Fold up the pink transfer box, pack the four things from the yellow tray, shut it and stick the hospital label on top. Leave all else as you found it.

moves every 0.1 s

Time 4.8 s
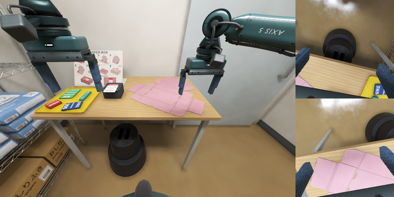C534 R546551336500600500400500496110e604509288 L449536313500600500400500496110e393495266 E498534

hold
R500498500 L500498500
R500493500e500493500 L500493500e500493500
R500486500e500485500 L500486500e500485500
R500479500e500479500 L500479500e500479500
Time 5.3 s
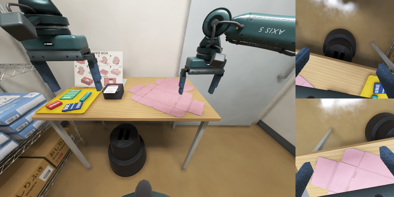C534 R546551336500600500400500496110e603509288 L449536313500600500400500496110e393495266 E498534

R500475500e499477500 L500475500e501477500
R500473500e499477500 L500473500e501477500
R500476500e500478500 L500476500e500478500
R500477500e500478500 L500477500e500478500
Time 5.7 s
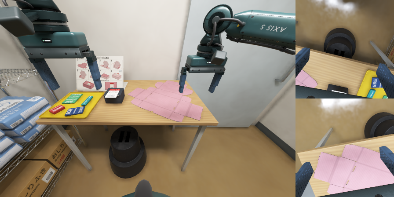C534 R546549336500600500400500496110e603509288 L449534313500600500400500496110e393494266 E498534

R500478500e500478500 L500478500e500478500
R500478500e500478500 L500478500e500478500
R500479500e500478500 L500479500e500478500
R500479500e500478500 L500479500e500478500
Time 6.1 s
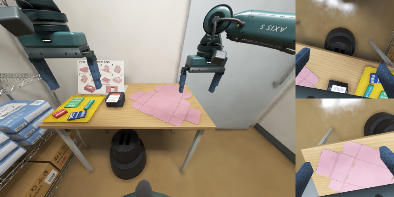C534 R546549336500600500400500496110e603509288 L449534313500600500400500496110e393494266 E498534

R500479500e500478500 L500479500e500478500
R500479500e500478500 L500479500e500478500
R500479500e500478500 L500479500e500478500
R500481500e501479500 L500481500e499479500
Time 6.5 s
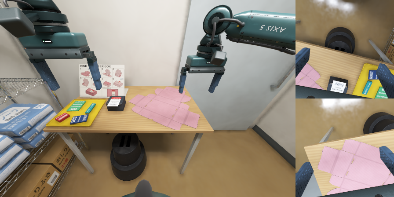C534 R546550336500600500400500496110e603509288 L449534313500600500400500496110e393494266 E498534

R500486500e501482500 L500486500e498482501
R500494500 Le499490501
hold
L500500500
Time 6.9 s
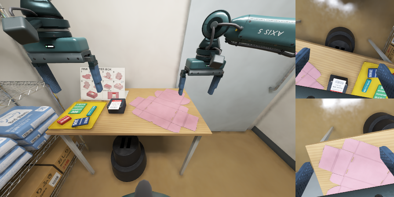C534 R546552336500600500400500496110e604509288 L449536313500600500400500496110e392495266 E498534

hold
hold
hold
B507502492
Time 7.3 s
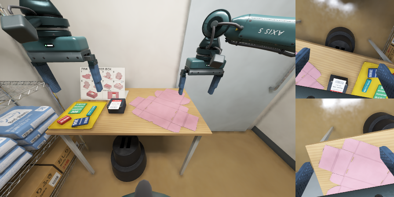C534 R546551336500600500400500496110e603509288 L449536313500600500400500496110e393495266 E498534

B520505476
B535508458
B547509443
B554510435
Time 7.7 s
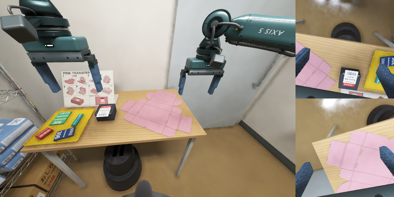C534 R546551336500600501400500496110e603509288 L449536313500600500400500496110e393495261 E498534

B556511433
B552511437
B544509447
B531506462
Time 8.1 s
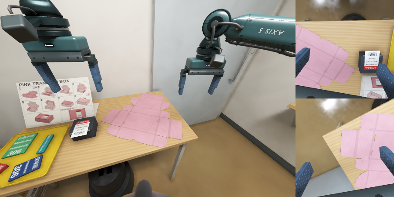C534 R546552335500600500400500496110e604509287 L449536313500600499400500496110e393495266 E498534

B515503480
hold
hold
hold
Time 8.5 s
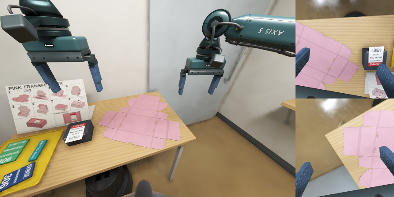C534 R546551336500600500400500496110e604509288 L449536313500600500400500496110e393495267 E498534

hold
hold
hold
hold
hold
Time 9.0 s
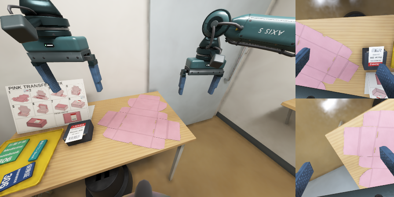C534 R546551336500600500400500496110e604509288 L449536313500600500400500496110e393495266 E498534

R498501500500501501500
R495503499499503503500
R492505498499505504500
R489507498499507505500
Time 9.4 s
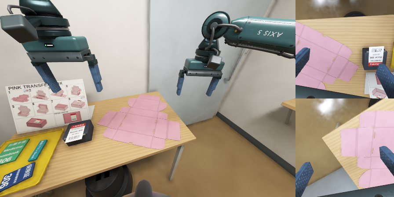C534 R544553335496600500400496501110e604510288 L449536313500600500400500496110e393495266 E498534

R486508497498509507500
R482509496497512509500e502503500
R479509496496514511500e502503500
R477510495494516512500e502504501
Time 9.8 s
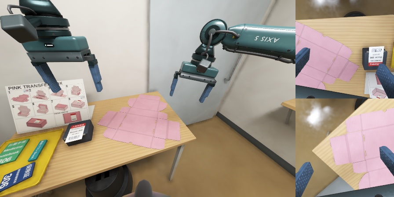C534 R536556334482598497403483519110e604511289 L449536313500600500400500496110e393495266 E498534

R475510493492518513500e503507502
R472510492491520514500e503507501
R470508492489523515500
R468507491486525515500
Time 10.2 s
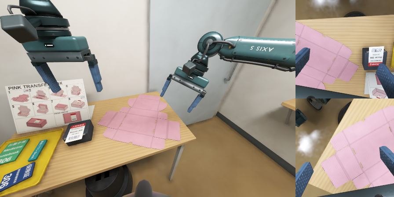C534 R526560331464593492416471546110e605514289 L449536313500600500400500496110e393495266 E498534

R467505491483527516500
R467503491480529517500e504509501
R467501492476531517500e504508500
R468498493473532517500
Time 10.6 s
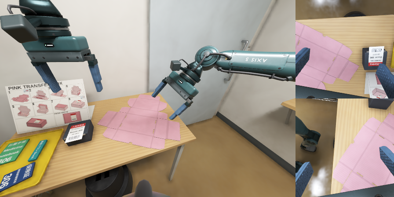C534 R510561327436576487455477586110e607518290 L449536313500600500400500496110e393495266 E498534

R469497495469533517500
R472495498466534516500
R475495501463535516500
R478494504460535516500
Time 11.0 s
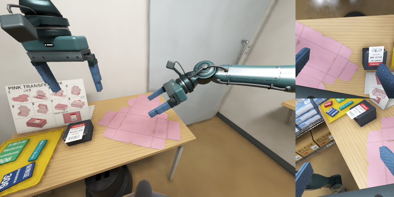C534 R499559326415553492503520598110e609522290 L449536313500600500400500496110e393495266 E498534

R481495508456535517500
R486496512454535517500
R491500515452535517500e506515499
R496503517450534517500e507515498
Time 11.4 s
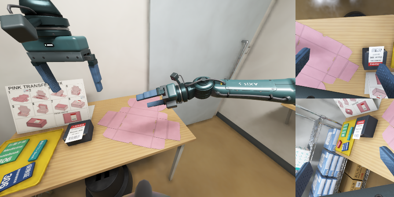C534 R494559331405531510531579553110e611528290 L449536313500600500400500496110e393495266 E498534

R501508519449534517500e506515498
R506514520449534518500
R510519520449534518500
R515524519449535518500
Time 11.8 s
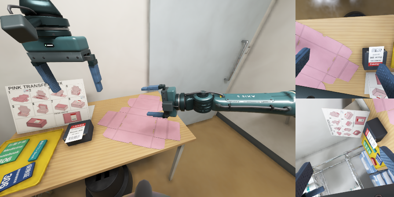C534 R497565339410524536514595471110e613533289 L449536313500600500400500496110e393495266 E498534

R519529518450535519500e503510498
R523535515451536519500
R526537513453537519500
R529540509455539518500e502512499
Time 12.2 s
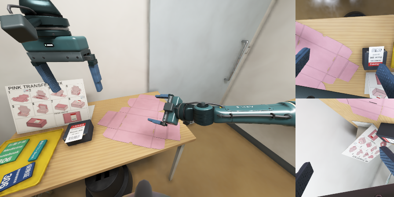C534 R507579345428536559462552423110e614538288 L449536313500600500400500496110e393495266 E498534

R532544506457541516500e498509502
R533544504461542514500e497510504
R532542501465541511500
R529537499469539508500
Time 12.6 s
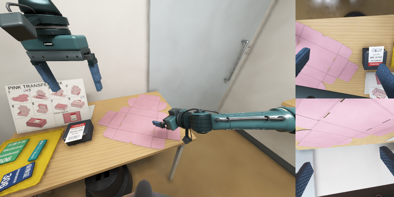C534 R520597346458560568416501446110e614543289 L449535313500600500400500496110e393495266 E498534

R525531497473535504500e488511511
R520526495476531501500e487511512
R514521492478527499500e485513513
R509516490480523498500e484513513
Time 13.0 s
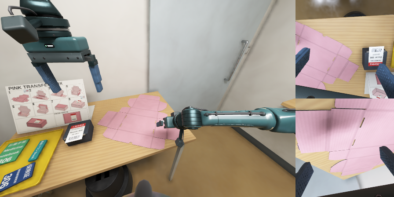C534 R527607344484581556401488489110e609548294 L449536313500600500400500496110e392495266 E498534

R504511488481519497500e483512513
R500507487482515497500e483512512
R498504485483512497500e485512510
R496502484484510497500e486511509
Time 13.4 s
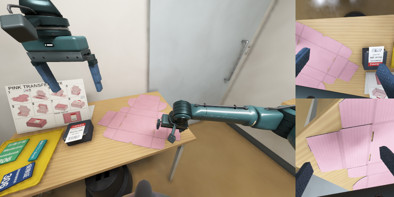C534 R528610338498594535401493512110e602553298 L449536313500600500400500496110e393495266 E498534

R495500485486508498500e486509508
R495499486488506498500e489508506
R496499488489504498500e490507505
R497499490491503499500e492504504
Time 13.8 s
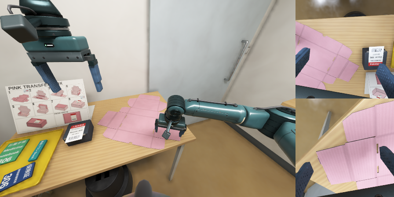C534 R526610332503598518402499521110e597557301 L449536313500600500400500496110e393495266 E498534

R497499492494502499500e496505502
R498499495496501500500
R499499498498500500500
hold
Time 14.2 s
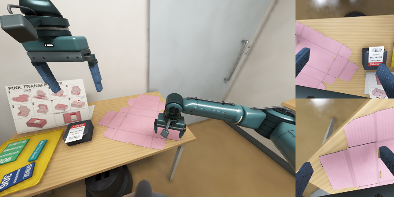C534 R525609330503599513402500522110e596558302 L449536313500600500400500496110e393495266 E498534

R500500500
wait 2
L497512507501501500500
L491531518502503500500
L486546526502505500500
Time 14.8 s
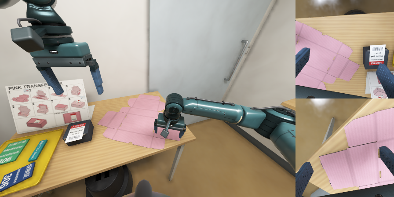C534 R525609330503599514402500522110e595558302 L448541316500600501400500498110e391497268 E498534

L485550528503505499500e491520511
L486549527503505499500
L486547527503505500500
L486548528503505500500
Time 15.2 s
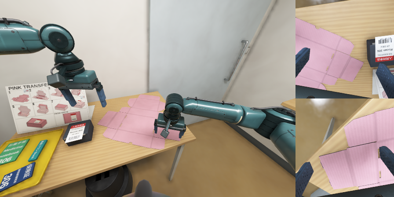C534 R525609330503599514402500522110e596558302 L442562327500600504400500505110e388506273 E498534

L486548528504505499500e496520511
L486548527504505499500e498519511
L487548527504505500500e500519513
L487548528503505500500e501521514
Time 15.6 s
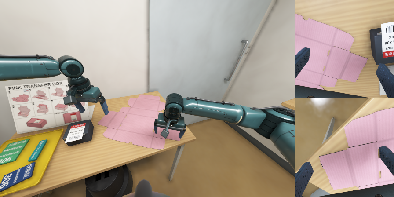C534 R525609330503599514402500522110e596558302 L436582339501600509401500513110e387515278 E498534

L487548528503505500500e503521515
L486548527503505499500e503525515
L486548527503505499500e501532514
L489536521503504500500e501528511
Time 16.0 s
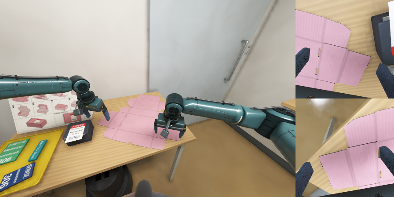C534 R525609330503599514402500522110e596558302 L430602350503599512402501520110e388525284 E498534

L495517510e500513504
hold
hold
hold
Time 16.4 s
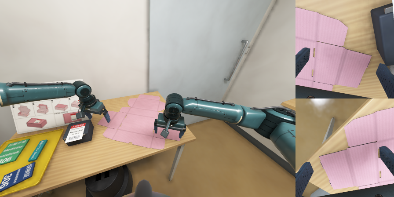C534 R525609330503599514402500522110e596558302 L429607352503599514402500522110e388529285 E498534

hold
R504503511504500499486 L501503512504500499486
R508506522509500498471 L502507523509500498471
R510508528511500497500 L503510529511500497500
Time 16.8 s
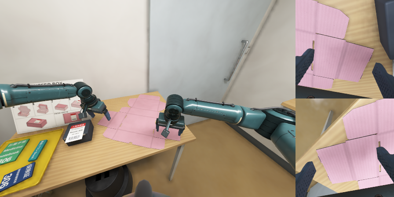C534 R527611336505598521402500522096e596558302 L429609358504598521402500522092e388530286 E498534

R510507528511500497466 L502509529511500497470
R510507527511500498500 L502509529511500497500
R510507527511500498469 L502508529511500498474e506506506
R510507528511500497500 L502509528511500498500e507506507
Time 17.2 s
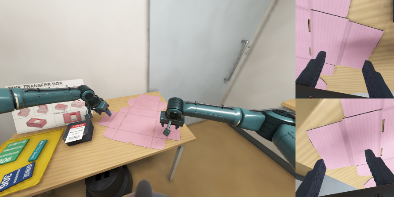C534 R531614348508593536402500522060e597559301 L430612370508593536402500522056e391534289 E498534

R510507528511500497473 L502508529511500497477
R510507527511500498500 L501509528511500497500
R510507527511500498477 L502508528511500497480
R510506527511500497500e500501500 L502508528511500498500
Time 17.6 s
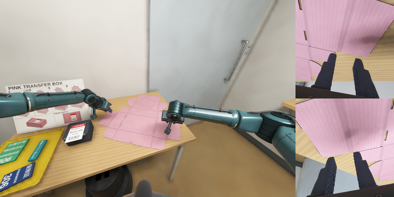C534 R535617359511586550403500522025e597561300 L430616382512586550402500522025e393539292 E498534

R510506527511500497480e499502500 L502508528511500498481
R510506528511500498500e498503500 L502509529511500497500
R510509528511500498485 L502510530511500497485
R509513529510500498500 L503514531510500498500
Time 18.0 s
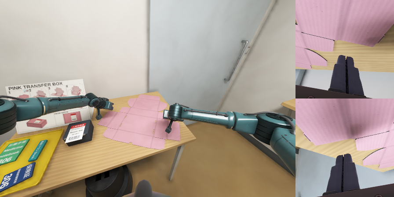C534 R539620371514577562403500522000e596562301 L431620394514577562403500523000e398545296 E498534

R509518530508500498500 L504518531508500498500
R508520527 L504521528505500499500
R506522520 L504522522
R502519511 L503519512
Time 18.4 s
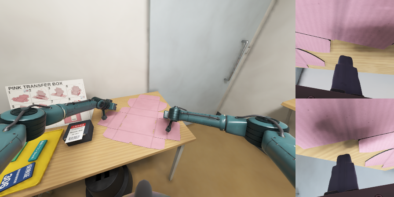C534 R542629381516573566403500523000e592567301 L433629404516573566403500523000e408557300 E498534

R501515504 L501515504500499500500
R499507500 L499508500
hold
R500500500
hold
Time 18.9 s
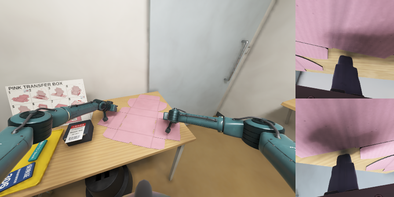C534 R542632381515573566403500523000e591569301 L433632404515573566402500522000e411561301 E498534

hold
R500501500 L500501500
hold
R500502500 L501502500
R500502499 L500502500
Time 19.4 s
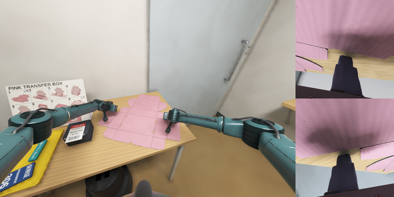C534 R542632381515573566403500523000e591569301 L433632404515573566402500522000e411561301 E498534

R500502497 L500503497
R500502494 L499502494
R500502493 L499501492
R499502493 L499501493
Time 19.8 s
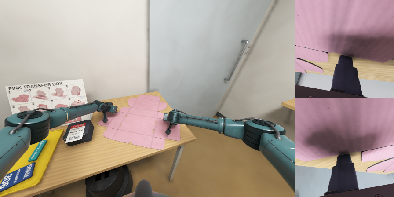C534 R542633380515573567403500522000e591570301 L433633403515573567402500522000e409560300 E498534

R500503494500499500500 L500503493
R501503495 L501503493500499500500
R502503495499498500500 L501504490
R503503495499498500500 L501503486499498500500
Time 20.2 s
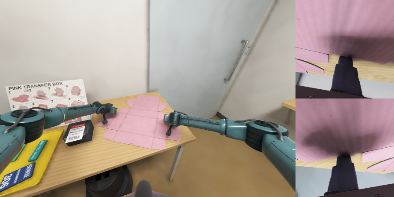C534 R542633378514572568402500521000e593570300 L433634400514573567402500521000e407558299 E498534

R505502493499497500500 L501503480499496500500
R506502492499496500500 L502503475499495500500
R507502492499495500500 L503503471499495500500
R506503491499494500500 L504503468498495500500
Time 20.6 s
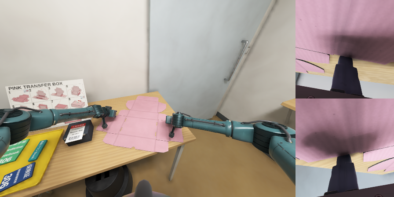C534 R544633376510572568401499515000e597569297 L434634391510572568401500515000e400555296 E498534

R507503490499494499500 L504504466498494500500
R507503490499494499500 L504504465499494500500
R507503489499494500500 L504503464499494500500
R507502489499494500500 L504503463498494500500
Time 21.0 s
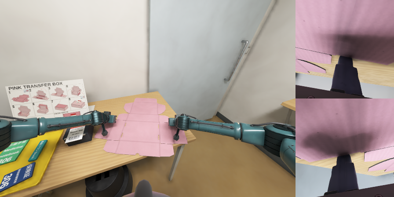C534 R546633372504572569400500506000e603568294 L435633378504572569400500507000e392558289 E498534

R506502489499494500500 L505504464498494500500
R506502490499494499500 L505503467499494500500
R505502491499495500500 L504503469498494500500
R504502491499496500500 L504503472498495500500
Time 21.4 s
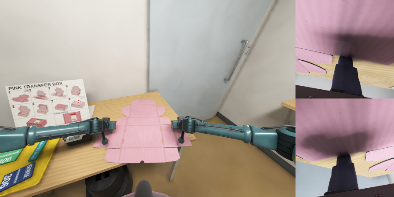C534 R548633368498572569400500498000e607567290 L437633365499572569400500498000e387560283 E498534

R503502492499496500500 L503503477499496500500
R502503494499497499500 L503503481499497500500
R502502496499498499500 L502503486499498500500
L501504491
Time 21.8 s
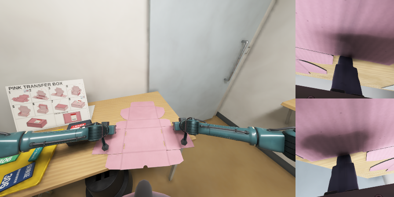C534 R549633366496572569400500493000e610566289 L438633357496573569400500493000e385562281 E498534

R501502498499499500500 L500504495499499500500
hold
L500504497
hold
B499499501
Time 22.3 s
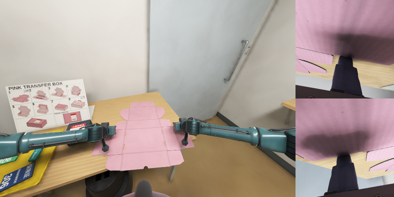C534 R549633366495572569400500492000e610566288 L438633357495572569400501493000e385562281 E498534

B498497503
B497491508
B495485515
B492478522
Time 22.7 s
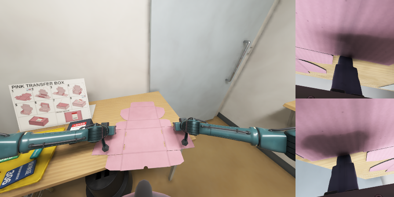C534 R550633366495573569400500493000e610566288 L439633357495572569400501493000e385562281 E498534

B490473527
B489468530
B488465533
B487463535
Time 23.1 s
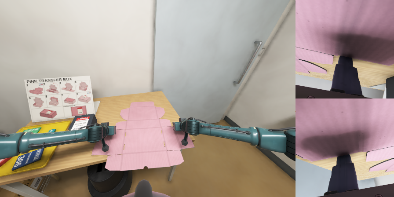C534 R549633366495573569400500492000e610566288 L439633357495572569400501493000e385562281 E498534

B487463536
B488464536
B489466534
B489468531
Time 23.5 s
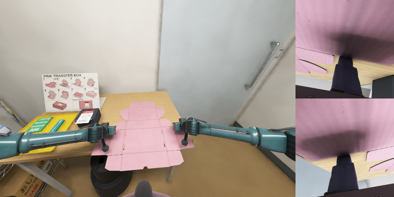C534 R549633366495573569400500492000e611566289 L438633357495572569400501493000e386562279 E498534

B490473526
B492478521
B495485515
B497491509
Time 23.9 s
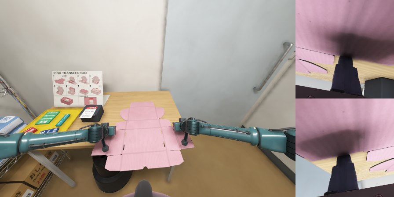C534 R549633366494573568400500492000e610566288 L438633357495572569400501493000e385562281 E498534

hold
hold
hold
hold
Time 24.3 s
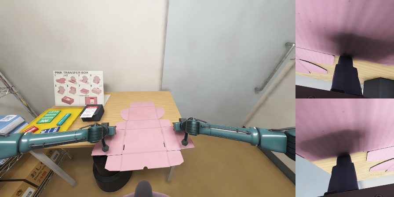C534 R549633366495573568400500492000e610566288 L439633357496572569400501493000e385562281 E498534

hold
R497483490499500500500 L509485496498505502510
R494468478498500500500 L518471492496511504508
R486469465498500500500 L523471492494516506500
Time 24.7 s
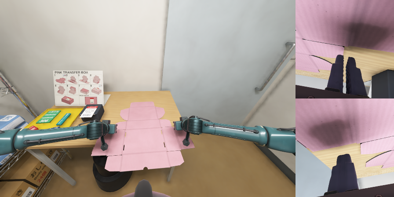C534 R548625359495574567400500492000e612563287 L443626354500575567400497503006e384559281 E498534

R480486455496500499500e503496498 L522487493491520508505
R476497451494500499500e498501502 L522497496490523509500
R476499450494500500500e495504504 L521500496490523509504
R475501449494500500500e493509505 L521502495490523508500
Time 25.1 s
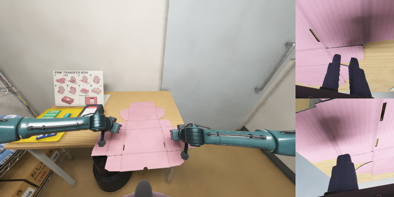C534 R538623339495579561400500492000e613563286 L452624352509584554407488535015e387552286 E498534

R475501450494499500500e490510507 L520502496490522508505
R476501451495499499500e485511510 L519502496491522509500
R476501450495500499500e481515512 L519502495491523509504
R476500449494500500500e477517513 L519501495490523508500
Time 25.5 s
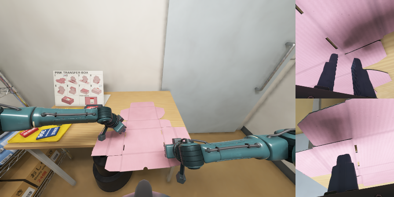C534 R528623318495583555400500492000e607568290 L460625350513592538425484564024e393547292 E498534

R476501449494500500500e473519514 L519501495490523508505
R477503451494500499500 L518502495490523509500
R478506454495500499500 L518502495491523509504
R482518465495500500500 L518502495491523508500e526496515
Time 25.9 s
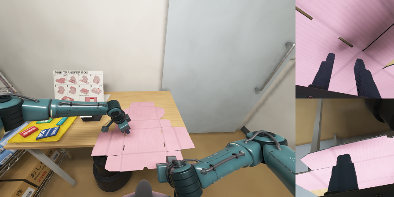C534 R519625298496587549400500491000e595577295 L468626348511597520451488587033e402544298 E498534

R488528477497500500500 L517501495491522508504
R494535491 L516501496491521508500
R498535500e500510494 L514502497492519507503
R499529509 L513505497493517507500
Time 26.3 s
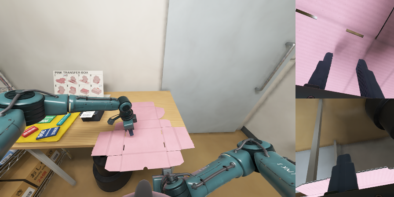C534 R517638295496588547400500492000e590585293 L474627347504600505479496598040e413544304 E498534

R499520516 L511509497494515506500
R499512520 L507514497496510504500
R499506521 L502518499
R499502514 L499517499
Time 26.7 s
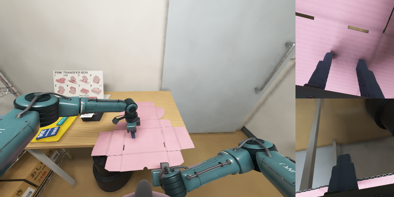C534 R516643303496588547400500492000e591584293 L477632346500600500491500600040e420548306 E498534

R499500506 L499514498
L499511498
L499511498
L499512498
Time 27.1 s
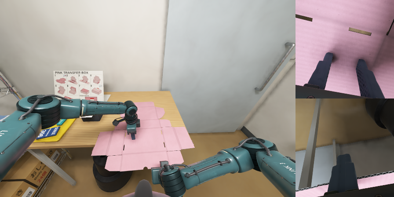C534 R516643304496588547400500492000e591584293 L476634346500600500491500600040e420550307 E498534

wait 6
R500500502
hold
hold
R500501501
R500495500
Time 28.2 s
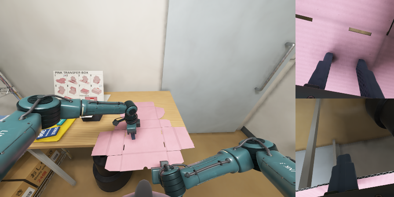C534 R516643304496588547400500492000e591584293 L476634346500600500491500600040e420550307 E498534

R501486498e501493504
R500478498499499500500
R500475501498499500500
R499475505497500500500
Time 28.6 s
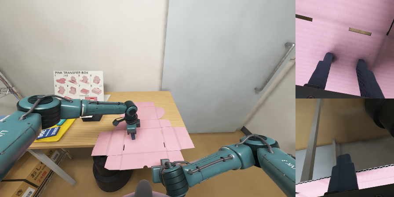C534 R516636303496589546400500491000e592581295 L476635346500600500491500600040e420550307 E498534

R499475509496500500500
R498477513495500500500 L499512497
R498478516494500499500
R497480519494500499500e499484509
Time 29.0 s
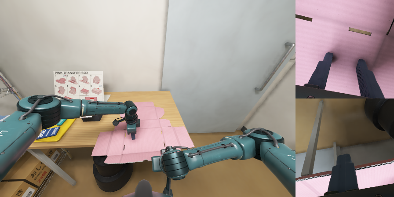C534 R516626306497592539400500491000e592575298 L476635346500600501490499600040e420550307 E498534

R497482521495500500500e499482509
R497485523495500500500 L499512497
R497488524494500500500
R497491525494501500500
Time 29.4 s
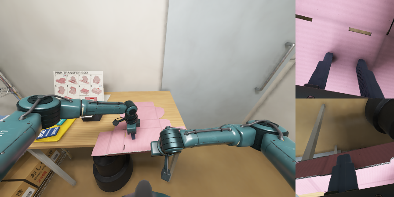C534 R515620313497595532400500491000e592569301 L476634346500600500490500600040e420550307 E498534

R497494526494500500500
R498498527494500499500
R498503527493500499500
R498507526494500500500
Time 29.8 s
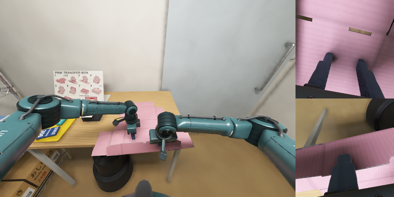C534 R515619324498598522400500491000e590567303 L476634346500600500490500600040e420550307 E498534

R498511525496500500500
hold
R500499498501500500500
R502492485503500501510
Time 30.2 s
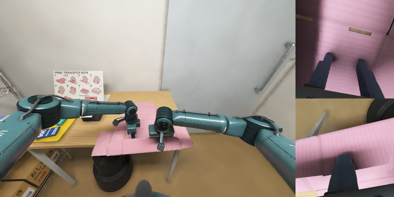C534 R514621328499598518400500491000e589567303 L476634346500600500490500600040e420550306 E498534

R504494482503500501508
R507499486500500500520
R509502491497500499500
R511503493494500499526
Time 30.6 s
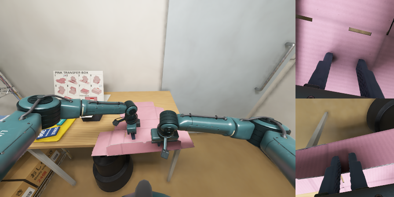C534 R517619322498598519400500491019e592567301 L476634346500600500490500600040e420550307 E498534

R512504494493500500500
R513504495494500500523e510496495
R512504495494500499500
R511503495494500499522
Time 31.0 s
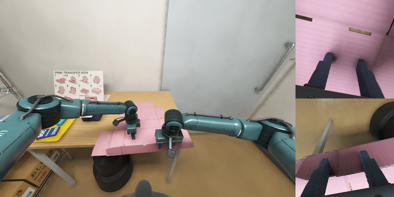C534 R521620320499599512400500491049e596566299 L476634346500600500490500600040e420550306 E498534

R512503495493500499500
R511503498494498499519
R510503503494494500500
R507502507496490500505
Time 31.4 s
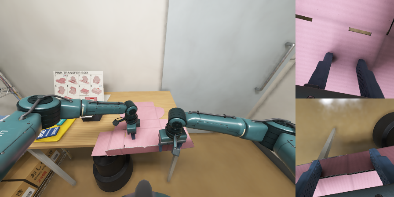C534 R526621318500600502401500487079e599566298 L476634346500600500490500600040e420550306 E498534

R504501510498486499500
R500501510500482499500
R498501510500481500500
R497501509500481500500
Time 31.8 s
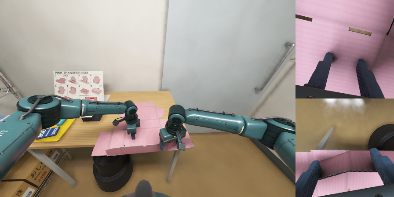C534 R527621322500600500407500464081e599565298 L476634346500600500490500600040e420550306 E498534

R496501508500481500500
R495501507500480500497
R495501507500480500500
R495501506500481500496
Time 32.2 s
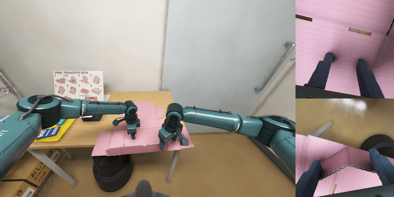C534 R525621324500600500420500440078e596564300 L476634346500600500490500600040e420550306 E498534

R494500506500481500500
R493500505500481500495
R493500504500481500500e494495505
R493501503500481500494e494495505
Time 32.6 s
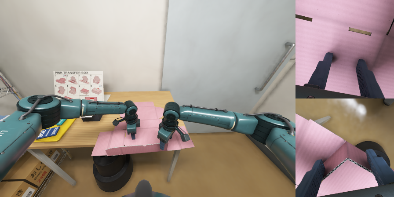C534 R523621326500600500439500420069e594563302 L476634346500600500490500600040e420550306 E498534

R492501502500480500500
R492501502500481500492
R492500501500481500500
R492501500500481500490
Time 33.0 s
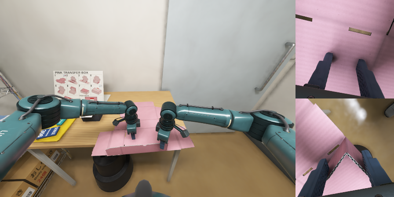C534 R520621326500600500464500407055e591562304 L476634346500600500490500600040e420550306 E498534

R491501498500481500500
R492501498500481500490
R492500497499481500489
R493500497499482500490
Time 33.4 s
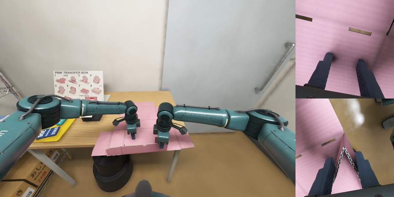C534 R517621325500600500491500400034e589562305 L476634346500600500490500600040e420550307 E498534

R494501496500483500490
R496501494500488500490
R498501492500494500490
R499500496500498500505
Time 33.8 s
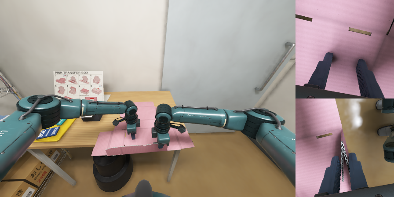C534 R515621322500600500509500400015e588562305 L476634346500600500490500600040e420550306 E498534

R500501503
R501501508500504500519
R503501509499510500500
R504501507499515500514
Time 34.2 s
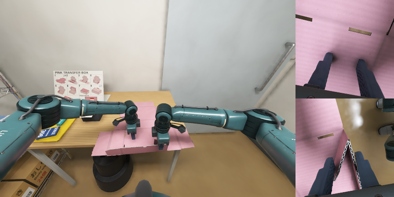C534 R515621324500600500503500400034e588562305 L476634346500600500490500600040e420550306 E498534

R506500506500518500500e505498498
R507500505500519500512e505498498
R508501505500519500500e506500497
R507501504500519500508e505502497
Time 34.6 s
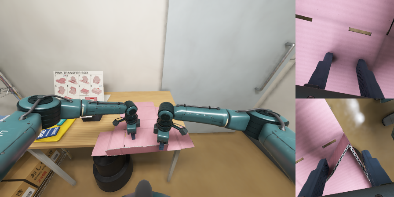C534 R518621326500600500477500403055e590562304 L476634346500600500490500600040e420550307 E498534

R508501503500519500500e507501496
R508501502500519500506
R509501501500519500500
R507501500500518500505
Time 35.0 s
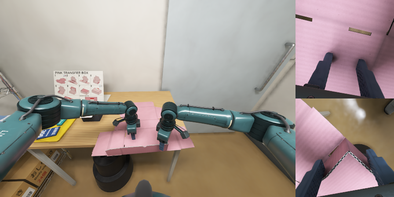C534 R521621326500600500451500413069e593562303 L476635346500600500490500600040e420550307 E498534

R507501500500518500500
R505501500500515500500
hold
hold
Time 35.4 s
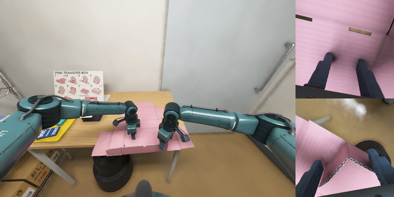C534 R523622326500600500435500424074e595563301 L476635346500600500490500600040e420550307 E498534

hold
hold
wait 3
R507501492
R514501484
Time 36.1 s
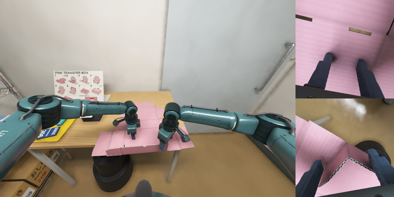C534 R524622325500600501435500424074e596563301 L477635346500600500490500600040e421550306 E498534

R525498484
R533495492499501500500
R540492507499502503500
R540491520499504506494 L499510497
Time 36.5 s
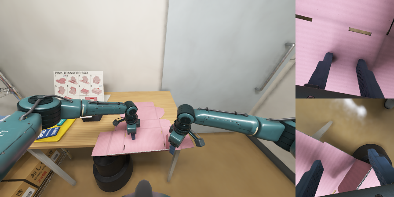C534 R537620321498600500434499425074e607561293 L476635346500600500490500600040e420550307 E498534

R530494528498507511500 L500503499
R516498530498510514492 L501495498500500500509e499492500
R506501530498511517500 L504492488
R501502529498512519495 L507493477500500500517
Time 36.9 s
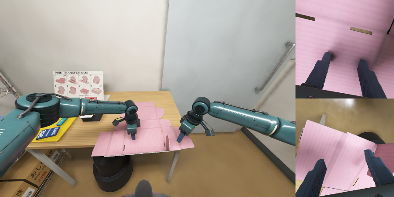C534 R545618333479598498427483434063e614560285 L477633344500600500490500600049e420548306 E498534

R499503530497514520500 L507497470
R498503533497515522494 L507499472500501500503
R498503535497515523500e498510499 L505503479
R499502535498515522494 L504508487
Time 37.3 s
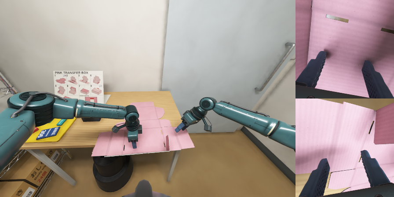C534 R545619346450587501424457450052e615564284 L480632333500600501491499600060e418547305 E498534

R499502535498515522500 L502511494
R500502535497515522495 L501511498
R500502536497515523500 L500507500503500500500e500498500
R500502536497515523494 L500507500507500500500
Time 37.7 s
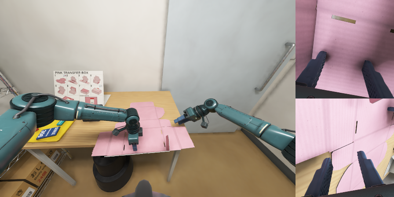C534 R545619359429570509432435466041e610571285 L481635332500600501491499600060e418547306 E498534

R500502537497515522500 L500507501509500500500
R501501534498514520500 L500507501509500500500
R501501522499509513500 L499507501509500500500
R501501509 L499506501509500500500
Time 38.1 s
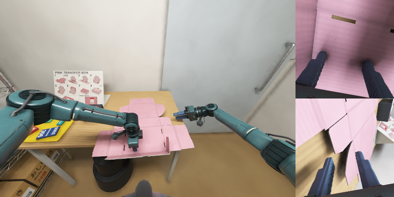C534 R545619374414545523450415481035e603579288 L481635332499599516491484598060e417545306 E498534

L499506501509500500500
R500501501500500500500 L499506502509500500500
R500501501 L499506502509500500500
L499506502509500500500
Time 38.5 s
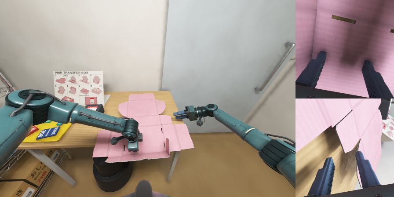C534 R545619374414544524451415482035e602579288 L481635332499596529492471595060e417545306 E498534

L500505502
L500505502502500500500e503500501
hold
R500501500
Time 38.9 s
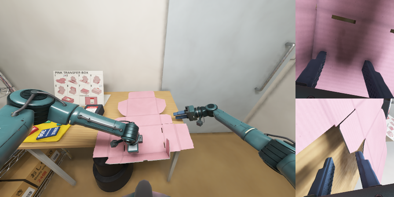C534 R545619374414545524451415482035e602579288 L481635332498594535492465593060e418545306 E498534

hold
R498501500
R487503499
R474505498
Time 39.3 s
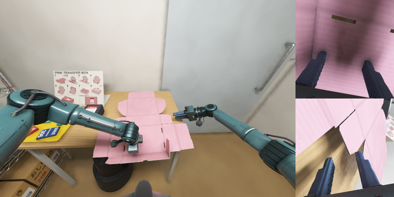C534 R543620374414545524451415482035e602579288 L481635332498594534492465593060e418545306 E498534

R467506498e494503503
R469504498500500499497
R480498498499499494500
R491491497499499488497
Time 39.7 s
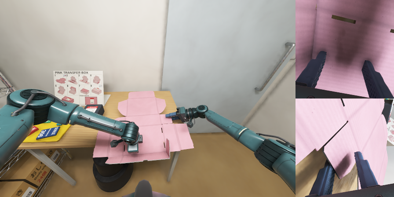C534 R531621372415548523448416482032e600579290 L481635332498594534492466593060e418545306 E498534

R497488497500499485500
R496489497500498485497
R495490498499498485500 L500505502498500499500
R493492498499499485497 L500505502497500499500
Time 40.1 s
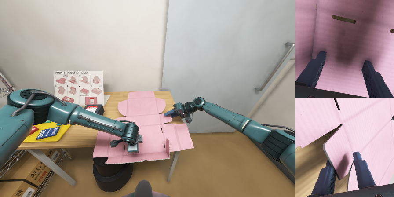C534 R529616371427565521432429481028e603571293 L481635332499594534492466594060e418545306 E498534

R493496500498499484500 L499505502495500500500
R493500501497498484497 L499505502494500500500
R494502503497498485500 L499505502493500499500
R495503503497498485497e484484516 L500505501493500499500
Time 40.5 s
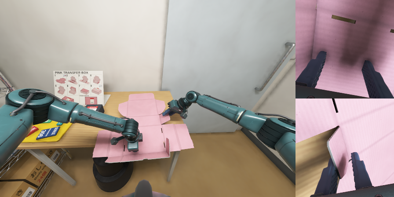C534 R527615371443580518418446481022e599564298 L481635332499596527491473596060e417544306 E498534

R495504503497500485500e483484515 L500505501493500500500
R494504503497502486497 L500506501493500500500
R494505502497503486500 L500506501493500500500
R494505502498503486497 L500506501493500499500
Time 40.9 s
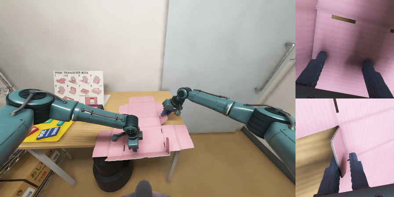C534 R525617372461591515408463484017e592559304 L481635332499598518491482598060e418545306 E498534

R494505503498502486500 L500506501493500499500
R494505503497502486497 L500506501493500499500
R493505503497502485500 L500508500493500499500
R493506502498502485497 L500510500494500499500
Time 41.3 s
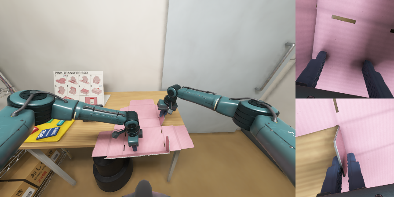C534 R522619373481597513402482488011e581555309 L481635332500600508491492599060e418546306 E498534

R493507502498502486500 L500513500494500499500
R494507503498502487497 L500514500493500500500
R495505503498501491500 L500515500
hold
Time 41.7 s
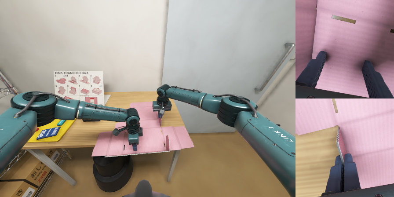C534 R520621373500599511400501491002e570554313 L481635332499600501491499600060e419547306 E498534

L500515499499500499500
hold
hold
R502497495501500501500
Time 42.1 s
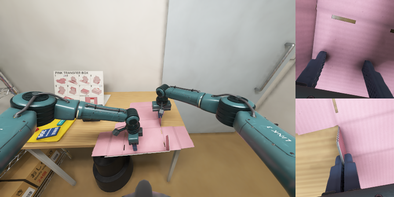C534 R520621373500599511400501491002e569554313 L481635332500600501491499600060e419547306 E498534

R505494487503499501500e526491495
R506492480504499501507
R504493477502499501500 L500515500
R502495477501499500507
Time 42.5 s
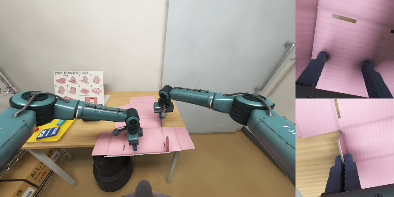C534 R521618367498598518400500491003e580551311 L481634332500600503491497600059e419546306 E498534

R502499477502498500500
R502502476502498500500
R502506475502498500500
R502510475
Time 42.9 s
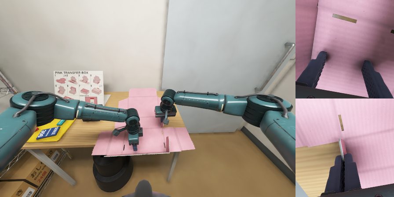C534 R522617359497597525400500491003e587550308 L481634332500600502491498600059e419547306 E498534

R502513476499499500500
R502517477498499499507e508502496
R502518479
R502515486
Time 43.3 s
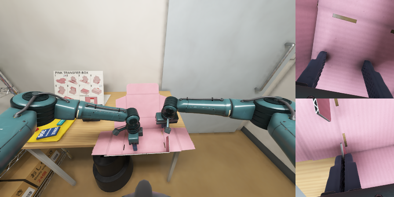C534 R523620352497596527400499490003e591551306 L481634332500600501491499600059e419547307 E498534

hold
hold
hold
hold
hold
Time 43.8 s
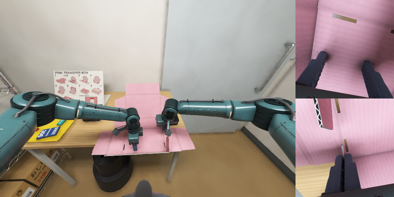C534 R523621349497597526401500490002e592551306 L481634332500600500491500600059e419547307 E498534

R501509494499500500505
R501514489500500500500
R501518486
R501520487
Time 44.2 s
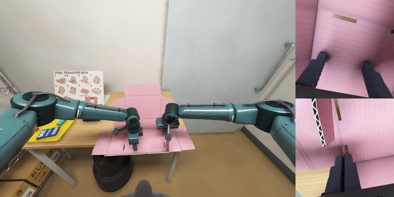C534 R523624347497596529400499491003e593553305 L481634332500600500491500600059e419547307 E498534

R501522490
R501523493496500499500
R500523499495501500500
R500523503494501500500
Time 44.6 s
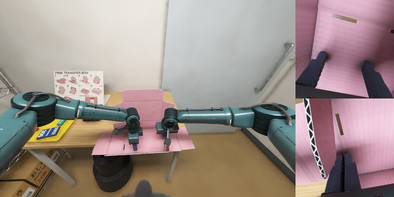C534 R523630344498597526400500492003e592556305 L481634333500600500491500600059e419547307 E498534

R500523507494502500500
R500524507495502500500
R501521506
hold
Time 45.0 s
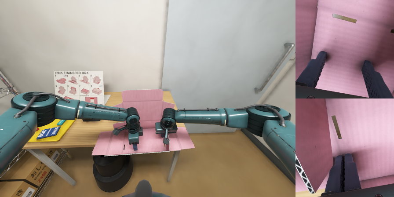C534 R523633345498597522400500493003e590558306 L481634333500600500490500600060e419547307 E498534

hold
hold
L499506500e500498500
L498495500500500500487e499492500
Re498504500 L487479499e485483495
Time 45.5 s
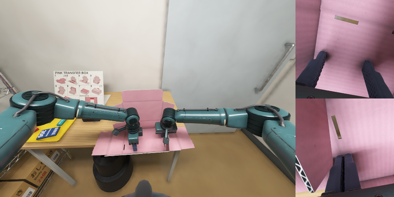C534 R523634345498598522400500493002e590558305 L480633332500600500490500600060e419546306 E498534

L475464500500498499475e471475489
L467465499498492496500
L468472500495485493469
L472483501493480491500
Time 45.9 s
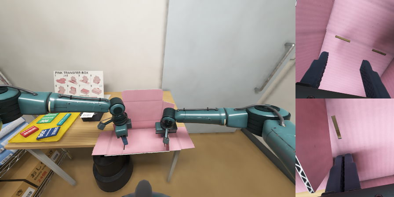C534 R523633345498598522400500493002e590557306 L468619331507600497476505597049e405538300 E498534

L477490503492478490470
L480495503492478489500
L480495504492478489482
L481496504492478489500
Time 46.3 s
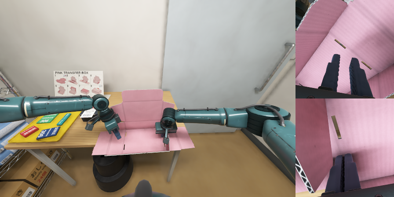C534 R523633345498598522400500493002e590557306 L459616332525597491449520583017e392541292 E498534

L481496504492477489494
Re500505499 L481496503492477489500e480503480
L481495505492478490497
L482495506492478490500
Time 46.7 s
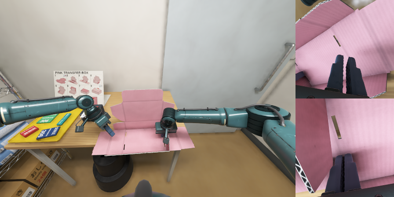C534 R523633345498598522400500493002e590557306 L451614333542591492430538560007e384542283 E498534

L482495507492478489493
L482496510492477489500
L483497516492477489500
L487498526493478490500
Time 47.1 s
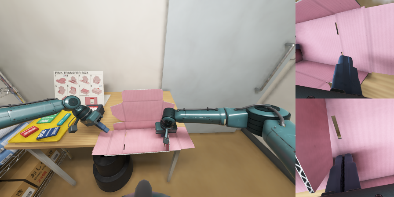C534 R523633345498598522400500493002e590557306 L444612337557582499422555530000e378545276 E498534

L491500536493479490500
L495501544493480490500e512507517
L496503546493481491500
L500509540495484493500
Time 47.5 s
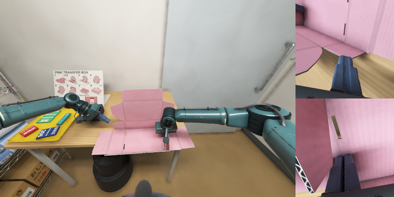C534 R523632345498598522400500493002e590557306 L441611354567574509425567502000e382548281 E498534

L504516530496488495500
L508522517498493497500
L511524507
L512526501
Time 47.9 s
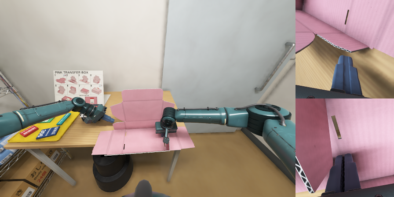C534 R523633345498598522400500493002e590557306 L445620360569572513428569494000e387554286 E498534

L511524498
L508516490501498501500
L504506482504496502500e484492484
L503501478506494502500e479488478
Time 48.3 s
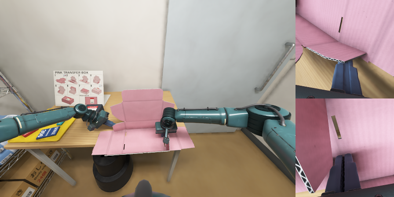C534 R523633345498598522400500493002e590557306 L448625354566572518427568495000e385556283 E498534

L506500478507493503500e481487479
L510500480506494506500e488481488
L512499482505495510500e497473500
L514499485503497514500e505469510
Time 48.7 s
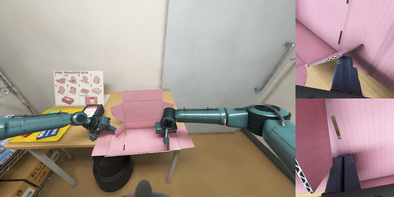C534 R523633345498598522400500493002e590557306 L452624346556577531421561494000e380547278 E498534

L516500488501498516500e513471517
L518500491500499517500e520475522
R503513501 L518501494500499518500e521485522
L517501497501499519500e521496521
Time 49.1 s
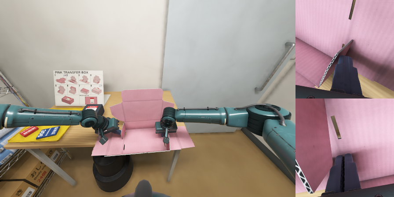C534 R523633345498598522400500493002e590557306 L459624342535588532408539494000e387538286 E498534

L517500500501499519500e523499522
L517502501500499518500
L519502503499499518500
L518503505499500518500
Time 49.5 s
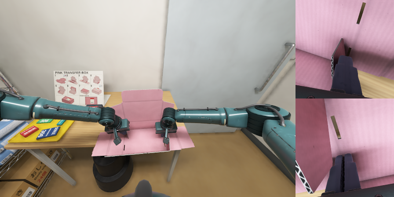C534 R523633345498598522400500493002e590557306 L466624343510594533401513492000e398536296 E498534

L516501508499500516500
L517501512499500511500
L518501517
L515502522
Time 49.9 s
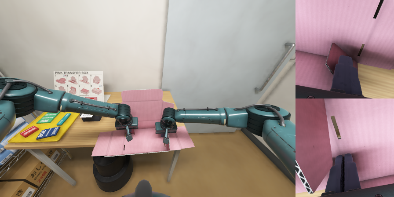C534 R523633345498598522400500493002e590557306 L472624348497595533400500492000e413536304 E498534

L510501522500500500500
L503501507
L496501489e494493497
L488501481
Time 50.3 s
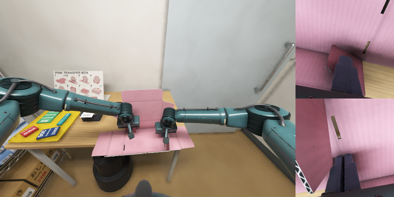C534 R523633345498598522400500493002e590557306 L473624348497594533400500492000e415536305 E498534

L485501483500500499500
L483502488500500494500
L484502492500500488500
L485501495500500484500
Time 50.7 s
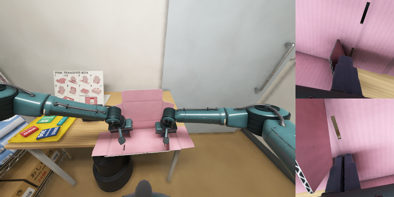C534 R523633345498598522400500493002e590557306 L466624343508594533401511492000e404535299 E498534

L486501498500500483500
L486501501500501483500
L486501502499501483500
L485501503499501483500e475507477
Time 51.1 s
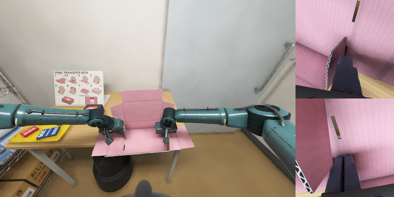C534 R523633345498598522400500493002e590557306 L460624343531589533407535493000e390539289 E498534

L484501505499500484500e478506478
L488502504500500490500e487506486
L495502502500500496500e496503495
hold
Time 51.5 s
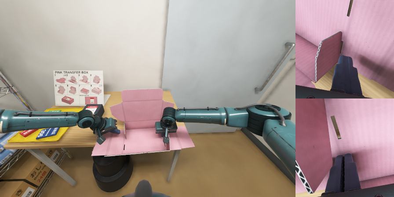C534 R523632345498598522400500493002e590557306 L456623343542585533412546493000e384540283 E498534

hold
hold
hold
L501502502
L501502503
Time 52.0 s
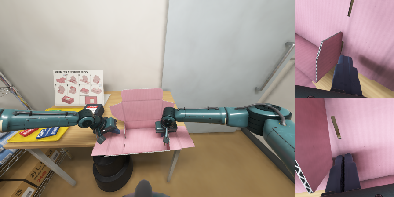C534 R523632345498598522400500493002e590557306 L457623343542585533412546493000e384540283 E498534

hold
hold
hold
L500485490495501506510
L501470478491503513519
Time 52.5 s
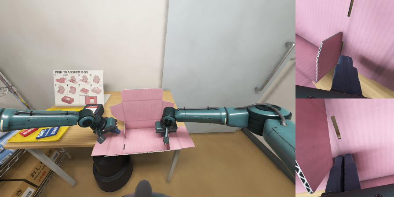C534 R523632345498598522400500493002e590557306 L457622342540587530410544493000e384539283 E498534

L504465470490504516500
L505474466489504515526e509472504
L506487464490503513500e511478506
L508497463492502511523e511483507
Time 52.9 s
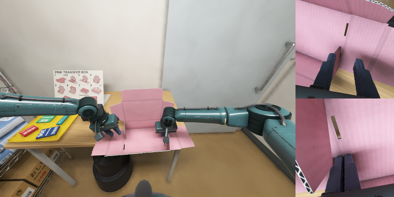C534 R523632346498598522400500493002e590557306 L458610329522596517403524493034e387528285 E498534

L510501463493502509500
L510501464493502509522
L509501464493502509500
L509502465494502509520
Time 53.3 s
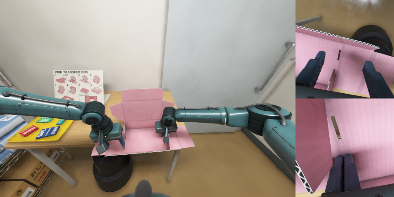C534 R523632345498598522400500493002e590557306 L462610313510599507401510494065e393524288 E498534

L509508467494502508500
L508515472494502507500e521498516
L505525483
L502529496
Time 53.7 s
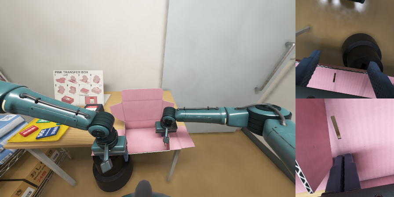C534 R523632345498598522400500493002e590557306 L465615301500600501400500496078e400523295 E498534

L499522511499499500500
L498511523500497500500
L498504529500497500500
L498502528500499500503
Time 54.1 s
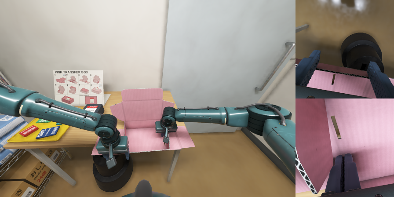C534 R523632346498598522400500493002e590557306 L465621308500600500400500493078e401528297 E498534

L498501522500506500500
L499501514500514500500e502497501
L499501509500519500500
L500501509500520500500
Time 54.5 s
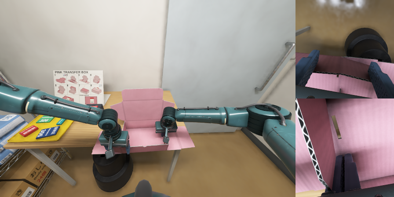C534 R523632346498598522400500493002e590557306 L464621314500600500400500509081e402528297 E498534

L501501509500520500500
L502501509500520500497
L503501508500520500497
L505501508500520500497
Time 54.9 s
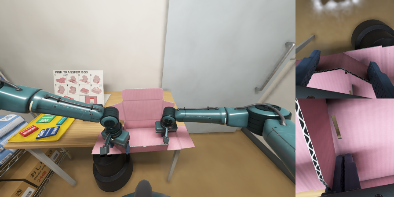C534 R523632346498598522400500493002e590557306 L465621317500600500407500537078e403529298 E498534

L505502508500520500500
L506502507500520500495e507500504
L506503506500520500500e507499504
L507503505500520500494
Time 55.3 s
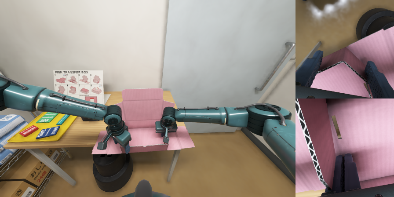C534 R523632346498598522400500493002e590557306 L467621320500600501422499562070e405529299 E498534

L506503505499520500500
L507503504499519500492
L508501503500519500500
L509501503500520499490
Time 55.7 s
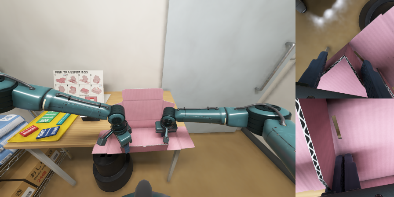C534 R523632346498598522400500494002e590557306 L469621321499600500442500581056e408530301 E498534

L510501501500520499500
L510501501500520500490e509499504
L509501500500520500490e510499504
L508500500500519500490e508499503
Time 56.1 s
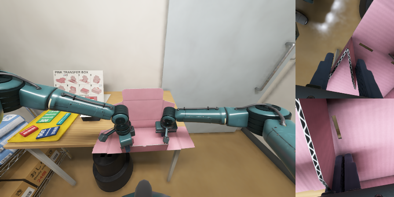C534 R523632346498598522400500494002e590557306 L473621321500600500468500595037e411530302 E498534

L507501497500518500490
L506500496500516500490
L505501494500510500490
L503501494500504500504
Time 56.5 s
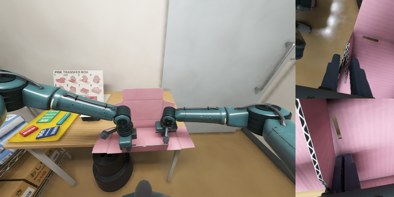C534 R523632346498598522400500494002e590557306 L475621318500600500489500599017e412530303 E498534

L498501499
L492501505499500500517
L486501509
L482501509500499500516
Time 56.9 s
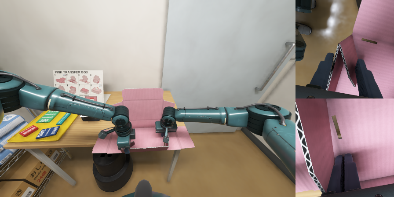C534 R523632346498598522400500494002e590557306 L473621319500600500490500600039e410530302 E498534

L478501507
L475501505500500500490
L477501501e482496489
L482501497
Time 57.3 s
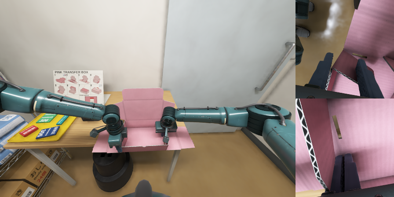C534 R523632346499598522400500494002e590557306 L464621320500600500490500599038e402530297 E498534

L490501497
hold
L500501501
hold
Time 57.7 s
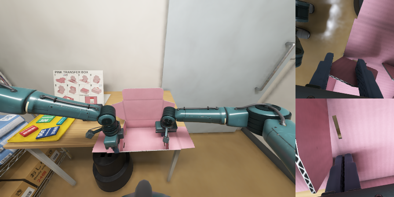C534 R523632346499598522400500494002e590557306 L461621319500600500490500599038e400529296 E498534

L500500500
L498489498
L496476495500500500497
L501472501500501497500
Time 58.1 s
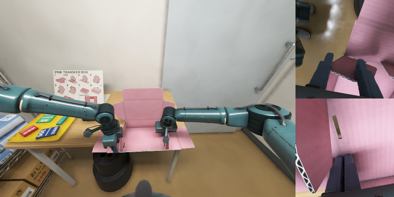C534 R523632346499598522400500494002e590557306 L460616318500600501490499599035e398527294 E498534

L507477511500502494497
L514487523500503490500
L518496530500503488500e502508504
L519507529500503486500
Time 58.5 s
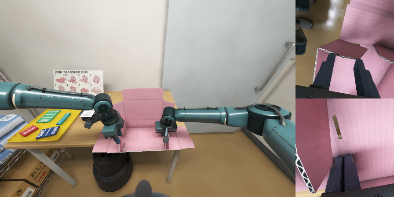C534 R523632346499598522400500494002e590557306 L465610325513599501493500600032e397527293 E498534

L518516524501503485500
L512525514501501485500
L508529507501500486500
L506532502501500487500
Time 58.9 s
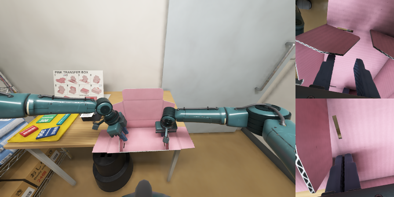C534 R523632346499598522400500494002e590557306 L470619332533595501496500600032e395538293 E498534

L505532502501500488500e492525495
L508527502500500489500
L511520504500500492505
L512512506500500495500
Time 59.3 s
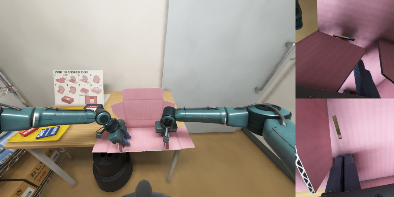C534 R523632346499598522400500494002e590557306 L474629332547588502496500600034e394547292 E498534

L511506509500500498517
L507506511
L503507514500500500520
L499507516
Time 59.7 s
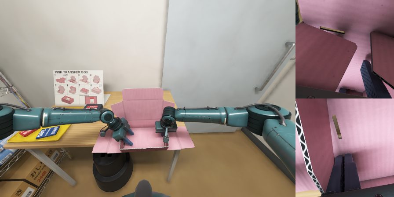C534 R523632346498598522400500494002e590557306 L476630337548588501496500600060e397550295 E498534

L498507516
L499508511
L499509504
L498512500
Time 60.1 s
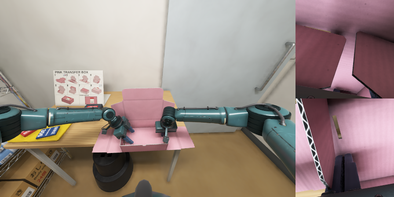C534 R523632346498598522400500494002e590557306 L476632341548588502496500600065e398552296 E498534

L498515498
L499515498
hold
hold
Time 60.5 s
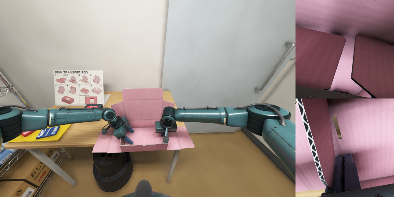C534 R523632346498598522400500494002e590557306 L476632341548588502496501600065e399552296 E498534

R502509500499500500510
R501506501
R502502501500500499500
R502498502501500499514
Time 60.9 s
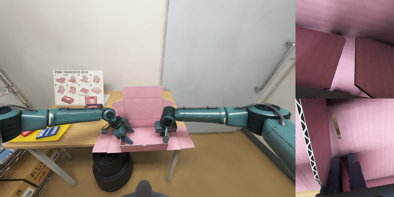C534 R523632346499598522400500494017e589557306 L475632341548588501496501600065e398552296 E498534

R496493505503500500500
R491488509505500501519
R489486510505500500500
R488486510505501500510
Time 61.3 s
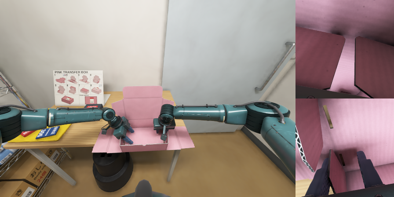C534 R519627349498596528400500494044e588555307 L475632341548588501496501600065e398552296 E498534

R485490508504501500500
R483495506
R481498506501500500500
R480500508
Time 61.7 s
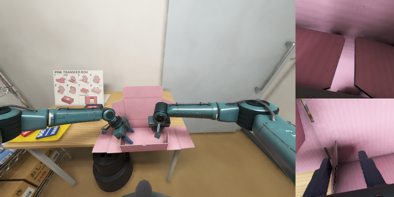C534 R512624351499595531400500495045e583555309 L475632341548588501496501600065e398552296 E498534

R480501511e479499507
R482501514
R486501517
R490501516
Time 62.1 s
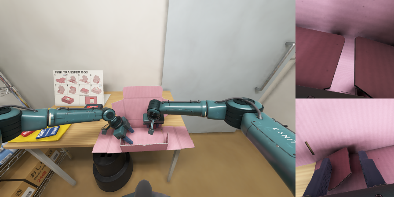C534 R506624356499595531400500495045e575555311 L475632341548588501496500600065e398552296 E498534

R498501504
R506501491
R514502485
R517502486
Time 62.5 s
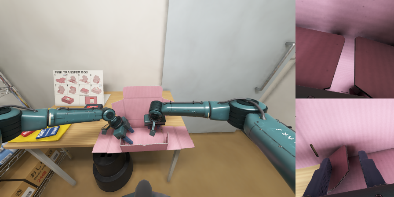C534 R509624353498595531400500495045e577555311 L475632341548588501496500600065e398552296 E498534

R520502489
R521501493
R522501498e520495493
R521499501
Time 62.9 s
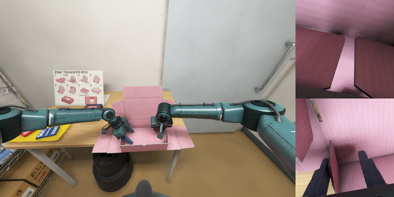C534 R516624350498595531400500495045e586554308 L475633341548588501496500600065e398552296 E498534

R515485501
R508470499500500500496
R507462495501500500500
R511466489503500500484
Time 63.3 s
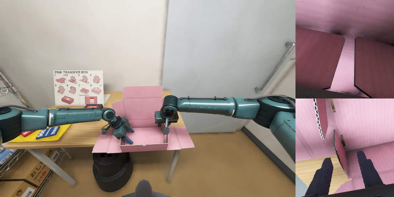C534 R522612349498595533400500495036e592549306 L476633341548588501496500600065e398552296 E498534

R520481481507500500500e528486485
R528496473510500500479e535495478 Le502503501
R533504468512500500500e538503472
R533507468513500501483
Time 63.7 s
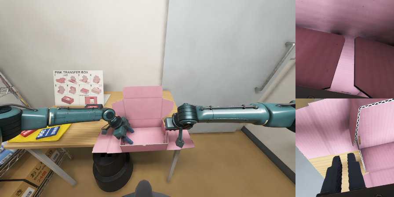C534 R534609337498588547400500495007e605546297 L475633341548588501496500600065e399551296 E498534

R532513469512500501500
R530518471511500500500
R526524474510500500500
R523530478510500500500
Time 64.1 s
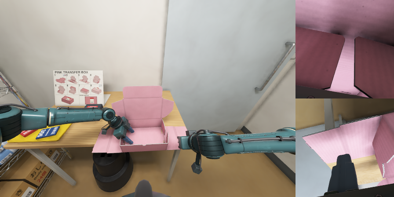C534 R546617325497580561400500495000e618552283 L475632341548588501496500600065e399551296 E498534

R521533481509500500500
R520534483508500500500e511516477
R516534489507500501500e507513484
R513534497506500500500e502514491
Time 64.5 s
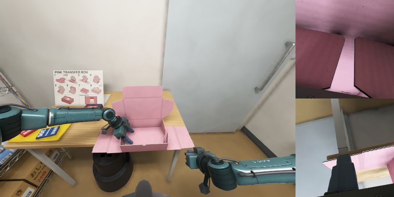C534 R553629319496573568400500495000e623559274 L475632341548588501496500600065e399551296 E498534

R507530508e497512501
R502524517501500500500e494508508
R499515523e493504511
R499507522e494500510
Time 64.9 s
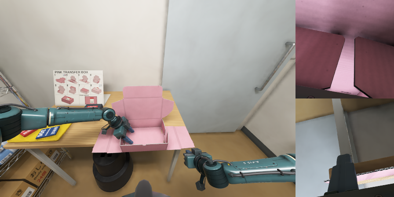C534 R555640325496571571400500495000e621563276 L475632341548588501496500600065e399551296 E498534

R499502515
hold
hold
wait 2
R501486501
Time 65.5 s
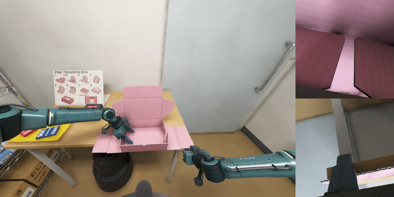C534 R554640328496571571400500495000e620563277 L475632341548588501496500600065e399551296 E498534

R502472501
R500465502
R495466502500500500500
R489466502500500503500
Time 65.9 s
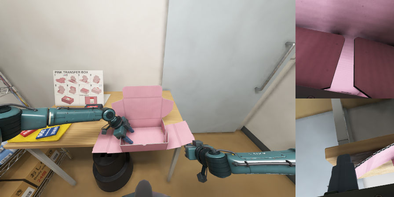C534 R554627328496571570400500495000e623557275 L475632341548588502496500600065e399551296 E498534

R485467501500500507500e503487499
R481469500498500510500e503486500
R476472500496500511500e499489505
R472475501494499511500e495490510
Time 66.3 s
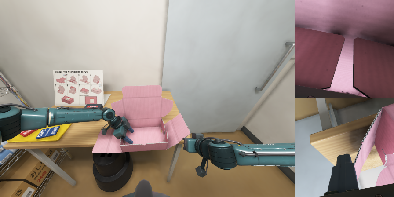C534 R547614327487572568401488495000e624552275 L475632341548588502495500600065e398551296 E498534

R469479501492498511500
R468482500493498509500
R469486502495499506500
R476489513
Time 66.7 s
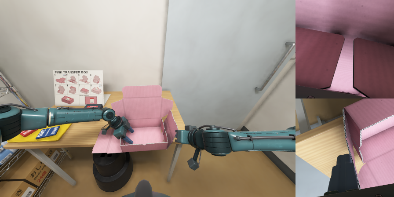C534 R534606327477576561403475495000e619549282 L475632341548588502495500600065e398551296 E498534

R484491526
R489492533e486492517
R489493533e487491516
R489493533
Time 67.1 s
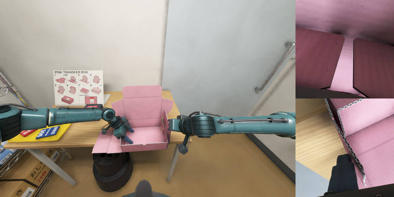C534 R528602338476576561403474495000e613547290 L475632341548588502496500600065e398551296 E498534

R488494532500500500510
R487497524500500498500
R486500515500500495524
R490503507500500492500
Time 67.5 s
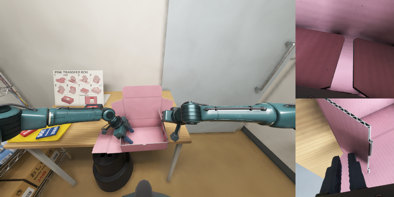C534 R523600348479577561403478495017e606545296 L475632341548588502496500600065e398551296 E498534

R495505503500500490521
R499506501500500489500
R501506501499500489519e486494511
R502507501499500490500e486495509
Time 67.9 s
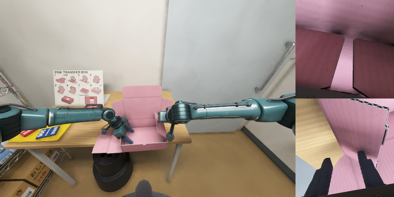C534 R522602348491579560400492495046e600544301 L475633341548588502495500600065e399551296 E498534

R502507501499500492500e491496506
R502506501499500495500
hold
hold
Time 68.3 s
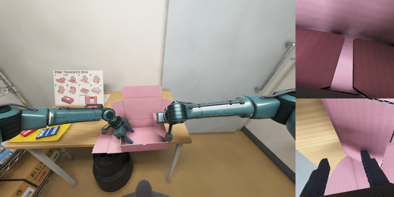C534 R523603348496580560400499494051e597542303 L475632341548588502496500600065e399551296 E498534

R500508503498499499513
R498513505497497499515
R495517505496498499500
R494519502496499499500
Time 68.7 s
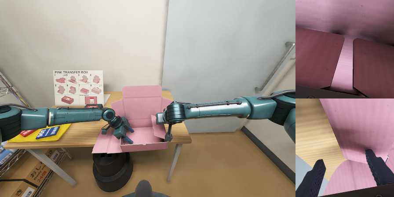C534 R521606349495582557400500491066e596544304 L475632341548588502496500600065e398551296 E498534

R495521501496500498500
R497522501496500497496
R497521500498501495500
R496520500499501493496
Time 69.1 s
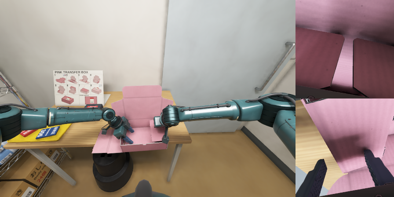C534 R520614349498584553400503492062e592547306 L475632341548588502496500600065e399551296 E498534

R498522500500500492496e482506508
R503525501500500491496e486507506
R506524501500500492496e489508504 L500514496500500500500
R508520502500500494496e493507502
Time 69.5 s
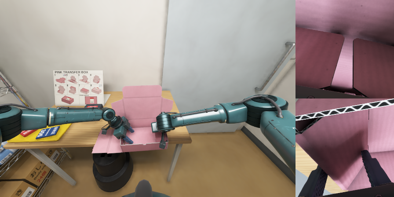C534 R520623349508584554401514492054e585551308 L476632341548588502496500600065e399551296 E498534

R509515502500500496496
R508513501499500498496
R506508501499500499496
R503504501500500500496
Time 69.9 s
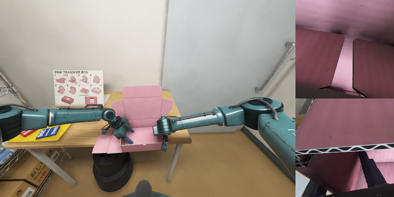C534 R523627349510584554402517492047e585553308 L476633341548588502496500600065e399551296 E498534

hold
R501502501500500500496
hold
R503501502499501499496
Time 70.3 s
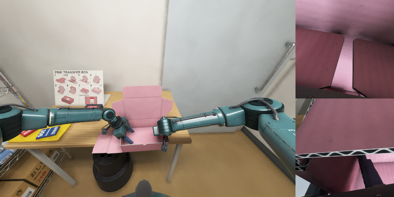C534 R523628349509584554402517491041e586553308 L476633341548588502496500600065e399551296 E498534

hold
R504501502500501499496 L499514496
hold
R504501502500500499496
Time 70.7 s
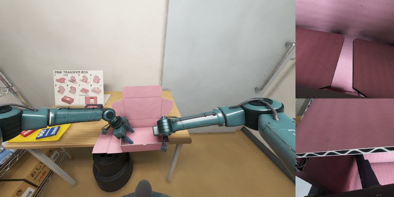C534 R522628349509584554402516492035e586553308 L476633341548588502496500600065e399551296 E498534

hold
R504501502500501498496
hold
R503501502500501498496
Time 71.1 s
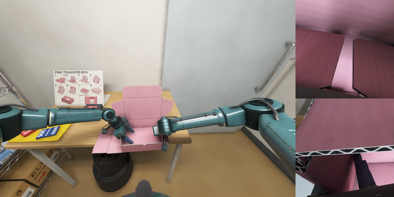C534 R523628349509584554402516491029e586553308 L476633341548588502496500600065e399551296 E498534

hold
R502501502500500499497
hold
R502501502500501499497
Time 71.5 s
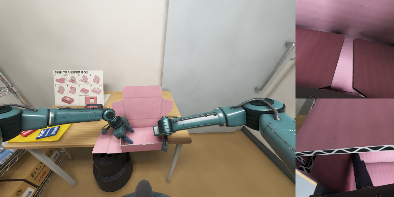C534 R523628349509584554402516491024e586553308 L476633341548588502496500600065e399551296 E498534

R502499502
R502498502
R502496502
R502494502500500499497
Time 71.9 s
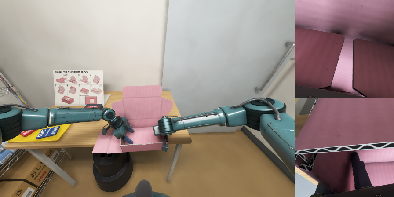C534 R523627349509584553402516492022e587552308 L476633341548588502496500600065e399551296 E498534

R502494502
R502494502 L499514496
hold
hold
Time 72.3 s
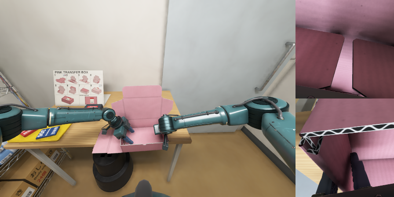C534 R524625349509584553402516491020e587551308 L476633341548588502496500600065e399551296 E498534

hold
hold
R500501501500500500500 L500501501
hold
hold
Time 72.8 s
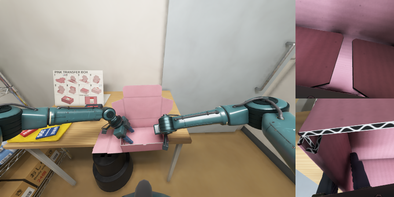C534 R524625349509584553402516491019e587551307 L476632341547588502496500600065e399551296 E498534

hold
hold
R500499500500500500496 L500505498
R500499500500500499500 L499508497
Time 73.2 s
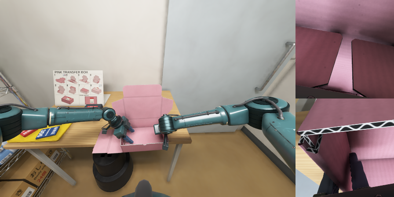C534 R524625349509584553402516491016e587551307 L476632341548588502496500600065e399551296 E498534

R501499500500500499496 L499511496
R500499500 L499513495
L499513495
R501500501501501498500
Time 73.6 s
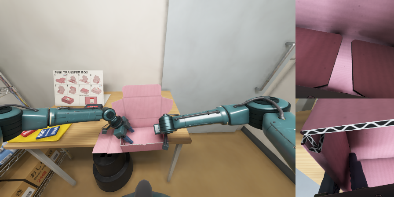C534 R524625349509584553402516491015e588551307 L476633341548588502496500600065e399552296 E498534

L499513495
hold
hold
R501506501500501498496
R501511500500501498490
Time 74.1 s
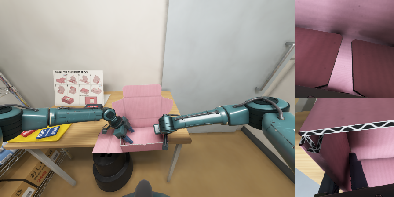C534 R524625349509584553402515492015e587551307 L475633342547588502496500600065e399552296 E498534

R501514499 L499513495
R502517498
R503522497500502493503
R503526497500502492500
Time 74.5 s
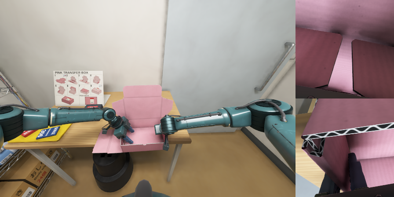C534 R524629348506585552401513491017e589553307 L475633342547588502496500600065e399552297 E498534

R503526497
R502513501501501495503
R501514501
R501514501
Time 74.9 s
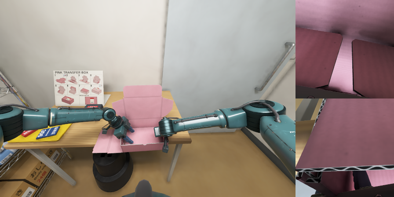C534 R524629348510585552402517492021e587554308 L476633342547588502496500600065e399552297 E498534

hold
R500514501502501498505
hold
R500514501
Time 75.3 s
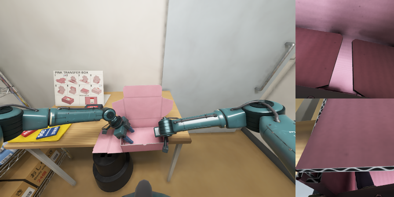C534 R524630348511585552402517492026e587554308 L475633342547588502496500600065e399552297 E498534

hold
R500514501
hold
hold
R500509501502501499512 L500509494499499499496
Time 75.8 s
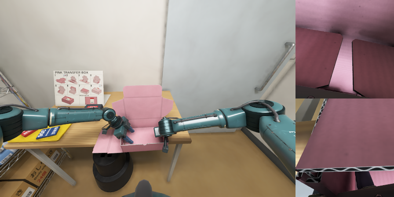C534 R524630348511585551402517492026e587554308 L476633342547588502496499600065e399552297 E498534

R500504501501501499524 L500505492499499499492
R500499502e497495502 L501502492499498499500
R500495502501500499527e497493502 L502498491500498499488
R496497501494501500500 L503494486
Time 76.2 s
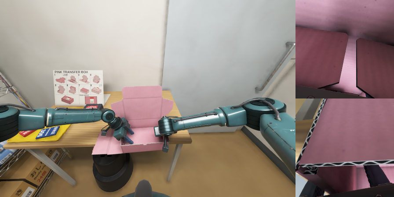C534 R525628347512586550402518492056e587552307 L476632338548588502494501600048e398551295 E498534

R491499500487502502524 L501489482500499500495
R488501499484503504500 L498481483500500505500e496476499
R487502498483503504521 L496472487499500510505
R488503498482503504500 L494465493499500515500
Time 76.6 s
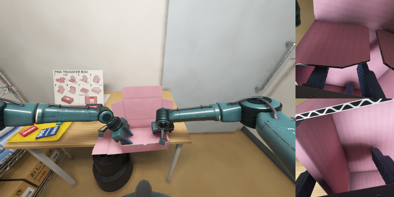C534 R521628347510595531401513492089e583552309 L476624332542591503494500600046e396542294 E498534

R488502499483503504515 L492463496499499516497
R490504498485502504500 L487468497500494513500
R492507497489502503500 L482477495502487507491
R496510497494501501500 L478490493504481501500e483483483
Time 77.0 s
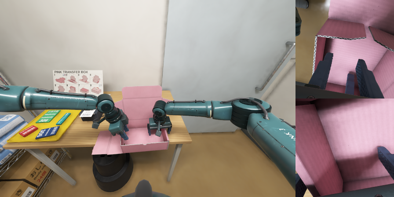C534 R516630346505599509400506493104e579555310 L470611330525597506485498599034e396530293 E498534

R499511498 L476498493506478496490e475492477
R501512498 L476502492507476494500
R502514498500500500500 L475503491508475493489e468511470
R502514497 L474503491507474493500e470516469
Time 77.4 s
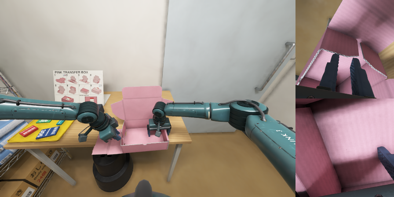C534 R516632346503600508400504494104e579556310 L461611327527593525453490588016e385529282 E498534

L473504491507474493492
L474505492507475493500
L475507491508475493494
L476511490508474493500
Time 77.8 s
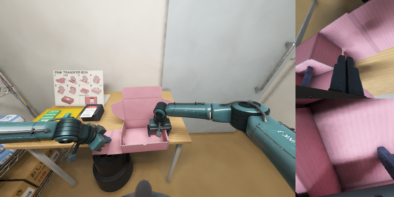C534 R516633346501600508400502494103e580557310 L450613323523587544424488564000e374537269 E498534

L477516488507474493500
L479522486507474493500
L481527484508474493500
L483530483508474493500
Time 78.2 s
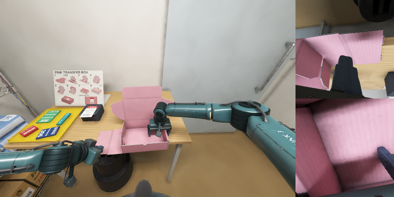C534 R516633346501600508400502494104e580557310 L441621316512579560405491530000e370548260 E498534

L484531483508475493500e502523501
L486532488507478493500
L488531494506481494500
L492529506504488497500
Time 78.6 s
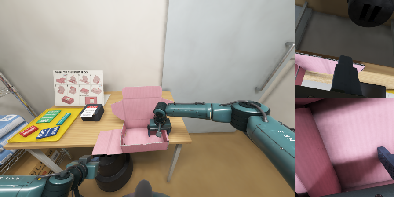C534 R516633346501600508400502494103e580557310 L435634310498572570400499498000e372558261 E498534

L495525516502495499500
L497517523
L499508523
L500502516
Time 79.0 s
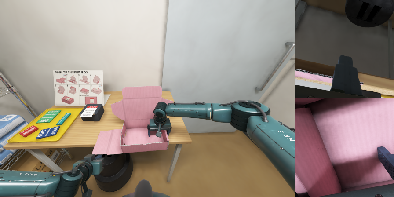C534 R516633346501600508400502494103e580557310 L434641318495570571400500494000e375562266 E498534

hold
hold
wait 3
L499501500
hold
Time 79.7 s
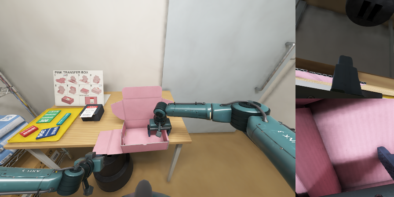C534 R516633346501600508400502494104e580557310 L434641319495570571400500494000e375561266 E498534

hold
hold
L502487497499498500500e498493501
L503473495499496500500e497490499
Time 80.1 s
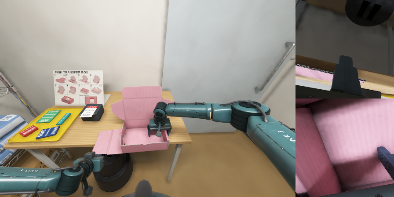C534 R516632346501600508400502494103e580557310 L434637318494571570400500492000e375560266 E498534

L505465496e496486498
L506465499500499499500
L510465502500500496500
L514466503500500493500
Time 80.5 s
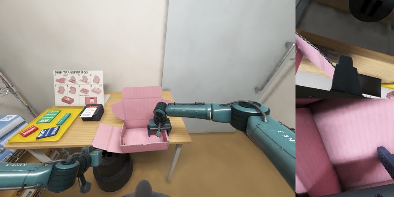C534 R516633346501600508400502494104e580557310 L438623317496571570401504490000e373555265 E498534

L519468504500500491500
L523471505499500489500
L527475505496501488500
L530478505493501487500e505486514
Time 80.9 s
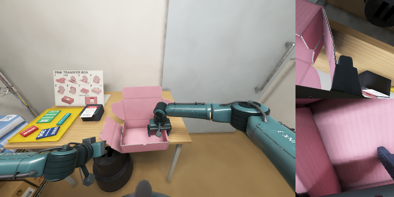C534 R516633346501600508400502494104e580557310 L447611319507574567402519490000e373551266 E498534

L532482505494501490500
L532485507496501494500
L523489516498501497500
L512490527
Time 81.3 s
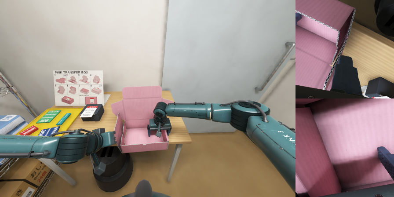C534 R516633346501600508400502494104e580557310 L458606322514576563404526490000e378548275 E498534

L506492533
L506493535e510493514
L506493535e510491514
L507494533500500500510
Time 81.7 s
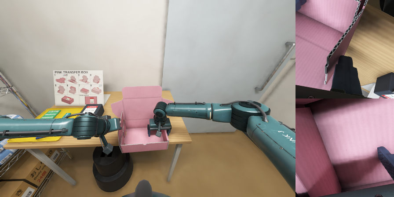C534 R516632346501600508400502494104e580557310 L460602337514576563404526490000e382545281 E498534

L510496525500500502500
L512500516500500504522
L508503508499500508500
L503505504498500510519
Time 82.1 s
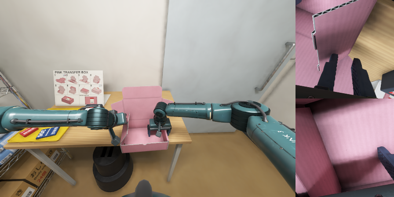C534 R516633346501600508400502494104e580557310 L464602343508578562402518490028e388543288 E498534

L500506501498500511500
L499506501498500511519
L497507500497500510500
L497507500497500508500
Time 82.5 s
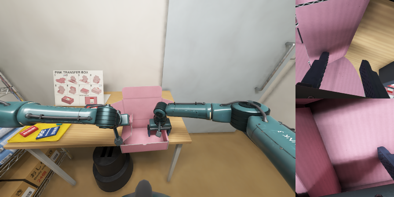C534 R516633346501600508400502494104e580557310 L464603343498580560401505490051e394542293 E498534

L497506500498500505500
hold
hold
L499503501
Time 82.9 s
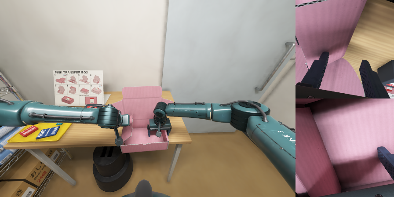C534 R516633346501600508400502494104e580557310 L463604343495580559400501490051e395542294 E498534

hold
L499503501499500500513
L499506501e502497501
L499511501498500500513e501500501
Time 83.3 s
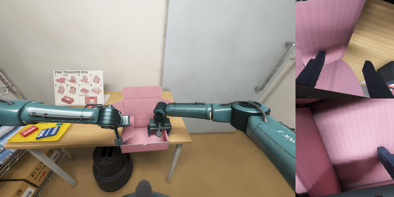C534 R516632346501600508400502494103e580557310 L463605343495581558400501490065e396541294 E498534

L503514502496500500500
L505519502495500500500
L504522502496500501500
L503522501496500502496
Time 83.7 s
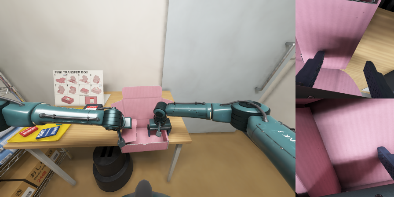C534 R516632346501600508400502494104e580557310 L465612343495584554400500491066e398544296 E498534

L503520501497500504500
L504520501498500506500
L502522501498500508496
L498524501498500509500
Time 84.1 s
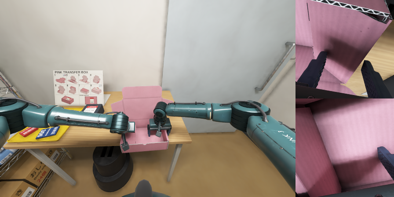C534 R516632346501600508400502494104e580557310 L466619343487585552401491491058e403547300 E498534

L494524500498500508496e512508506
L492521500499500506500e509505504
L491516500500500504496
L491513500
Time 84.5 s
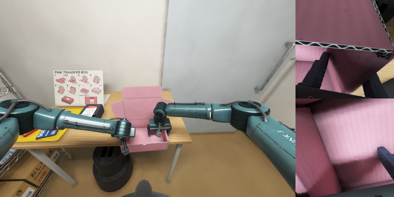C534 R516633346501600508400502494104e579557310 L464627343481584551402483491050e407550301 E498534

L493508500499499501496
hold
L495505501499499501496
hold
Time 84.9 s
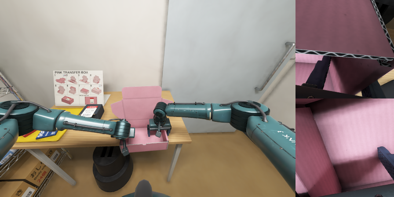C534 R515633346501600508400501494104e579557310 L463628343482584551402484491044e406551301 E498534

L495504501499500501496
hold
L494504501499499502496
hold
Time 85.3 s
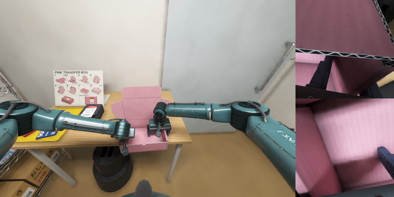C534 R515633346501600508400501494104e579557310 L464628343483584551402485491037e406551301 E498534

L494504501499499502496
hold
L493504501500499502496
hold
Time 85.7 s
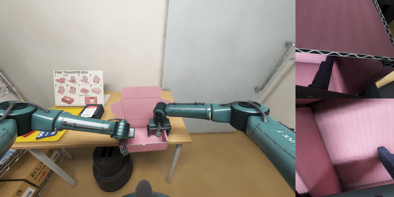C534 R515633346501600508400501494104e579557310 L464628343484584551401486492033e406551300 E498534

L494504501499499503496
hold
L494504501499498503496
hold
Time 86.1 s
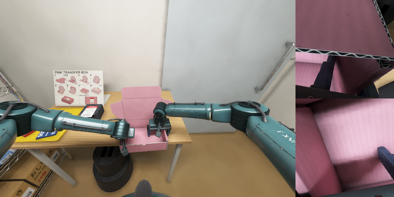C534 R515633346501600508400501494104e579557310 L464628343483584551401486491030e406551300 E498534

L494503501499499503496
L494501501
L494499501499499503496
L494497501
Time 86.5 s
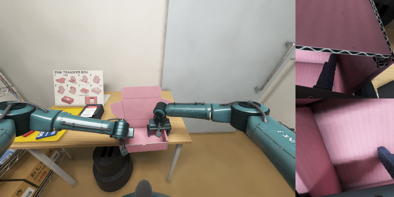C534 R515633346501600508400501494104e579557310 L463627342483585551401485491026e405551300 E498534

L495496501500499503496
L495494502
L496495502500499502496
hold
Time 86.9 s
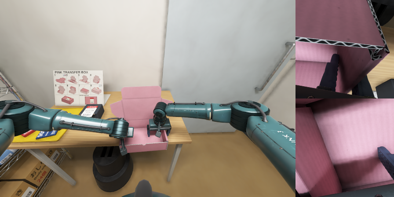C534 R515633346501600508400501494104e579557310 L462626342482585550402484491020e405550300 E498534

L498497502500499502496
L498498502
L499498502500500501496
hold
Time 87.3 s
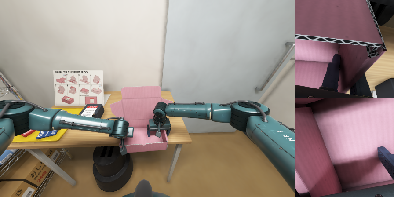C534 R515633346501600508400501494104e579557310 L462626342482585550402484491016e405550300 E498534

hold
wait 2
L498503501500499502496
L497508500500499502490
L496513499
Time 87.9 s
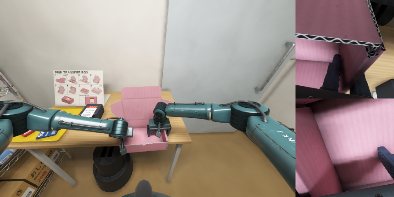C534 R515633346501600508400501494104e579557310 L462626343484585551401487491014e404550299 E498534

L495518498
L494523497499498507504
L493527497
L493528496
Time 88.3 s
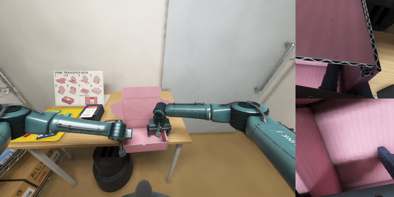C534 R515633346501600508400501494104e579557310 L462630341485585550401488492017e403553299 E498534

L494512501501498506504
L495513501
L496514501501498503500
hold
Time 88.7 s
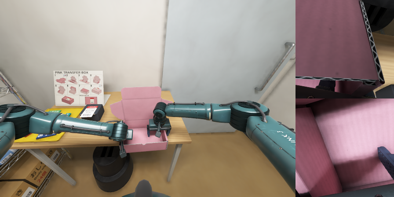C534 R515633346501600508400501494104e579557310 L461630341483585549402485491022e404553300 E498534

L497514501502498502504
Le507505503
L497514501502499502500
hold
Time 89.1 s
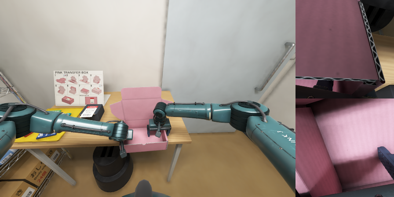C534 R515633346501600508400501494104e579557310 L461630341481585549402484491026e405552300 E498534

hold
hold
R503505500499500496500 L499508502500499497500
R501496501500500498500 L500503502497499494497
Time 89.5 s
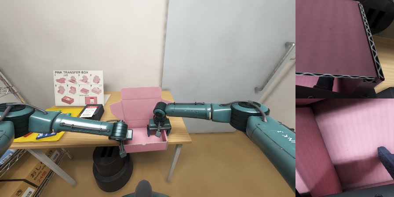C534 R515632346501600507400501494104e579557310 L461630340484587546401487490026e404552299 E498534

R500481502500498496500e497486503 L501497502496499492500
R499465503500496495500e494478505 L502492501495500491500
R498454501500496496500e497472504 L503488499494500490500
R501451499500498498497 L503488499494500491500
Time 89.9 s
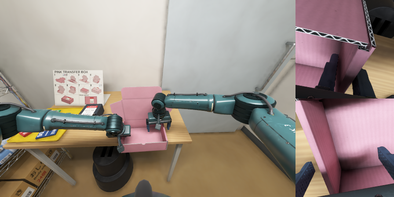C534 R515620346505600508401505490104e579549310 L462628340493591540401497490023e399550296 E498534

R509457494502500500500 L503492499496500494497
R516469487503501501497
R522482483504502502500 L500500500499500500497
R523489482505502502497
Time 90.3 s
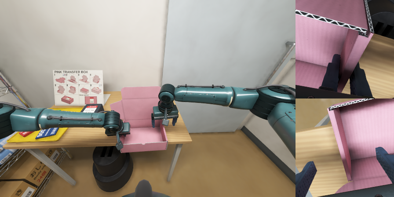C534 R522605341503599513400504492095e588542307 L462625340498593537400501490017e397549295 E498534

R523493481505502501500 L500500500500500500497
R523494481505501501497 L500501500
R524494481505501501500 L500501503500500500497
R524494482505502502497e530494479 L500501507
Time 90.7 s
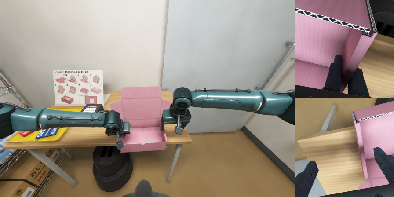C534 R532602333502598521400503494089e601541300 L462625341498593537400501490011e397549295 E498534

R523493481505502502500 L500501512500501500497
R522494482505501501497 L500501517
R514497489 L500501522500502500500
R505499496500501500497 L499501526500502500500e509498506
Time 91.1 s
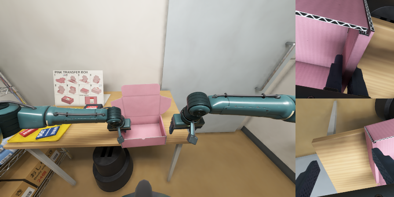C534 R539600327500596526400501496083e610539292 L462626349498593537400501492009e399549297 E498534

L499501528501502499500
R500501501500500500497 L499501527501502499500
L499501525501502500500
R500501500500500500497 L500501521501502500500
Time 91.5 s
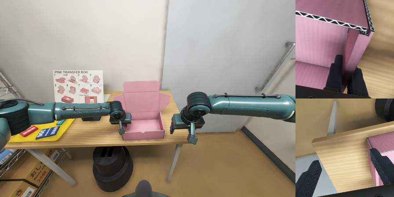C534 R539600327500597526400501496077e611539292 L461626359499593537400501495009e403549299 E498534

R500500500 L500501515
R500500500500500500497 L500501510
hold
R500500500500500500497 L500501502
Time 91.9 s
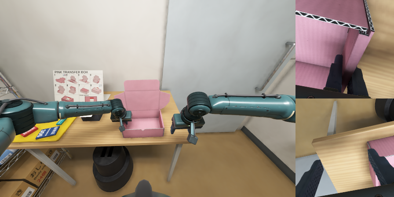C534 R539600327500597526400501496071e611539292 L461626362499593537400501496009e405549300 E498534

hold
R500500500500500500497
hold
R500501501500500500497
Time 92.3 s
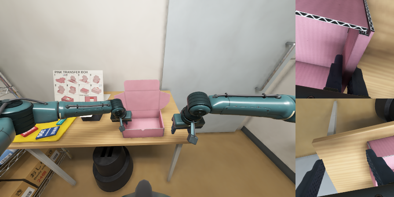C534 R539600327500597526400501496065e611539292 L461626362499593537400501496009e405550300 E498534

hold
R500501500500500500497
R500500500 L500501501501500500521
R500500500500500500497
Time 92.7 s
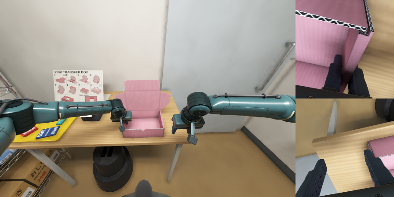C534 R539600327500596526400501496059e611539292 L461626363499593537400501496016e405549300 E498534

hold
R500500500500500500497
hold
R500500500500500500497
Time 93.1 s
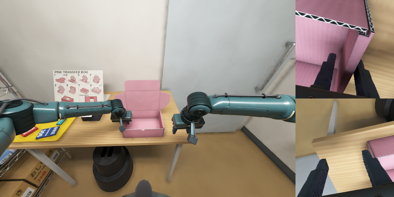C534 R539600327500596526400501496053e611539292 L461626363499593537400501496030e405550300 E498534

L500495498
R500500500500500500497 L500488494
L500477490500500500504e493485497
R500500500500500500497 L500467485e489480495
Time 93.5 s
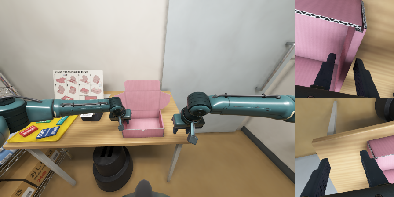C534 R539600327500597526400501496047e611540292 L462619360499593538400501496034e403547299 E498534

Re500500500 L495463481499500500507e484479490
R500500500500500500497 L486467477498500500500e478482485
L474474475496500500504e472484479
R500500500500500500497 L466483473495500500500
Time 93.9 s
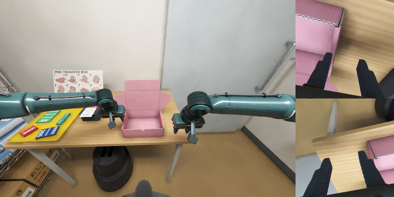C534 R539600327500596526400501496041e611539292 L454606350500594534400501496042e395539293 E498534

R500501500 L461490472495500500504
R500501500500500500497 L459492473495500500500
L459491473495500500504
R500500500500500500497 L460491473495500501500
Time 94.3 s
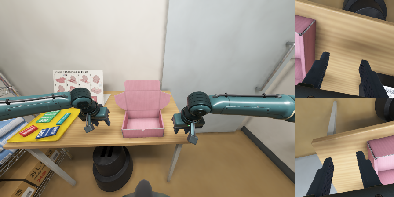C534 R539600327500597526400501496035e611539292 L438602338500596528400501496050e381537279 E498534

L469493478496500501500
R500500500500500500497 L484497489
R500500500 L496500497
hold
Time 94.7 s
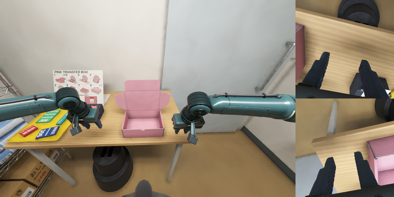C534 R539600327500597526400501496032e611539292 L432601334499597525400500496050e376538271 E498534

hold
E509500
E533502
R500500500500500500497 E565503
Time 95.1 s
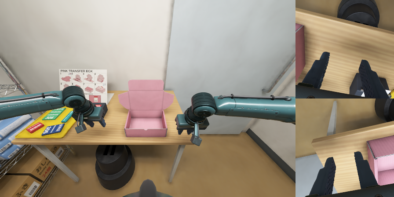C534 R545600324502597526400501502032e615539285 L439601338501597525400500502050e379538279 E502534

E592505
E600505
E585504
hold
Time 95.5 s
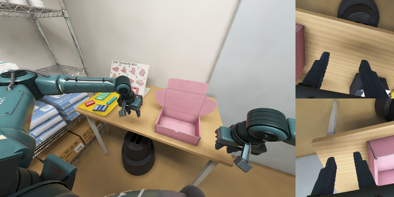C535 R577600301511597524408501539029e627538238 L484601353510597523408500539050e406537321 E524535

hold
hold
hold
hold
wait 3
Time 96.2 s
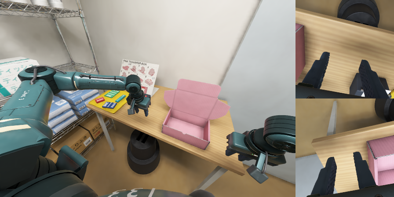C535 R581600296513597523410501544029e627538231 L491601354511597523410500544050e412537326 E527535

B500503496
B499508490
B499513483
B498518477
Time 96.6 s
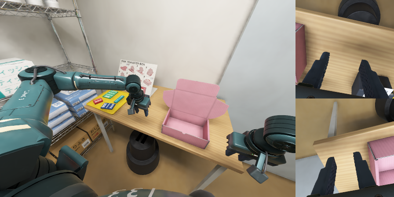C535 R581600297513596523410501544029e628538232 L491601354511597523410500544050e412537325 E527535

B498523471
B498527466
B498530462
B498533458
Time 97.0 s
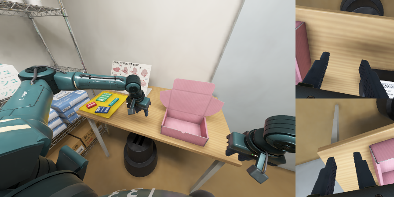C535 R581600296513597523410501544029e629538232 L490601354511597523410500544050e412537324 E527535

B498536454
B497538452
B497539450
B498539450
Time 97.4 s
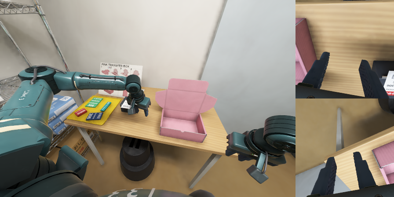C535 R581600296513596523410501544029e627538231 L491601354511597523410500544050e412537326 E527535

B498538450
B498538452
B497536453
B498534456
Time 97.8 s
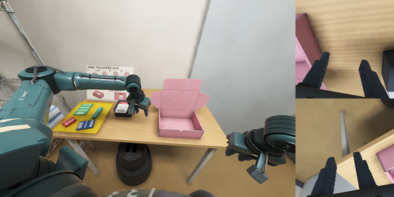C535 R581600296513596523410501544029e629538233 L491601354511597522410500544050e412537324 E527535

B498531460
B498528464
B498524469
B498520475
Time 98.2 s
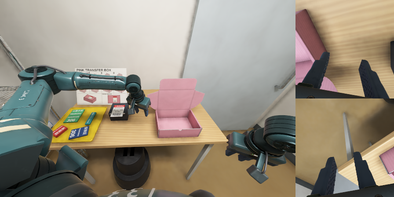C535 R581600296513596523410501544029e628538232 L491601354511597523410500544050e412537325 E527535

B499515481
B499510487
B500505493
hold
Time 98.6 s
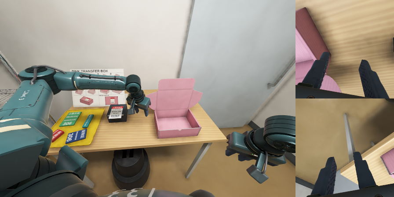C535 R581600296513596523410501544029e627538231 L491601354511597523410500544050e412537326 E527535

hold
hold
hold
L477502502499497500506
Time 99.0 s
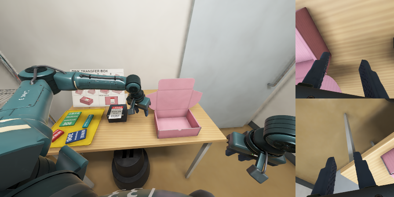C535 R581600296513597523410501544029e627538231 L490601354511597523410500544050e412537326 E527535

L454504503498494500511
L442505503498492500500
L443505503498493501506
L444505504498493501500
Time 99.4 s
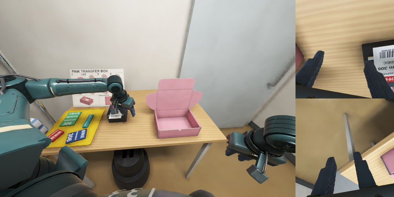C535 R581600296513597523410501544029e627538231 L467603355509597521406501535067e396540314 E527535

L444505504498493501505
L443505504498492501500
L443505504498492501505
L443505504498492500500
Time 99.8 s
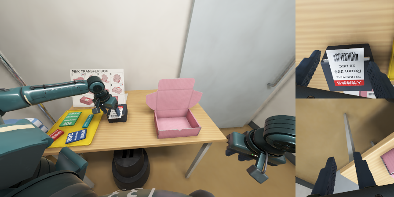C535 R581600296513597523410501544029e627538231 L443605356506598518403501524077e384543299 E527535

L443505504498493500506
L443505504498493501500e487506471
L444505504498492501505e490507474
L444505504498492501500e492507478
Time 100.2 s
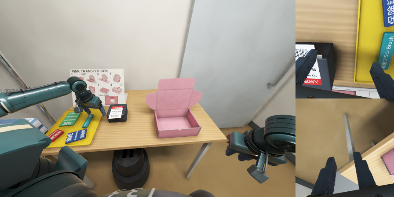C535 R581599296513597523410501544029e627538231 L423606357504599516401502515088e378545287 E527535

L444504504498492501506
L443505504498493501500
L443505504498493501505
L443505503498492501500
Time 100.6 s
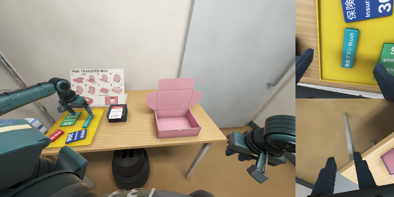C535 R581599296513597523410501544029e627538231 L396609359502599513400501503099e376547280 E527535

L444505503498492501506
L444505504498492501500e500502499
L444505504498493501505e502504504
L443505504498493501500
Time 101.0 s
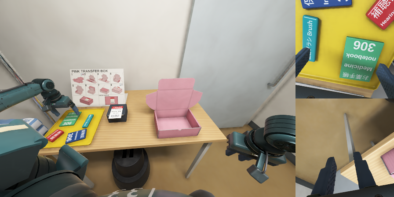C535 R581600296513597523410501544029e627539231 L373611360500600510400501492110e376548280 E527535

L447504504499493501500
L466503502499495501500
hold
hold
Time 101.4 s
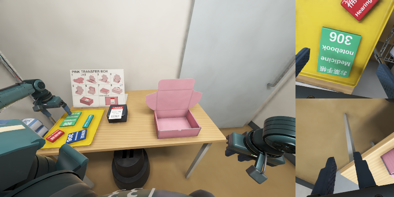C535 R581600296513597523410501544029e627539231 L361612360499600508401500487110e377547283 E527535

hold
hold
hold
L501512508
L503523515
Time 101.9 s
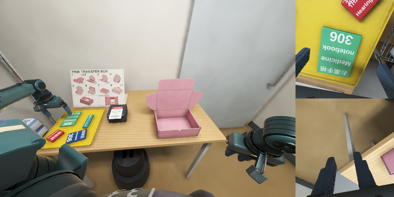C535 R581600297513596523410501544029e627539231 L361614362499600509401500486110e378547285 E527535

L504528519
L504527518
L503526514
L502524511
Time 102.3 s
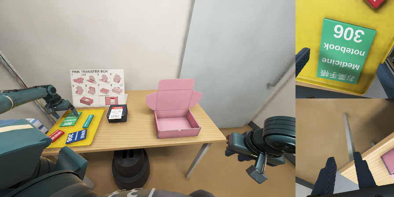C535 R581600296513596523410501544029e627539231 L363625369499600508401500487110e383545296 E527535

L501521506
L501517502
L500510500
hold
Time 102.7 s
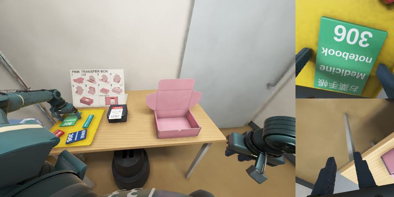C535 R581600296513596523410501544029e627539231 L363632370499600509401500487110e386546301 E527535

hold
L500500500500500500497
hold
hold
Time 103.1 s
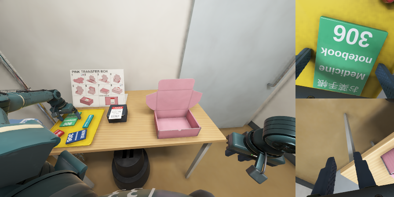C535 R581600296513597523410501544029e627539231 L363632370499600509401500487107e386546301 E527535

L500500500500500500497
hold
L500500500500500500497
hold
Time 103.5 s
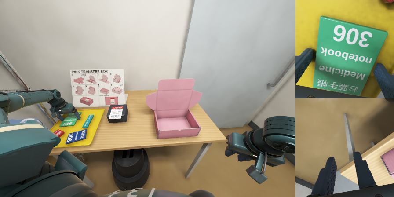C535 R581600296513597523410501544029e627539231 L363632370499600509401500487101e386546301 E527535

L500500500500500500497
hold
L500500500500500500497
hold
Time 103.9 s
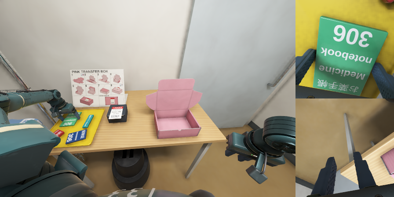C535 R581600296513597523410501544029e627539231 L363632370499600509401500487095e386546301 E527535

L500500500500500500497
hold
L500500500500500500497
hold
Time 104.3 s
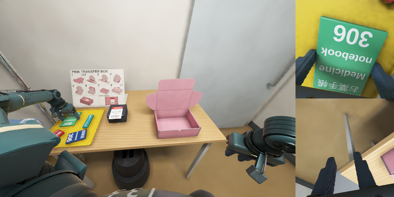C535 R581600296513597523410501544029e627539231 L363632370499600509401500487089e386546301 E527535

L500500500500500500497
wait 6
L500499499
hold
hold
hold
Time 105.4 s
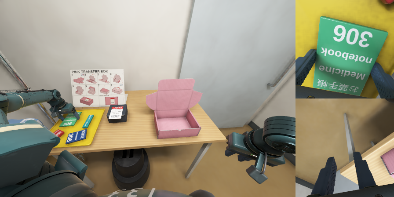C535 R581600296513597523410501544029e627539231 L363632370499600509401500487089e385546301 E527535

L504484499
L511468498
L525463495
L537467492
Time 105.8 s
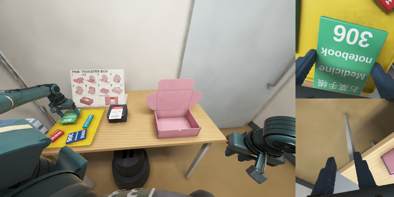C535 R581600297513597523410501544029e627539231 L370621369499600509401500487089e381545294 E527535

L545470490
L548472489
L550475489500501499500
L551479489
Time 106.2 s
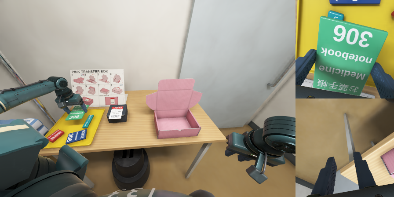C535 R581600296513597523410501544029e627539231 L390610365499600509401500487089e378546286 E527535

L552484489499501499500
L553488488
L554492489
L555495489
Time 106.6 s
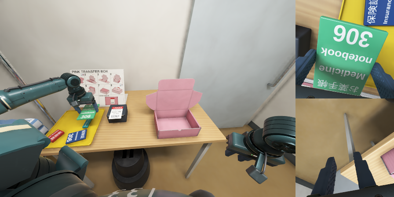C535 R581600296513597523410501544029e627539231 L412605360499600509401500487089e379545288 E527535

L555498488499501500500
L555500488
L555500488
L555500488
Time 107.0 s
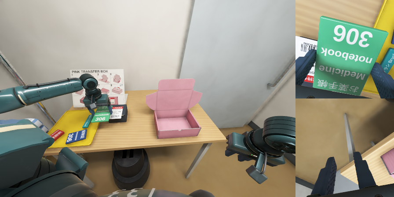C535 R581600296513597523410501544029e627539231 L435605356498600509401499488089e383544296 E527535

L554500488500501499500
L554500488
L555500488
Re499500500 L555499489e530493535
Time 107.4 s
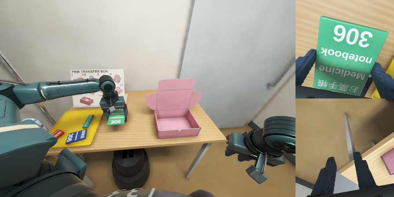C535 R581600296513596523410501544029e627539231 L457605351499600509401500489089e391542308 E527535

L555500489
L554499489
L554500489499501500500
L555500491
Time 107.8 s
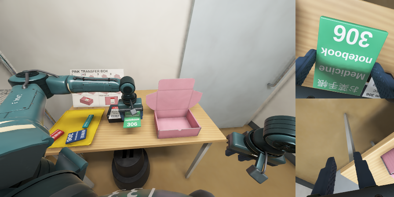C535 R581600296513596523410501544029e627538231 L480604347499600509401499490089e406540323 E527535

L556501494e550494528
L556501497
L555501501
L555501504500501499500
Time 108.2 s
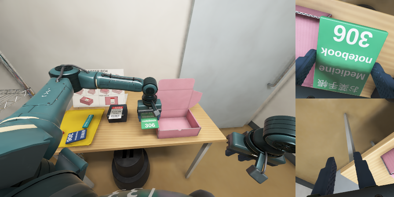C535 R581600296513596523410501544029e627538231 L503605346499600509401499490089e428538333 E527535

L555502508
L555502511e555502508
L554502513e555502504
L554502514e554502499
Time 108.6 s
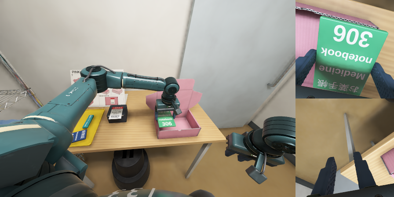C535 R581601296513596523410501544029e627538231 L526606351499600508400500490089e450540337 E527535

L554503514e555505496
L552503513e555508492
L543512511e547509490
L531525508
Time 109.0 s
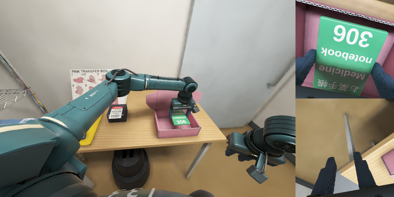C535 R581600296513597523410501544029e627538231 L545609356499600508400500490089e472542334 E527535

L517533506
L505539503
L499539503
L499535503
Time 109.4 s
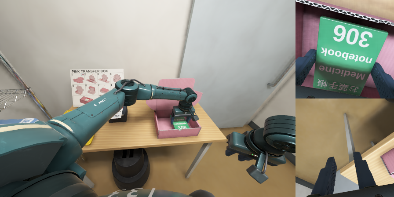C535 R581600296513597523410501544029e627538231 L548624357499600509400500491089e479551331 E527535

L500527504
L499519505
L499510504
hold
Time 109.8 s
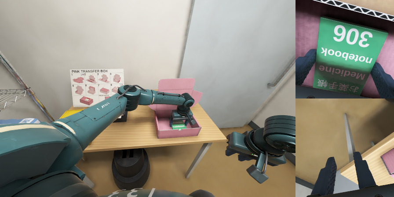C535 R581600296513597523410501544029e627538231 L548632358499600509400500491089e480556330 E527535

hold
hold
L500499500500500500512
hold
hold
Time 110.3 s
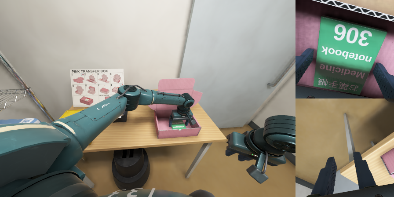C535 R581600296513597523410501544029e627538231 L548631358499600509400500491101e480556330 E527535

hold
L500490499
L500473498e497482505
L500459498
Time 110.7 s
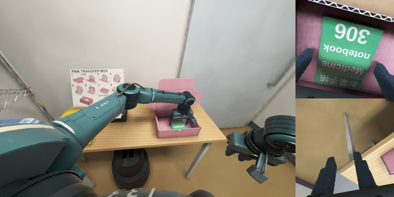C535 R581600296513597523410501544029e627538231 L548626358499600509400500491101e480553331 E527535

L499454498
L490459495500502500500
L476468491500506500500
L461478487500508500497
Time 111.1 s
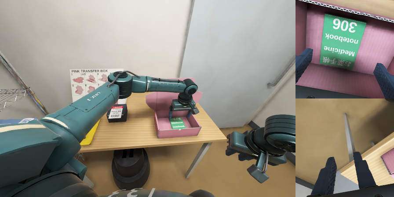C535 R581599297513597523410501544029e627538231 L544609356500600509400500494101e472543334 E527535

L453486485499510500500e449487510
L449492484499510501500e446489506
L448495484500511501500e446491502
L447496485500511501497
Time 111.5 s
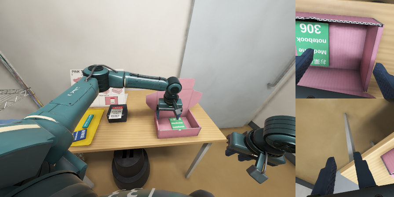C535 R581600296512597523410501544029e627538231 L524605349501600509400500509098e450539337 E527535

L446495486499511501500
L446497487499511501500
L446499489500512500500
L445501491500512500500
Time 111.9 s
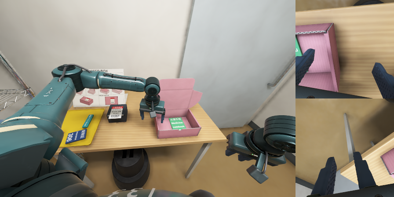C535 R581600296513597523410501544029e627538231 L505604344502600509403500522095e426538333 E527535

L445501493500512501500e447501477
L445502494500512501500e448501472
L445504495500513501500
L445505496499513500500
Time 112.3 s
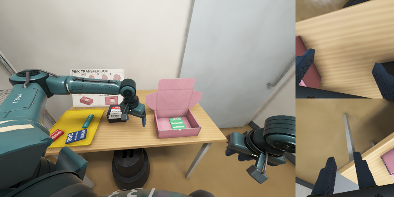C535 R581600296512597523410501544029e627538231 L479604341504600509409500542095e404539321 E527535

L445504497500513500500
L445504497500513501500
L445504497500513501500
L445504497500512501500
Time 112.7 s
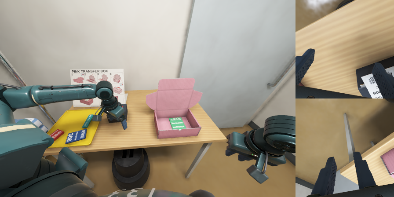C535 R581600296513597523410501544029e627538231 L456606339505600507418500558095e386543302 E527535

L445504497500512500500
L445504497500513500500
L445505497501513501500e483509452
L445505497501513501500
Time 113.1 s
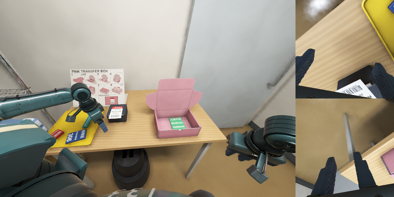C535 R581600296513597523410501544029e627538231 L433608338507600506430500571095e377546282 E527535

L445504497500513501500
L444504496500513501500
L445504496500513501500e496504468
L445504497500513500500e498504474
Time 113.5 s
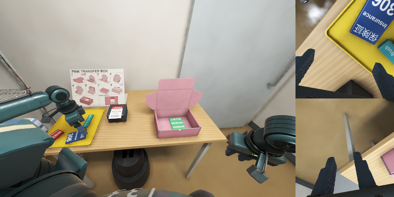C535 R581600296513597523410501544029e627538231 L410609336507600505444500583095e374548266 E527535

L445504497500513500500e499504478
L444504497501513501500
L445504497501513501500
L457503497500511501500
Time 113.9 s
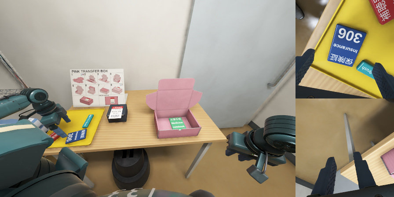C535 R581600296513597523410501544029e627538231 L387611334509600504460500592095e373548258 E527535

L478502499
hold
hold
hold
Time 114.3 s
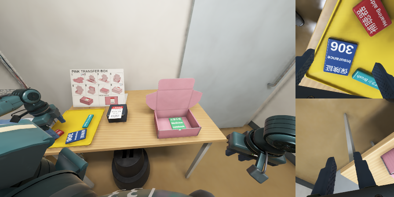C535 R581600296513597523410501544029e627538231 L382612334508600503465500594095e373548258 E527535

L500500500
L502502500500500500497
L511510502
L521520505500500500497
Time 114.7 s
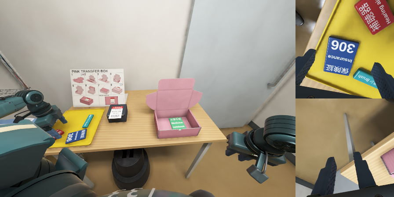C535 R581600297513596523410501544029e627538231 L385614334508600503465500594091e373548258 E527535

L526525507500500500497e500503512
L526525507500500500497e501504516
L523524506500500500497e501502515
L519524504500500500497e501499514
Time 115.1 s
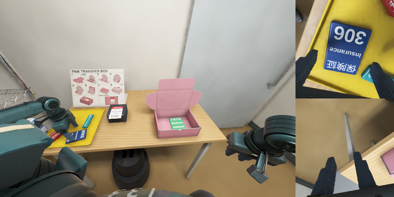C535 R581599297513596523410501544029e627538231 L394623337508600503465500594086e374549265 E527535

L511523502500500500497e501501511
L504519501500500500497
L500511501
hold
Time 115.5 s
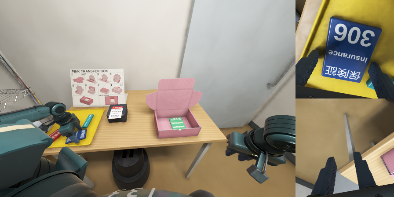C535 R581599296513597523410501544029e627538231 L397631337508600503465500594082e374549269 E527535

hold
L500500499500500500497
hold
L500500500500500500497
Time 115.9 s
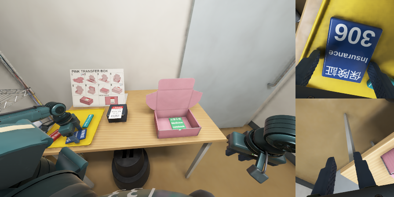C535 R581599296513597523410501544029e627538231 L397631337508600503465500594076e374549269 E527535

hold
L499500500500500500497
hold
L500500500500500500497
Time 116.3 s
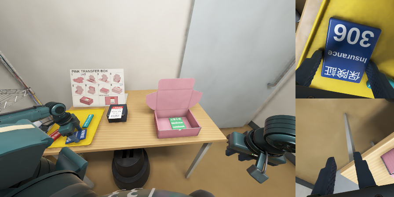C535 R581600296513597523410501544029e627538231 L396631337508600503465500594070e374549269 E527535

hold
L500500500500500500497
hold
L500500500500500500497
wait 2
L503484500500499500500
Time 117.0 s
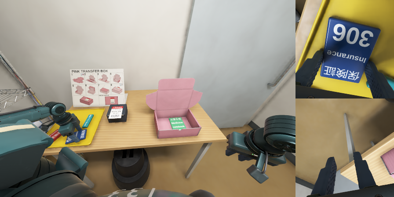C535 R581600296513597523410501544029e627538231 L397631337508600503465500594069e374549269 E527535

L509468500500497500500
L522461502500494499500
L534463503500490499500
L543467504500487500500e502502513
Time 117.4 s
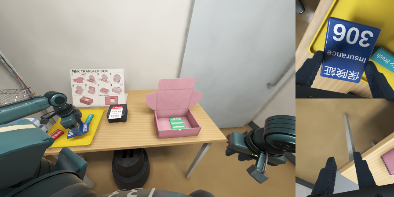C535 R581600296513597523410501544029e627538231 L407615338508600504455500589069e374548267 E527535

L546470504500486500500
L548475505500486500500
L550480504499485500500
L553486504499484499500
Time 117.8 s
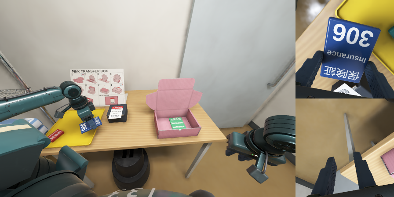C535 R581600296513597523410501544029e627538231 L427606340506600506437500578069e376547278 E527535

L554490504499483499500
L554495505500483499500
L554498505500483500500
L555500505500483500500
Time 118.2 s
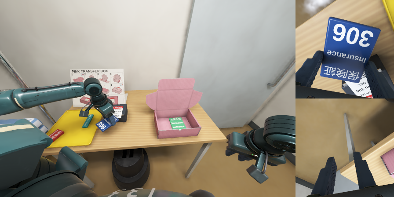C535 R581600296513596523410501544029e627538231 L450604343505600507421499561069e383544296 E527535

L555500505500483499500
L555500505499483499500e537489545
L554499505499483499500
L554499505500484500500
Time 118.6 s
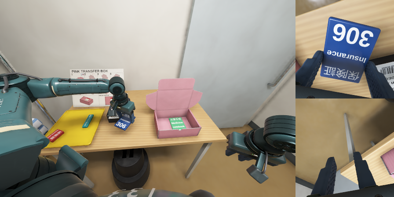C535 R581600296513597523410501544029e627538231 L472604345503600508408500540069e398540316 E527535

L555500505500484500500
L555500506500485500500
L554501508500486499500e551495527
L554501509500487499500e553496523
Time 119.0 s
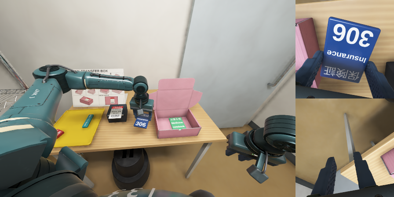C535 R581599296513596523410501544029e627538231 L495604348501600508402500520069e419537330 E527535

L554501511500489499500e552497518
L553502512500490500500
L553502513500491500500
L553501514500492499500
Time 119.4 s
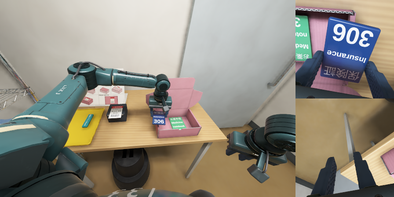C535 R581599296513596523410501544029e627538231 L514604353500600508400499507069e441537336 E527535

L553503515501493499500
L552503515501493500500
L552503514500493500500
L548508513500493499500e553507490
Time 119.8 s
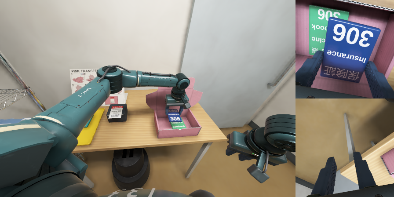C535 R581599296513596523410501544029e627538231 L539606359499600508400499495069e465540336 E527535

L542516512501494499500
L526527509
L510537504
L500539503
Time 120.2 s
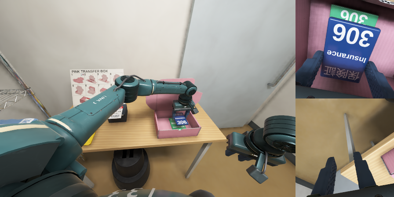C535 R581600296513597523410501544029e627538231 L548618362499600509400500491069e480547331 E527535

L498536501500500500500
L499528501
L500520500
L500510500
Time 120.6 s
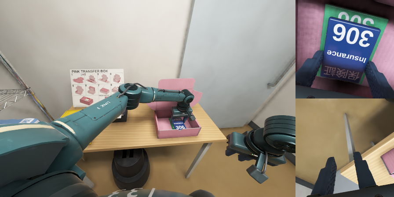C535 R581600296513597523410501544029e627538231 L548629362499600508400500491069e482554330 E527535

hold
hold
hold
L500500500500500500512
hold
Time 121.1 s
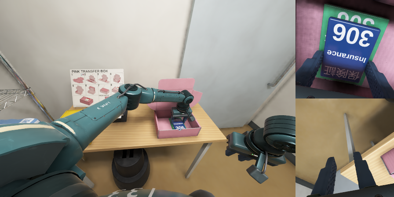C535 R581600296513597523410501544029e627538231 L548629362499600509400500491074e482555330 E527535

hold
hold
L500490500
L500472498e493481504
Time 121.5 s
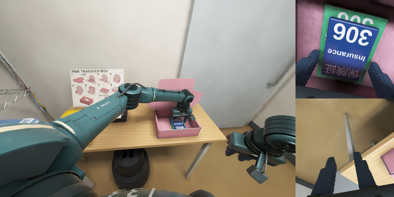C535 R581600296513597523410501544029e627538231 L548627362499600509400500491081e481554330 E527535

L498457497e490473507
Re500500500 L494453494e485471508
L482461491500500500493
L465474486
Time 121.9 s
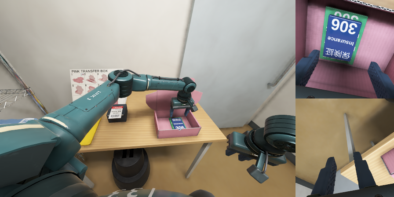C535 R581599296513597523410501544029e627538231 L543609359499600509400500491076e474543333 E527535

L452486482500500500488
L447492480
L447494479499500500495e443489503
L446495480
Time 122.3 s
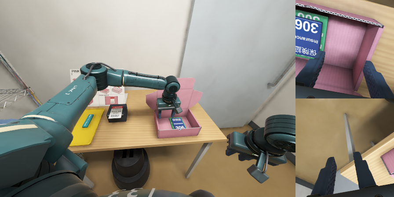C535 R581599296513597523410501544029e627537231 L522604351500600509400501491064e451537337 E527535

L445495483499500501496
L443496487
L442499491
L442501495
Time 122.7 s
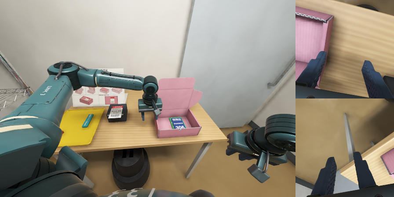C535 R581599296513597523410501544029e627537231 L498603345500600509400501491060e428536333 E527535

L442502499e445501478
L442504503
L443505506
L442506507500501501500
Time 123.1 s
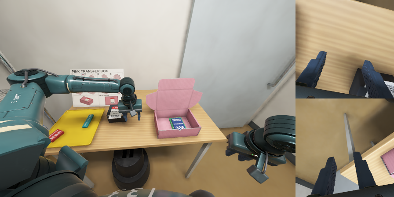C535 R581600296513597523410501544029e627538231 L475605347500600509400501491060e406538322 E527535

L442505508
L442505508
L443505508
L443505508
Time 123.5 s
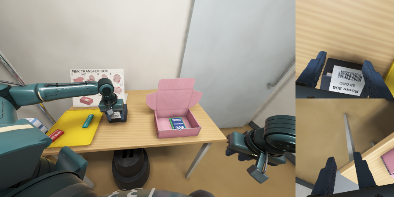C535 R581600296513597523410501544029e627538231 L454607349500600508400500492060e390542307 E527535

L443505508501500500500
L443504508
L442504508
L442505508
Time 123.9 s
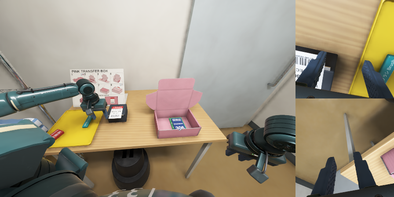C535 R581599296513597523410501544029e627538231 L427609352500600509400501492060e380544292 E527535

L443505508e490506473
L443505508e492509476
L443505508e494505482
L442505507e496502486
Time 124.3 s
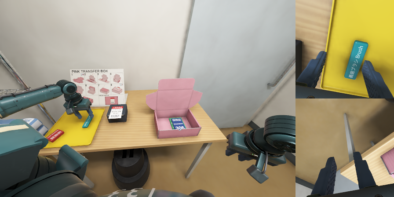C535 R581600296513596523410501544029e627538231 L403612355500600509400501492060e377547282 E527535

L455504505
L478501503
L495500501
hold
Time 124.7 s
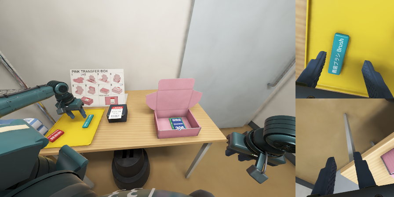C535 R581600296513597523410501544029e627538231 L394612356500600509400501492060e376547279 E527535

hold
L502511509500500500497
L504523517
L506529521500500501497
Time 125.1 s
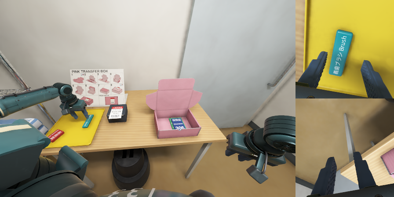C535 R581600296513597523410501544029e627538231 L395618360500600508400500492054e377547283 E527535

L505528519
L504524514
L502522508
L501520504
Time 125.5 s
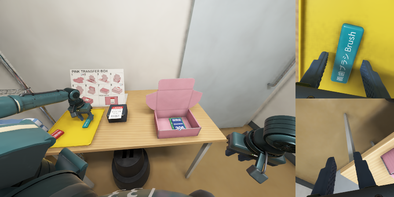C535 R581600296513597523410501544029e627538231 L396628365499600508400500492054e381545293 E527535

L500517501
L500510500500500500497
hold
hold
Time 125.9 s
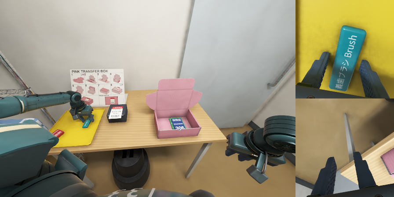C535 R581600296513597523410501544029e627538231 L396632366499600509400500492051e382545295 E527535

L500500500500500500497
hold
L500500500500500500497
hold
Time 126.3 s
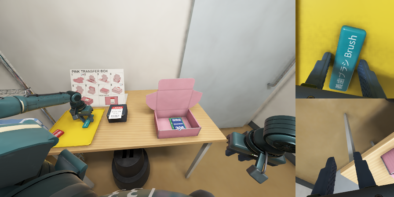C535 R581600296513597523410501544029e627538231 L396632366499600509400500492045e382545295 E527535

L500499500500500500497
hold
L500500500500500500497
hold
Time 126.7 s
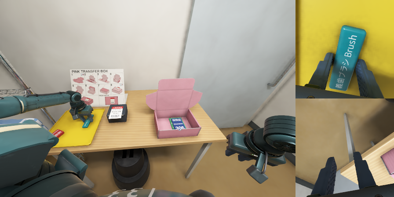C535 R581600296513597523410501544029e627538231 L396632366499600509400500492039e382545295 E527535

L500500500500500500497
hold
L500500500500500500497
hold
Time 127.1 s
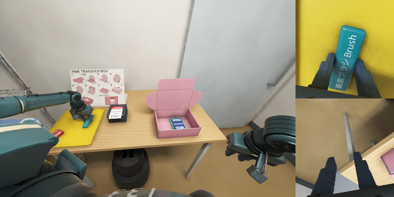C535 R581600296513597523410501544029e627538231 L396632366499600509400499492033e382545295 E527535

L500500500500500500497
hold
hold
L500500500500500500497
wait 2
L504484499
L510467498
L523459495
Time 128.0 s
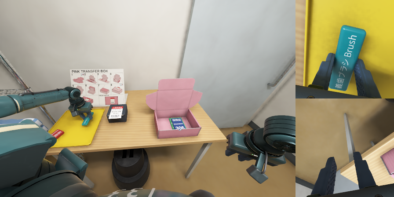C535 R581600296513597523410501544029e627538231 L399623365499600509400500492033e381545292 E527535

L535462491
L544467490
L547470489
L550475488
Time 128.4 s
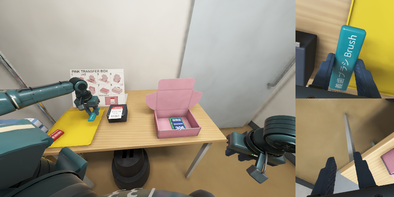C535 R581600296513597523410501544029e627538231 L417610361499600509400499492033e380545291 E527535

L552480487
L554487487
L555492487
L556497487
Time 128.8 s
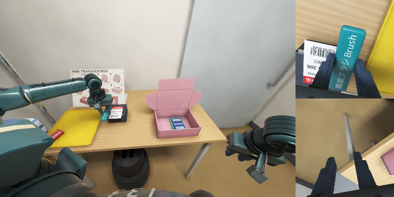C535 R581600296513597523410501544029e627538231 L439604356498600509400499492033e384543299 E527535

Re499500500 L556499487e521492530
L556500487e526490532
L556499487
L556500486499499499500
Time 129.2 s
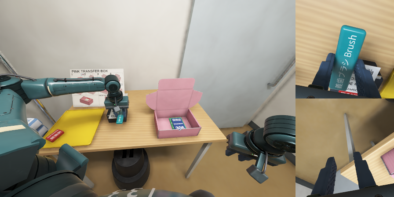C535 R581600296513597523410501544029e627538231 L460604352498600509400499492033e395540313 E527535

L556500487
L556501488
L556501490e547492530
L557501494
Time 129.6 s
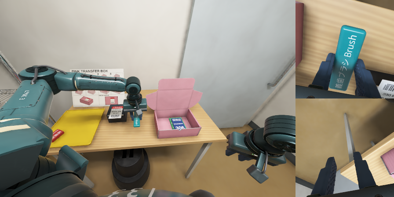C535 R581599296513596523410501544029e627538231 L486604347499600509400499491033e412537326 E527535

L557501499
L557503505
L556504510
L555503516e554501511
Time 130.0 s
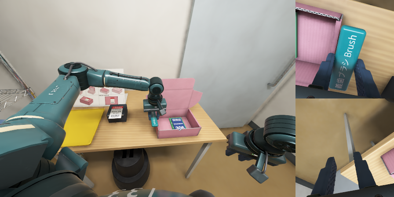C535 R581599296513596523410501544029e627538231 L510606349499600509400500491033e434537335 E527535

L552505518e554502507
L546512518
L537521515
L521531510
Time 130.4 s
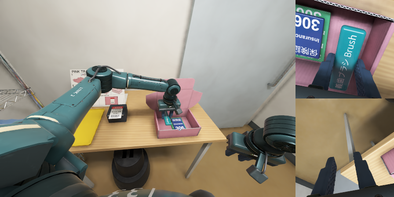C535 R581600296513597523410501544029e627538231 L527612356499600508400500491033e455540337 E527535

L507538505
L499541502
L499538501e507517499
L500530501
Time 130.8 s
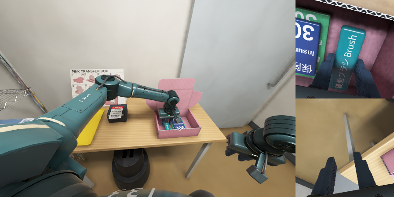C535 R581600296513597523410501544029e627538231 L528628357499600509400500491033e459548336 E527535

L500521501
L499511500
hold
hold
hold
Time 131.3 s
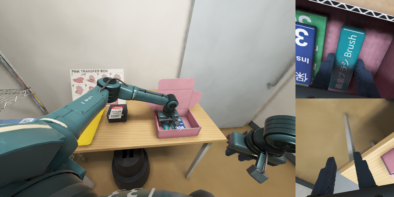C535 R581600296513596523410501544029e627538231 L528632357499600509400500491033e460551336 E527535

L500500500500500500512
hold
hold
hold
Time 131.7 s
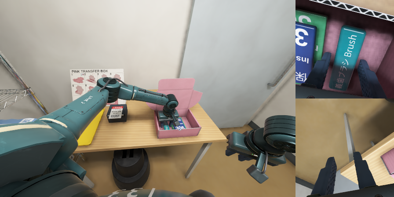C535 R581600296513597523410501544029e627538231 L528632357499600509400500491045e460551336 E527535

L500497499
L500481499
L500463498
L500453498
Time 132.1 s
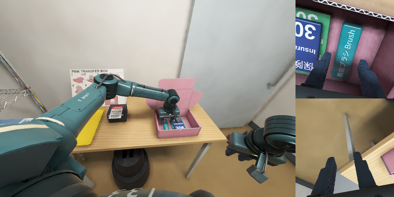C535 R581600296513597523410501544029e627538231 L528622356499600509400500491045e458547336 E527535

L496455496500500500509e491475501
L484461490499503500500
L469470484500505501518
L456480480500507501500
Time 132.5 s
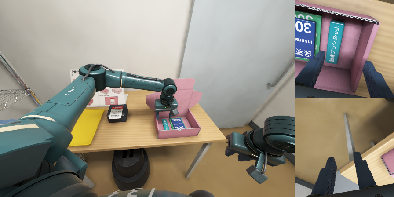C535 R581600296513597523410501544029e627538231 L520607351499600510400500496065e449538337 E527535

L451488479500507500508
L447493481499507500500
L445495484499507500503e444495485
L444497488500507501500
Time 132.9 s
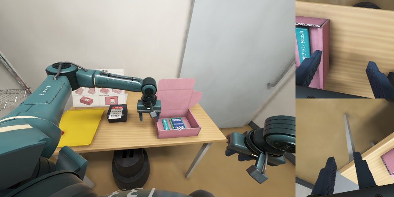C535 R581600296513597523410501544029e627538231 L498604344501600509400500506074e427536333 E527535

L443500490500506501500
L442502493499506501500
L442503495499505500500
L443504496500505500500
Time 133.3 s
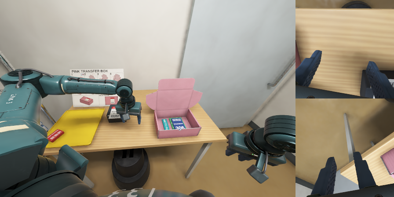C535 R581600296513597523410501544029e627538231 L474604341502600509401500514074e404538321 E527535

L443504496500505501500
L443504496500505501500
L443503496500504500500
L443503496500504500500
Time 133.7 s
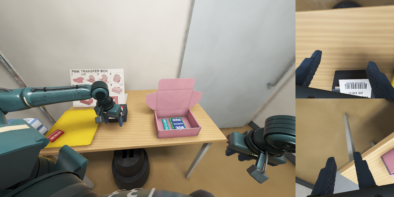C535 R581600296513597523410501544029e627538231 L450606339502600508402501521074e386543301 E527535

L443503496500505501500
L442504497500505501500e478512447
L442504497500505501500e484514450
L443504496500505500500
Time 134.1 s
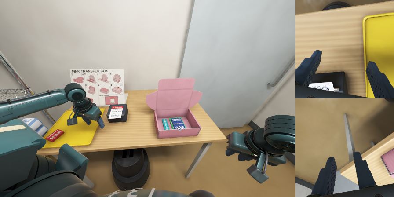C535 R581599296513597523410501544029e627538231 L427607337503600508404500528074e376548279 E527535

L443503496500505500500
L443503496500505501500
L443503497501505501500e498506467
L443503497501505501500e499505470
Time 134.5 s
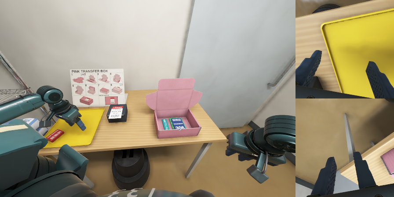C535 R581600296513597523410501544029e627538231 L406608335503600508406500534074e374551262 E527535

L442504496500505501500e500503476
L442504496500505501500e501503484
L443503497500505500500
L443503497500505500500
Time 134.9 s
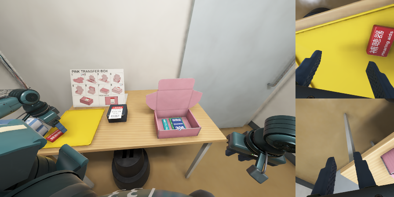C535 R581600296513597523410501544029e627538231 L379610333504600508409501541074e374552254 E527535

L443503496500505501500
L443503496500505501500e500501501
L447503497501505501500e500503504
L466502498
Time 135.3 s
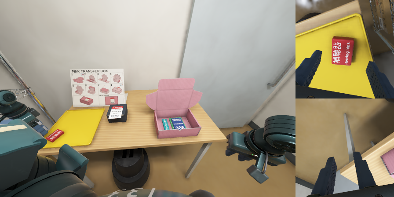C535 R581599296513597523410501544029e627538231 L357611331505600508412501547074e374552255 E527535

L487501499500501501500
hold
L501500501
hold
hold
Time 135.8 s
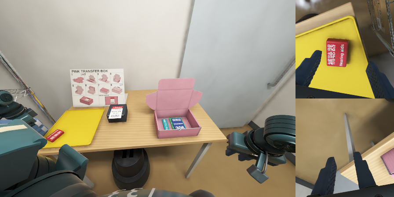C535 R581599296513597523410501544029e627538231 L356611331504600507412500547074e374552255 E527535

L507512506500496500497
L514524511500491500500
L517531513500490500497
L515529512501491500500
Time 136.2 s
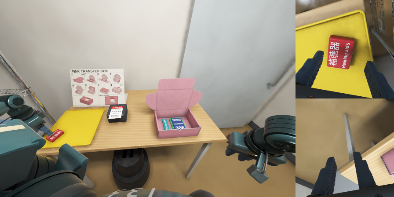C535 R581599296513597523410501544029e627538231 L360619334503600507408500539068e374553258 E527535

L510526508501493500500e501506508
L505522504e501507506
L501520501
L500517500
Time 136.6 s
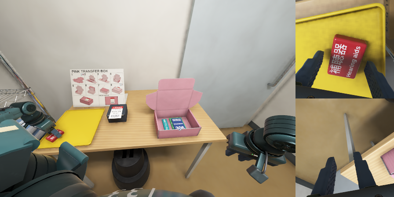C535 R581600296513597523410501544029e627538231 L363629337502600508406500533068e374555261 E527535

L500511500
hold
L500500500
L500500500500500500497
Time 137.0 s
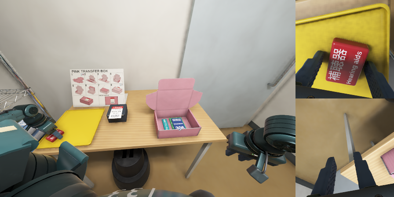C535 R581599296513597523410501544029e627538231 L363632337503600509406500533068e374555262 E527535

hold
L500500500500500500497
hold
L500500500500500500497
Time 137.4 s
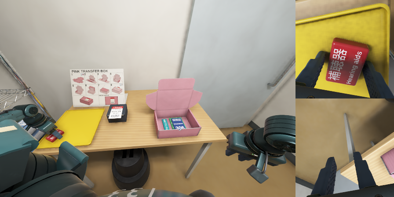C535 R581599296513597523410501544029e627538231 L363632337503600509406500533062e374555262 E527535

hold
L500500500500500500497
hold
L500500500500500500497
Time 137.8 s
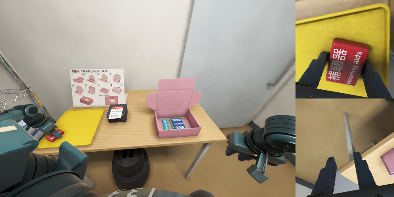C535 R581599296513597523410501544029e627538231 L363632337503600509406500533056e374555262 E527535

hold
L500500500500500500497
hold
L500500500500500500497
hold
L500500500500500500497
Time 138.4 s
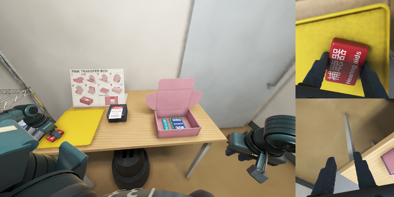C535 R581599296513597523410501544029e627538231 L363632337503600509406500533049e374555262 E527535

hold
hold
L504483500
L511468500500499500500
L525463500500498500500
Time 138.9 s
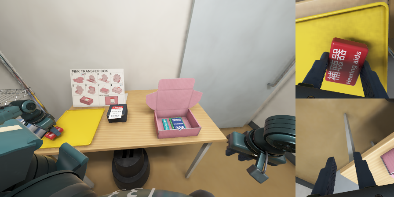C535 R581599296513597523410501544029e627538231 L366624337502600509405499532049e374554260 E527535

L539467501499497500500e500498494
L547470502499497500500
L549471502500497499500
L551475502500496499500
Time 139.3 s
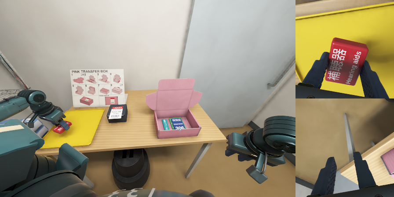C535 R581600296513597523410501544029e627538231 L385612338502600509404500528049e374553259 E527535

L552478502500496499500e500498512
L554483502499496500500e500499517
L555487502499496500500e501498523
L556492503500496499500e502496527
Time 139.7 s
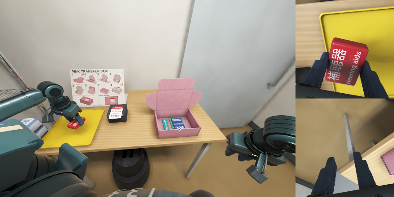C535 R581600296513597523410501544029e627538231 L407605339501600508402499522049e374551265 E527535

L556496503500496499500
L557499502500496499500
L557500502499496500500
L557500502499496500500
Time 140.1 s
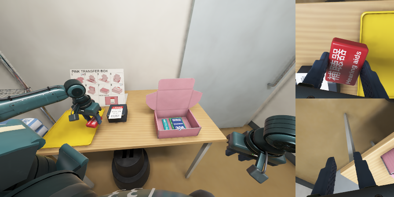C535 R581600296513596523410501544029e627538231 L431604340500600508401499516049e376548281 E527535

L557500502500496499500
L557500502500496499500
L556500502500495499500
L556500503500495499500
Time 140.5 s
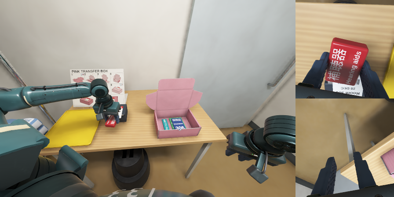C535 R581600296513596523410501544029e627538231 L454604341500600509401499510049e385543301 E527535

L557500502500496499500e539486547
L557500502500496500500
L556499503500496500500
L556500503500496499500
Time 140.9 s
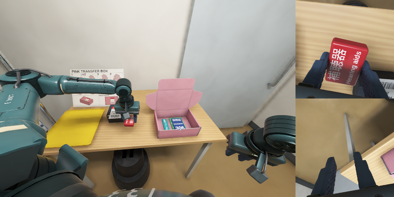C535 R581600296513596523410501544029e627538231 L478604343500600509400499504049e403538320 E527535

L556500504500496499500
L556501506500496500500
L556501508500497500500e555494523
L556502510500497499500
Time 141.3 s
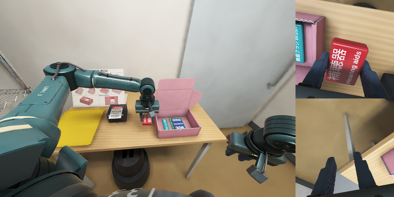C535 R581600296513597523410501544029e627538231 L501605346499600509400499499049e425536332 E527535

L556501512500497499500
L555502513
L554502514500498500500
L554503515500498500500
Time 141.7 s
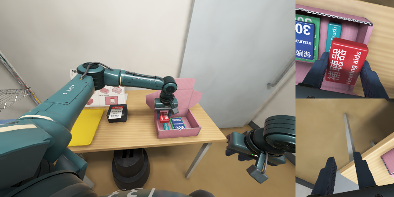C535 R581600296513596523410501544029e627538231 L524606351499600508400499495049e449537337 E527535

L555503515501497499500e557505497
L554504515501498499500e555504492
L550507515501498499500
L536520511
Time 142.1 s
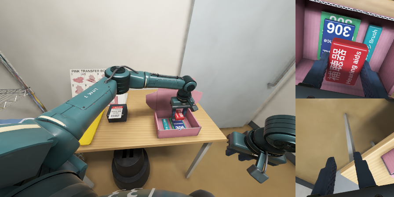C535 R581599296513596523410501544029e627538231 L545608357499600508400500492049e472539334 E527535

L520532507
L506538504
L501537502
L499529501500499500500
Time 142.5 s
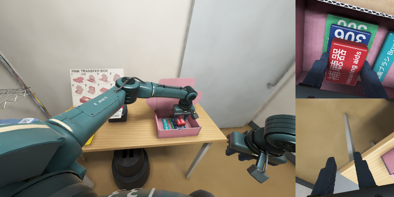C535 R581599296513596523410501544029e627538231 L548623358499600509400500492049e480548331 E527535

L499521501
L500510501
L500504500
hold
hold
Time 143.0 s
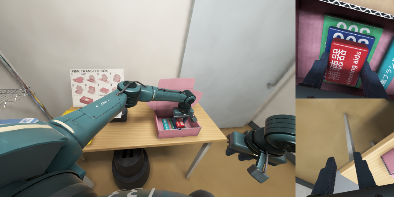C535 R581599296513597523410501544029e627538231 L548627359499600509400500491049e481552330 E527535

L500500500500501500512
hold
L500500500500500500500
hold
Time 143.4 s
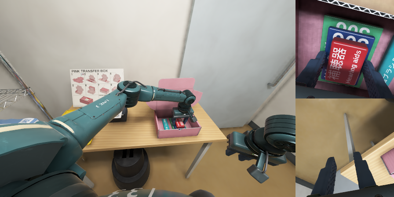C535 R581599296513597523410501544029e627538231 L548627359499600509400500491061e481552330 E527535

L500490499
L500473498e495481503
L498460497501501500500
L494457496501502500500
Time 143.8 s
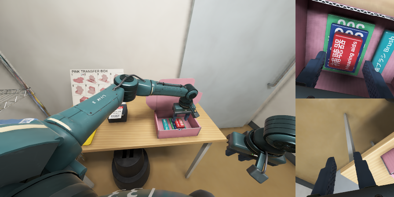C535 R581600297513597523410501544029e627538231 L548616358499600510400500492061e479546332 E527535

L484464493501506500491
L470474490503511499500
L457484486505516499487e447481511
L452489484506518499500
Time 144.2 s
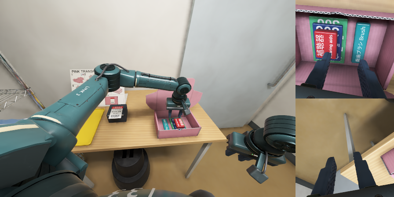C535 R581600296513597523410501544029e627538231 L535606353503599515400501510045e463538336 E527535

L452490484506519499493
L452491484506519499500
L452492485505519499492
L452492484505519500500
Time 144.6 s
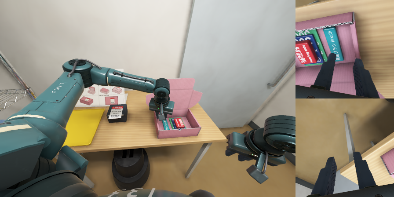C535 R581600296513597523410501544029e627538231 L515602346510597521407501536030e439534335 E527535

L462493488504515500500e456494489
L481497493e478497494
Le495500499
L501501500
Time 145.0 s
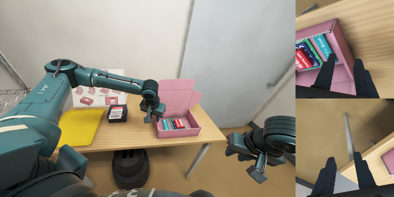C535 R581600296513597523410501544029e627538231 L508601343512597523411500545030e427533333 E527535

hold
hold
L500500500501500500500
B501497504
B503493511
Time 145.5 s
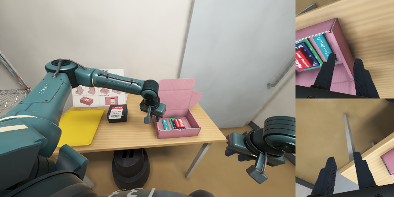C535 R581600296513597523410501544029e628538231 L508601343512596524411500545030e428533333 E527535

B505487519
B507482526
B508477533
B510472540
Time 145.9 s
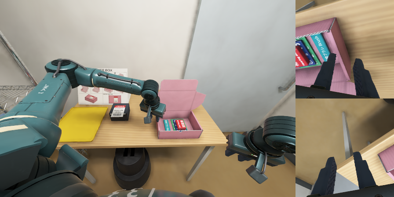C535 R581600296513596523410501544029e627538231 L508601343512596524411500545030e428533333 E527535

B512469546
B514466550
B514464553
B515463555
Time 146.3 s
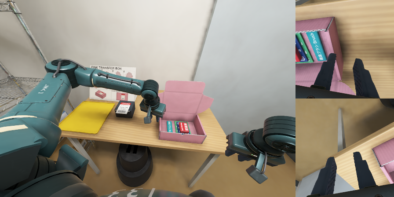C535 R581600296513597523410501544029e627538231 L508601343512596524411500545030e428533333 E527535

B515463556
B515463555
B515463554
B514465552
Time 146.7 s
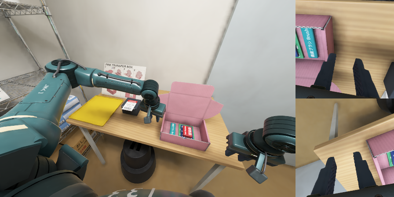C535 R581600297513597523410501544029e627538231 L508601343512596524411500545030e428533333 E527535

B513468548
B511471543
B510475537
B508479531
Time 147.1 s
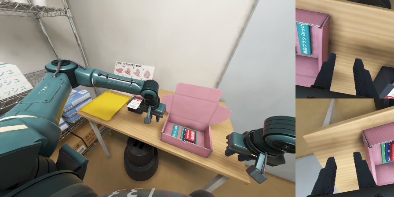C535 R581600297513597523410501544029e627538231 L508601343512596524411500545030e428533333 E527535

B506484524
B504489516
B502495508
hold
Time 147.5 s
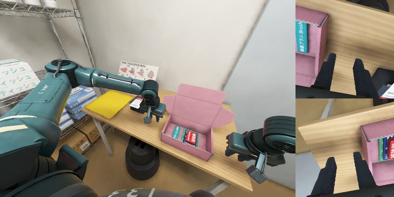C535 R581600297513597523410501544029e627538231 L508601343512596524411500545030e428533333 E527535

hold
hold
hold
R507495508505491501503 L502495509502509495500
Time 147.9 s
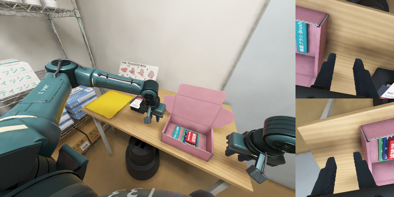C535 R581600296513597523410501544029e627538231 L508601343512596524411500545030e428533333 E527535

R514490516509482503500 L504490517503519491503
R517488520511477504500 L505487521504523489500
R517488520511477504500 L506487520504523489500
R517488520512477504500 L505487521504523488500
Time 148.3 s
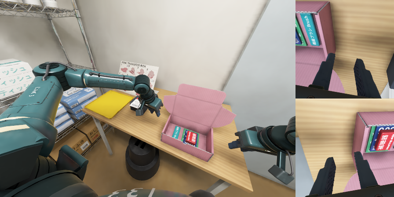C535 R587596304499593538402492517032e630540221 L510596351531592522428508569033e419536330 E527535

R516488519512477504503 L504487520504524488500
R516488519512476503500 L504487520504524488500
R516488518511476503500 L505487520504523489504
R516487518511477503500 L505488519505523489500e496506498
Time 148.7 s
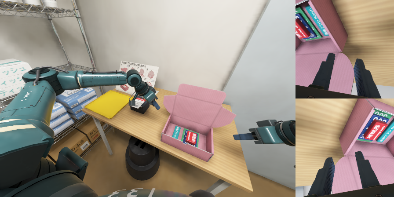C535 R594591312479585549403487482035e631542214 L511591359552585512457514589033e413539327 E527535

R516487518512477503503 L504487518505524489505e500505500
R516487518512477503500e500505505 L504487518504524488500
R516488517511477504500 L503487518504524489500
R516487517511476504500 L503487518504524489500
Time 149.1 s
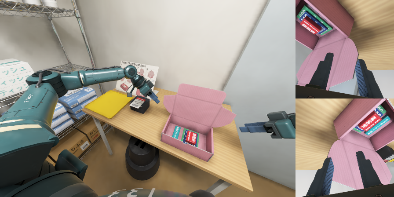C535 R601585319458575551415487450038e631544216 L513586367566575496491513599038e414542328 E527535

R516488516512476503500 L503487518504523489503
R515487515512477503500 L503488517504523488500
R515488515511478503503 L503489515505522489500
R512490515510480503500 L503491513504520490500
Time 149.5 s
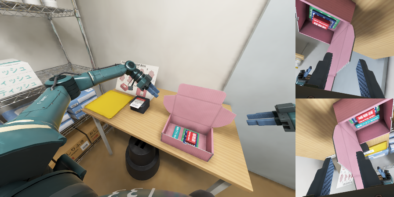C535 R607580325438564545437493423041e629548226 L514581374573564476525507597041e423547332 E527535

R507495514509482503500 L506494510503517492500
R498502514507487502500 L512502504503513494500
R489509514505492501500 L518508498502509495500
R483514513502496500500e493505513 L520513493501505497500
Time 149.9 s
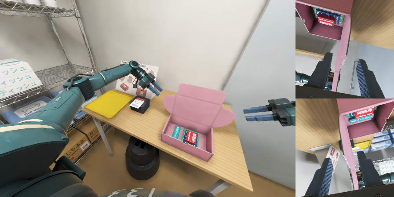C535 R607579330428558538453499412041e624551238 L517580376573558465543501590041e434550335 E527535

R481516511501499500497e496505507 L520516491500502499497
R480516511e497505506 L520516490
R482515509 L518516490
R488509506500500500497 L512509494
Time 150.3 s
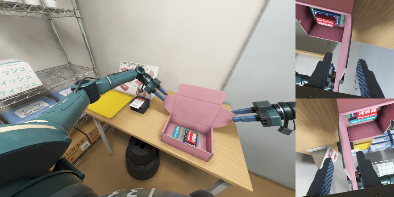C535 R599586336427557538454500411038e623554241 L527587372573557462546500589041e438553335 E527535

R496503502
R500500500500500499497 L500500500500499500497
hold
R500500500500500500497 L500500500500500500497
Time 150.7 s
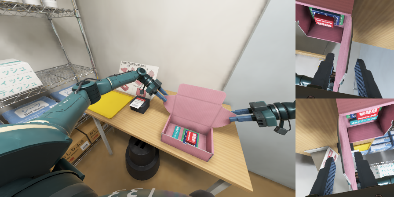C535 R598587336427557538455501411032e622554242 L528588371573557463545500589035e438554335 E527535

hold
R500500500500500500497 L500499500500500500497
hold
R500499500500500500497 L500500500500500500497
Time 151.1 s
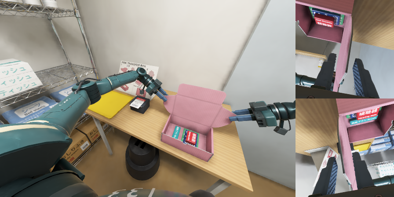C535 R597587336427557538455501411026e622554242 L528588371573557463545500589029e438554335 E527535

hold
R501500500500500500497 L500500500500500500497
hold
R500500500500500500497 L500500500500500500497
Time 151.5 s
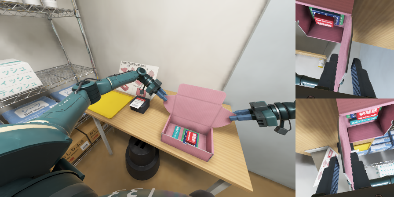C535 R598587336427557538455501411020e622554242 L528588371573557463546500589023e438554335 E527535

hold
R500500500500500500497 L500500500500500500497
hold
R500500500500500500497 L500500500500500500497
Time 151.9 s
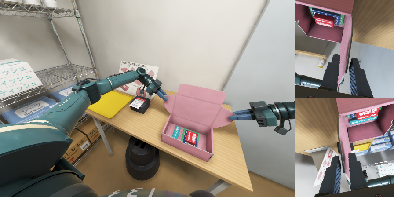C535 R598587336427557538455501411014e622554242 L528588371573557463546500589017e439554335 E527535

hold
R500500500500500500497 L500500500500500500497
hold
R500500500500500500497 L500500500500500500497
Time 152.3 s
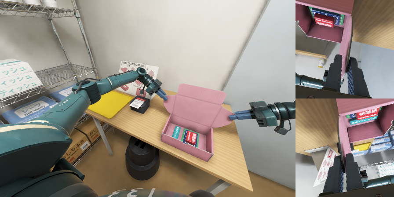C535 R598587336427557538455501411006e622554242 L528588371573557463546500589011e439554335 E527535

hold
L500500500500500500497
hold
hold
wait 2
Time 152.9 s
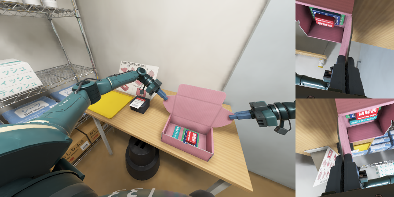C535 R598587336427557537455500411002e622554242 L528588371573557463546500589002e439554335 E527535

hold
hold
R500499500
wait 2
R499499498500508500500 L499500498501492500500e483497498
R498499496500516500500 L499500495500484500500
R496499493500520500500 L498500492500480500500
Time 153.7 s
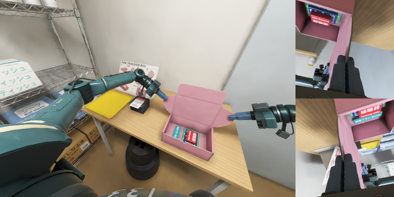C535 R597587335433558547442500418002e625554236 L528588370578557474532500595002e432553334 E527535

R496499494500520500500 L498500492500480500500
R495500495500520501500 L498501493500481501500e470490490
R495500495500519500500 L498501493500481501500
R494500495500519500500 L499501493500481501500
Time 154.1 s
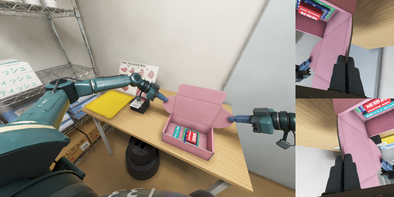C535 R595587333449557564422501437002e629552224 L527588367582557497505499600002e420550330 E527535

R494500496500520500500e504485484 L499501493499480501500
R494500496500520500500e503482489 L500501493499480501500
R494500497500519500500e502481494 L500501493499481501500
R494500497499517501500e501485497 L501502493499483501500e497487499
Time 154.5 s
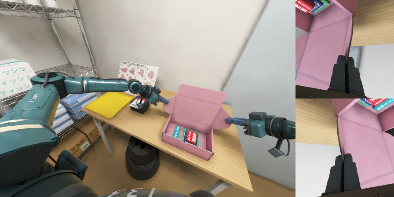C535 R592588331469557576408501461002e630546218 L527588364580557519477499597002e415543328 E527535

R494500498499516501500 L502502494499484501500e499499500
R494500498499517501500 L502502494499483501500
R493500499499518500500 L503502493499482501500
R493500500499519500500 L504503494499481500500
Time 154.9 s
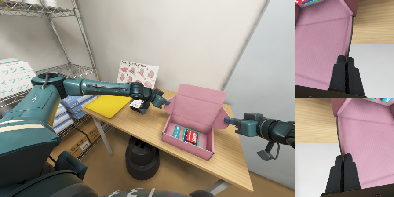C535 R590586330488557581401501485002e630545219 L528587361573557538454499589002e415543328 E527535

R493501501500520500500 L504503494499480500500
R493501501500520501500 L505503495499480501500
R494501502499520501500 L505503496498480501500
R493500502500519500500 L504503496499480500500
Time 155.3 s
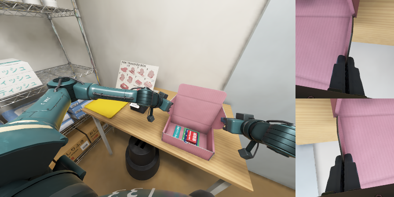C535 R587586331512557581401500514002e628550226 L530587359560556557431500572002e421548331 E527535

R493501500501519500500 L504504495500480499500
R492503498504518499500e489510527 L503506494502481498500
R492504497506517498500e488511526 L502507492505482497500
R491505496508516497500e486515526 L501508491507482495500
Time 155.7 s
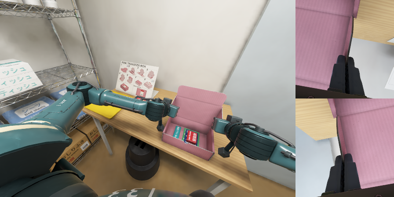C535 R584588330531551580407500536002e624555238 L531588356547551572416499555002e433554334 E527535

R491506494510516497500e484519525 L500509491507483494500
R491508493511514496500 L499511491509485493500
R492509491513510495500 L496513490511488492500
R493511489515506494500 L494514490513492491500e514522495
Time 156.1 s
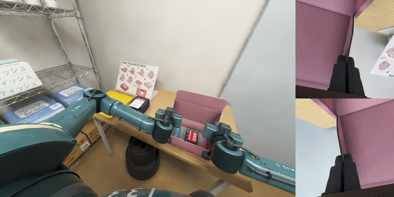C535 R579591326551532580416497554002e618564246 L531591350536531588407503537002e444563334 E527535

R494512488516502493500 L493516490514495491500e508520495
R494514489516501492500 L492517491515497492500
R495515490517500491500 L492518492516498492500
R495515491517500491500e490519501 L492519493516498491500
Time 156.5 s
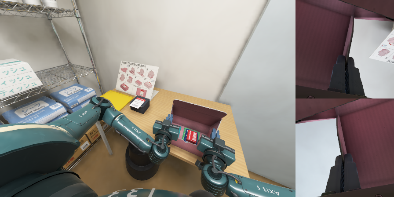C535 R577597322553505584416493554002e614573246 L529597346538504592408506538002e446571331 E527535

R496515491517500491500e489523498 L493519493516498491500e504528487
R497512493513501493500e490523494 L494515495512497493500e502526487
L496509498e500517491
R500501499 L497504500501498499500e499506497
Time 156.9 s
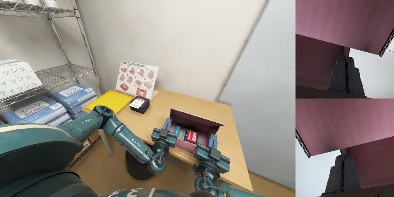C535 R576601319553488584415492553002e610581244 L528601343537488592408508538002e447580327 E527535

hold
L498502502499498500500
R501499500500500501516 L498502502
hold
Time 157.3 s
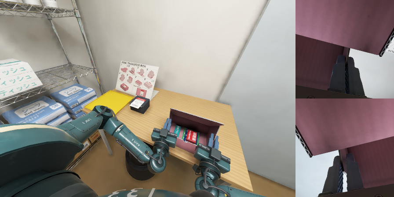C535 R576601319553488584415492553012e611581244 L528601343537488592408508538002e447580327 E527535

hold
hold
R496501495500500500504e498506497
R488503483e495517488
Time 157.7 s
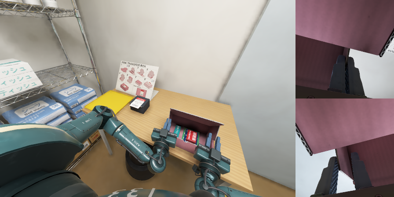C535 R576601319553488584415492553022e611581244 L528601343537487592408508538002e447580327 E527535

R486503476498498499503e499519478
R493500478494493498500e510507470
R504496486490487497500e525487465
R513493493487481496500e537464461
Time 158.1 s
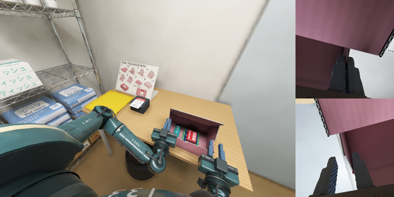C535 R573600310542496591409499542025e615584233 L528601343537487592408508538002e447580327 E527535

R518491497484478495505
R521491497483477495500
R521491496482477496500
R520491495482477496500
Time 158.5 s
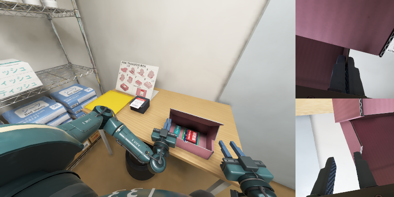C535 R582597309511517598401512509030e628562213 L528601343537487592408508538002e447580327 E527535

R518492495483478496505
R516492495484479496500
R513491497486481496504
R508490499489484497500
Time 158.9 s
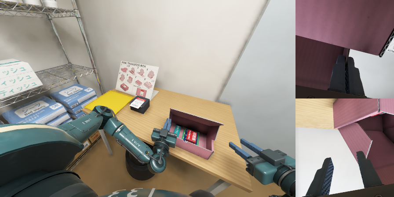C535 R588593307486538592404517478039e630547196 L528601343537487592408508538002e447580327 E527535

R503491501491487497500
R501491502492489497500
R501491502492490497500
R503491502493492497505e498465511
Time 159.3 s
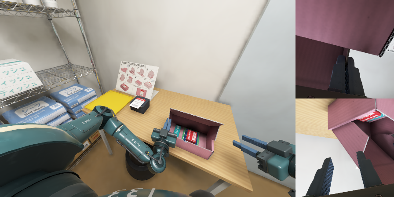C535 R589589307474549583409517461043e630535197 L528601343537487592408508538002e447580327 E527535

R504492503495494497500e498476507
R501494503496495498500e498487507
R500494503496496498500e499490505
R499494502496495499500e499493504
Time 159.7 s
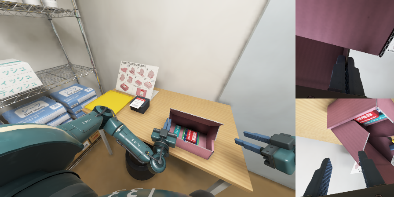C535 R590587308470555578413518454044e629527200 L528601343536487592408508538002e447580327 E527535

R500494502496495499500e499494504
R500495502496495498500e500498502
R498494502496495498500
R498494502496495498500
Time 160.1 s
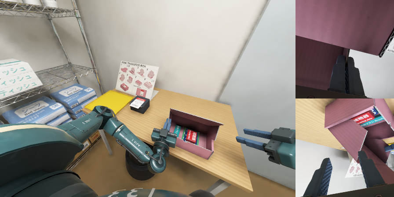C535 R589584309465559573417517447044e629526201 L528601343536487592408508538002e447580327 E527535

R499494503496495498505
R499488505492490496500e501502512
R499479507486484494509e501501523
R497473509483479493500e499493534
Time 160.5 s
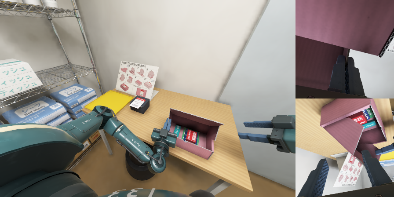C535 R589577311459571557428513431056e629526206 L528601343536487592408508538002e447580327 E527535

R495472510482478492506e494482544
R489473514482479491500e487473553
R481475518483481491504e479470559
R469482523486487492500
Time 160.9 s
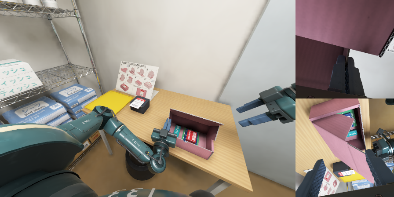C535 R585568316456585528450502413066e624517227 L528602343536487592408508538002e447580327 E527535

R461491526491494492505
R456498528494499493500e470483546
R455499529496500494504e467485543
R455499529496500494500e464488542
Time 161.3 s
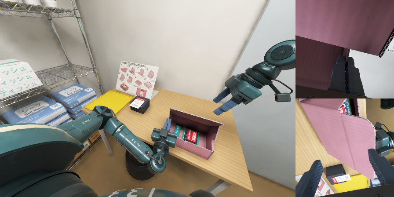C535 R567565327463592516455498411075e611510247 L528601343536487592408508538002e447580327 E527535

R455499529496500494504e460491541
R455500529496500494500e456494540
R455500529496500494500e454499537
R463507524497500495500e461504531
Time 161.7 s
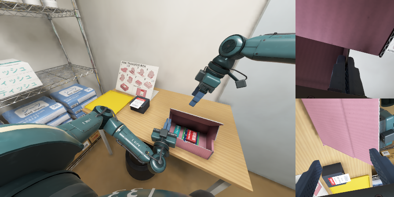C535 R546565340472596509455496411079e593507264 L528601343536487592408508538002e447580327 E527535

R474516517498500497500e472508522
R486522506
R492522497
R495521492499500500500
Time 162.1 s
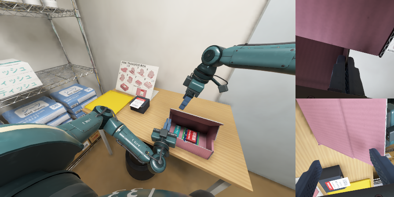C535 R540572342474596508455495411079e587510270 L528601343536487592408508538002e447580327 E527535

R496521491497500501500
R495521491496500502500
R495522490495500503500
R497524494494500503500e500512505
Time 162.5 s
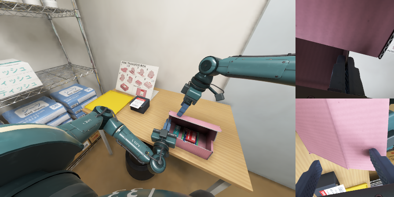C535 R538581338471596502455488412078e588514271 L528602343536488592408508537002e447581327 E527535

R500525499494500503507
R503524506495500502500
R505524509495500502500
R507522512497500501500
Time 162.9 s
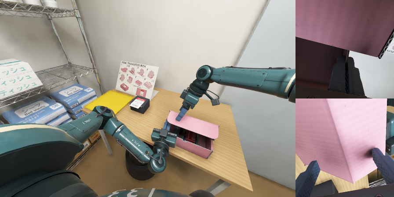C535 R539590340467594493456478413086e586522275 L528602344536488593407508537002e447580327 E527535

R508521514
R507514511
hold
R500497499
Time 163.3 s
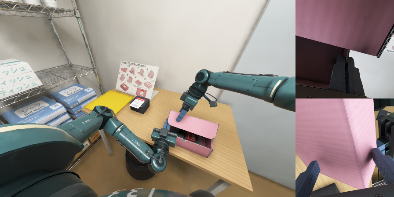C535 R540594342466594492456477413086e584527277 L527602344535488593407507536002e447580327 E527535

R497489493502500499494
R495484490503500499500e507480491
R495482490504500498500
R497488493503500498500
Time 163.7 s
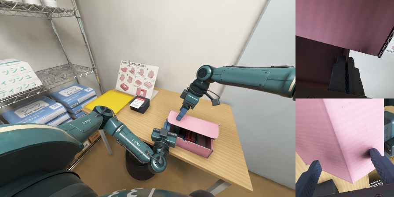C535 R539587339468595496455482413080e587520274 L528602344536488593407508537002e447580327 E527535

R499495497
hold
R500500500
hold
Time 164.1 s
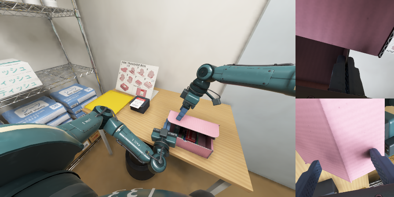C535 R538587338469595497455482412080e587519274 L527602344536488593407508537002e447580327 E527535

hold
R500500500 L500500500500500499516
hold
hold
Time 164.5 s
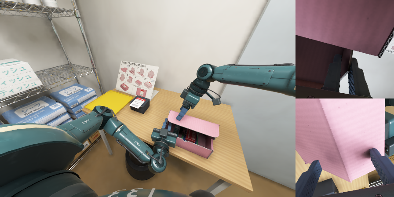C535 R538587338469595497455482412080e587519274 L527601344535488593407508536013e447580327 E527535

hold
L498501494500500500503
L493503481e492515490
L486504473498501500500e482523484
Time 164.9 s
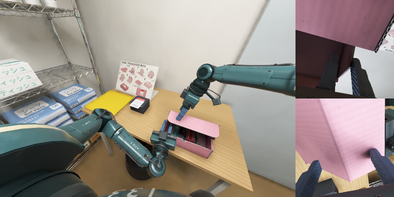C535 R538587338469595496455482412080e587519274 L526603339536489593407508537021e446583326 E527535

L478504475495503500500e468520483
L472503489489505500492e454504488
L466502509481509500500e438477497
L468502524476512500490e431455502
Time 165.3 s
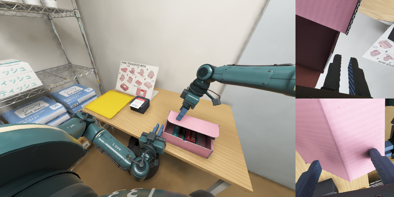C535 R538587338469595497455482412080e587519274 L514604337544507589411516543009e428584321 E527535

L479504532473513500500e440447501
L492506535472513500500e455448498
L501507536472513500500
L506508536472513500492
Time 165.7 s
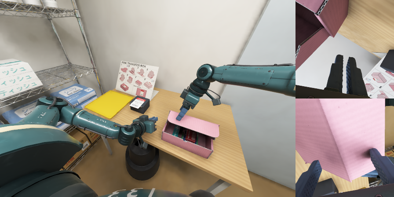C535 R538587338469595497455482412080e587519274 L510606352559539571419534548003e408564321 E527535

L509509534473513500500
L510506530476511499500
L507502518485507499500e501491503
Le500508498
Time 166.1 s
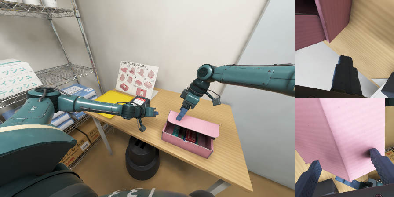C535 R538587338469595496455482412080e587519274 L514608362567555550426548547000e406555322 E527535

L500502499499500500500e497517494
Le496520492
Le497519492
L500500500e498519492
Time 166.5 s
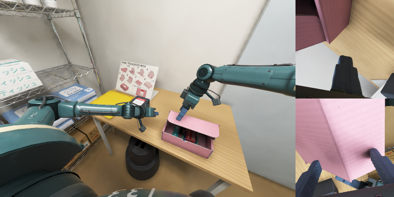C535 R538587338469595496455482412080e587519274 L513609362567555550426548546000e405562319 E527535

Le498519492
Le499520491
Le499521490
Le500522489
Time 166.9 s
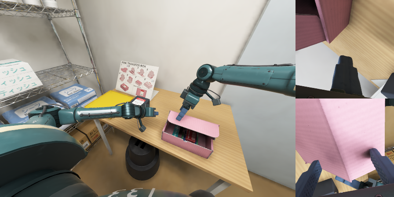C535 R538587338469595497455482412080e587519274 L513609362567555550426548547000e405570315 E527535

Le501523489
Le502524488
Le504525487
Le505526486
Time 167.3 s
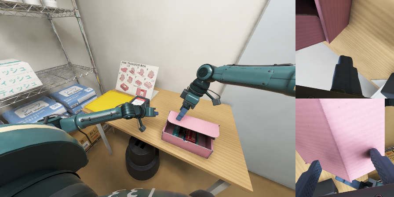C535 R538587338469595496455482412080e587519274 L513609362567555549426548547000e406580311 E527535

Le507528484
L503503507496502500500e512520494
L512508521486506500500e521503514
L520510532478510500500e533493530
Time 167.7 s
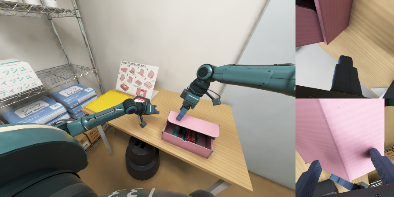C535 R539587338469595497455482412080e587519274 L515610365569559542427552545000e411587309 E527535

L525511535475511500500
L527511531476512499500
L527511527478511499500
L525511524481509500500
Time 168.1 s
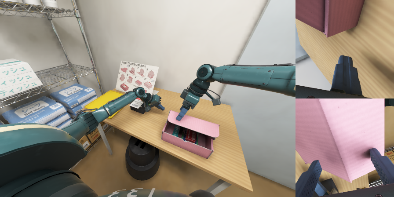C535 R538587338469595496455482412080e587519274 L527615380574567505435568534000e432585322 E527535

L527513513485506500500
L530516500491504500500
L530518489496502500500
L529517484499500501500
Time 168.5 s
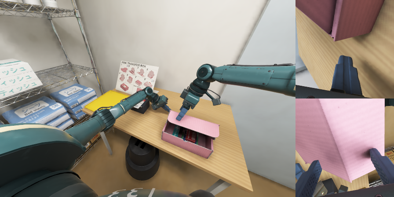C535 R538587338469595496455482412080e587519274 L539621379574567492437572530000e450583326 E527535

L520514482
L507508481
L498503485
hold
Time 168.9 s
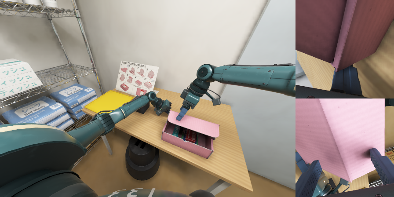C535 R538587338469595496455482412080e587519274 L543624372573568493437572529000e450587323 E527535

hold
hold
R502508504499499501500
R504515508497498501497
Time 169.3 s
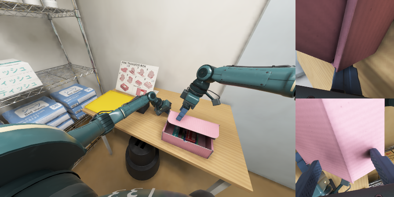C535 R539589339468595495456480412080e587520274 L543624372573568493437572529000e449587323 E527535

R505519511
R506518512500499499495
R505517510504500498500
R503516506508500496500
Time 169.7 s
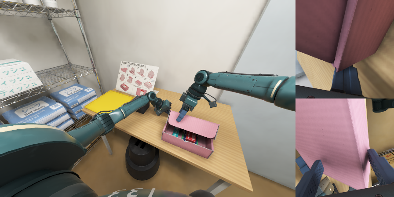C535 R540595343469595495457481412073e584527277 L543624372573568493437572529000e449587323 E527535

R501516501512500494500e508488493 L500501500
R499515497516500492500e509480490
R497516494517500492500e507477489
R497516493517500492497
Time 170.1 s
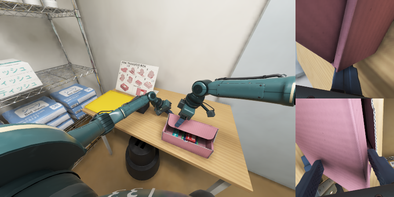C535 R540601341479596516456505410073e588520274 L543624372573568493437572529000e449587323 E527535

R498517494516500492509e497482495
R498517495515500492500e493486498
R498518495515500492500e487488501
R498517496514499493500e483489503
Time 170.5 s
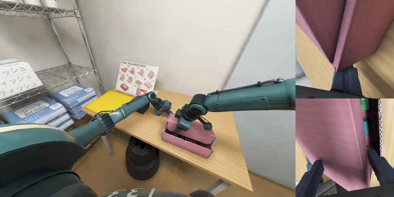C535 R539608339490592538458531415073e585513272 L543624372573568493437572529000e449587323 E527535

R498512497509499496500e488494503
hold
hold
hold
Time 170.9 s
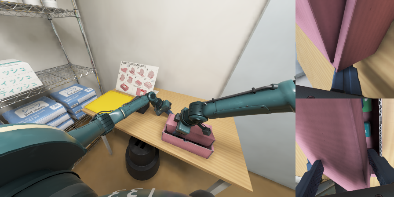C535 R539609339492590544460537416073e582511273 L543625372573568493437572529000e449587323 E527535

R499501498494500502507e511512500
R498500496489500504514e521521499
R498500495487500506500
R497500494487499506521
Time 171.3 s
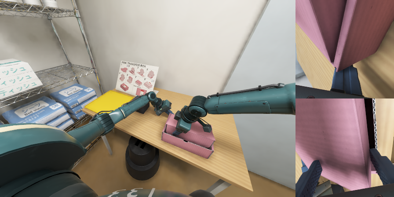C535 R538608337487594532458524412084e587516273 L543624372573568493437572529000e449587323 E527535

R497499494487499506500
R498499495488499506500
R498504496492499504500
R498510496
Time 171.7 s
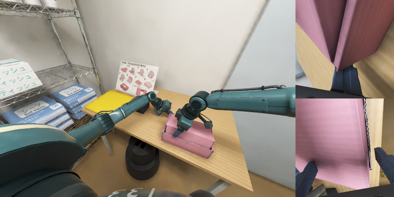C535 R537609336481596520458510410094e591522273 L543624372573568493437572529000e449587323 E527535

R498513497498500501500
R499513498
R499511498
R500509499
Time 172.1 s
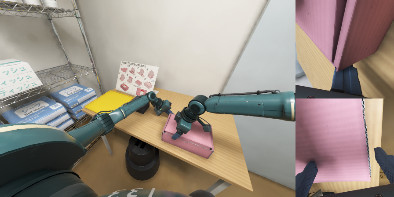C535 R537612335480596520458510410094e591525273 L543624372573568493437572529000e449587323 E527535

R500507499
R500507499
hold
hold
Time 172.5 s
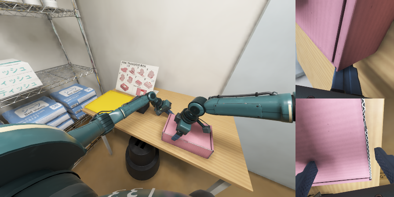C535 R537614335480596520458510410094e591526274 L543624372573568493437572529000e449587323 E527535

hold
R500499500 L492490507
R501493499500500500494e500493498 L484479514
R509478496e507484491 L478473517504502502500
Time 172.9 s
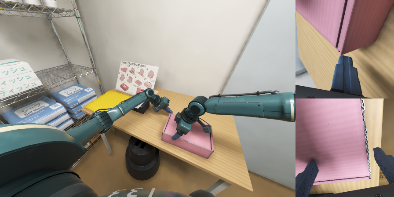C535 R537612334480596520458510410088e591525273 L538619376573568493437571530000e448585324 E527535

R519466492499500500483e516479483 L479475515508504504510
R534472485498500499500 L483479511511506506507
R546487479497500499482 L488483508514508508508
R553497476496500499500e534499470 L489486507518509510500
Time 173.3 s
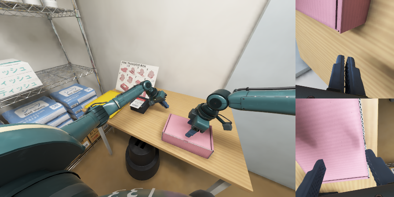C535 R553603328481597517458508409062e601518264 L532611380566575499434558547008e444579327 E527535

R553498476496500499481e531499469 L488486507520510511509
R552497476496500499500e528499468 L486485506521511511500
R552497476496500499481e526501467 L486485505521512511504
R553497476497500499500e526507465 L484486505521511511500e485486504
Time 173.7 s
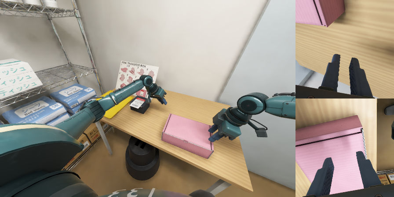C535 R572602319482598513458504409038e613518251 L527605382556582511436534569017e439574330 E527535

R553497476497501498482e526512464 L482487505521511512503
R553497476496501498500e522511466 L479488503522511512500
R550497478496500499500e516507470 L477490501522511511500
R531499486 L471493499521511511500
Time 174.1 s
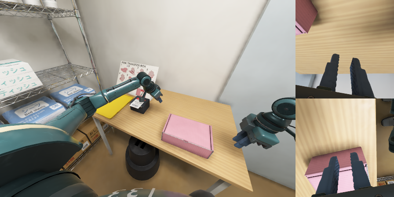C535 R595600309483598508458500409020e623522237 L517600384544584532447495585020e431569330 E527535

R511500495499500499500 L466496497521511511503
L461498495521512511500
L457501493521512511500
R500500500 L456501491521511511500
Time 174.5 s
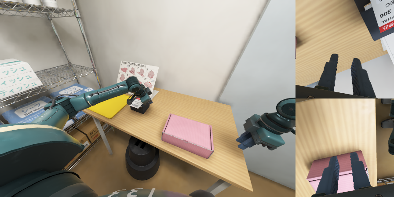C535 R596600308484598507458500409020e623523235 L500599381537578550465462586023e415566324 E527535

L456500491521511511503
L456500492521511511500
L455501492521511511500
L456500491522511511500
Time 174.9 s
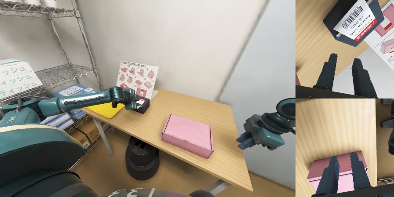C535 R596600308484598507458500409020e623523235 L482599377535566567487433573026e396559312 E527535

L457499490522511511503
L457499490521511511500
L458500492520511511500
L464505496519510510500
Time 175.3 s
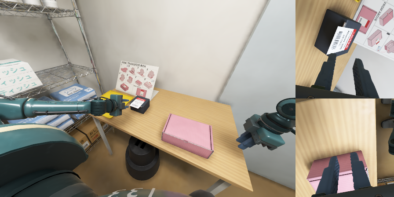C535 R596600308484598507458500409020e623523235 L466598374537552577507416553029e384545298 E527535

L473511500516509509500
L488521510510506506500
L501527517
L505521514
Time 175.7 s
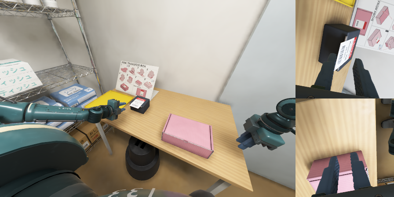C535 R596600308484598507458500409020e623523235 L460606377540543581519410539029e383545297 E527535

L502508506501500500500
hold
hold
L511504504
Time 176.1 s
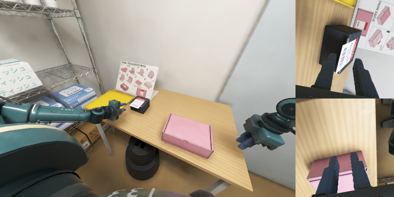C535 R596600308484598507458500409020e623523235 L461608378540542581519409538029e384547298 E527535

L522509509
L527511511500501500500
L523510512
L517507513
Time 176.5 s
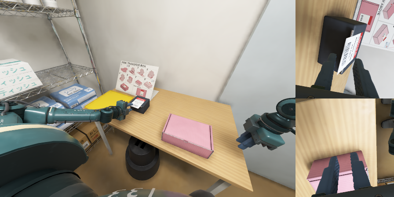C535 R596600308484598507458500409020e623523235 L471612383541542581519409538029e389557304 E527535

L512504515
L509503516e510507510
L508502515
L505501509
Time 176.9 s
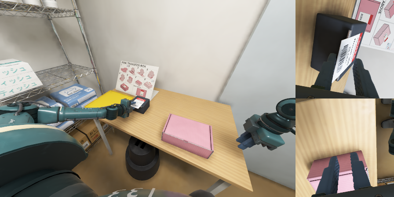C535 R596600308484598507458500409020e623523235 L475614389541542581519409538029e393561308 E527535

hold
hold
L500500500500500500496
hold
hold
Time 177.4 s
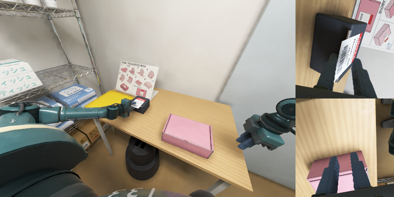C535 R596601308484598507458500409020e623523235 L475614390541542581519409538025e394561309 E527535

L500499500500500500496
hold
L499500500500500500496
hold
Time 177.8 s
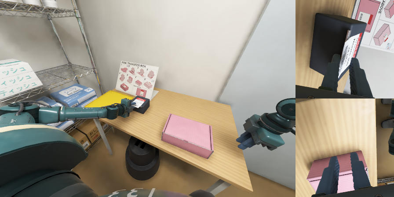C535 R596601308484598507458500409020e623523235 L475614390541542581519409538017e394561309 E527535

L500500500500500500496
hold
L500500500500500500497
hold
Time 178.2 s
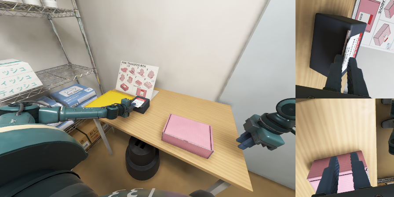C535 R596601308484598507458500409020e623523235 L475614390541542581519409538010e394561308 E527535

L500500500500500500497
hold
L500500500500500500497
hold
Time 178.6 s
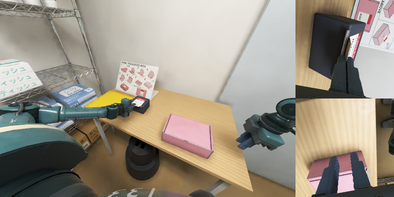C535 R596600308484598507458500409020e623523235 L475613390541542581519409537000e394561309 E527535

hold
hold
hold
L499492498
L498481497
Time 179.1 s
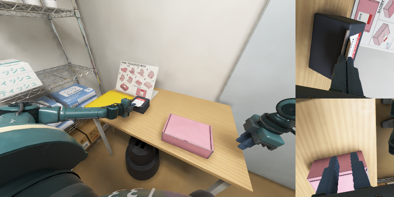C535 R596601308484598507458500409020e623523235 L475613390541542581519409538000e393561308 E527535

L496469493
L496465489
L498463485
L503464482
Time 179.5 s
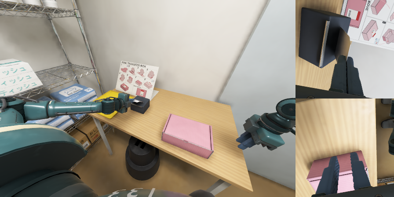C535 R596601308484598507458500409020e623523235 L473599385541543581519410538000e389553305 E527535

L517472477
L531483473
L541493472
L543498473500499500500
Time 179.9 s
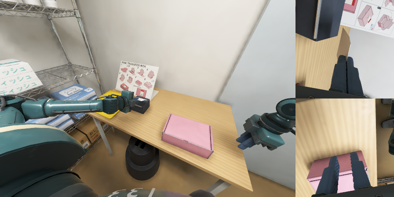C535 R596601308484598507458500409020e623523235 L484591375541543581519410538000e391555308 E527535

L544500473
L544500473e534526525
L544500473e540526524
L544501474e545527522
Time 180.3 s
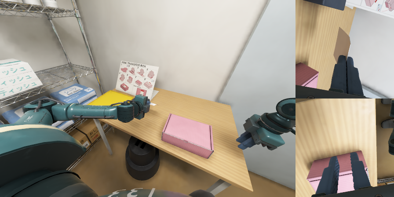C535 R596600308484599507458500409020e623523235 L502590364540542581519409538000e405566318 E527535

L544501473500499500500e550527520
L544501473e553524517
L544500473
L544500473
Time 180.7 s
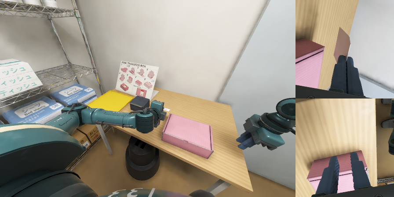C535 R596600308484599507458500409020e623523235 L521591353539542581518409538000e427576325 E527535

L544500473
L544500473500499500500
L544500473
L544500473e557507495
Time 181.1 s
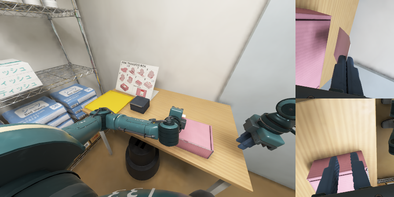C535 R596600308484599507458500409020e623523235 L539591342539542582518409538000e451583326 E527535

L544501473e555504492
L541500475500500500500e550502489
L526500483
L510500494500500500500
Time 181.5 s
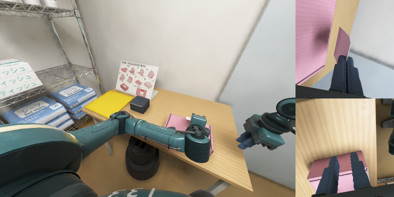C535 R596600308484598507458500409020e623523235 L555591332538542582518409538000e470584322 E527535

hold
hold
hold
hold
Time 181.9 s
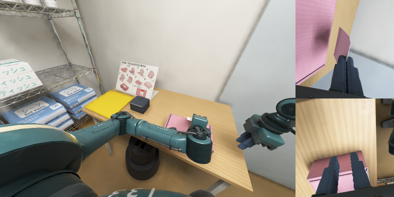C535 R596600308484598507458500409020e623523235 L555591332538542582518409538000e470584322 E527535

L499511499
L499522499
L498527497500501500500
L497524496
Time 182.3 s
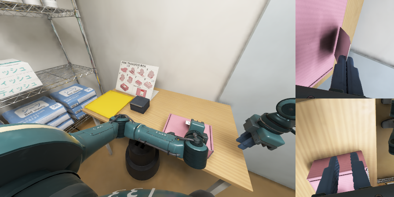C535 R596600308484598507458500409020e623523235 L555599331539542582518409538000e468587321 E527535

L497522494
L497519493
L497518493
L497516494
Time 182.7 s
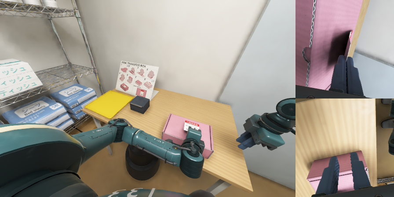C535 R596600308484598507458500409020e623523235 L553607329539542582518409538000e466591318 E527535

L498511497
L499504499500500500512
hold
hold
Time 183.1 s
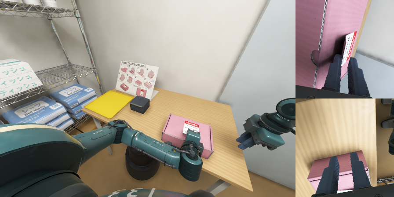C535 R596600308484598507458500409020e623523235 L553609328539542582518409538012e465592317 E527535

hold
hold
hold
hold
hold
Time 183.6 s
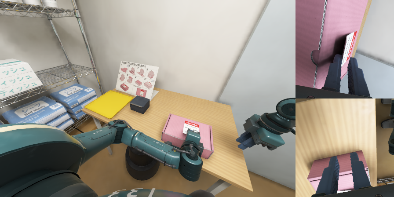C535 R596600308484598507458500409020e623523235 L553609328539542582518409538012e465592318 E527535

L500500498
L496498491
L491495483e501501499
L484490481
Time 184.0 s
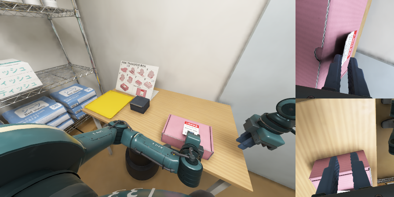C535 R596600308484598507458500409020e623523235 L551607323539542582518409538012e465593317 E527535

L479486487500500500504
L471481501498500501500
L464479514496499502505
L460484525492499504500
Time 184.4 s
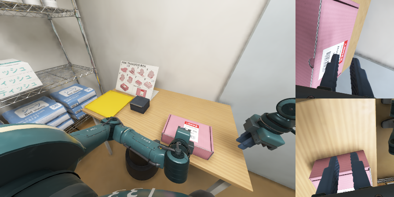C535 R596600308484598507458500409020e623523235 L538600325538546580520411542019e458591320 E527535

R497500502500500500497 L459493530488500506503e452482514
R483501513499500498500 L459498532486500507500e449478512
R467501526498500496500 L459499532485500508504
R457502533498500494500e472493548 L459500532484500508500
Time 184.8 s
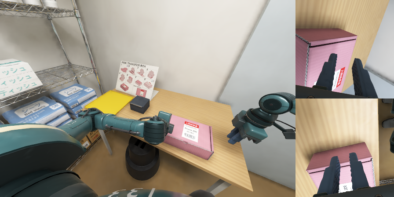C535 R587601315488599506458500409017e620522242 L521599338532565569528424559026e437582325 E527535

R456502533498501494495e467494548 L458499531484500507504
R456502533498501494500e463496546 L459499530485500507500
R457502533498500495500e461500543 L461499528486500507500
R458504532499500495500e459504540 L475500518490500505500
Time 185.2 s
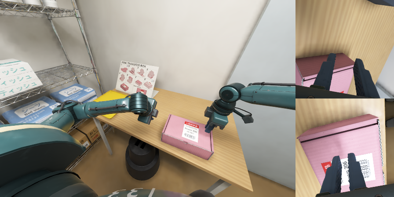C535 R569602328496600502457501410012e605520262 L504598350525581553535441573030e419572324 E527535

R462507529499500495500e460508535 L491500507
R472516521e470513526 L500500500
R485524512500500498503e482516517
R495519504e493511508
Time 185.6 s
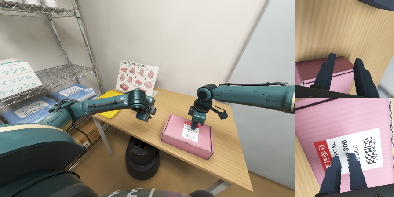C535 R559609336501600501457502410015e592525273 L503598351525582552535443574030e417570323 E527535

R499507501500500500496e498504502
hold
hold
hold
hold
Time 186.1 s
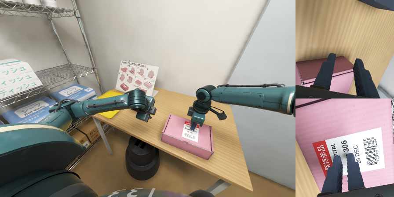C535 R559609336501600501457501410009e591526274 L503598351525582552535443574030e417570324 E527535

R497503496
R493506493
R494508495501500500500
R498509498502500499500
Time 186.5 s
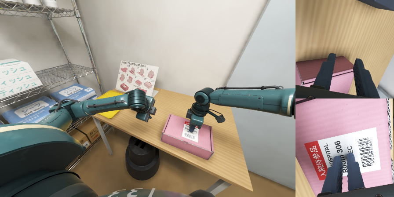C535 R557612334501600502457502410009e591526274 L503598351525582552535443574030e417570324 E527535

R500510499
R500509498500500500500
hold
R500504499498500501500
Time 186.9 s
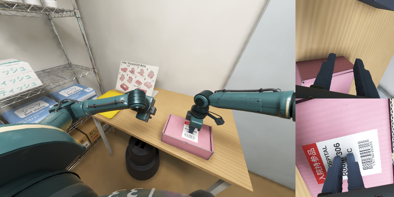C535 R557614334501600503457503410009e592527274 L503598351525582552535443574030e417570324 E527535

R500504499497500501500
R500503499
R500498500
R500492500500500500527
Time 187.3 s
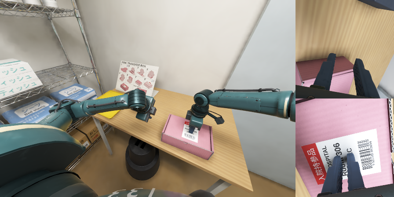C535 R557613334501600501457501410009e591528274 L503598350525582552535443574030e417570323 E527535

R500490501
R500493501501500500535
hold
R500500500500500500500
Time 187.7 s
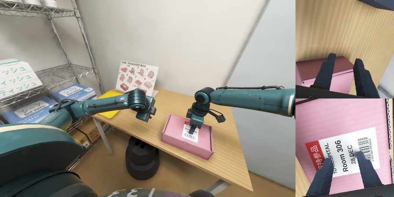C535 R557611334501600502457502410043e592526273 L503598351525582552535443574030e417570324 E527535

hold
hold
R500504500501500500500
R500507500
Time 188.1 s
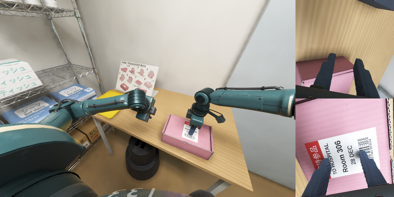C535 R557612334501600502457502410047e592527274 L503598351525582552535443574030e417570324 E527535

R500509499501500499500e498500501
R500508499e497500502
R500505499499500500500e499502501
R500504499498500501500e500504501
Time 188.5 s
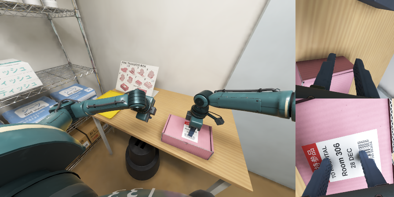C535 R557614334501600502457502410047e591527274 L504598351525582552535443574030e417570324 E527535

R500504499498500501500
R500503499498500501500
R500498500
R500492501500500500528
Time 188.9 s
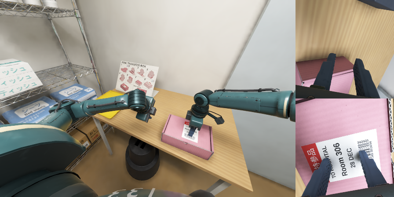C535 R557614334500600501457501410047e591528274 L503598351525582552535443574030e417570323 E527535

R500490501
R500493500501500500538
R500498500500500500500
hold
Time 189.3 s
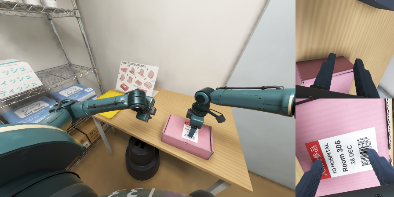C535 R557611334501600502457502410078e591526273 L503598351524582552535443574030e417570323 E527535

R500501500
hold
hold
hold
R500503500
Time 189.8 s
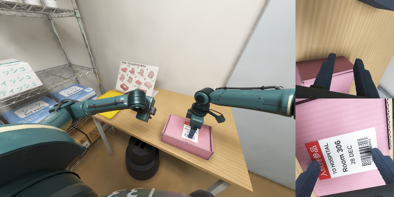C535 R557611334501600502457502410085e591526274 L503598351525582552535443574030e417570323 E527535

R500507500501500499500
R500509499
R500509498501500500500
R500505499500500501500
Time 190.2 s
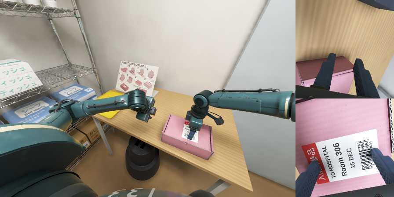C535 R557614334501600503457503410085e592527274 L503598351525582552535443574030e417570324 E527535

R500504499499500501500
R500504500498500501500
R500504500497500501500
hold
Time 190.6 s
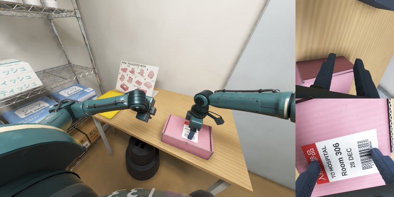C535 R557614334500600502457502410084e592528274 L504598351525582552535443574030e417570324 E527535

hold
R500500500500500500500
R501493500e500491497
R505475498
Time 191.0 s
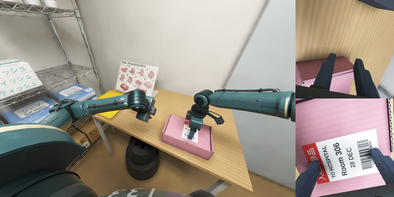C535 R557613334501600501457501410085e591527274 L503598350524582552535443574030e417570323 E527535

R511461494
R525467486
R538482479e529485473
R546491475e532489469
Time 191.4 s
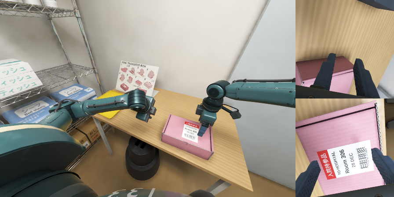C535 R567601329500600501457501410085e599519266 L503598351525582552535443574030e417570323 E527535

R546491475e531491467
R546492474500500500500e529494466
R546492474e527496465
R547493475e527503464
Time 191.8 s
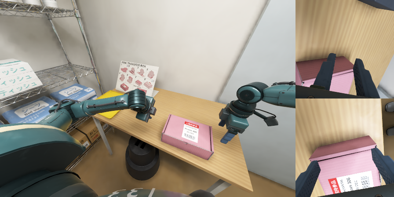C535 R586597318500600502457502410085e612516252 L503598351525582552535443574030e417570323 E527535

R544493477e525509466
R528496485e516508478
R510498494
hold
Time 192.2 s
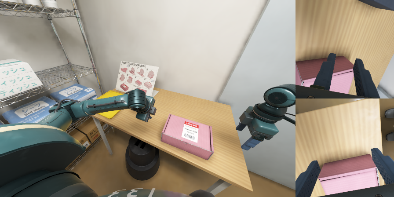C535 R598595312500600502457501410085e619519242 L503598351525582552535443574030e417570324 E527535

hold
hold
hold
R500500500
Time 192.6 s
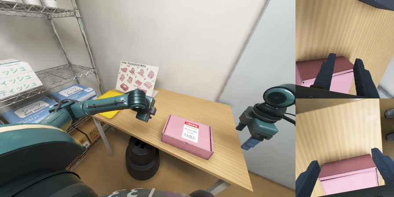C535 R598595312500600501457501410085e619519242 L503598351525582552535443574030e417570324 E527535

hold
hold
hold
hold
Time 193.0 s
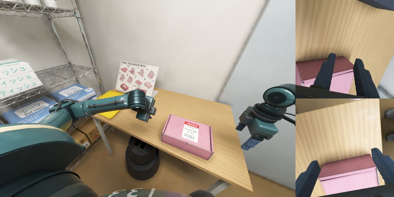C535 R598595312500600501457501410085e619519242 L503598351525582552535443574030e417570324 E527535

done
